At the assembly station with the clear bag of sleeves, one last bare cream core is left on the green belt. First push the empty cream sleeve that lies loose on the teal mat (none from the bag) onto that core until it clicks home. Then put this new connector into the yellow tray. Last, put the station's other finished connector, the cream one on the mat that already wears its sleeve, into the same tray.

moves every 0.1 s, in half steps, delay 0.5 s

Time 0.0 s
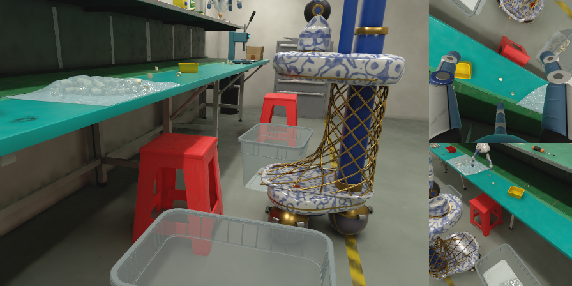C516 R512453657500600500471500404142t500418647i571541647m429541647e589378636

hold
R500504500
R500518500e500518500
R500534500e500536500
R500546500e500544500
R500552500e499542502
R500548500e500540500
R500538500e501540498
R500536500e501540498
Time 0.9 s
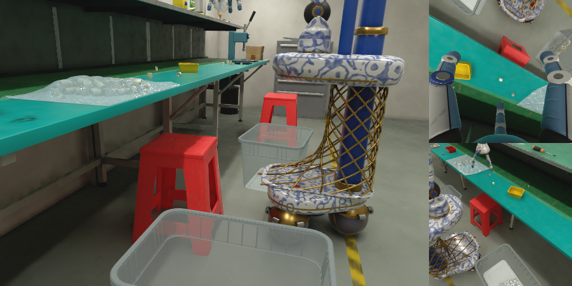C516 R512458657500600500471500404142t500418647i571541647m429541647e589381636

R500536500e500540500
R500526500e503538500
hold
hold
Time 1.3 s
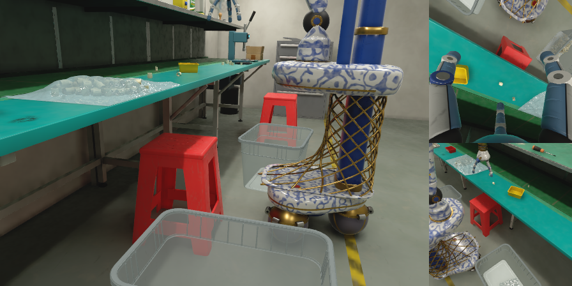C516 R512468657500600500471500404142t500418647i571541647m429541647e588390636

hold
hold
hold
R491504508504496501500t500504500i497498500m503498500
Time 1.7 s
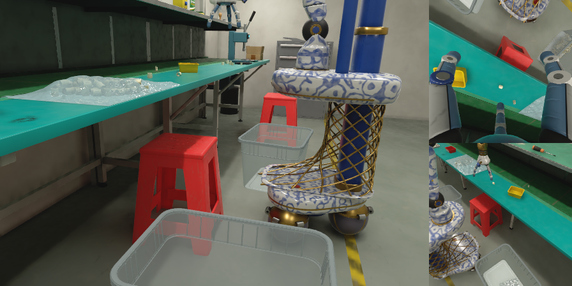C516 R512473657500600500471500404142t500418647i571541647m429541647e589398636

R479508517507490503500t500505500i496498500m504498500
R463516527512484504500i496498500m504498500
R450520537518478507500t500504500i496498500m504498500
R441524542522474508500t500503500i496498500m503498500
R438526545525472510500t500505500i497498500m503498500
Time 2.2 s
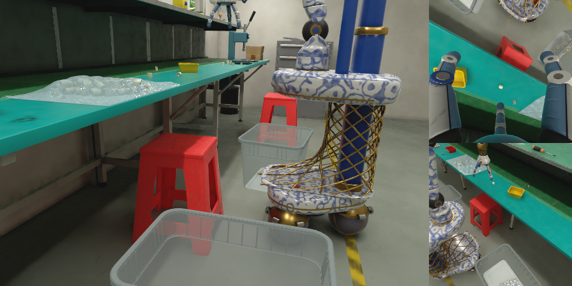C516 R512474658500600500471500404142t500418647i571541647m429541647e588398636

R437528547525472510500t500503500i497498500m503498500
R434526547524472512500t500505500i497498500m503498500
R437526547524472512500i497498500m503498500
R438526545525472510500t500504500i495497500m505497500
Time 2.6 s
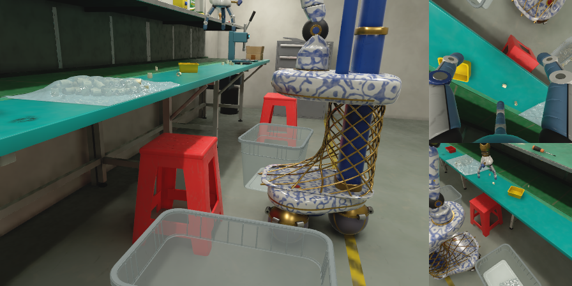C516 R504477663497600508482507402136t500424647i566538647m434538647e583399637

R438526545525472510500t500507500i497498500m503498500
R437526547524472512500t500504500i495497500m505497500
R436526548524470512500t500507500
R436526548525470510500t500507500i495497500m505497500
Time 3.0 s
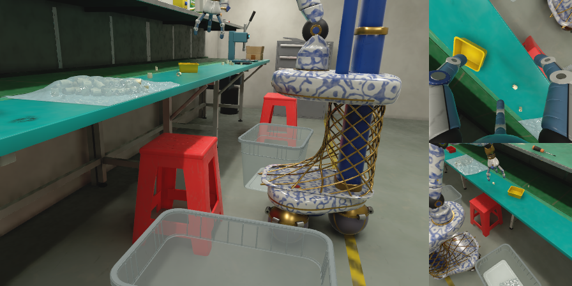C516 R490482674487596524501524403126t500429647i561535647m438535647e574403639

R438526548525472510500
R440526546524472512500t500506500i495497500m505497500
R440526546524472512500t500504500
R438526548524472512500t500501500i495497500m505497500
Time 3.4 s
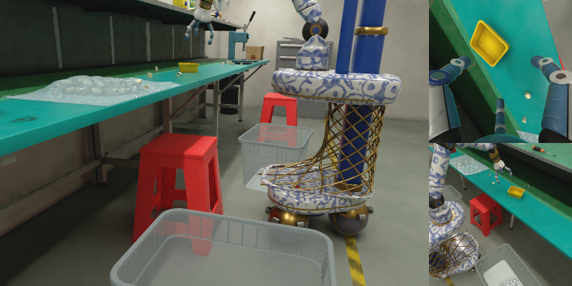C516 R474489686473589537521543412113t500436647i556532647m444532647e564409642

R437526547522472510500t500504500
R438526548522472510500t500502500i496498500m505497500
R438526548524472512500t500506500i496498500
R438528548524470512500t500503500i496498500m504498500
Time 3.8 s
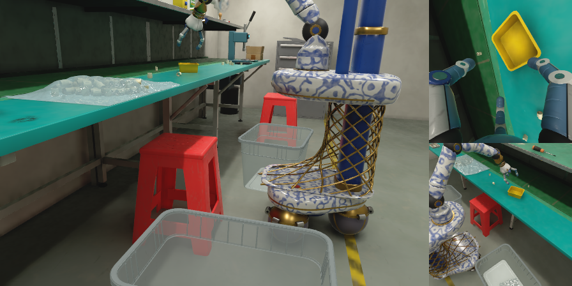C516 R460495697459580545535559427100t500444647i551529647m448529647e556415645

R437532547522472510500t500507500i496498500m504498500
R438540548521476509500t500504500i496498500m504498500
R445552540515484507500t500505500i496498500m504498500
R451560532508492506500t500505500i496497500m504498500
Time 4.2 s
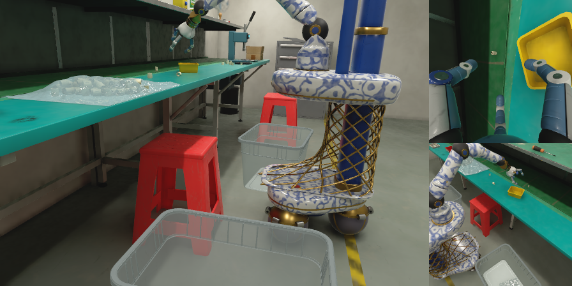C516 R446500708445569547544572446091t500447647i547527647m453527647e548425650

R464552522t500505500i496497500m504498500
R476538514500498503500t500505500i496497500m504497500
R489518507i495497500m505497500
Rt500503499i496498499m504498499
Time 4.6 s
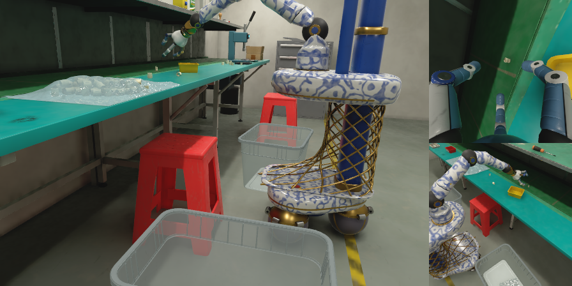C516 R433508718433558546548581467080t500453647i542525647m458524647e540439657

Rt500509498i489494497m511494497
Rt500502500i497499500m503499500
Rt500502500i498499500m502499500
Rt500506499i493496499m507496499
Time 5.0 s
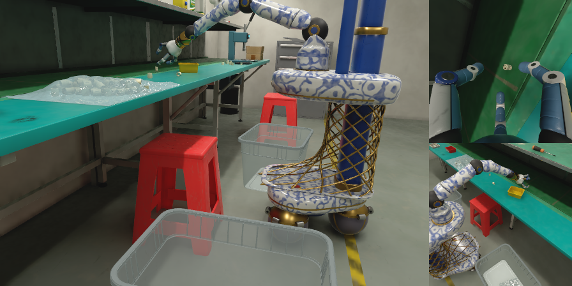C516 R426518722431556545547583469071t500459647i538522647m461522647e536450661

Rt500501500i499499500m501499500
Rt500508498i490494497m510494497
Rt500498501i502501501m498501501
hold
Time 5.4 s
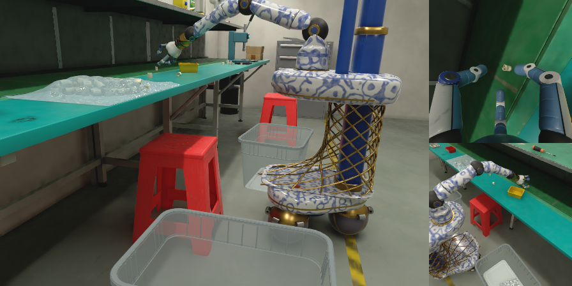C516 R426518722430556545547583469055t500465646i531518646m469518646e536450661

hold
hold
Rt500499500
hold
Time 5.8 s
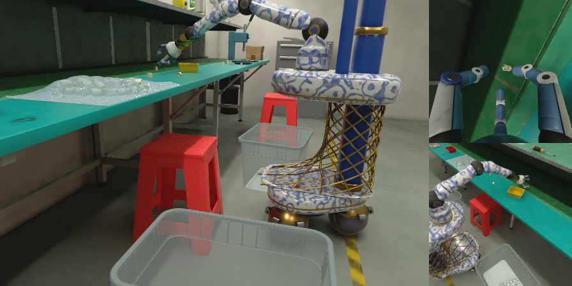C516 R426518722430556545547583469044t500470645i525515645m474515645e536450661

R499500502t500503500i498499500m502499500
R496504505t500505500i496498500m504498500
R492508507502500501500
R484516510503500503500t500503500i496498500m504498500
R479520514505500504500t500506499i493496498m507495498
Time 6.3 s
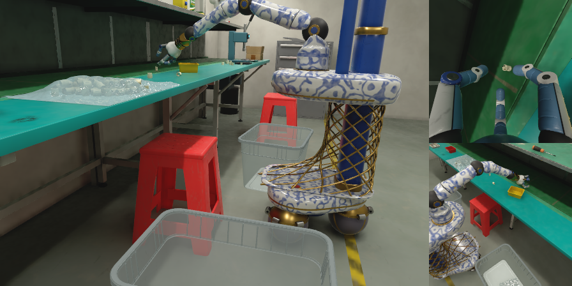C516 R426518722430556545547583469052t500466646i529517646m471517646e536450661

R479522517503500505500t500501500i499499500m501499500
R479520514t500505498i494496498m506496498
R481518511t500498500i502501501m498501501
R486514512502500501500t500498501
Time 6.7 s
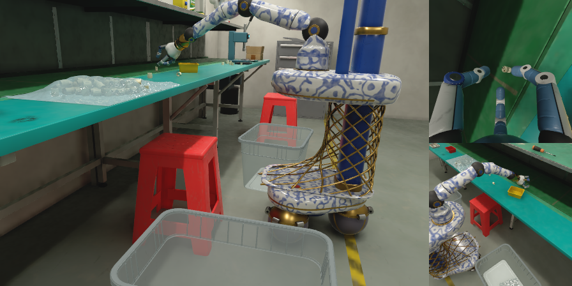C516 R424520724430555545546584470043t500471646i526515646m474515646e535455662

R491506508
R495504506
hold
hold
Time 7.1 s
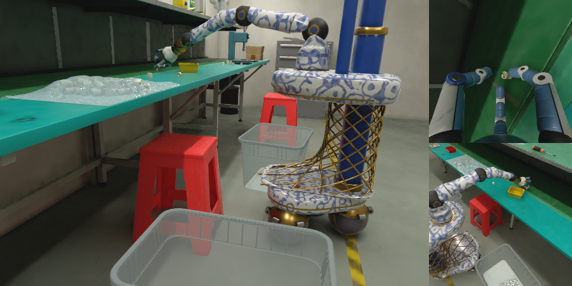C516 R420524727429553546544585471034t500475645i521512645m479512645e534463664

hold
hold
hold
hold
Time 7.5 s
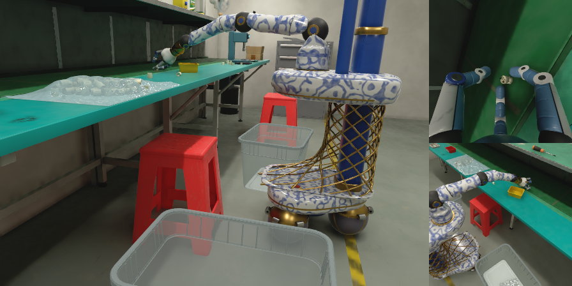C516 R418526728429553547544585472039t500472647i524514646m476514646e534470667

R494506498t500503500i498499500m502499500
R493512497t500509500i493496500m507496500
R496510499t500513500i490494500m510495500
Rt500509499i493496500m507497500
Rt500504498i495498498m505498498
Rt500505498i493497497m507496497
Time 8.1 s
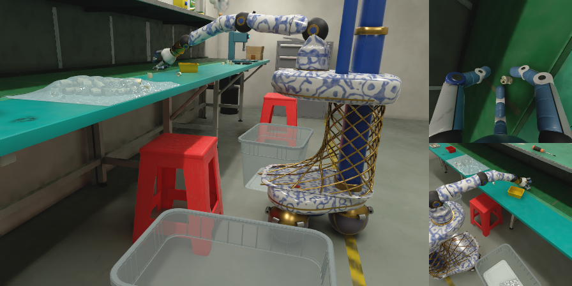C516 R417526728429552547544585472039t500472647i524514646m476513646e533471667

Rt500501501i499499501m501500501
Rt500499501i501500501m499501501
Rt500500499i497498498m503499498
Ri496498497
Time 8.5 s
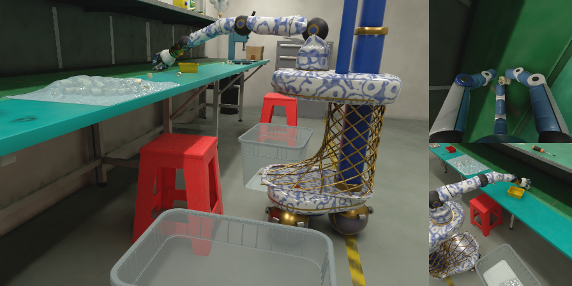C516 R417528728429552547544585472018t500484646i515509646m485509646e533473667

Rt500504499i494497498m506497498
Rm505498499
hold
hold
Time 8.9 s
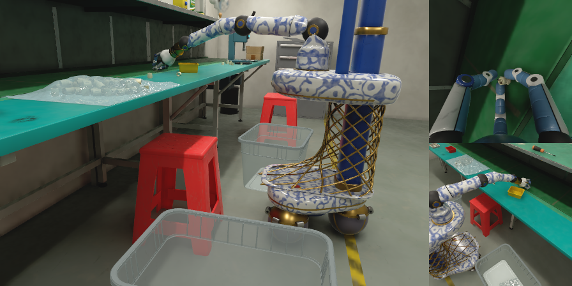C516 R417528728429552547544585472016t500485646i514508646m486508646e533473667

R500490500t500501499
R500478500
R503464500499498502500
R505452497
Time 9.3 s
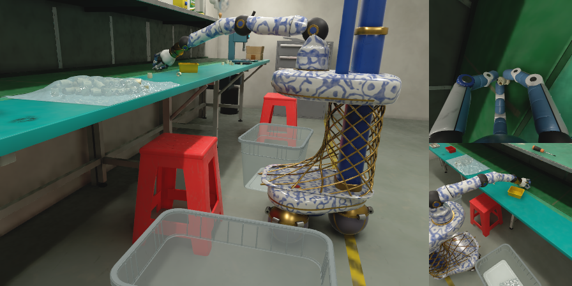C516 R417528728429552547544585472012t500488645i513506646m487506645e533473667

R518446487500492500500
R534448473500486500500
R557458458498480499500
R573474444500474497500
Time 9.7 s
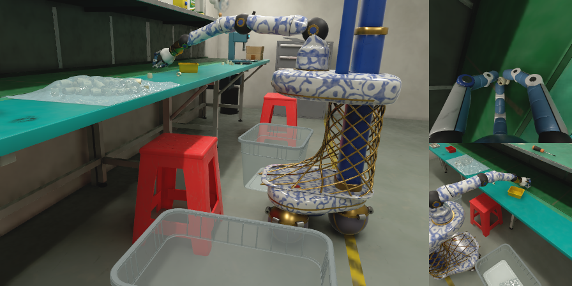C516 R417523728428552546544585472011t500488645i513506646m487506646e534470667

R585490435500472497500e540398466
R589500430498470499500
R586504431498470499500
R583504431498470499500
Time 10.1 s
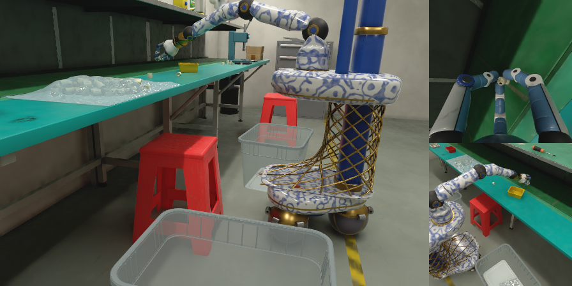C516 R424513722424551539546586476011t500488645i513506646m487506646e538448664

R582504433498470499500
R582504433497470497500
R583504431497468497500e547462509
R582506433498468499500e544466509
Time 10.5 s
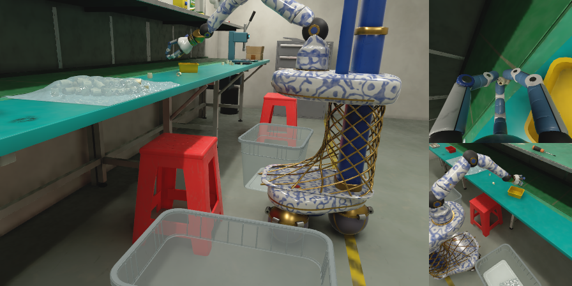C516 R442511707417551522550586487011t500488645i513506646m487506646e547429657

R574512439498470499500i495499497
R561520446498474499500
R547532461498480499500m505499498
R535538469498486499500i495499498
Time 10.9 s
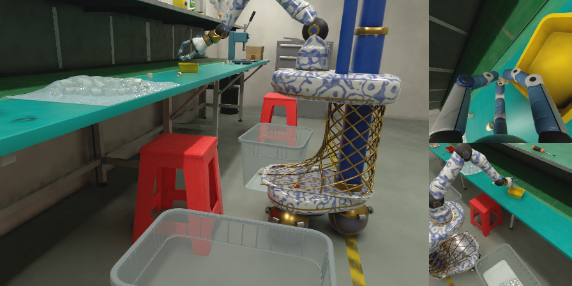C516 R460512692414552504552586498011t500488645i513506646m487506646e556419656

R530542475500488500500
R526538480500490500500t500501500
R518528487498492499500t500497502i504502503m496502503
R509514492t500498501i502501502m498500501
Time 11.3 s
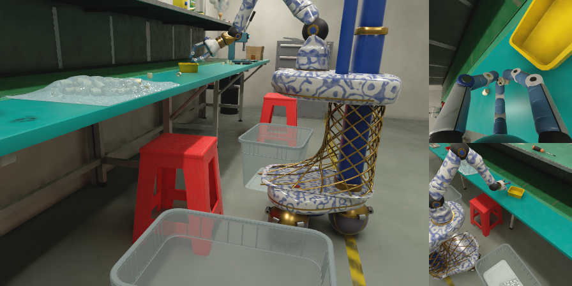C516 R474516680415552489551586507010t500488645i512506645m488506645e561416657

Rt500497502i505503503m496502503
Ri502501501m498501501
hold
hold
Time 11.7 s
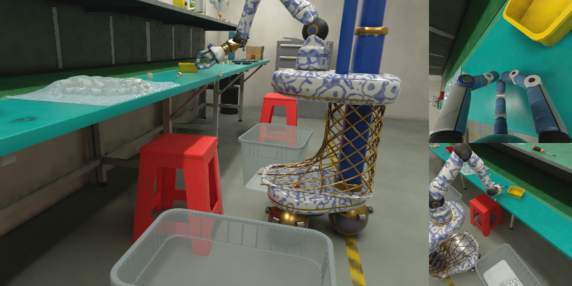C516 R479523676416552483551585510005t500489644i508505643m492505644e558418659

hold
hold
hold
hold
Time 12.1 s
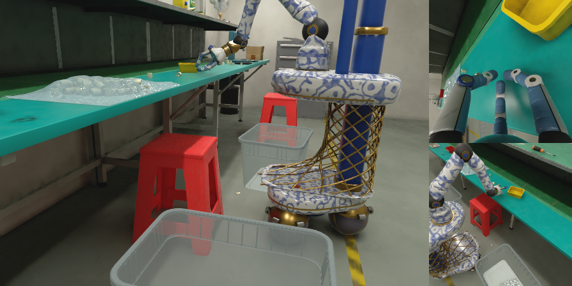C516 R480524675417552482551585510013t500485647i512507646m488507646e558419660

hold
hold
hold
R500492500t500496500i504503500m496502500
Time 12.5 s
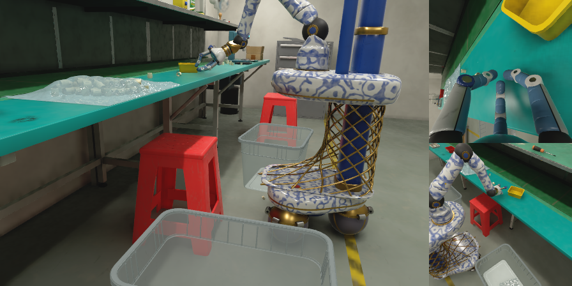C516 R480524675417552482551585510013t500485647i512507646m487507646e558419660

R503482500t500490500i509505500m491505500
R512470497t500487500i511507500m489507500
R525462494
R546466491
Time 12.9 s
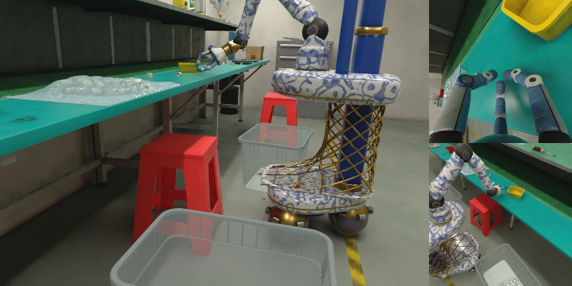C516 R480524675417552482551585510013t500485647i512507646m487507646e558419660

R564472490t500499500
R573478489m499500500
R570482487
R553486488
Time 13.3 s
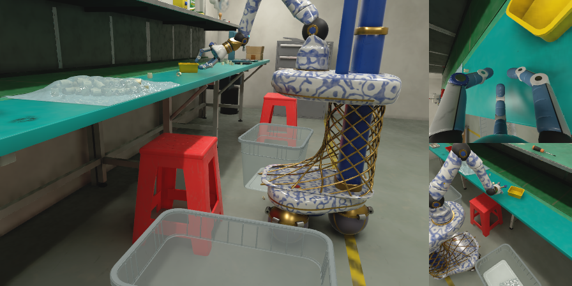C516 R483518674417552482551585511036t500473647i522513646m478513646e562415658

R533492493
R517496498
hold
R500500500
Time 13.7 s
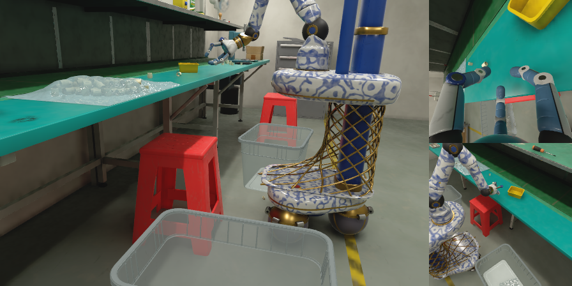C516 R497513672416552483551585511040t500472647i524514646m476514646e572408655

hold
hold
R508500506498504499500
R519500515497510495500
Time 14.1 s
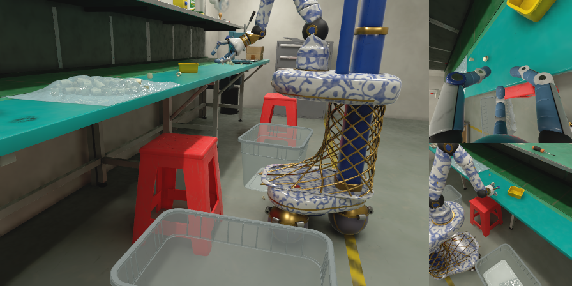C516 R502512671417552482551585511040t500472647i524514646m476514646e575406654

R534500528495518491500
R547500538493526487500
R553500545491530483500
R555500547491530483500
R555500547491530483500
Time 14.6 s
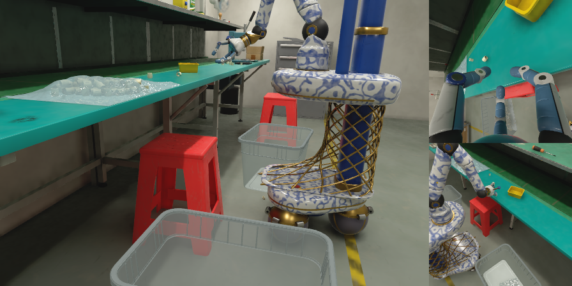C516 R503512672417553484552585509040t500472647i524514646m476514646e575406654

R553500545491530483500
R557500548492530481500
R557502548492530481500
R554502548491532483500
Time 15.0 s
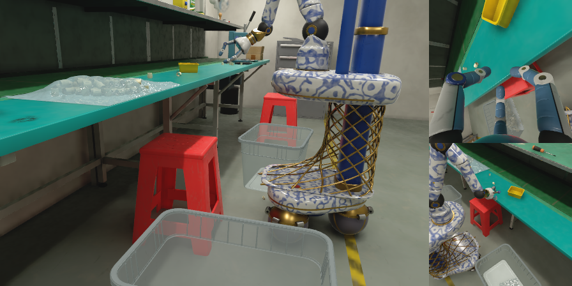C516 R515513682421562498562578490040t500472647i524514646m476514646e584402652

R554500548491532483500
R553502545492530481500
R553506543492530481500
R551520536489530481500
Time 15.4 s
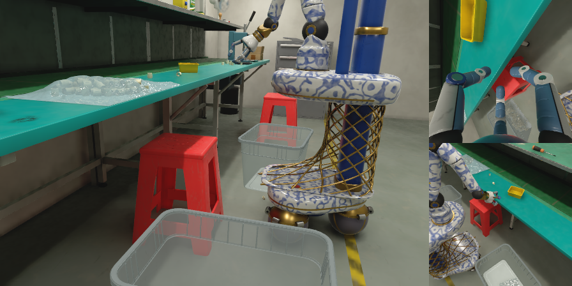C516 R528513693431572510567568470040t500472647i524514646m476514646e591399649

R547532528491530483500
R545546521492530481500
R546556513492532481500
R544560512492532481500
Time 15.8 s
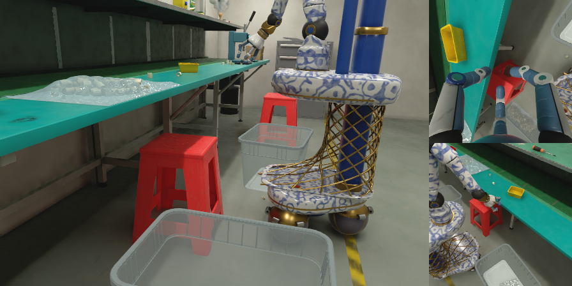C516 R539514702443580519566559453040t500472647i524514646m476514646e594398647

R542560511491530483500
R538562510491530483500
R535566510492530481500
R528576507492530481500
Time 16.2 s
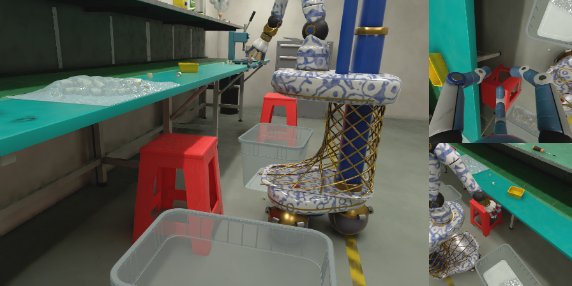C516 R551524708461589525558545432040t500472647i524514646m476514646e590400651

R522584505491530483500
R517588501491530483500
R514590501492530481500
R513590503492530481500
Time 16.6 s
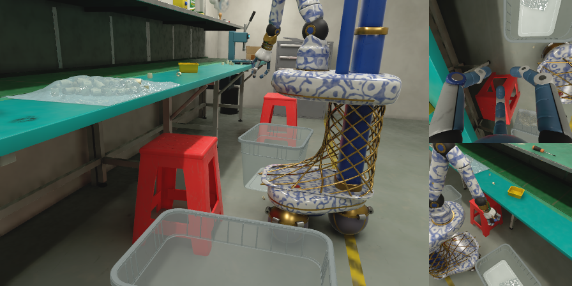C516 R561538711479594525546532417040t500472647i524514646m476514646e580406660

R516590503493530484500
R514588501493530484500
R512582502493528484500
R510560503495520491500
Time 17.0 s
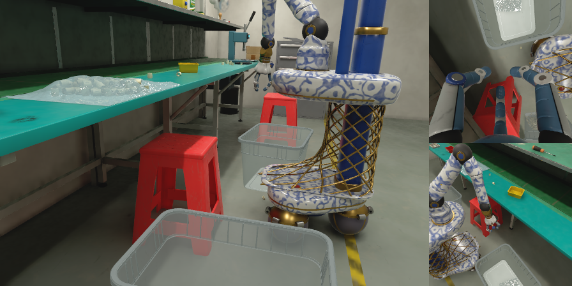C516 R565558711497598521529521406040t500472647i524514646m476514646e565420671

R506538502497512495500
R503518500
hold
R500498500500500500500
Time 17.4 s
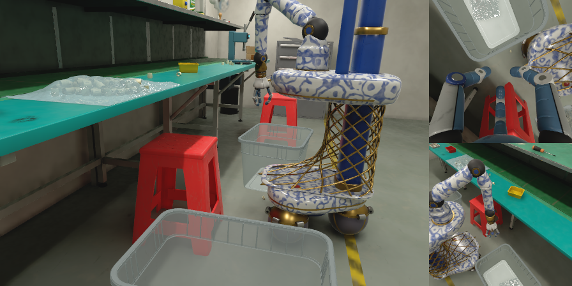C516 R569578711514598513509512401040t500472647i524514646m476514646e564436688

hold
hold
hold
R500504497504504498500
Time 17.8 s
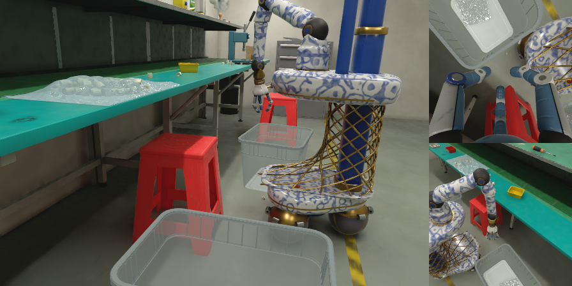C516 R570583711517598510503510401040t500472647i524514646m476514646e565442691

R501510493510508498500
R502516488515514494500
R503520487522518492500
R503522487527522491500
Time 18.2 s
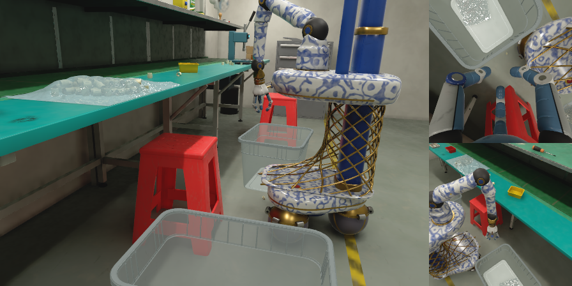C516 R570583711517598510503510401040t500472647i524514646m476514646e565441692

R500524487529522490500
R503526487529524490500
R504528485529524490500
R503528484529522490500
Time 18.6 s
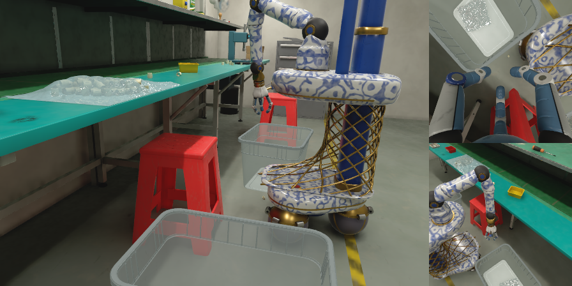C516 R571587709523596518494520402040t500472647i524514646m476514646e546449677

R503528484529522490500
R503528484527522491500
R504528485527524491500
R504528485527524491500
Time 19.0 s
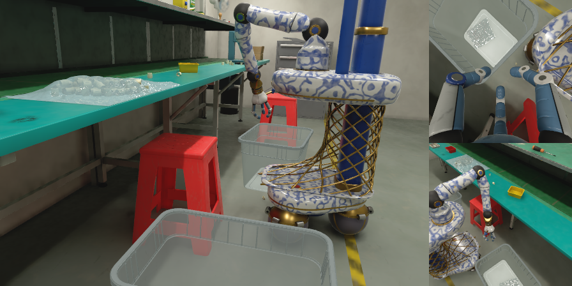C516 R571591707532590531480538410040t500472647i524514646m476514646e532461659

R504530485526522490500
R504530485526522490500
R503530484527524491500
R503530484527524491500
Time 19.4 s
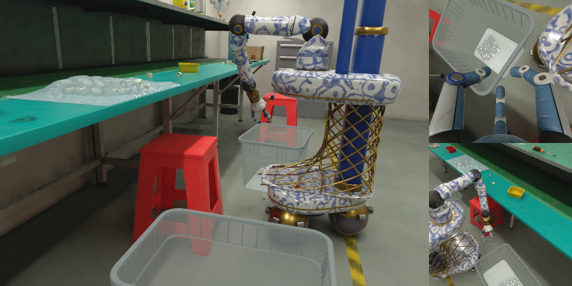C516 R573598703547577543468560427040t500472647i524514646m476514646e526477644

R504530485525522492500
R504528488525522492500
R504526488523520493500
R503520490518514494500
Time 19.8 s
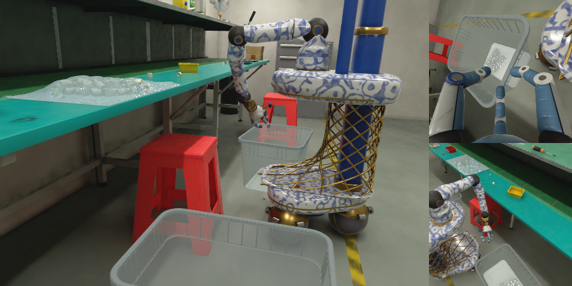C516 R574604700561564547461576447040t500472647i524514646m476514646e526490639

R502512494511510496500
R501506498506506499500
hold
hold
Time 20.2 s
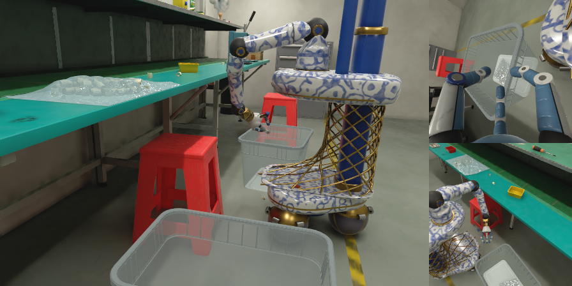C516 R575610697572551547460586469040t500472647i524514646m476514646e528502638

hold
R500504500
R500510500e500510497
R500516500e498516499
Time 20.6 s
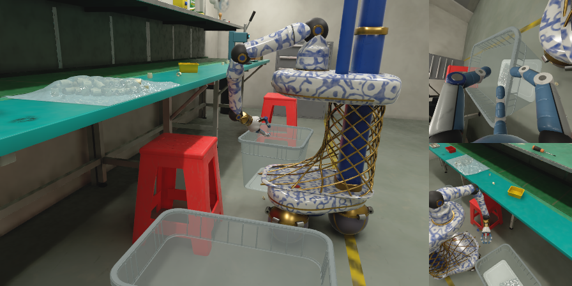C516 R576612696576547546460588476040t500472647i524514646m476514646e529506638

R500522500e498522499
R500528500e500530500
R500536500e500536500
R500542500e500542500
R500548500e502548501
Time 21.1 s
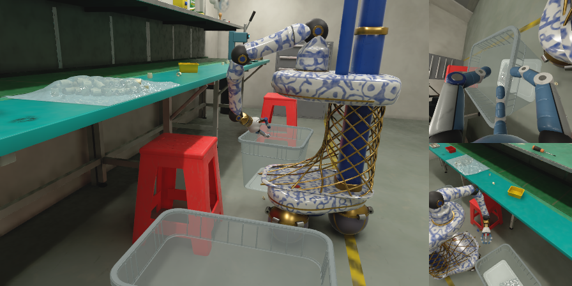C516 R576614696576547546460588476040t500472647i524514646m476514646e529508638

R500552500e503552503
R500548500e502548501
R500544500e500544500
R500544500e500544500
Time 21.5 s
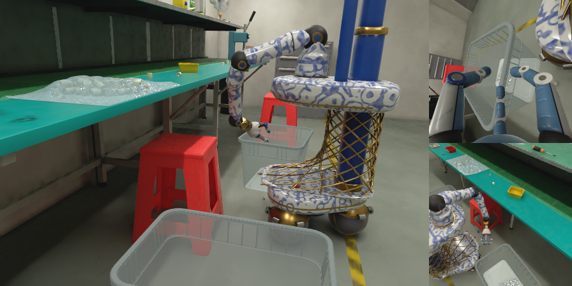C516 R576620696576547546460588476040t500472647i524514646m476514646e529514638

R500544500e500544500
R500544500e501546498
R500542500e500542500
R500540500e500540500
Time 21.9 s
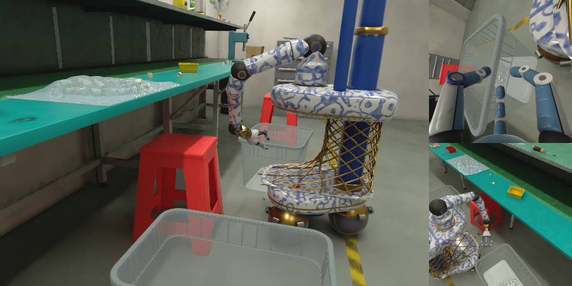C516 R576631696576547546460588476040t500472647i524514646m476514646e530525639

R500538500e500540500
R500538500e500538500
R500538500e500538500
R500534500e498534499
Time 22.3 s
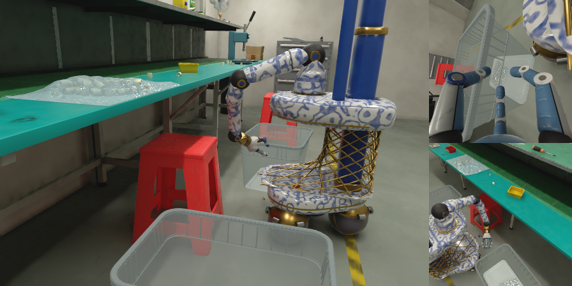C516 R576642696576547546460588476040t500472647i524514646m476514646e530537639

R500538500e500538500
R500538500e500538500
R500536500e500538500
R500536500e500536500
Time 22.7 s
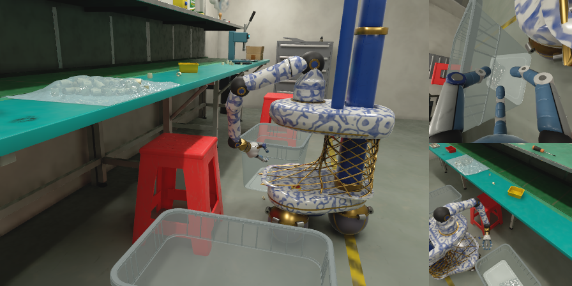C516 R576650696576547546460588476040t500472647i524514646m476514646e530543639

R500538500e500538500
R500538500e500540500
R500538500e500538500
R500538500e500538500
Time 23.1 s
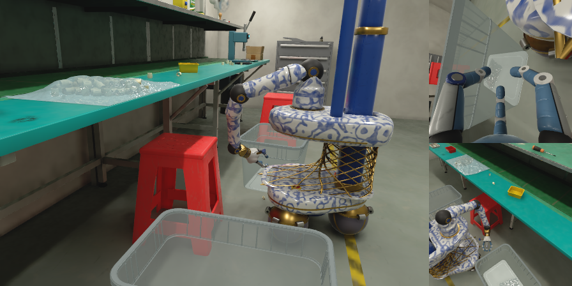C516 R576659696576547546460588476040t500472647i524514646m476514646e530554638

R500538500e500538500
R500536500e500538500
R500536500e500536500
R500536500e500536500
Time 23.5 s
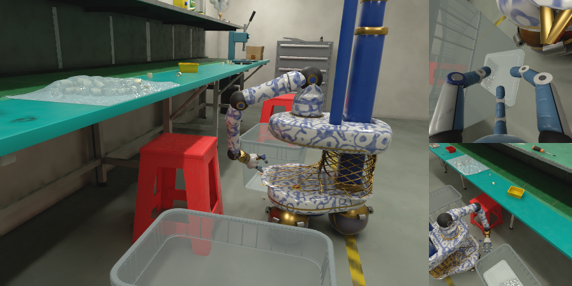C516 R576668696576547546460588476040t500472647i524514646m476514646e530562638

R500536500e500536500
R500534500e498534499
R500538500e500538500
R500538500e500538500
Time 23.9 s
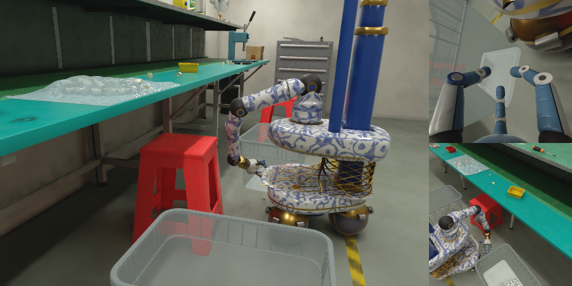C516 R576676696576547546460588476040t500472647i524514646m476514646e530570638

R500538500e500538500
R500536500e500536500
R500534500e500534500
R500534500e500534500
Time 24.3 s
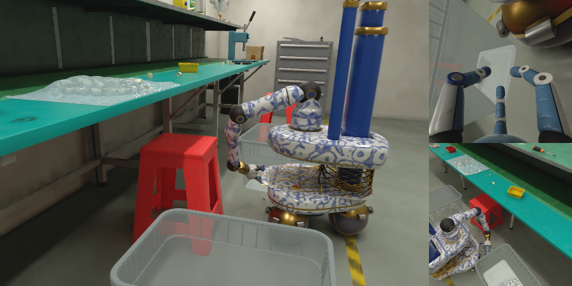C516 R576683696575547546460588476040t500472647i524514646m476514646e530576638

R500534500e500534500
R500534500e500534500
R500534500e500534500
R500534500e498534499
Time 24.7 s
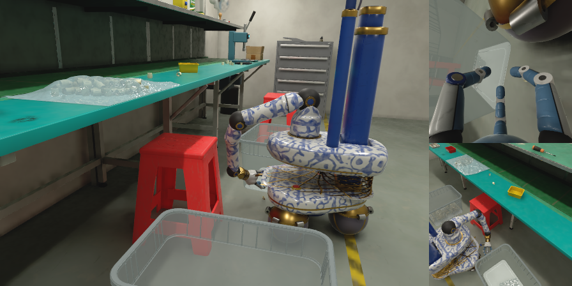C516 R576692696576547546460588476040t500472647i524514646m476514646e530587638

R500530500e496530499
R500522500e496524499
R500514500e498516499
R500508500
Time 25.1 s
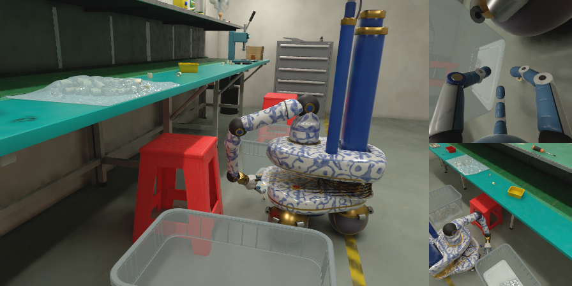C516 R576700696576547546460588476040t500472647i524514646m476514646e530594638

hold
hold
hold
R502502501497500503500t500505500i497498500m504498500
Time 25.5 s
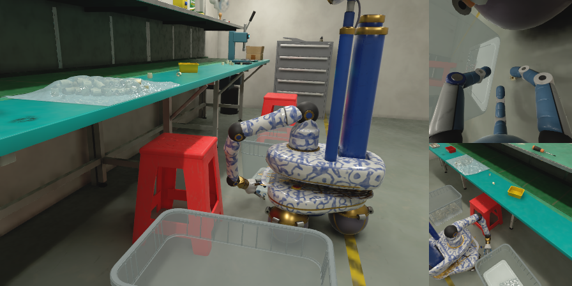C516 R576705696576547546460588476040t500472647i524514646m476514646e529599638

R503502503492500509500
R506500505486500514500i497498500
R507502508482502519500t500503499i498498499m503498499
R508502509478502524500t500505498i494496498m506496498
R511502509476502527500t500499500i499499500m501500500
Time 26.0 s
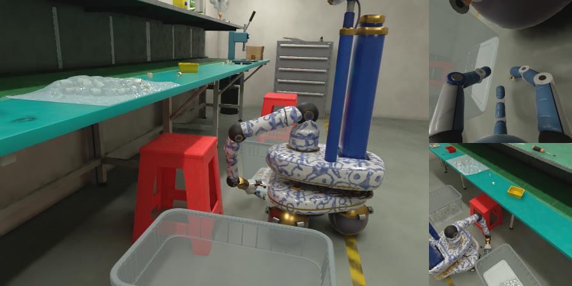C516 R576705696575547546460588476040t500472647i524514646m476514646e529599638

R511502509476502527500t500498501i500500501m499501501
R509504508476502527500
R511504509477504528500
R511502509479504527500
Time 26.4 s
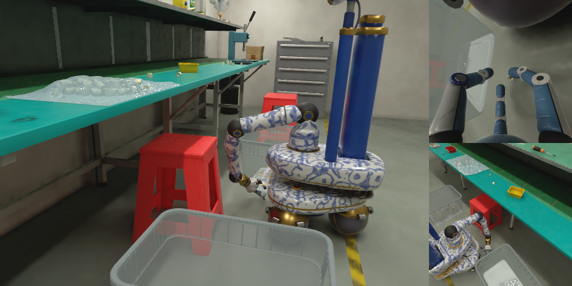C516 R577706697569561539449579467030t500478646i521512646m480511646e528591645

R511502509477502525500
R509504508480502522500
R508502506485502516500
R505500504490500512500
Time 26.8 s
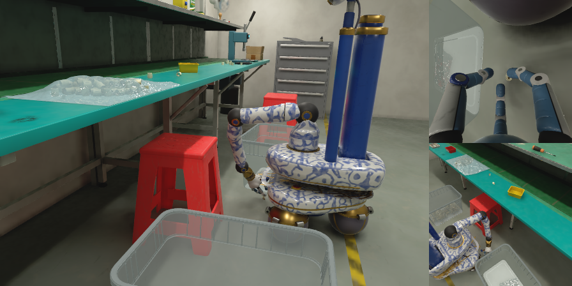C516 R578708699555579526434560455029t500477647i519511646m481512647e530580660

hold
hold
hold
hold
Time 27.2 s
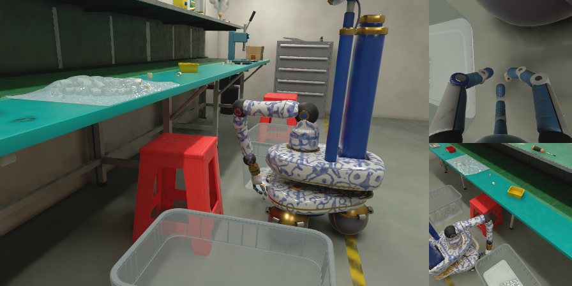C516 R580708700540591512424541449030t500477647i520511646m480512647e539573677

hold
R498504499500494497500
R496506499498484493500
R493508497499474489500
R491510495501470486500
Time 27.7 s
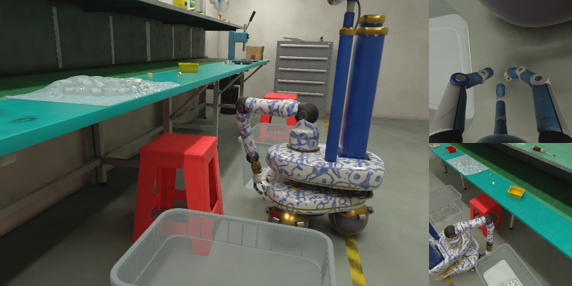C516 R580708700536593510423536448030t500477647i520511646m480512647e540572679

R491512495501468486500
R491512495500468487500
R496514499500478490500
R502516501501490496500
R504514501501496498500
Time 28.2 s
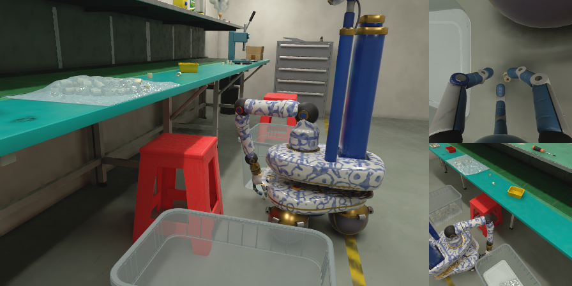C516 R579710700540590514433540437030t500477647i520511646m480512647e536577672

R504510501
hold
hold
hold
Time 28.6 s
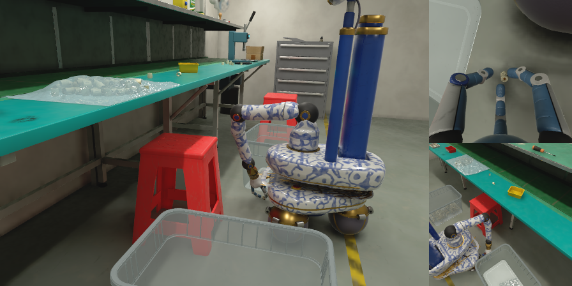C516 R578713700544587522450545426030t500477647i520511646m480512647e532583664

hold
hold
Rt500506500i496498500m504497500
R500498500500498500500
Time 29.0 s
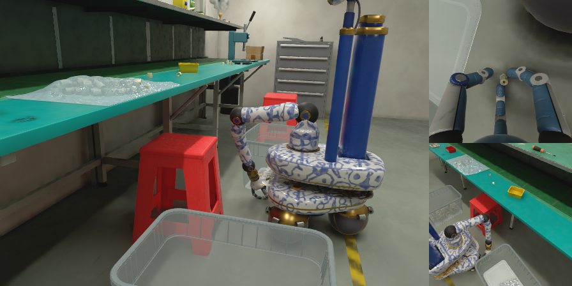C516 R579715700544587523451545426030t500477647i520511646m480512647e532584663

Rt500506500i496498500m505497500
Rt500506500i496498500m505497500
R500500500i496498500m505498500
Rt500501500i499500500m501499500
Rt500503498i495497498m505497497
Rt500500499i497498500m502499500
Ri496498500m503499500
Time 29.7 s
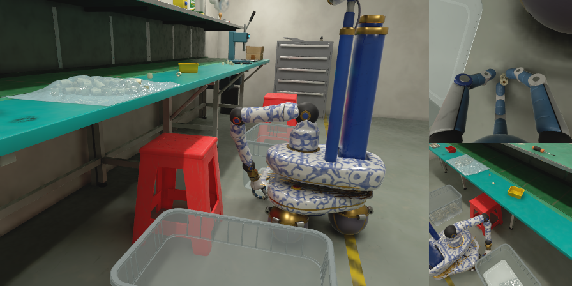C516 R579714700544587524451545425020t500483647i516509646m484509647e532584663

Rt500499501
Ri496499499
Ri496499499m504500499
Rm504500498
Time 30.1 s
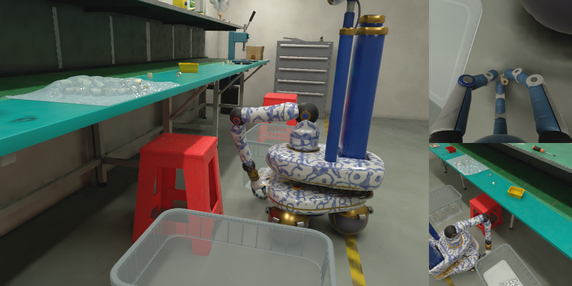C516 R579715700544587524451545425013t500487646i514508646m487507646e532584663

Ri496499498m505500498
Ri495499498
hold
Rm505500498
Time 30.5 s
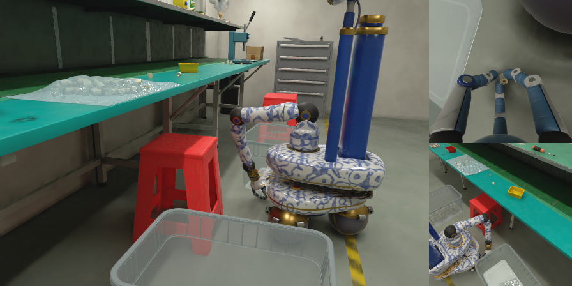C516 R579714700544587524451545425013t500486647i513507647m486506648e532584663

R501500498502502501500m506501498
Ri494499498
Ri494499497m506501497
Rm506500497
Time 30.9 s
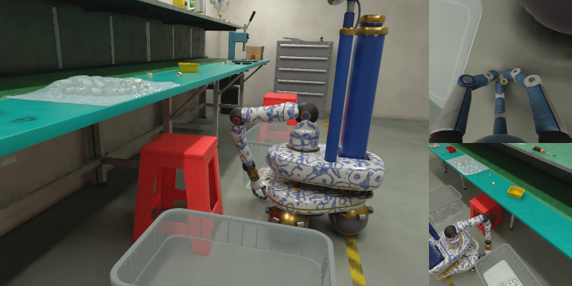C516 R579715700544587524451545425013t500486647i513507647m487506647e532584663

hold
Ri493499497m507500497
Rt500502500i496500499m504500499
R500498500498498499500t500504498i494498497m506498497
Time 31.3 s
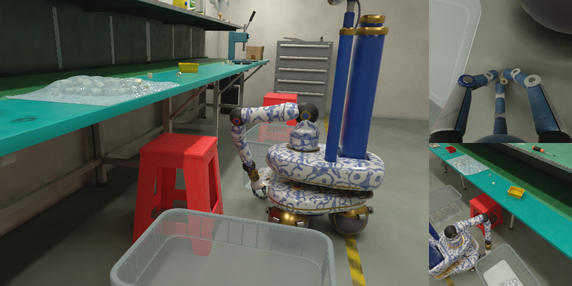C516 R579715700544587524450546426013t500486647i513507647m487507647e532585662

Rt500507497i491495496m509495496
Ri490495495
hold
Rm509498496
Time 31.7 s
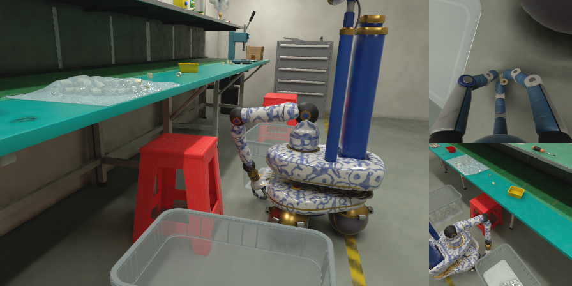C516 R579715700544587524450546426013t500487647i513507647m487507647e532585662

hold
hold
R497496500
R497488500
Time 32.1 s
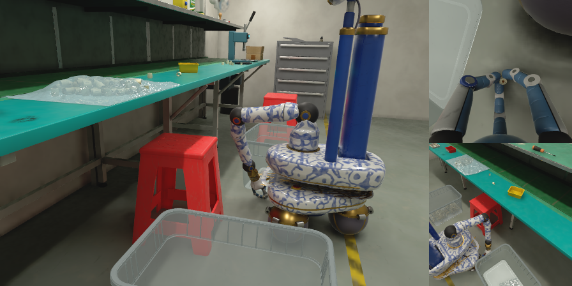C516 R579714700544587524451545425007t500492645i512505646m487504646e532584663

R496478499
R491470498
R480460497502498501500
R468452495504496501500
R457446493507494501500i491498496m510499496
R447442493507490501500
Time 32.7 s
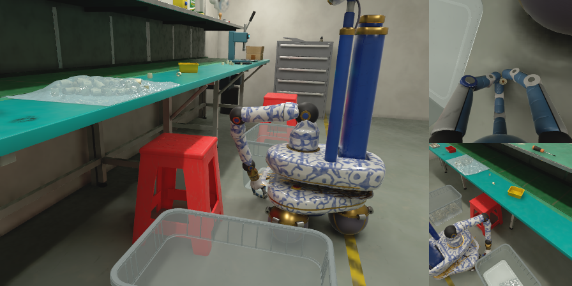C516 R579713700544587524451545425007t500492645i512505646m487504646e532582662

R445438492510490500500
R448432492510490500500
R455422495510488500500
R468414498510488500500t500501499
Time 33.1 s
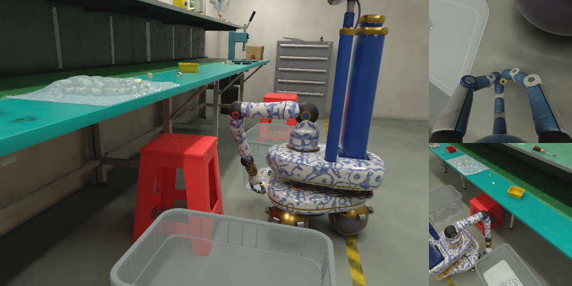C516 R573703699543586527453547425007t500492645i512505646m487504646e529572657

R480408499510490500500
R483404502510490500500
R486402502510488500500
R488402503513488500500
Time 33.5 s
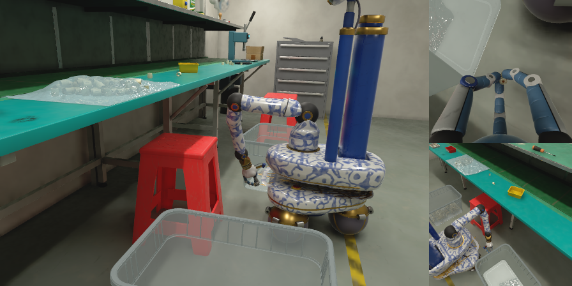C516 R562689698539585536458551425007t500492645i512505646m487505646e527558644

R488402503513488500500
R486402502511488499500
R486404502510490500500
R488406503510490500500
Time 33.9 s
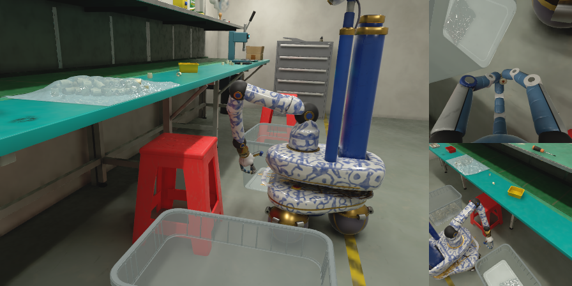C516 R557668698535582545464556426008t500492644i512505646m487505646e531541633

R488404503511488499500
R486402502511488499500
R488406503513490500500
R489412504512490502500
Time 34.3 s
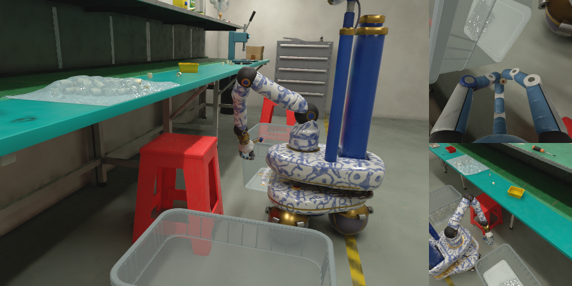C516 R554647698529578555471562427008t500492644i512505646m487505646e540524623

R490432502508492499500
R493456502506496499500i490498496
R496480502504498498500
hold
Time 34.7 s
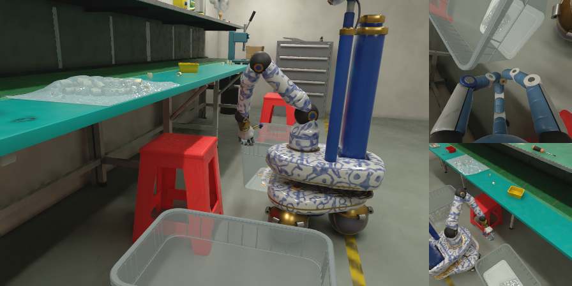C516 R551625699523574562476567429008t500492644i512505646m487505646e555509618

hold
R500498500
hold
hold
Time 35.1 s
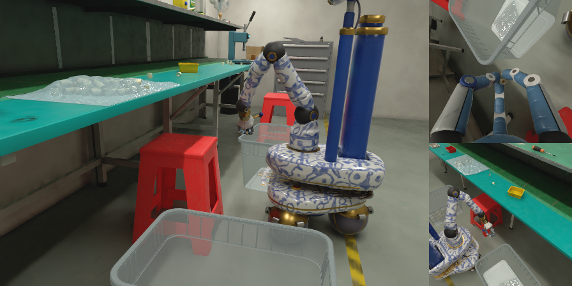C516 R549613699520572567479570432008t500492644i512505646m487505646e564502618

hold
R500496500
R500490500e501494496
R500484500e498486496
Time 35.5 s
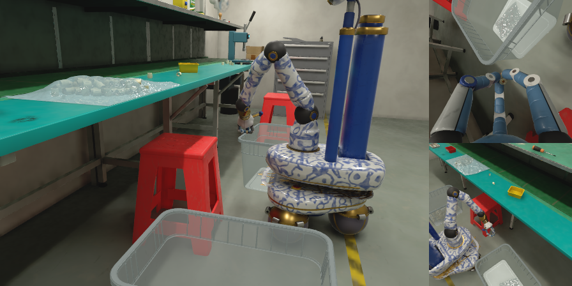C516 R549612699520571568480571432008t500492644i512505646m487505646e564502617

R500478500e498478499
R502472501e498472499
R500466500t500501500e498466499
R500460500e502460501
R500454500m510498495e507456503
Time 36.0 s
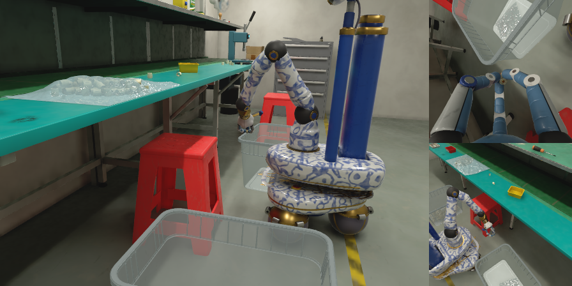C516 R549611699520571568480571432008t500492644i512505646m487505646e565502617

R500450500e510454503
R499454502e506456502
R499460502e500460500
R500462500e498462499
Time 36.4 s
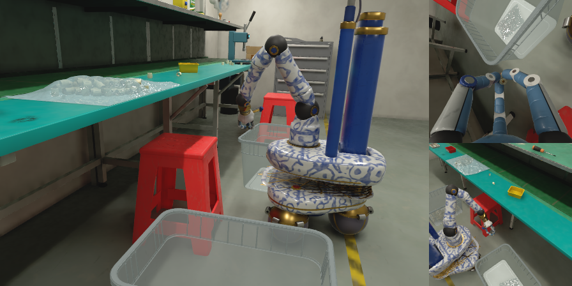C516 R549604699520571568480571432008t500492645i512505646m487505646e565493617

R500460500e498460499
R502460501e498460499
R500460500e500460500
R500462500e498462499
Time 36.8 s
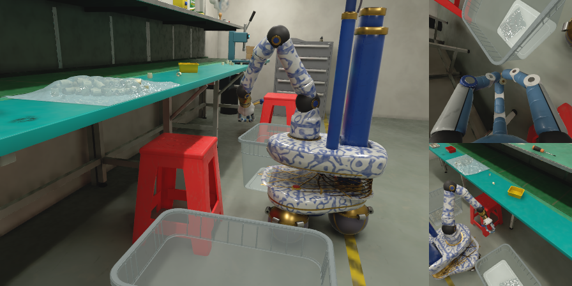C516 R549594700520571568480570432007t500492645i513505646m487505646e566484618

R500460500m510499496e500460500
R500460500e500460500
R500460500e498460499
R500458500i490498495e500458500
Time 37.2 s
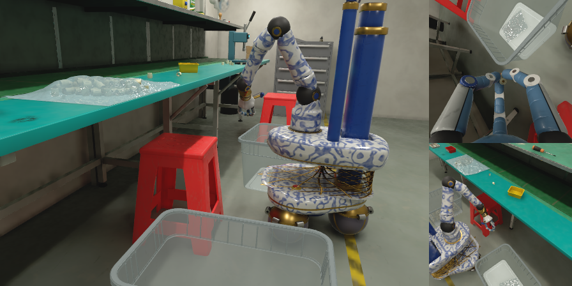C516 R549586700520571568480571432007t500492645i513505646m487505646e566477618

R500458500e500458500
R500458500e500458500
R500458500e500458500
R500460500e498460499
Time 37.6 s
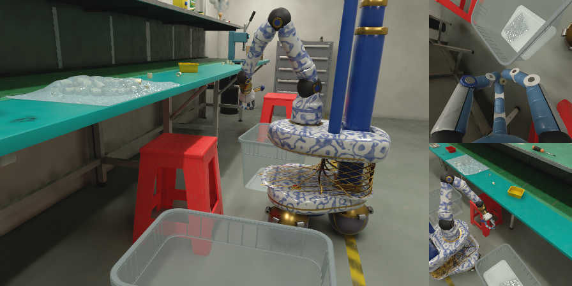C516 R549576700520571568480571432008t500492645i512505646m487505646e566466618

R500462500e497462497
R500458500e503458500
R502458501e504458501
R500460500e502460501
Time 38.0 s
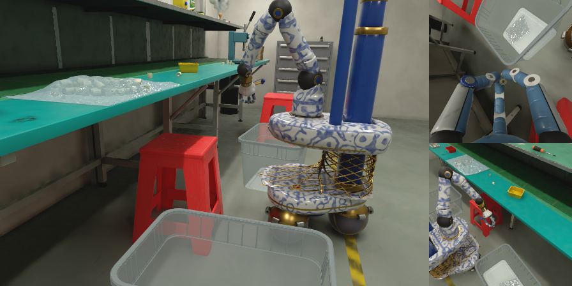C516 R549567699520571568480571432007t500492645i512505646m487505646e566457618

R500462500i490499496e498462499
R500462500t500501499e498462499
R500462500e498462499
R500462500e498462499
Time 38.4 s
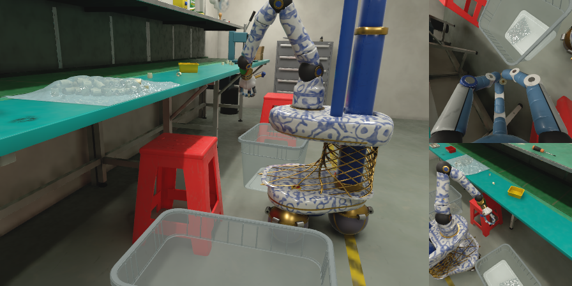C516 R549559699520571568480571432007t500492645i512505646m487505646e566450618

R500460500e500460500
R500458500e502458501
R500460500i490498496e498460499
R500462500e497462497
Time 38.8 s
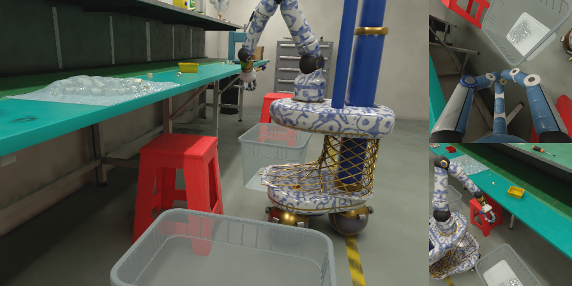C516 R549549699520571568480571432007t500492644i512505646m487505646e566439618

R500458500e500460500
R500458500e500458500
R500458500e502458501
R500462500e498460499
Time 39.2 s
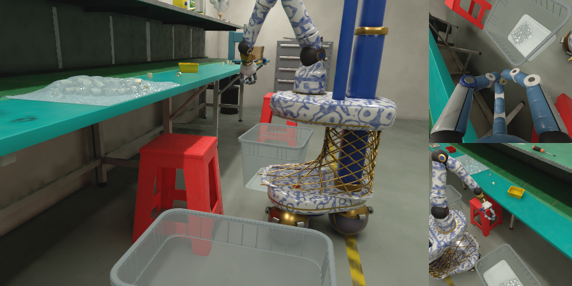C516 R549541699520571568480571432007t500492644i512505646m487505646e566430618

R502460501e498460499
R500458500e500458500
R500458500e502458501
R500460500e498460499
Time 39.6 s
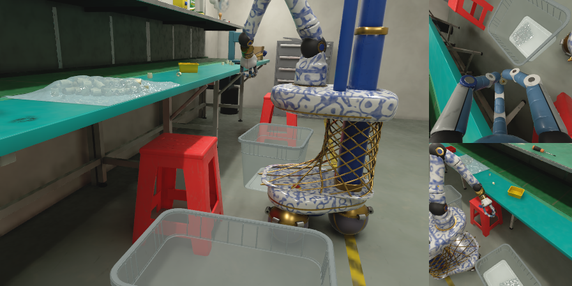C516 R549532699520571568480571432008t500492644i512505646m487505646e566421618

R500466500e493464497
R500472500e487470494
R500478500e493476497
R500484500e498484499
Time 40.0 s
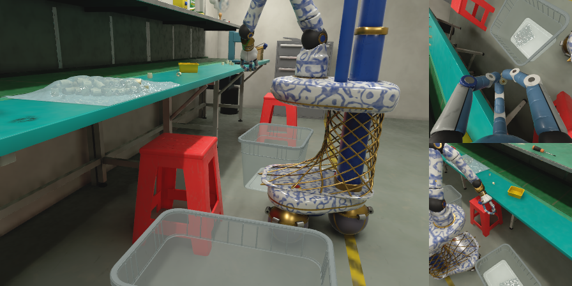C516 R549523699520571568480571432008t500492644i512505646m487505646e566412618

Re502492501
R500496500
hold
hold
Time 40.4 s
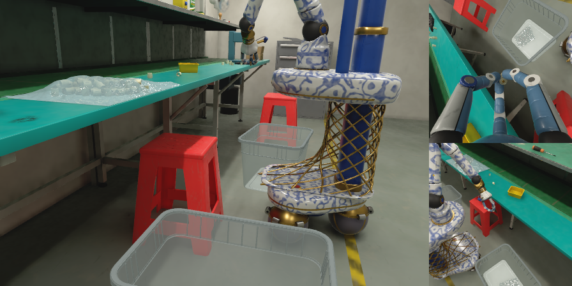C516 R549516699520571568480571432008t500492644i512505646m487505646e565407617

hold
R489500494502500501500
R476500488503502500500
R455500477507504498500
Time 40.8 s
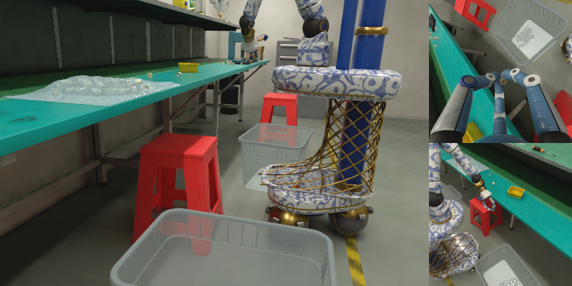C516 R549514699520571568480571432008t500492644i512505646m487505646e564405617

R438500463510504498500i490498495
R428502455511504496500
R425502456511504496500
R423504456511504496500
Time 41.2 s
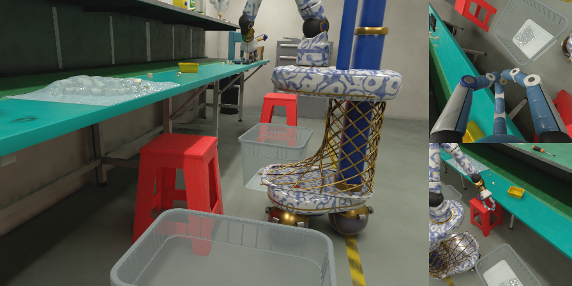C516 R546514698520570568479571433008t500492644i512505646m487505646e563406616

R423502456511504496500
R423502456511504496500
R421502455510504498500
R421504455510504498500i490498496
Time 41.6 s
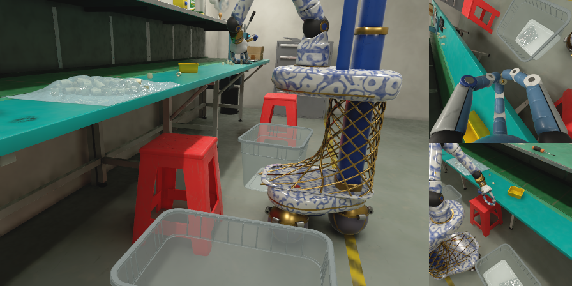C516 R531515689525564573479577440007t500492644i512505646m487505646e556412610

R423504456511504496500
R424504457511504496500
R427506460510504498500
R436512464510502498500
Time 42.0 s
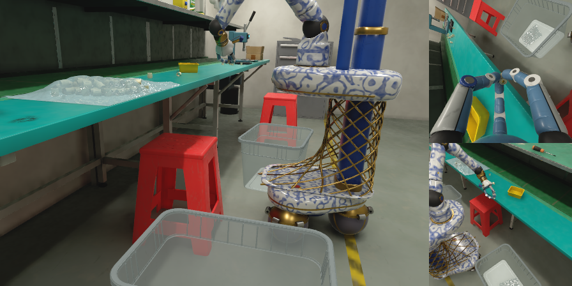C516 R514515679530557577480582447007t500492644i512505646m487505646e548422605

R447520470507502498500
R453524475506502499500
R458526479506500499500m511499495
R462526480506500499500
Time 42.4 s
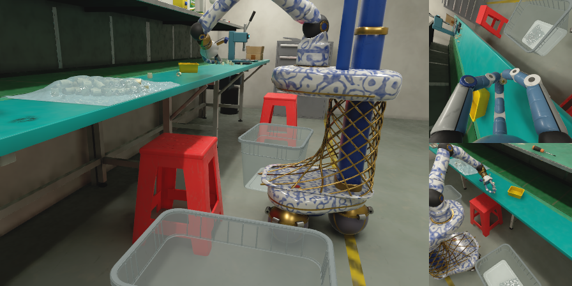C516 R498516670534550579480586454008t500492644i512505646m487505646e540436603

R465524480
R474518484503500500500
R485512493
R494506498
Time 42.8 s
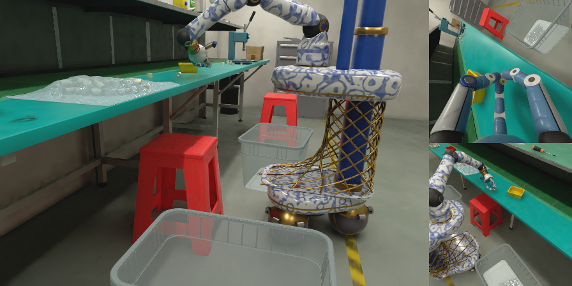C516 R487521664537546581481589458008t500492644i512505646m487505646e533450603

hold
hold
R500502500
R498506499
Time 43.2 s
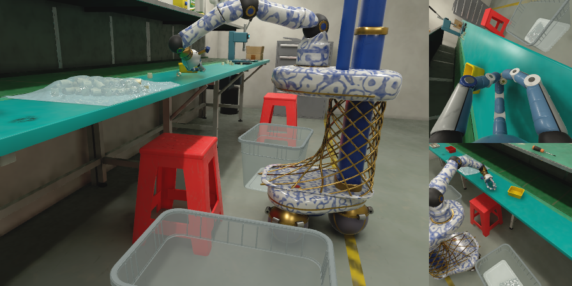C516 R481525660537544582481590460007t500492644i512505646m487505646e531459604

R497508500498500499500
R499508502
R502510501
R501510498
R500510500
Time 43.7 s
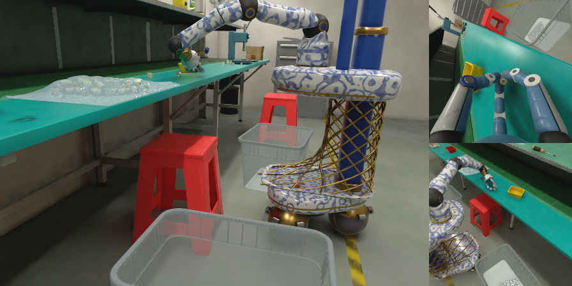C516 R481525660537544582481590460007t500492644i512505646m487505646e530461604

R500508500t500500501
R500510500
R502498501m510499496
Rt500501499
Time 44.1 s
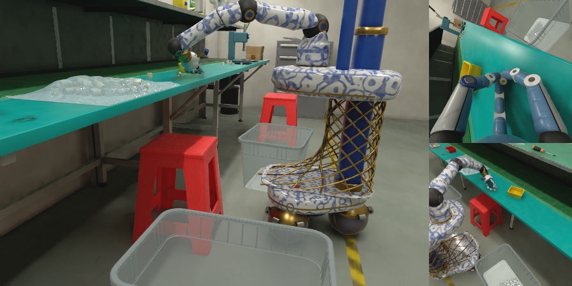C516 R481528660537544582482590460007t500492644i512505646m487505646e530463605

hold
Rt500502499m510500496
hold
hold
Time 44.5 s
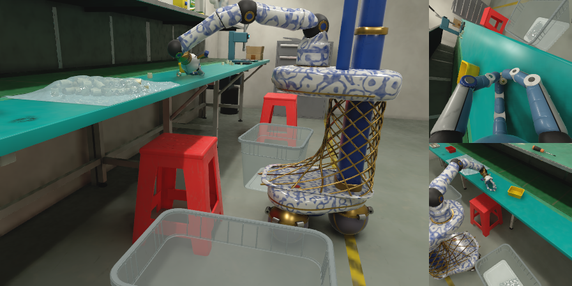C516 R481529660537544582482590460008t500490646i513504646m488503645e529463605

Rt500501500i494499498m506500498
R500498500503500500500t500500499i499500500m501500500
R500496500t500499500i501500500m499500500
R500496500i499500500m501500500
R500496500t500499500i500500499m500500499
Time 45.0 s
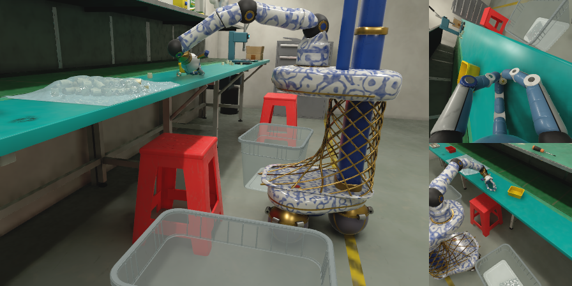C516 R481529660537544582482590460008t500491645i513504646m487504646e530463605

R500494500i499500499
R500488500t500495500i503502499m497503499
R500480500t500487501i509507500m491508500
R500466500496502502500t500484501i513510500m487511500
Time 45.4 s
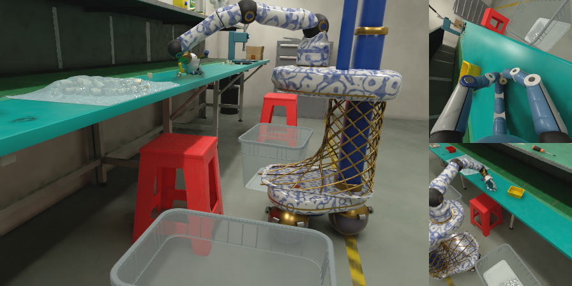C516 R481528660537543582482590461010t500491645i514505647m486505647e530463605

R502456501492504504500t500487501i508507500m492507500
R502458501485510506500m496503501
R500466503480516509500m500500501
R501472506476520511500
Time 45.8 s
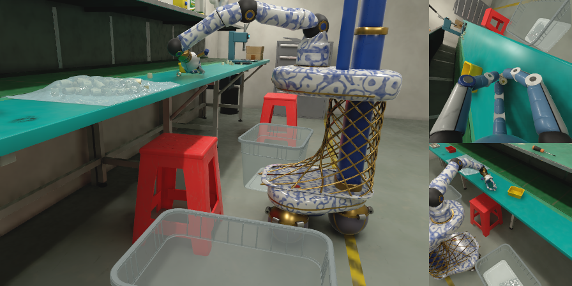C516 R481526660537543582482590461014t500488645i515506646m485506646e530462605

R501472506472520513500m501500500
R502474504472520513500
R502476504472520513500
R502482504472522513500
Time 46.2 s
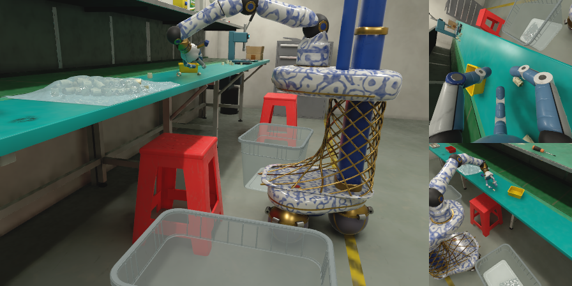C516 R481517660540553574475585453040t500473646i524514646m475514647e531453608

R502488507470522512500
R502494507469520513500
R502498507470520515500
R503498505472520513500
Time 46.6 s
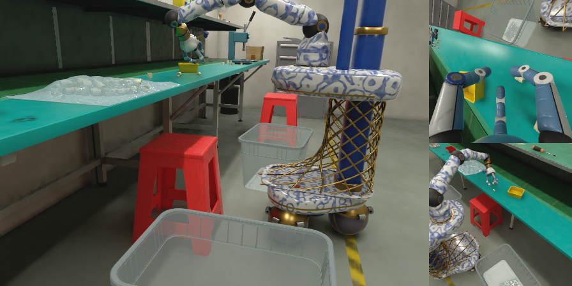C516 R481512660544571555459570442040t500472646i524514646m476514647e531445617

R503500505472520513500
R503500505470522515500
R503498505470522515500i500500501
R503500505472520513500
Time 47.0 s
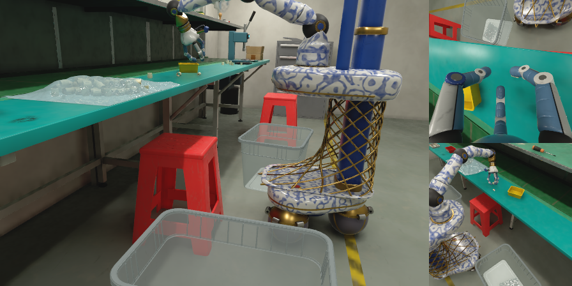C516 R482511661542585531443551436040t500472646i524514646m476514647e533439627

R503500505472520513500
R502500507472520513500
R503500505470520512500
R503502505472520513500
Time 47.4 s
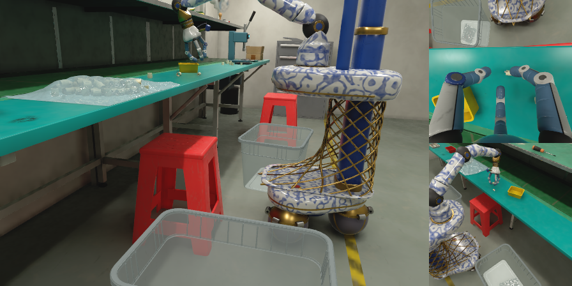C516 R482511661537593508430534437040t500472646i524514646m476514647e535436634

R503500505470520515500
R505500504470520515500
R506502505472520513500
R505502504472520513500e519492533
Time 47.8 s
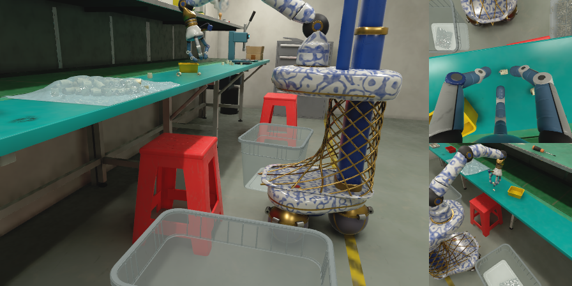C516 R482511661526595480418511445040t500472646i525514647m476514647e539431645

R503502505470520515500
R503502505470522515500
R506502505470522512500
R506506505472520513500
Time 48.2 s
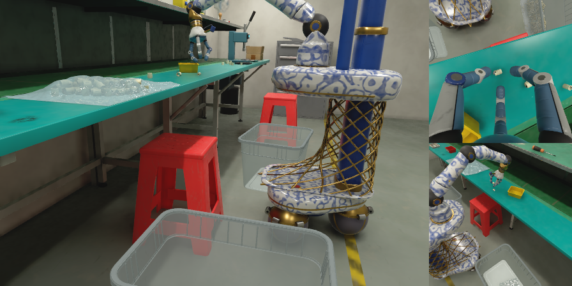C516 R482511661511590457410491458040t500472646i524514647m476514647e544427654

R505512504470520515500
R505522504470520515500
R506530502472520513500
R506534502473520512500
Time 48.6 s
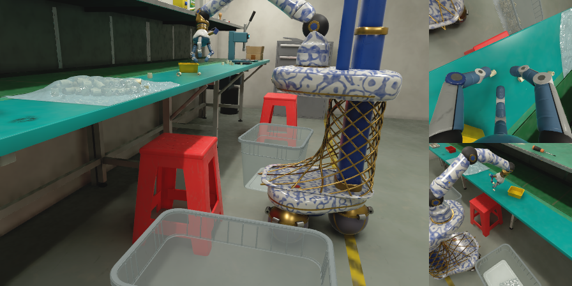C516 R483511662494578438406475476040t500472646i524514647m476514647e548426662

R504532501474518513500
R503526503480514509500
R502516501488510506500
R503506500495504503500
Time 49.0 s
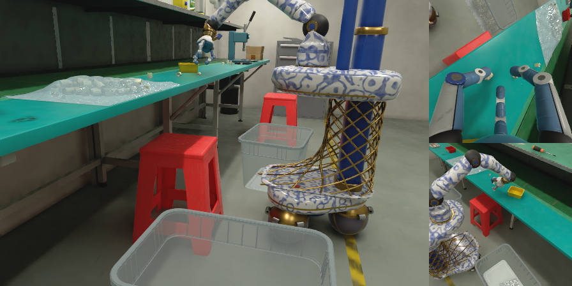C516 R483515662476562425408462497040t500472646i524514647m476514647e552429671

hold
R500500500
hold
hold
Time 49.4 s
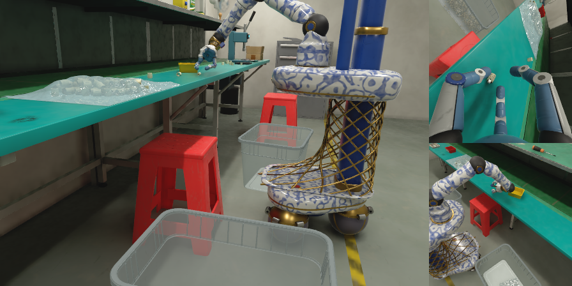C516 R483520662465549420411457513040t500472646i524514647m476514647e553433677

hold
R497504497
R495506496498496499500
R493508497
R493508497499496502500
R493506497499496502500
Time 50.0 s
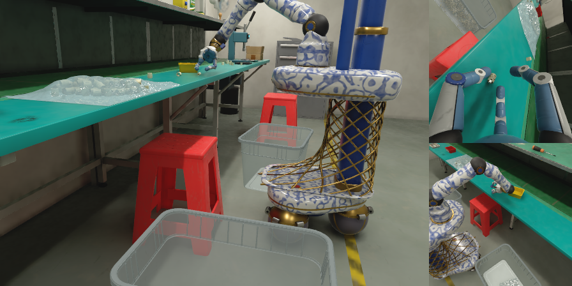C516 R483520662464548420411456514040t500472646i524514647m476514647e553434679

R493508497500496500500
R491508495500496500500
R493508497500496500500
R495508496e489508494
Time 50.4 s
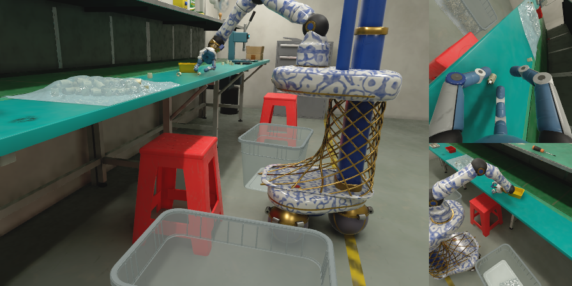C516 R482522661466547419411456512040t500472646i524514647m476514647e552437679

R498508499
R500510500
R502510501
R500510500
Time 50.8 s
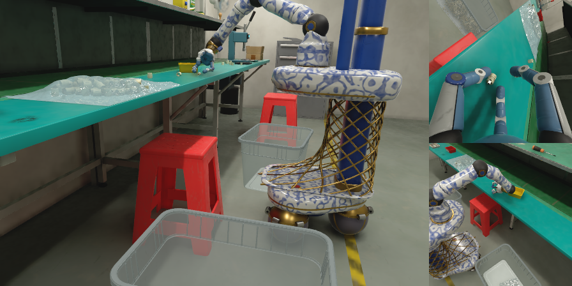C516 R480524661469547417411456509040t500472646i524514647m476514647e550440679

R500510500
R500498500t500499501
Rm499499500
hold
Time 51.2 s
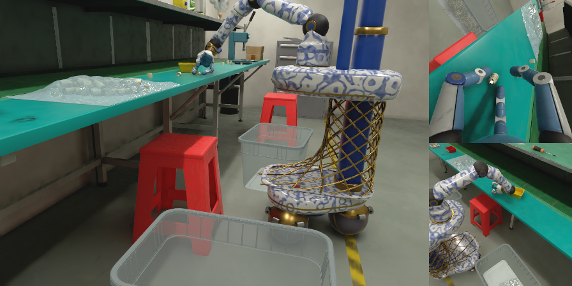C516 R480526660469547417411456509040t500472646i524514647m476514647e549442679

hold
hold
hold
R503502503t500503500i496498500m503498500
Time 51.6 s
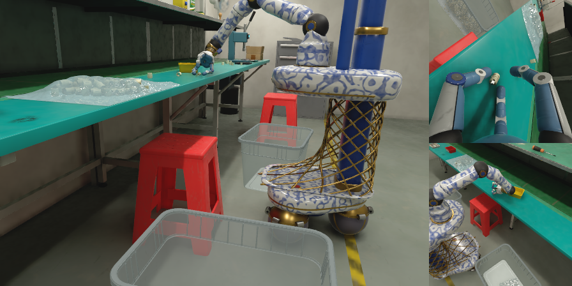C516 R480526660469547417411456509039t500472647i524514647m476514646e549442679

R505504504t500509500i491495500m507496500
R505504504t500512500i489494500m510494500
R502504501t500502500i497499499m502499500
R500504500t500505498i493496497m507496498
Rt500507497i491495495m509495496
R500502500t500507498i492496497m507495497
R500502500t500503499i496498499m503497499
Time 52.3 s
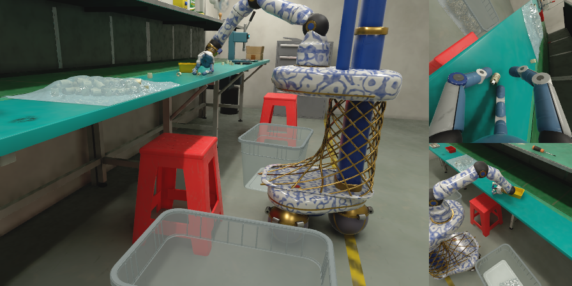C516 R481526661469547417411456509029t500478647i520511647m480512647e549442679

Rt500501500i501500501m500497500
hold
Rt500502500i501500501m501496499
Rt500503499i499500500m502496499
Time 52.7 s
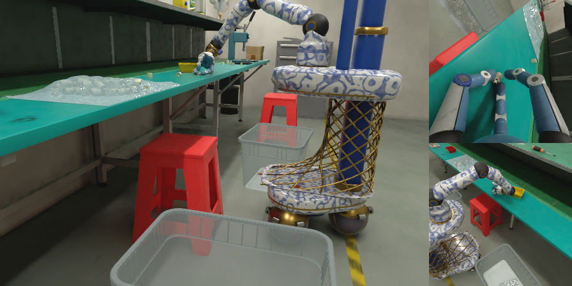C516 R481527661469547417411456509013t500485645i511506644m487509645e549442679

hold
Rt500503499
Ri499499500m503495498
R500494500t500504499
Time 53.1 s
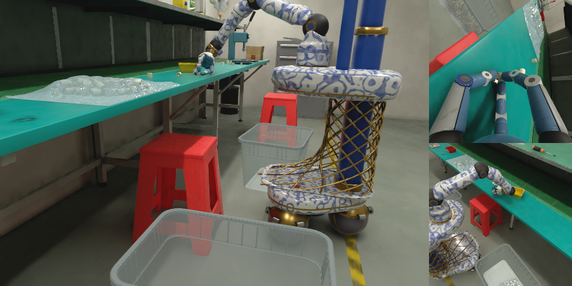C516 R481527661469547417411456509012t500484646i510505644m487509646e549442679

R500488500503498500500i499499500
R500480500507500498500t500505498i498499499m504495498
R500474500514500496500
R500472500522500492500
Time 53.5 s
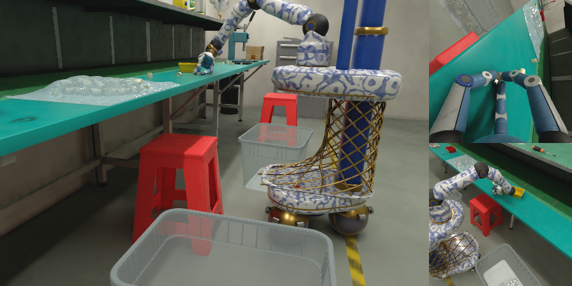C516 R481527661469547417411456509011t500485646i509505644m488509646e549442679

R501476498530500488500
R501480498533500488500
R502486501534500486500m504494497
R502492501534500486500
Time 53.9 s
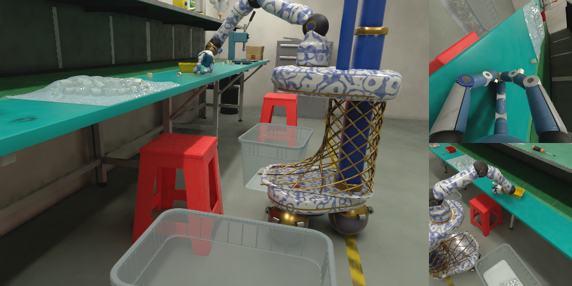C516 R481525661469549418410456508010t500485646i508504644m488509646e549440678

R500496500533500488500
R498498499533500488500
R498498499534500486500
R500498497534502486500
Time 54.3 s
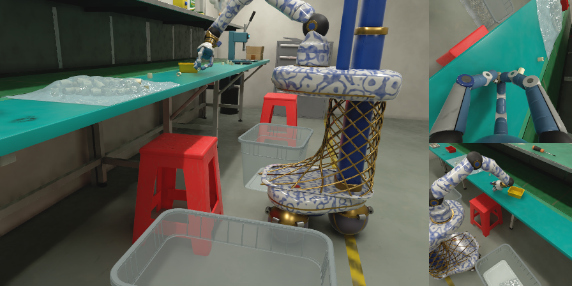C516 R481521661473566430407463500009t500485646i507504643m488509646e550429669

R501498498534502486500
R500498500534500486500
R500500497534500486500
R500500497533500488500
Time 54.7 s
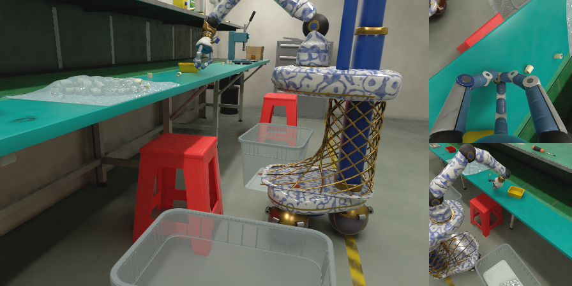C516 R481521662482586452404474491009t500485646i507504643m488509646e550421655

R500498497533500488500
R498500499534500486500
R500502497534502486500
R500504497534502486500
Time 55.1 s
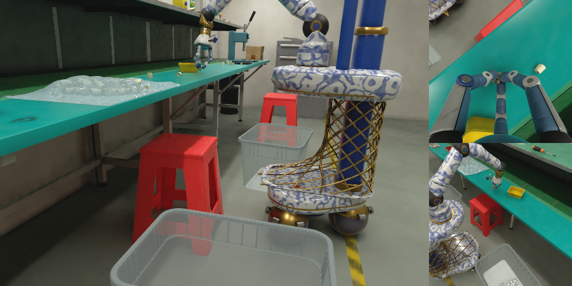C516 R482521662491596475402487487009t500485646i507504643m488509646e548418644

R500508497534500486500
R498514496533500488500
R500518497529500490500e481534441
R501516498522500492500t500506498i499500500m503493498e485530455
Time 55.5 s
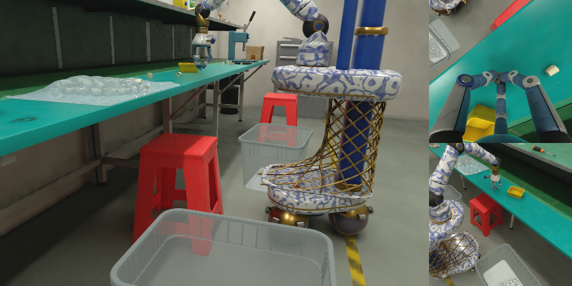C516 R482521663500600499401500486009t500485646i507504643m488509646e546419632

R500510497515500494500
R500506500508500496500
R500502500t500505497i501500500m503494498
R500500500502500501500t500503498i502501501m501495499
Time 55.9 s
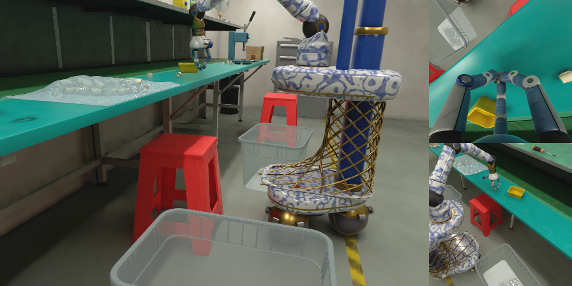C516 R482523663509597523401512488009t500485646i507504643m488509646e542425620

Ri503502502m501497499
Rt500502499
Rt500503499i501500501m504496498
Ri500499499m505496497
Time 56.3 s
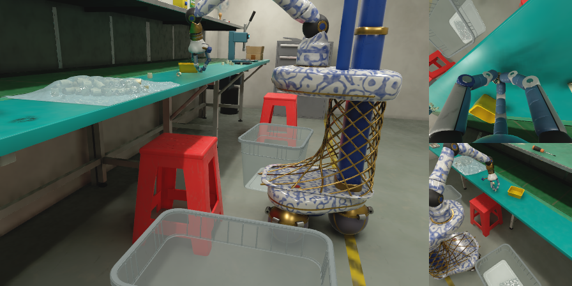C516 R482525663513594532402517490009t500486647i506504643m487509646e541428616

R500504500498500499500
R500508500m504496498
R500510500
R501510498t500504498i499500500m504495498
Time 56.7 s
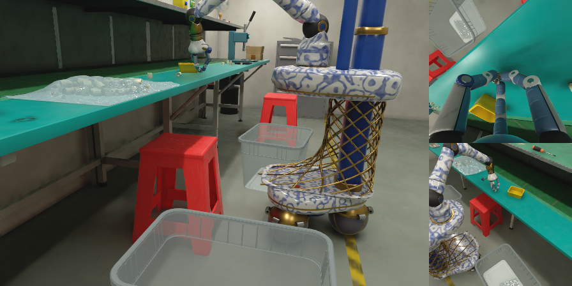C516 R482525663513594532402517490012t500485646i509505645m486509647e541428616

R502510501t500505498m505495497
R502510501i498499500
R500508500
R500500500
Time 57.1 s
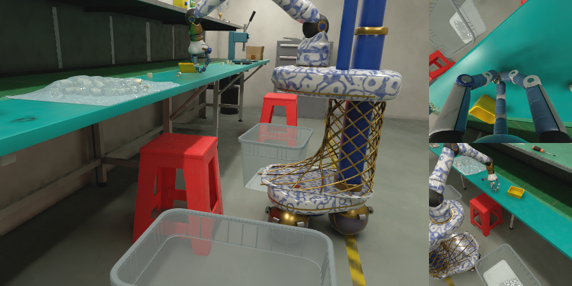C516 R482526663513594532402517490011t500485646i508504644m487509646e540429616

Rt500504498i501501500m503495498
Ri501501500
hold
hold
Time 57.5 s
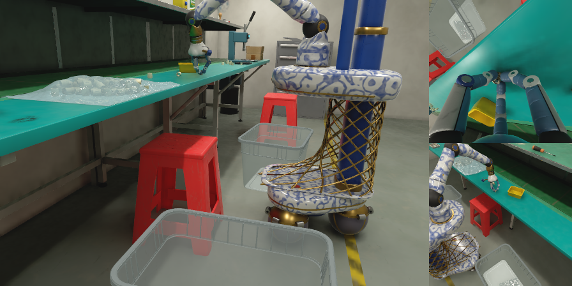C516 R482529663513594532402517490009t500486646i507504644m488509646e540430616

hold
hold
R500498500t500502499m501498499
Rt500499500m499500500
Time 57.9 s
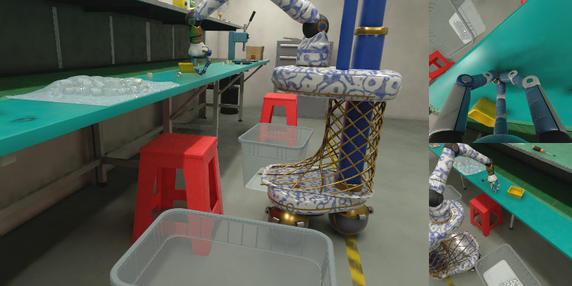C516 R482528663513594532402517490010t500485646i507504644m487509646e540429616

R500496500i501501500m499500500
R500494500t500498500i502501500m499501500
R500488500t500498500i503502500m498501500
R498482499t500497500i504502500m497502500
R497470497497500500500t500491500i511506502m492504500
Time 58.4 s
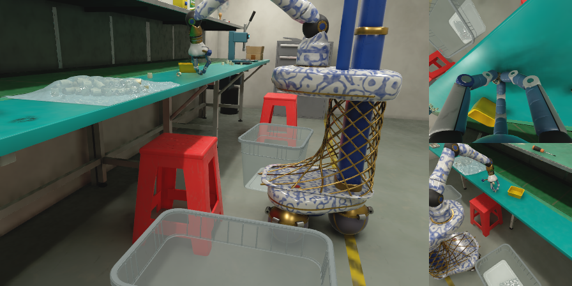C516 R482528663513594532402517490011t500485646i507504644m486509646e540429616

R497462495493500502500t500490500i513507502m492504500
R492466494483500505500i511506502
R486476492474498507500i507504501m496501500
R483484492468496508500
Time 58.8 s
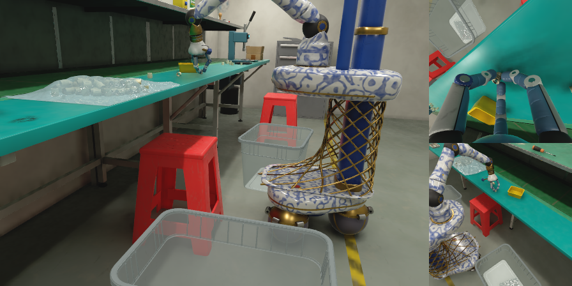C516 R482526663513594532402517490016t500482646i510506644m485511646e541428616

R482490491467496509500
R480494489466496511500
R482498488463496511500
R482500491463496511500
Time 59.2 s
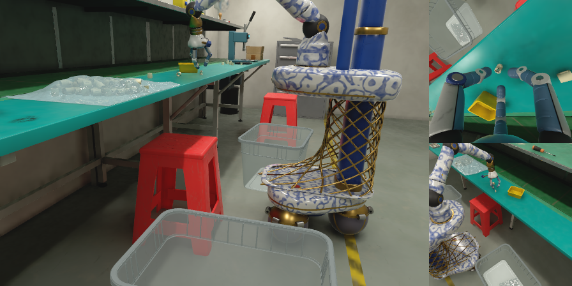C516 R481519661510597523402513488036t500473646i522512646m477514646e543425619

R482502491463496511500
R483504489463496511500
R482504491463498511500
R480504489463498511500
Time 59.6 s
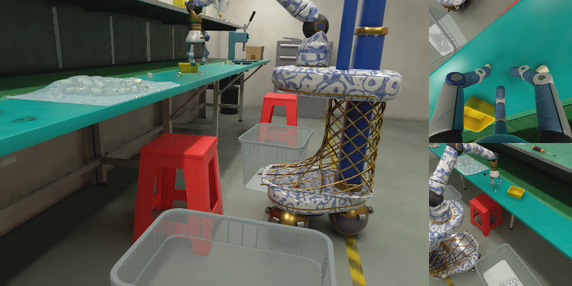C516 R476517658503600499402503483039t500472646i524514646m476514646e544422630

R480502489463496511500
R482504488463496511500
R482506488463496511500
R482506488463496511500e490542541
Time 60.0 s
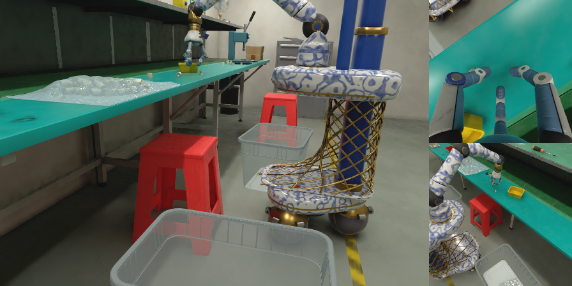C516 R472517655494595469403488481039t500472646i524514646m476514646e543425644

R480506489464496512500
R480508489464498512500
R482510488463498511500
R482512488464496510500
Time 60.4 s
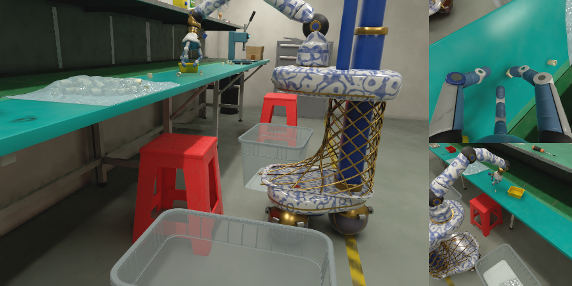C516 R467517651488583445405475483039t500472646i524514646m476514646e541432655

R483514489467496509500
R488514490475498508500
R492510494485500506500
R497504497492500504500
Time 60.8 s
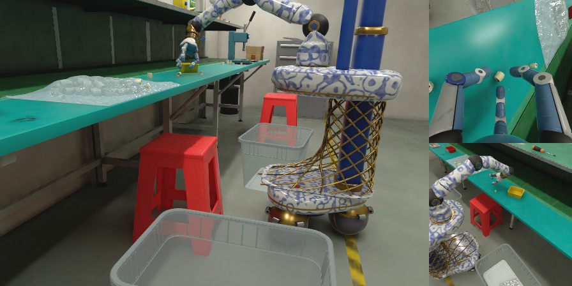C516 R463518648484564425408463489039t500472646i524514646m476514646e539443664

hold
hold
hold
hold
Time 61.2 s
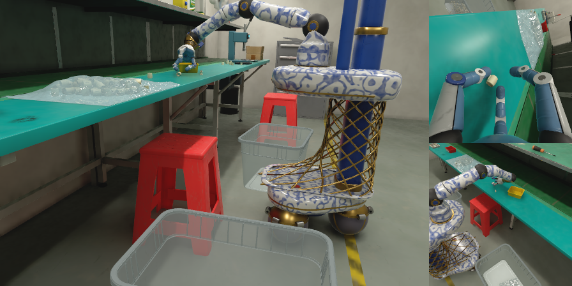C516 R460520646482548414410456494039t500472646i524514646m476514646e537455669

R498502499
R496506499
R494508498
R494508498
R493508499
R493508499
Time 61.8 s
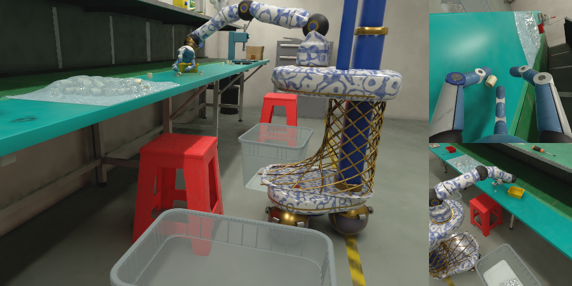C516 R459520646482547413411456495039t500472646i524514646m476514646e537456670

R494508498
R494508498
R496510499
R498510499
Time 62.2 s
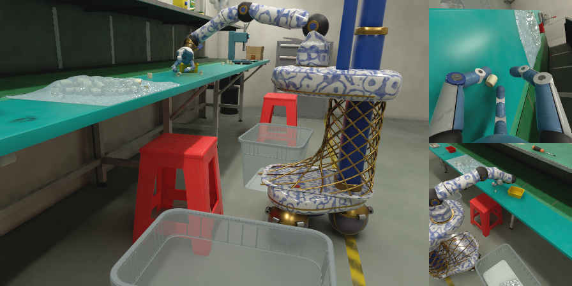C516 R458522646482547413410456495039t500472646i524514646m476514646e536459669

R500510500
R500510500
R500510500501500498500
R500500500500500500500
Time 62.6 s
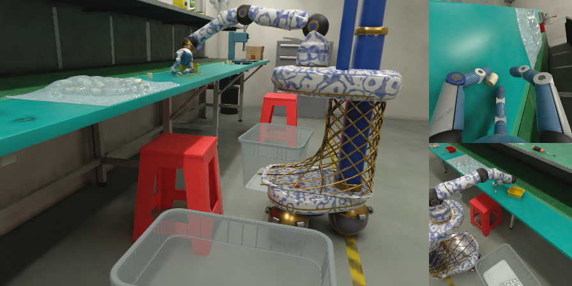C516 R457524646482547413410456495039t500472646i524514646m476514646e535462669

Rt500499501
hold
Rt500499501
hold
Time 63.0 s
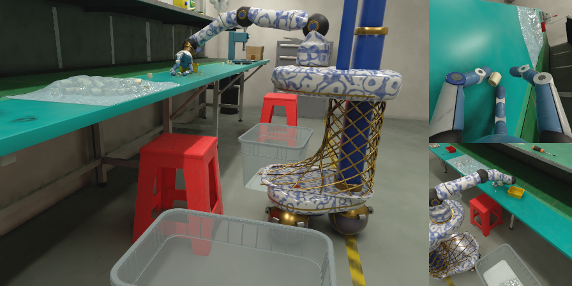C516 R457526646482547413410456495039t500473646i524514646m476514646e535463669

Rt500498500
R500500500t500501500
R502500501501500498500t500507500i495497500m505497500
R503502505t500512500i490494500m510494500
R503502505i490494500
R502502504t500505500i496498500m504497500
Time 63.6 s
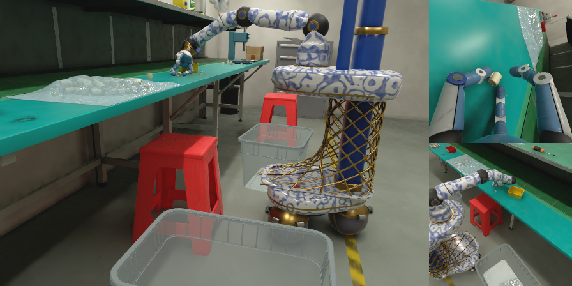C516 R457526646482547413410456495039t500473646i524514646m476514646e535463669

R500502500t500502499
R500502500t500505498i497498498m506495497
R500502500t500507496i493496496m509493495
R500502500t500507497
Rt500507497m507492496
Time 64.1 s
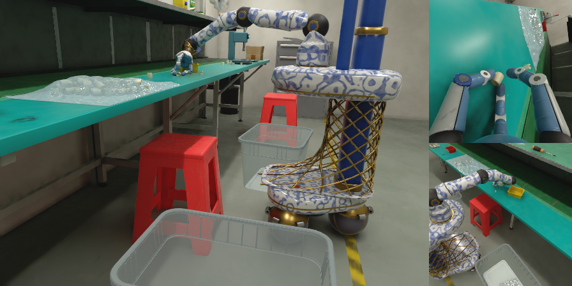C516 R457526646483547414410457494022t500482647i515509647m482511648e535463669

hold
Ri499500500m506491496
hold
hold
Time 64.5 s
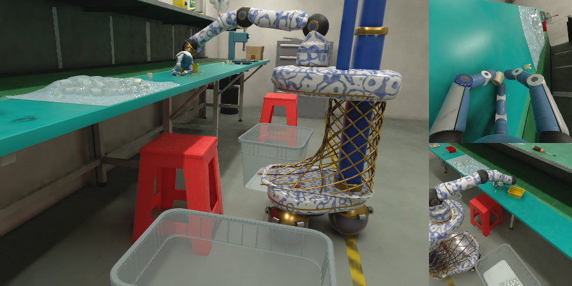C516 R457527646483547414410456494019t500482647i513507645m484512647e535464669

R500494500500498500500
R502488501502498501500
R505480507508500499500m506490496
R508472512515502497500
R512474514523502493500
R516478518529504490500
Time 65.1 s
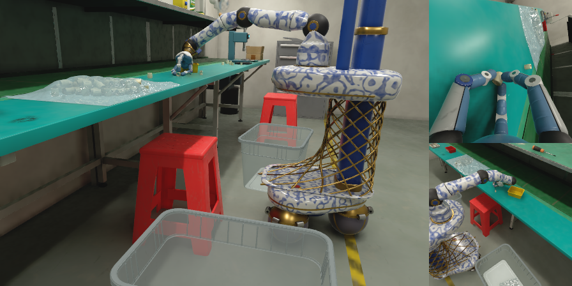C516 R457526646483547413410456494015t500483646i509505643m484512647e535464669

R518480519532504489500
R518484522533502491500
R517492521536502490500
R517496521536504490500
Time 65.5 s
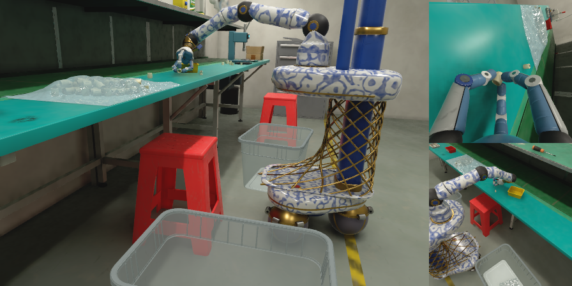C516 R458522648483554418410458491015t500483647i508505643m484512647e536457669

R515496520534504489500
R515498520534504489500m505490496
R516500518534504489500
R516498518534504489500
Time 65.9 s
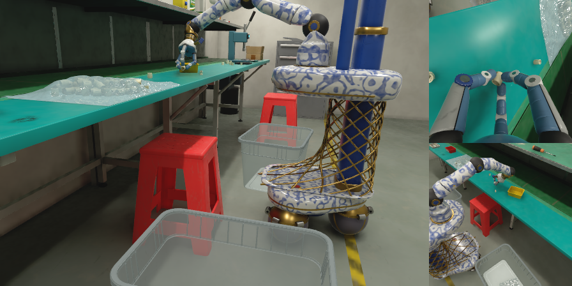C516 R463520654486576436406469484015t500483647i508505643m484512647e539440661

R515498517534502489500
R515500517534502489500
R515500517536504490500
R516500518536504490500
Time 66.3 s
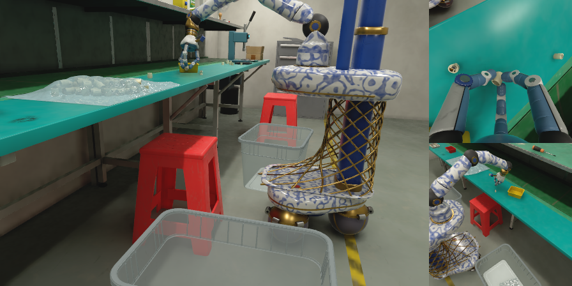C516 R467520659491590458404481481016t500483647i508505643m483511647e540432653

R516498518534504489500
R513500518534504489500
R515504517534504489500
R514508514534504489500
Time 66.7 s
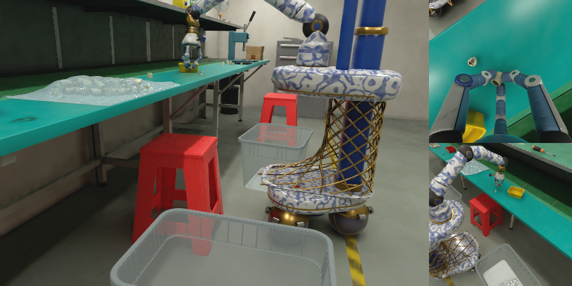C516 R470521663497598482402494481016t500483647i508505643m483511647e540428643

R510514513534504489500e487522443
R510518510532504489500
R508516506523502493500
R505510504517500495500
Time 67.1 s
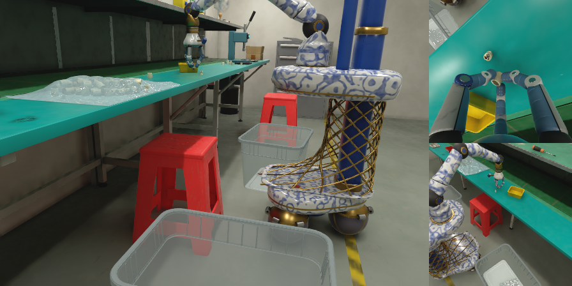C516 R473521668504600504402504483016t500483647i508505643m483511647e540427636

R502506501
hold
hold
hold
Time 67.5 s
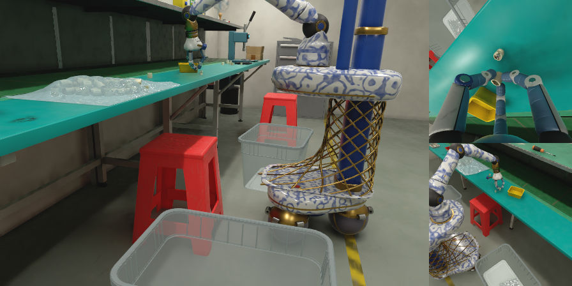C516 R476524671512595528402515488016t500483647i508505643m483511647e537432623

hold
R500504500500502500500
R500508500
R500510500500502500500
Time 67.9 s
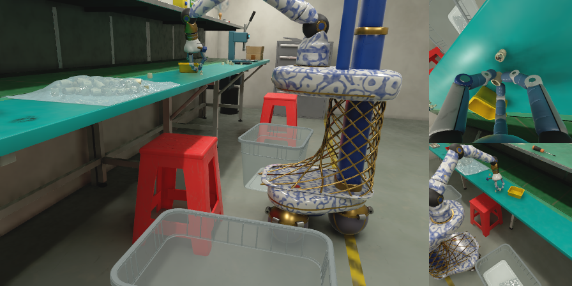C516 R476525672513594532402517489016t500483647i508505643m483511647e537433622

R500510500
R500510500
R500508500
R500508500
R502510501
R502510501
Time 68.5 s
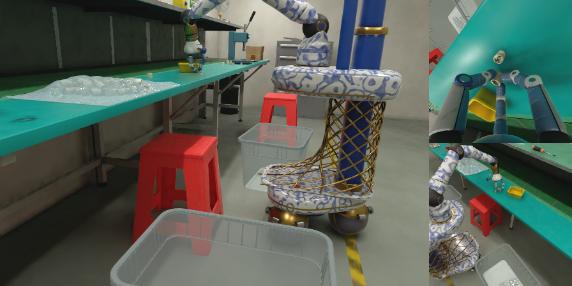C516 R476526672513594531402517490016t500483647i508505643m483511647e536434622

R500498500
hold
hold
hold
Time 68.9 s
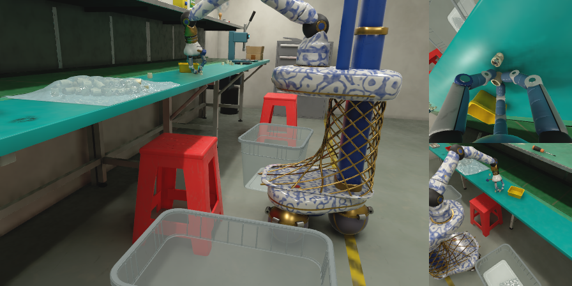C516 R476529672513594531402517490016t500483647i508505643m483511647e535435622

hold
hold
R502498501t500504499m504495498
R502498501500498500500t500501500m500499500
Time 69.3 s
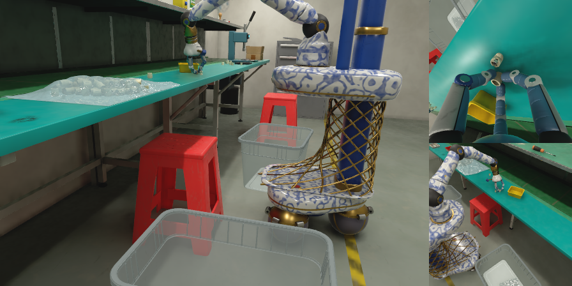C516 R476528672513594531402517490016t500483647i508505643m483511646e535435622

Rt500499500i501500500m499500500
R500498500t500499499i502501500m499501500
R500498503496500502500t500498499i503502500m498501499
R502498504489500504500t500497499i503502500
R504498508481500508500t500493500i508505502m495502500
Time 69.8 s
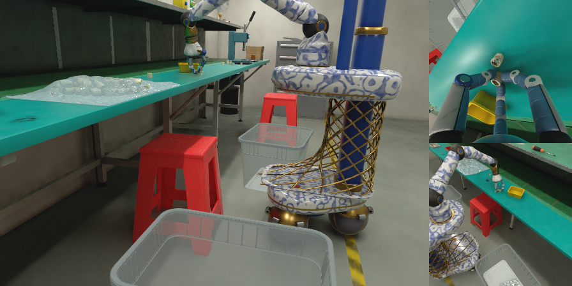C516 R476528672513594531402517490016t500482647i508505643m482511647e536435622

R502500510473500512500i509505502
R504498511470500512500i509505503m498500500
R504498511471500510500t500499500i506503502
R501498508477500510500
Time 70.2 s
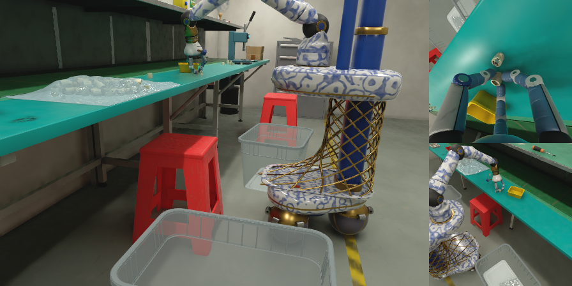C516 R477528672512595529402516489021t500480646i510506643m480512647e536433624

R502500507484500507500i502501501
R502500504492500504500
hold
hold
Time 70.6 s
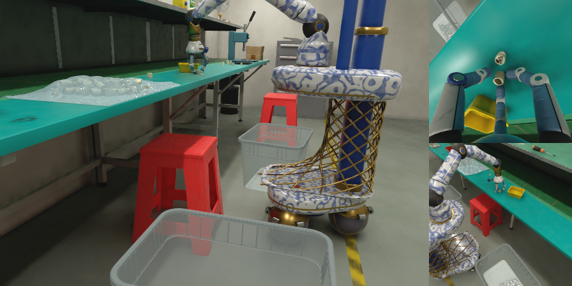C516 R477528673505599513401507487033t500474646i518511645m477514647e538429632

hold
hold
R501500498497502500500t500505500i495497500m505498500
R501502498t500511500i490494500m509495500
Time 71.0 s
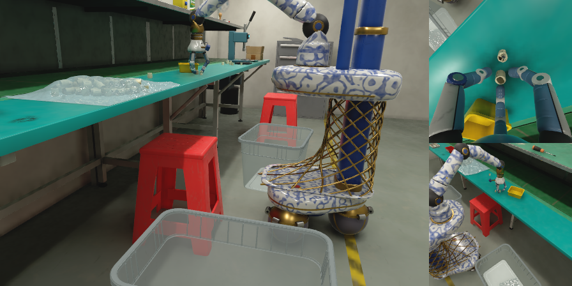C516 R477528674500600501401500487036t500474646i522513646m477513646e540427639

Rt500512500i490494500m510494500
Rt500507500i495497500m509495500
Rt500505500i496498500m504497500
R500502500t500503498i494497497m504498497
Rt500509495i487493492m511494493
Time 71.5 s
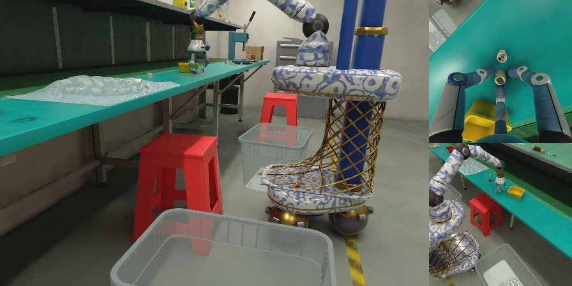C516 R477528674500600500401500487027t500478647i518511647m480511647e540427640

Rt500514492i481489487m518490488
R500502503i481489488
Rm518490489
R500502500
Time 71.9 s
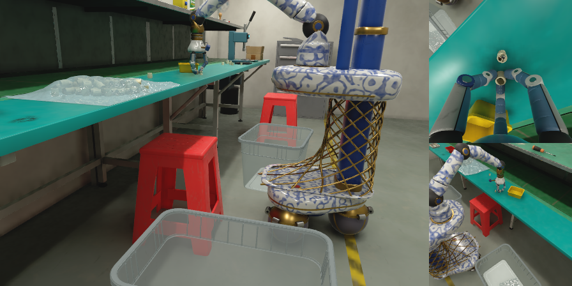C516 R477528674500600500401500487016t500485647i514508648m485508648e540427640

Rt500511495i484491491m515492492
Rt500510495i486493492m514493493
Rt500511494i485491491m515492491
Rt500513493i483490489m517491490
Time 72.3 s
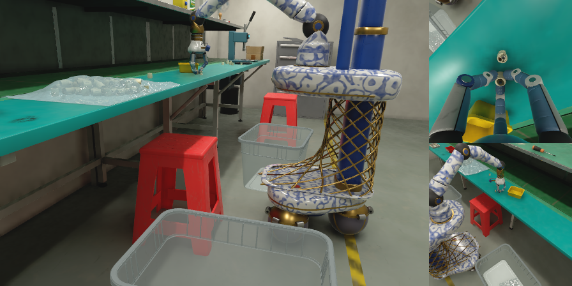C516 R477529674500600500401500487013t500486646i512507646m486507646e540428640

Ri482490489m518491489
R500500500498500499500
R500498500495500496500
R501494498489500494500
R501486496482500488500
R502484494475500483500
R504484495474500482500
R505484494474500484500
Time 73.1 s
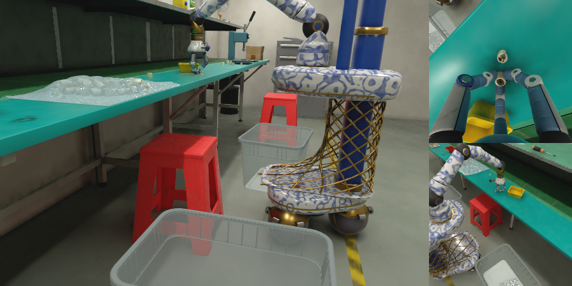C516 R477529674501600499401500487013t500486646i512507646m486507646e540428640

R508486491473500483500
R509490489474500482500
R509494489478500485500
R507498488485500490500
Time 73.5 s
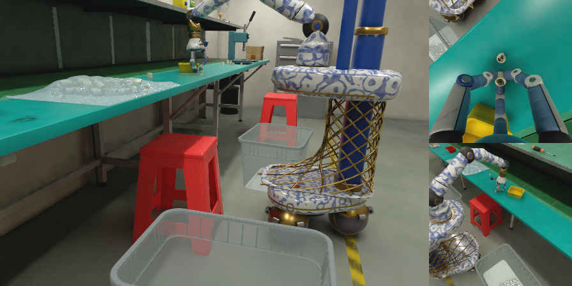C516 R478525672512598482401510487013t500486646i512507646m486507646e537435648

R505500494491500495500
hold
hold
hold
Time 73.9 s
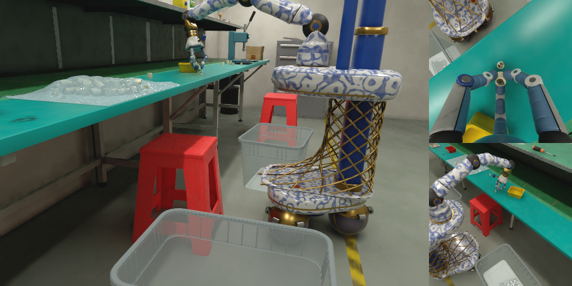C516 R480522670523591465403518484013t500486646i512507646m486507646e535444655

hold
R501498498
R504498495
R506500492
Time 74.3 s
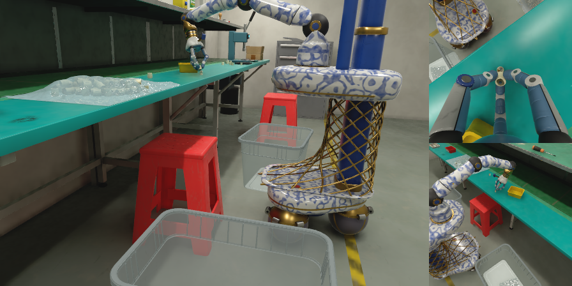C516 R480522669525589462403520483013t500486646i512507646m486507646e534446656

R505502494
R504504495m519492490
R503504497
R501504498
R501502498
R503502497503498500500
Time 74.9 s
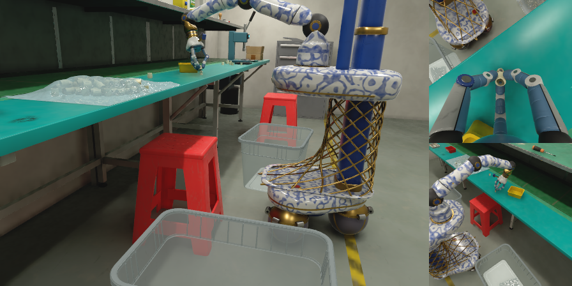C516 R481522668525589462403520483013t500486646i512507646m486507646e535444655

R503500497504498501500t500511495i484491491m516493492
R503498497509500505500t500509496i487493493m513495493
R504498495517500511500
R505498494522500515500i485492492m514494493
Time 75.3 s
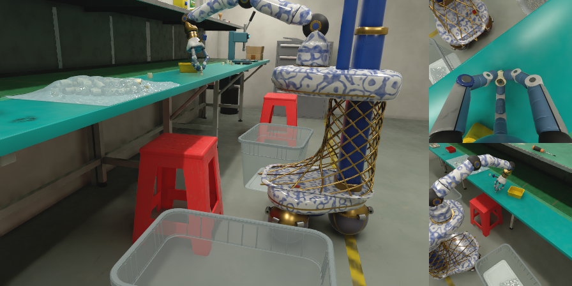C516 R482523667525589462403520483013t500486646i512507646m486508646e535444655

R504498495523500516500t500511494i484491490m516493491
R504498495523500516500t500512494i482490489m518492490
R505496494523500516500t500513493i481490488m518491489
R504498495522500515500
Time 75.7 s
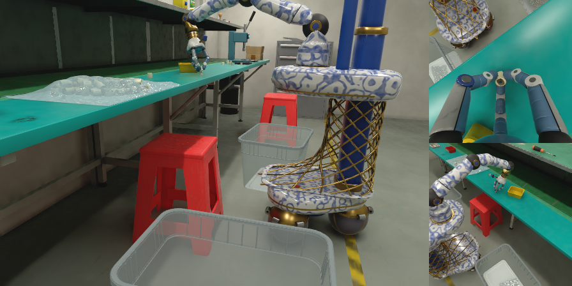C516 R482524667523591467403518484014t500486646i513507646m486508646e536438651

R504500495520500513500e517470457
R503502497517500511500t500510495i483492490m515493492
R501502496514500508500t500512494i481491489m517492490
R501502498511500506500t500513494i481490488m518491490
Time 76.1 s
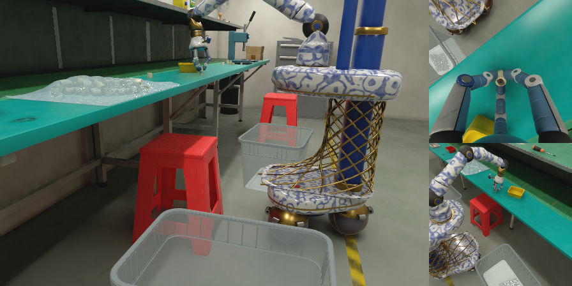C516 R483524666511598483401509486013t500486646i513507646m487508646e542426642

R500502500
R500504500
R500506500
R500508500
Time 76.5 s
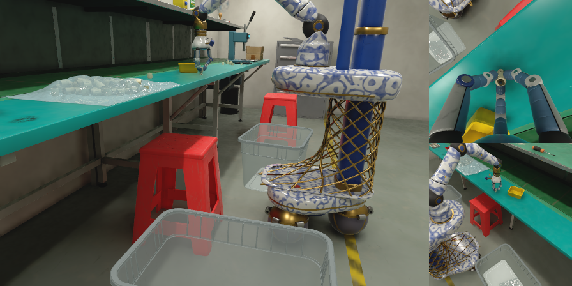C516 R483524665502600496401502487013t500486645i513507646m487508646e545421635

R500510500
R500510500
R500508500t500508496i486493492m513494493
R500506500502500501500
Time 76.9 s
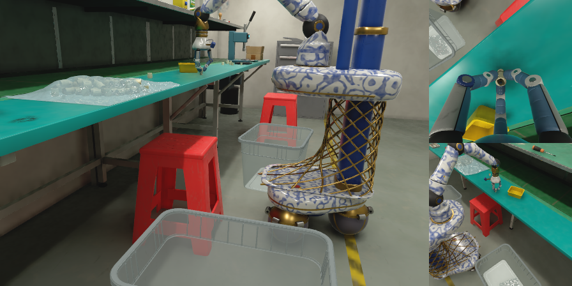C516 R483525665500600500401500487013t500486646i513507646m487508646e545420634

R500506500
R500506500
R500506500
R500504500
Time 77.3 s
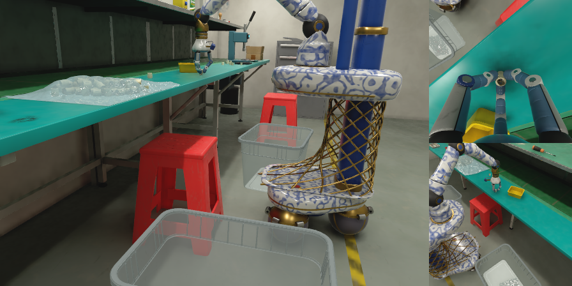C516 R483527665500600500401500487013t500486646i513507646m486508646e544421634

Rt500510495i484493491m515493492
Rt500512494i482492490m516492491
Rt500513493i480491488m518491489
hold
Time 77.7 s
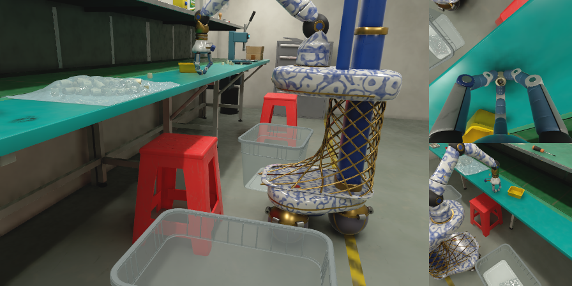C516 R483529665500600500401500487014t500486646i513507646m486508646e544422634

hold
Rm518491490
hold
hold
hold
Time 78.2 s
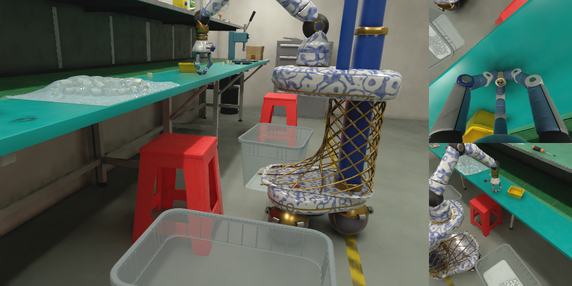C516 R483529665500600500401500487013t500486646i512507646m486508646e544422634

R502496501
R502488501
R500472503500498500500
R498460506500492500500
R493454515501484498500
R488454524501476498500
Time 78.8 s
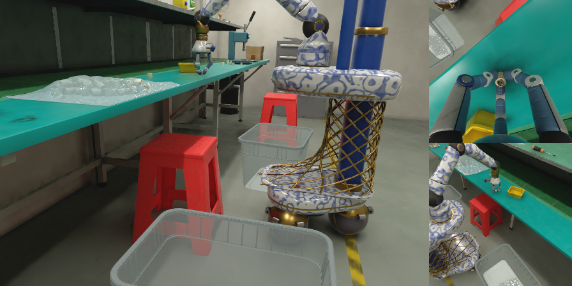C516 R483529665500600500401500487013t500486646i512507646m486508646e544422634

R488462534502470501500
R487468541502466501500
R482480547502464501500
R480492553502464501500
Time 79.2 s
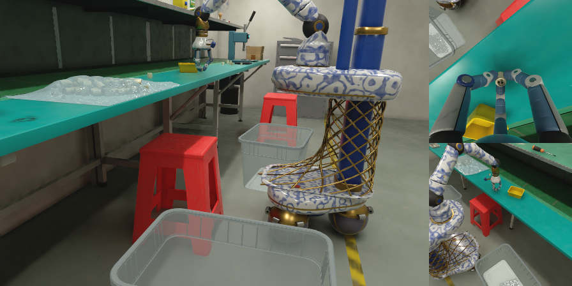C516 R483522666500600500402500483013t500486646i512507646m486508646e546419635

R478500559503464500500
R477502561503464503500m519492489
R477504561502464501500
R478502562502464501500
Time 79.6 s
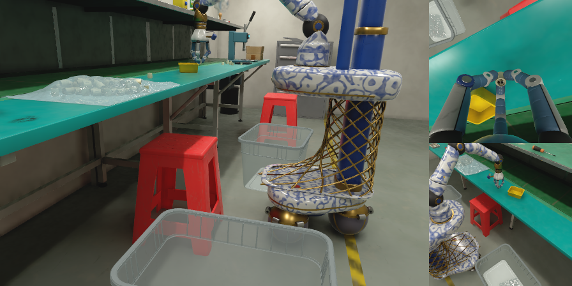C516 R480514674499600502408500460013t500486646i512508646m486508646e547419641

R480502561503466503500
R478502559503466503500
R478502559503466503500
R481504556502468501500
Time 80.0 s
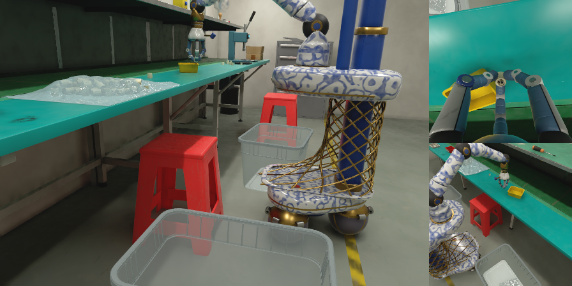C516 R475514687498600502423500436013t500486645i512508646m486508646e543426650

R485502542502476501500
R490502525502484501500
R497500510t500510495i484491491m517493491
Rt500508497i487493493m514495493
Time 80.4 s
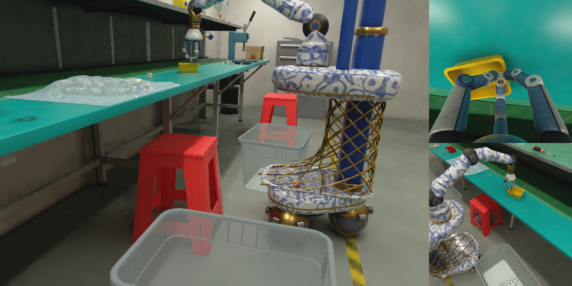C516 R470514701496600503443500418013t500487645i512508646m486508646e541435660

Ri486493492
hold
Rt500508496
hold
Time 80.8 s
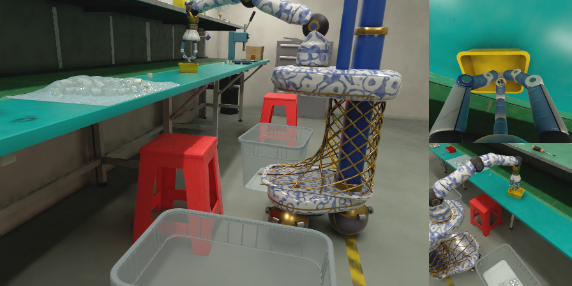C516 R467515709495600503457501410013t500487645i512508646m486508646e539442665

hold
hold
hold
hold
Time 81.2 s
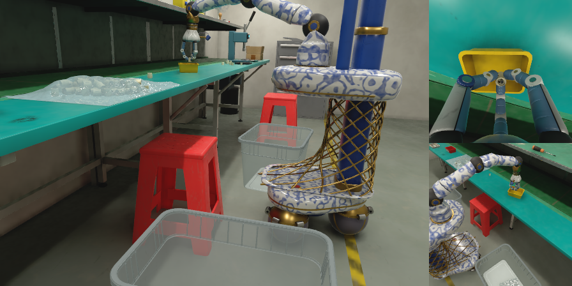C516 R467514709495600503457501410014t500486646i513507646m486508646e539442665

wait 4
R497510503
R496522505500502503500
R497536503500504503500
R499542502
R497538500
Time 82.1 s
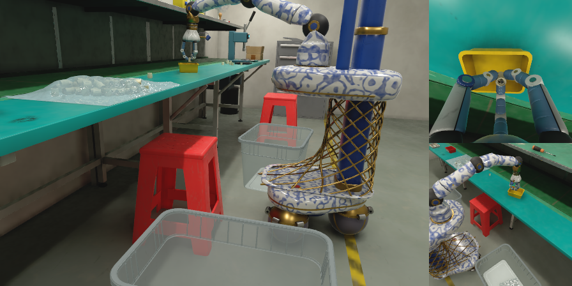C516 R467514709495600503457501410014t500486646i513507646m486508646e539442665

R500526500
R501512498
R500504500
hold
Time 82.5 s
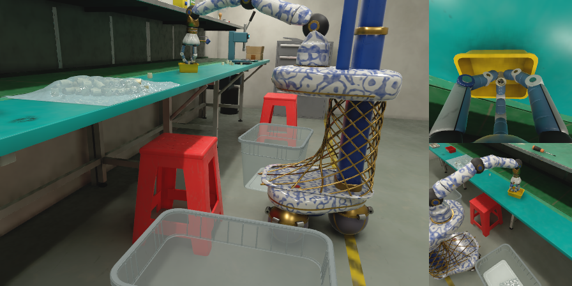C516 R467522709494600503455500411014t500486646i513507646m486508646e539445665

hold
R500500500
R500504500
R500508500i485494492m513494493
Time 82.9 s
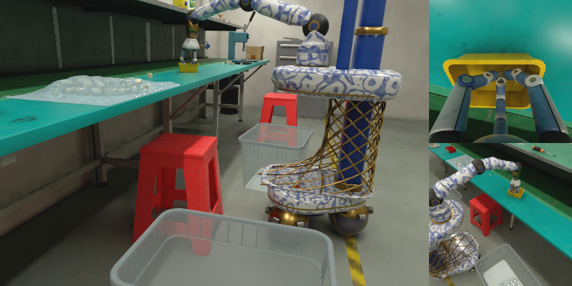C516 R466525709494600503455500411014t500486646i513507646m487508646e538446665

R500510500500502500500
R500510500
R500510500
R500500500i485494492m514494493
Rt501510495i484493491m516493492
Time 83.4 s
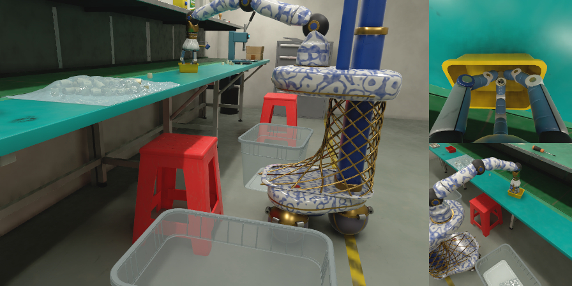C516 R466526710494600503455500411014t500486646i513507646m486508646e538447666

hold
hold
hold
hold
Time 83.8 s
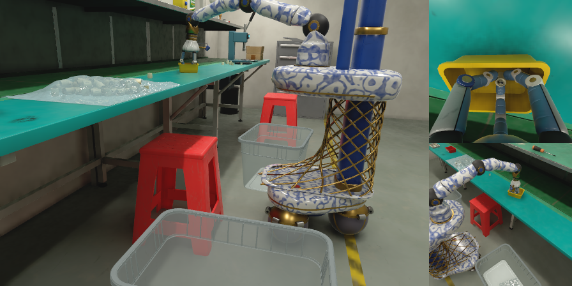C516 R466527710494600504454500411014t500486646i512508646m486508646e538447666

hold
hold
hold
hold
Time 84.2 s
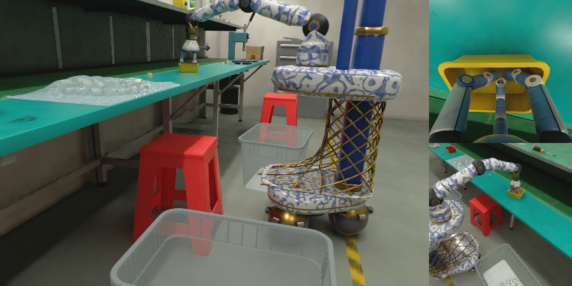C516 R466527710494600504454500411014t500486646i512508646m486508646e538447666

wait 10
Rm517494491
hold
hold
Rt500508496i487493493m514495493
R501498498500498500500t500503498i494497497m506498497
Rt500499500i500501500m499500500
Rt500499500i501501500
Rt500498500i501501500m499501500
R500496500t500498500i501501500m499501500
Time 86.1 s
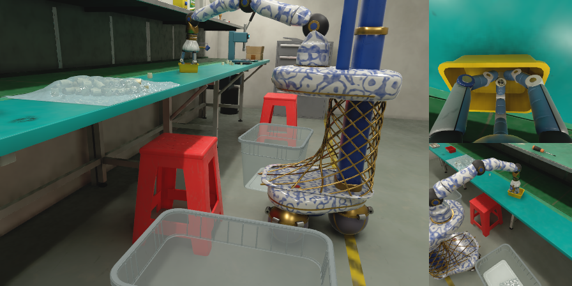C516 R466527710494600504454500411014t500486646i512508646m486509646e538447666

R502488501t500495500i504502500m497502500
R502480501m496502500
R503464500t500496501m498501500
R501450496t500497500i503501500m498501500
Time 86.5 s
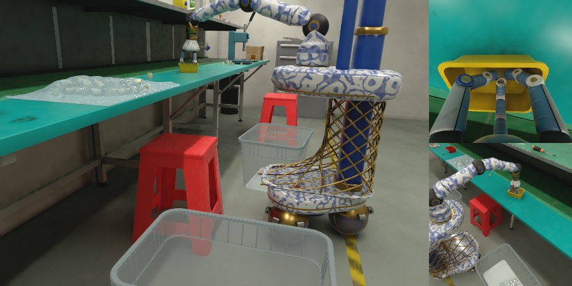C516 R466527709494600503455500411017t500485646i514509647m484509647e538447666

R494448482499502502500t500492500i507503500m494503500
R486456466499502504500t500492500i507504500
R476468440499502507500m495503500
R465478418498504509500
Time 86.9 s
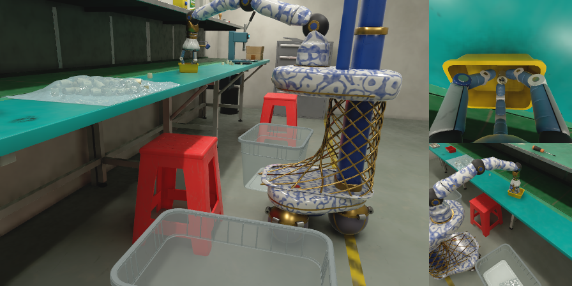C516 R467525709494600504455500411024t500481646i517510647m482511646e538446666

R461488408500506510500
R461496402498506512500
R462500400498504512500
R464502402498504512500
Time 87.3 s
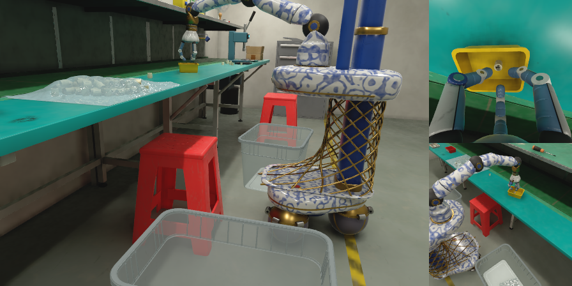C516 R465514704491600503454499411038t500472646i523514647m476513646e540438661

R464502402498506512500
R462500403498506512500
R462500403498504512500
R462500403498504512500
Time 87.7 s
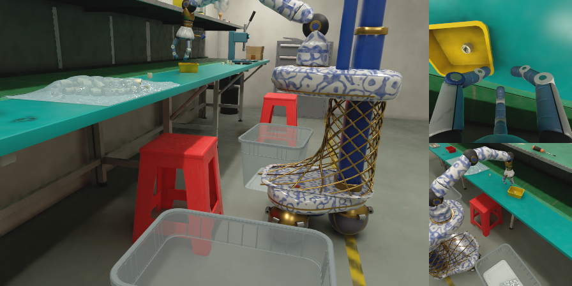C516 R456512683484599503451494413042t500471646i525515647m475515647e539432650

R462502400498504512500
R460502399500504513500e492510440
R460500399499506514500
R464502402498506512500
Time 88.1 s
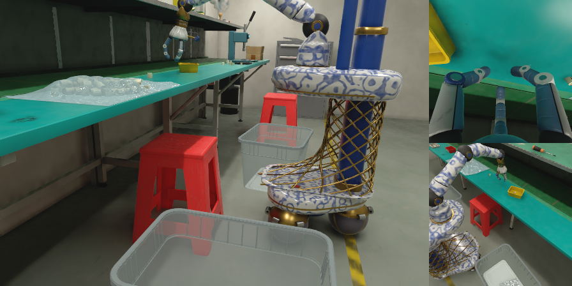C516 R447512662476597503448490415042t500471646i525515647m475515647e538430639

R466506408498504509500
R466508414498502509500
R469514424
R474518436500500503500
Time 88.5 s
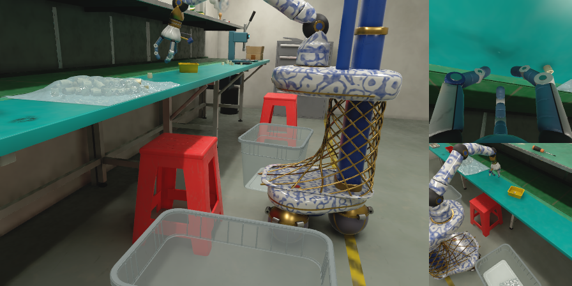C516 R438513640467594504446485417042t500471646i525515647m475515647e537432627

R482516455
R490508471
R494504488
hold
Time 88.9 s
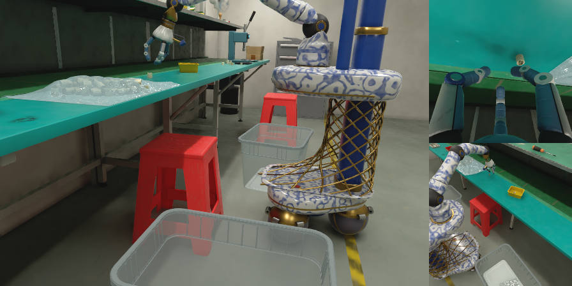C516 R431514620462592504444481419042t500471646i525515647m475515647e533440618

hold
hold
hold
R500504503
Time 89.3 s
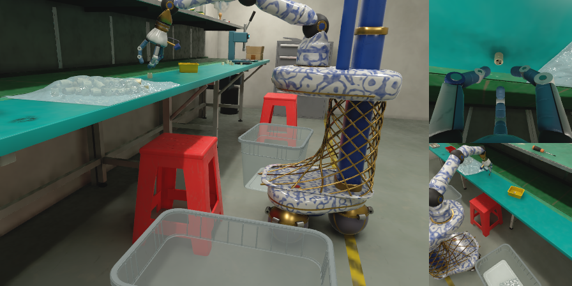C516 R427517611461592504444481419042t500471646i525515647m475515647e531446614

R501512506t500502500i498499500m502499500
R501522508t500504499i495497498m505497498
R500528510t500502500i499499500m502499500
R499530507t500504499i494496498m506497498
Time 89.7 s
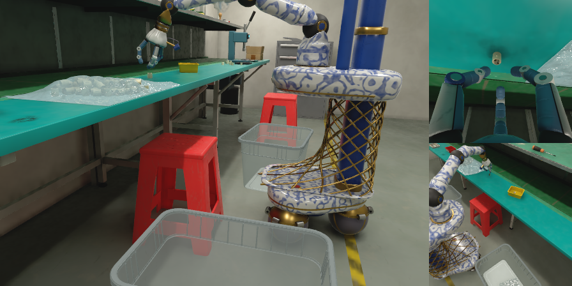C516 R427517611461592504444480419042t500471646i525515647m475515647e531446615

R500528503t500499501i501500501m499501501
R500520500
R500512500
Rt500499500
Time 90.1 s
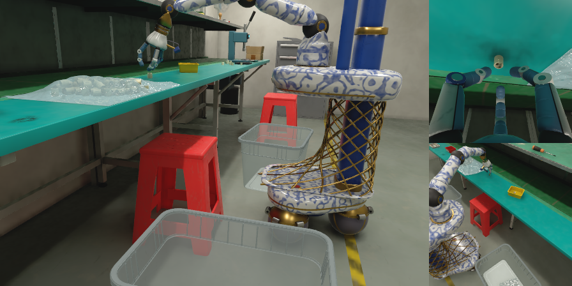C516 R427521612461592504444480419036t500474646i522513646m478513646e531447615

hold
R500500500
hold
hold
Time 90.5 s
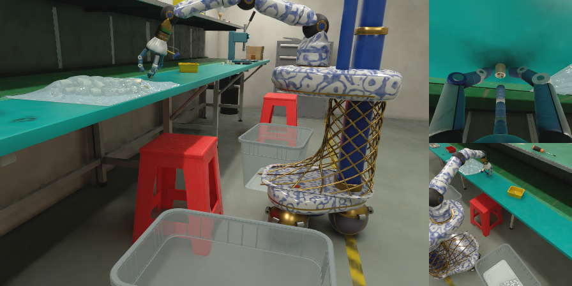C516 R427526613461592504444480419036t500473647i522513646m478513646e530449615

hold
R500502500t500506500i495497500m504497500
R500504500t500511500i490495500m509494500
Rt500502499i497498499m503498499
Rt500506498i492495497m508495497
Rt500504500i497498500m503498500
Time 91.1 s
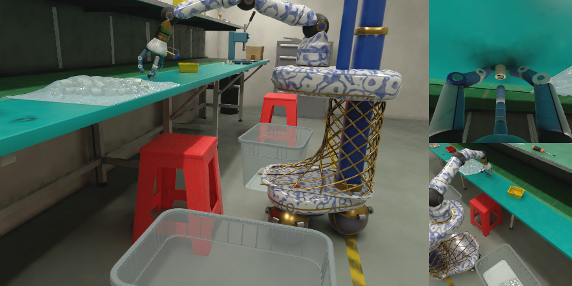C516 R427526613461592504444480419037t500473647i523513647m477514646e530449615

Rt500503501
Rt500497501i503501501m502499502
Rt500502499i497497498m501499499
Rt500506497i492495495m505497496
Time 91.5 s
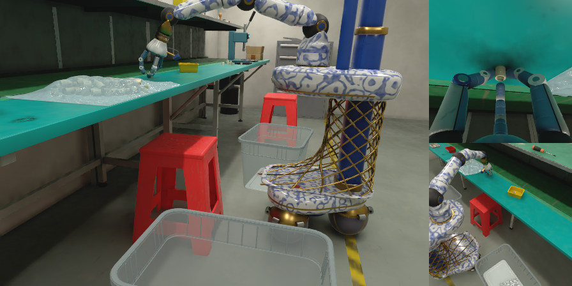C516 R427527613461592504444480419023t500479646i516510646m483510646e530450615

Rt500509497i490494496m507496496
hold
Ri494493497m503498499
Rt500505498i496493497m502499499
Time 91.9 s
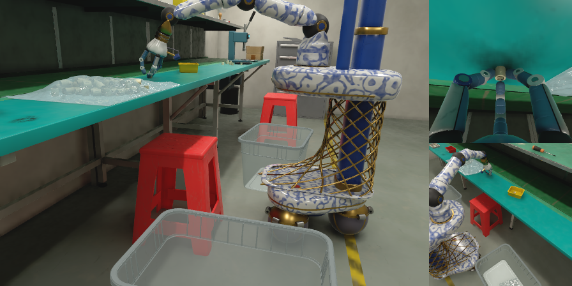C516 R427527613461592504444480419020t500480647i516510647m486508647e530450615

Rt500504498i497493498m501500500
R500498500
R500492500t500505498
R500486503
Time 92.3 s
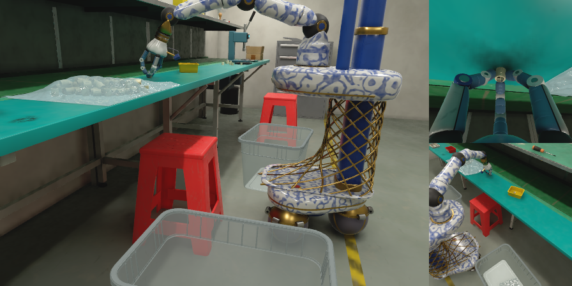C516 R427527613461592504444480419014t500482646i513510646m490506644e530450615

R504476514500502500500
R509468527500506500500
R516466551500512497500
R524470573498516496500i495493497m501499499
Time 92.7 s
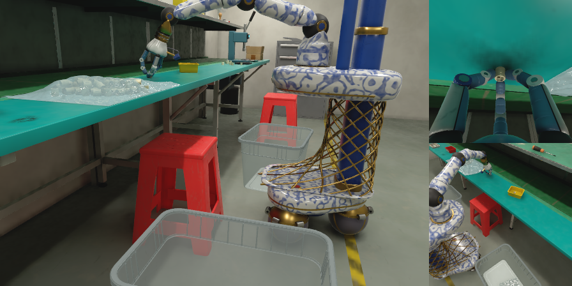C516 R427526613461592504444480419015t500482647i514509647m490506645e530450615

R528476587498520496500
R530482591498522496500
R528486589498522496500t500506498
R528488589499522494500i495493496m502498498e507482523
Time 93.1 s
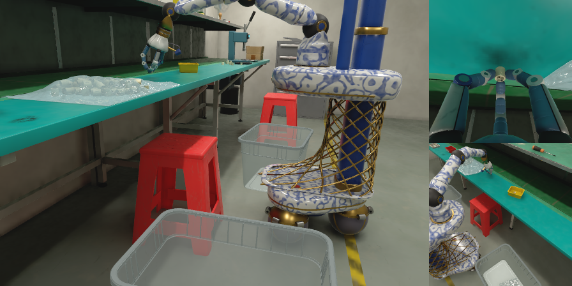C516 R429520619462592506441481422015t500482647i514509647m490506645e532444617

R528488589498522493500e506488525
R529488592497522495500i494492496m502498499
R530488593498522496500t500507497
R530488591498524496500
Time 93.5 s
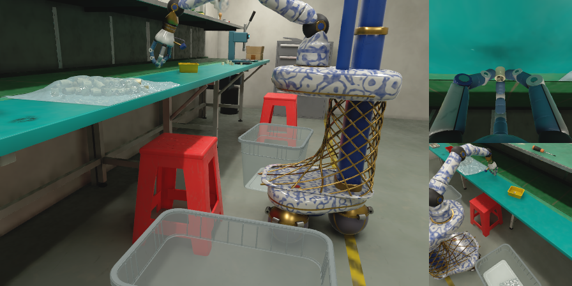C516 R435516639465593510429481433015t500482647i514509647m490506644e535436625

R529488592498524496500
R529488592499522494500
R528490589499522494500m502499499
R528492587498520496500
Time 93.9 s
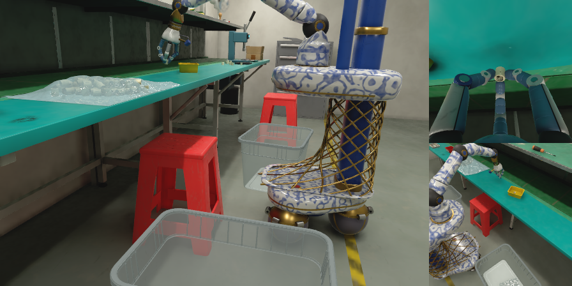C516 R442514659471595513418482446015t500481647i514509646m490505644e536433631

R528496587498518496500
R528498587498518496500
R528502587498518496500
R526502585500516497500
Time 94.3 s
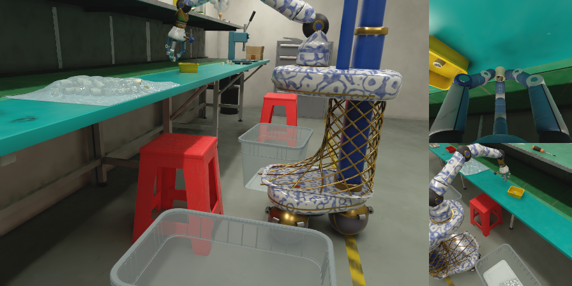C516 R448511679477596517409485461015t500482647i514509646m490505644e537433640

R525504581500516497500
R524502573498514499500
R519502556498510499500
R511502537501506498500
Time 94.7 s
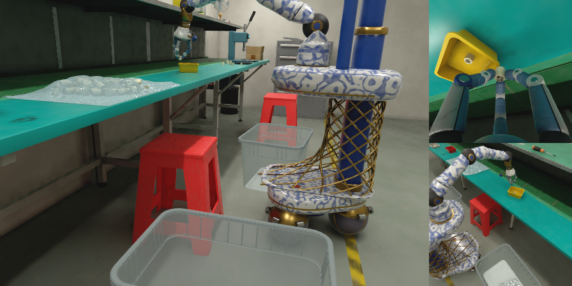C516 R455511698482597518404487475015t500482647i514509646m490505644e537436650

R505502517501504498500
hold
R500498500
hold
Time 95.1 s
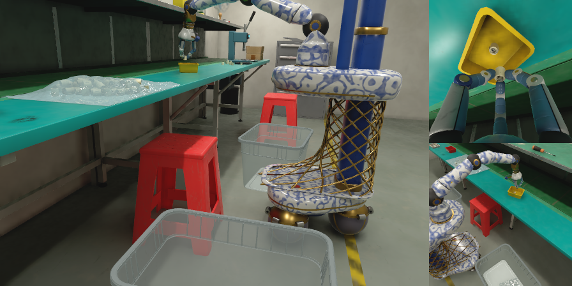C516 R460512714485597518402488485015t500482647i514509646m490505644e537441659

hold
R501506498
R500516497499498502500
R498526496
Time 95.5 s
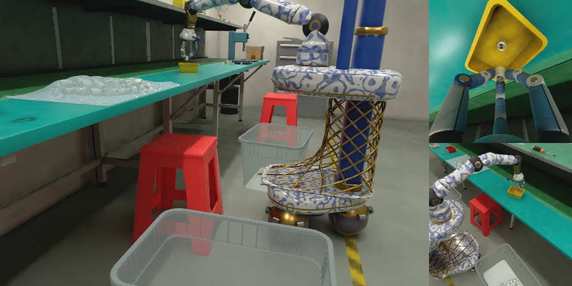C516 R461512716486597519402489486015t500482647i514509646m490505644e537443660

R498536496
R500540497498500499500
R501538498
R500530500i495492496m501499499
R501520498
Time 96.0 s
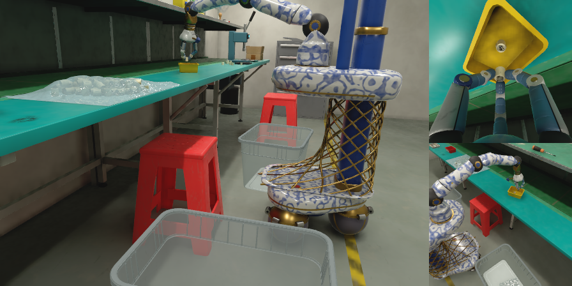C516 R460514716486597518402488486015t500482647i514509646m490505644e537443660

R500508500
hold
hold
hold
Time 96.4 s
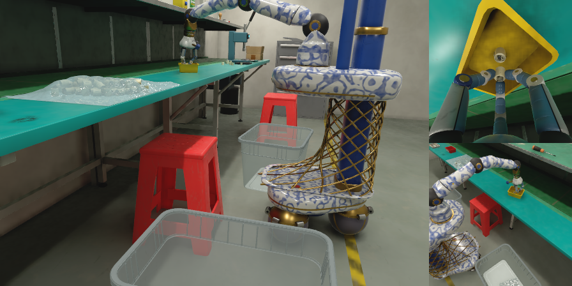C516 R460523715486598517402489486015t500482647i514509646m490505644e536446660

R500502500
R500506500
R500508500502502501500
R500510500
R500508500500500500500
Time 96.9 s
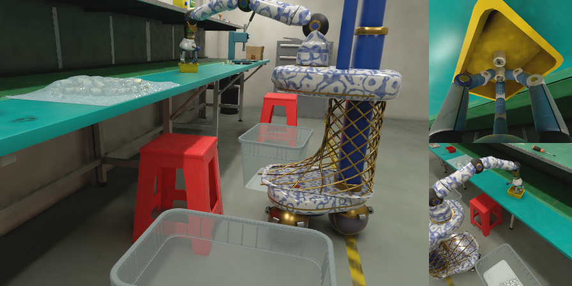C516 R460524715486598517402489486015t500482647i514508646m490505644e535447660

R502510501
R500510500m500499500
R500498500
hold
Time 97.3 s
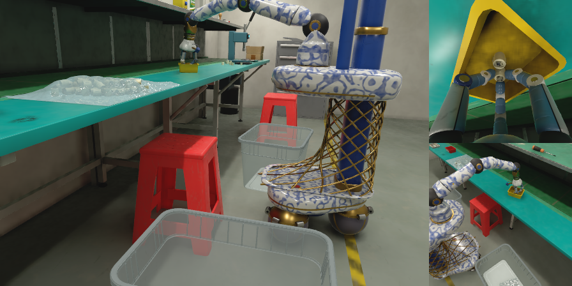C516 R460526715486597518402488486015t500482647i514508646m490505644e535447660

hold
hold
hold
hold
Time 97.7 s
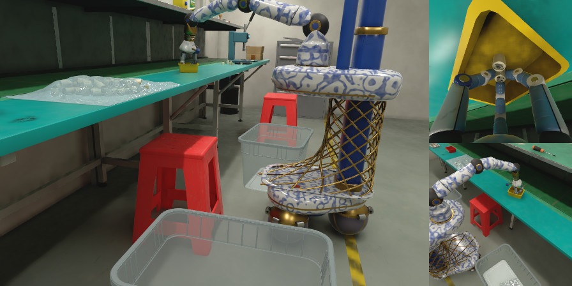C516 R460527715486597518402488486015t500482646i514509646m490505644e535448660

Rt500504498i497495498
Rt500501500i499499500
Rt500499500i501500500m499500500
R500498500t500499500i501501500m498501500
Rt500498499i502501499m497502500
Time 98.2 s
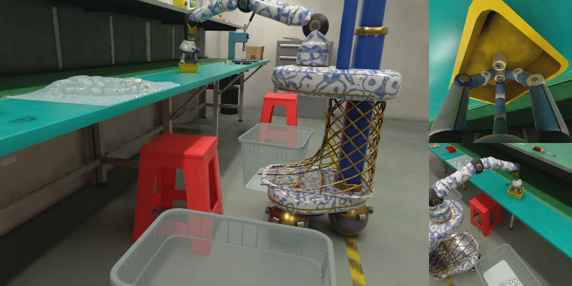C516 R460527715486597518402489486015t500482647i514508646m489505644e535448660

R500496500t500497499i502501499m497502500
R500490500t500497500i503501500
R500482500t500499500m496502501
R500470500m496503502
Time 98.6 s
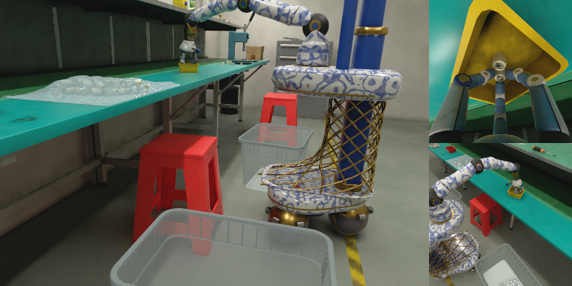C516 R460527715486597518402489486018t500480647i516510646m489505644e535447660

R503458500m496503502
R504450498m497503501
R505446497t500497501i503502501m495503501
R517440491t500491500i508505500m491505500
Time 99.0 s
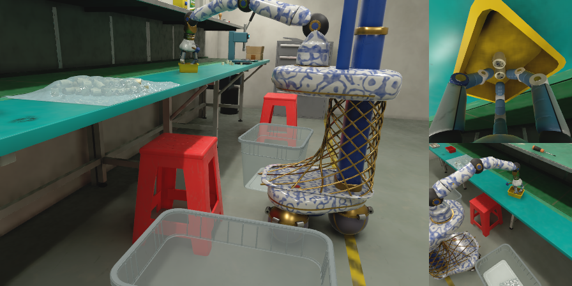C516 R460525715486597518402488486024t500477646i518511646m486507644e535447660

R530438485t500490500i510505500m490506500
R535438482
R535444479
R528458484
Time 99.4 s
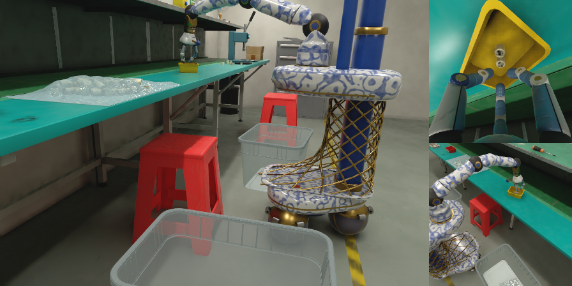C516 R461514715486597518402488486028t500477646i519511646m481511646e537442660

R517472491t500499500
R507488495
hold
R500500500
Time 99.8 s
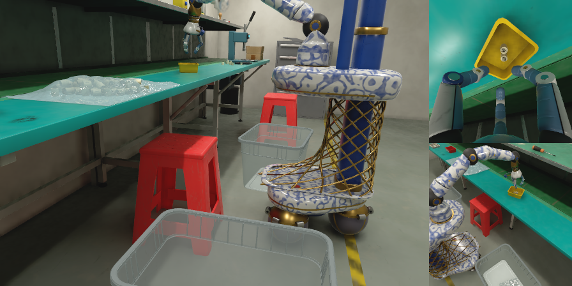C516 R468501711486597518402488486049t500468646i528516646m472516646e543428654

hold
hold
hold
hold
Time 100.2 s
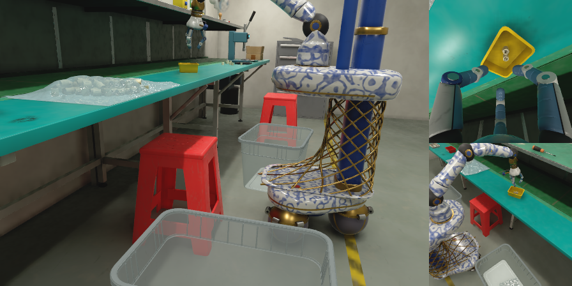C516 R470497709486597518402488486050t500467646i529516646m471517646e545424653

hold
hold
hold
hold
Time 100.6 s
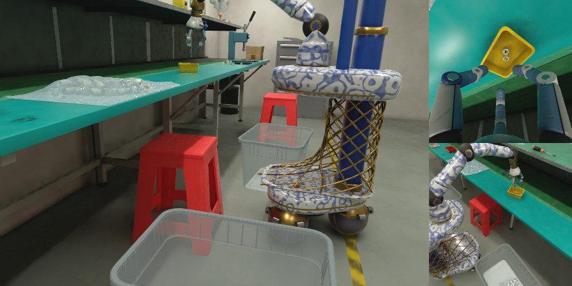C516 R470497709486597518402489486050t500467646i529516646m471517646e545425653

hold
hold
hold
hold
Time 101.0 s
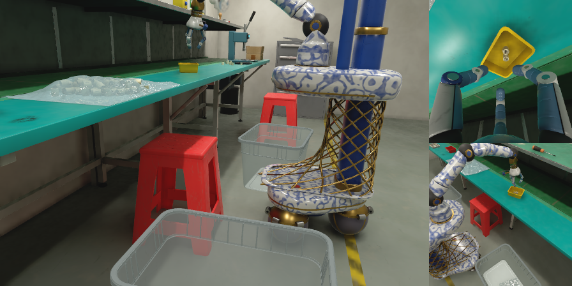C516 R470498709486597518402489486050t500467646i529516646m471517646e545425653

done
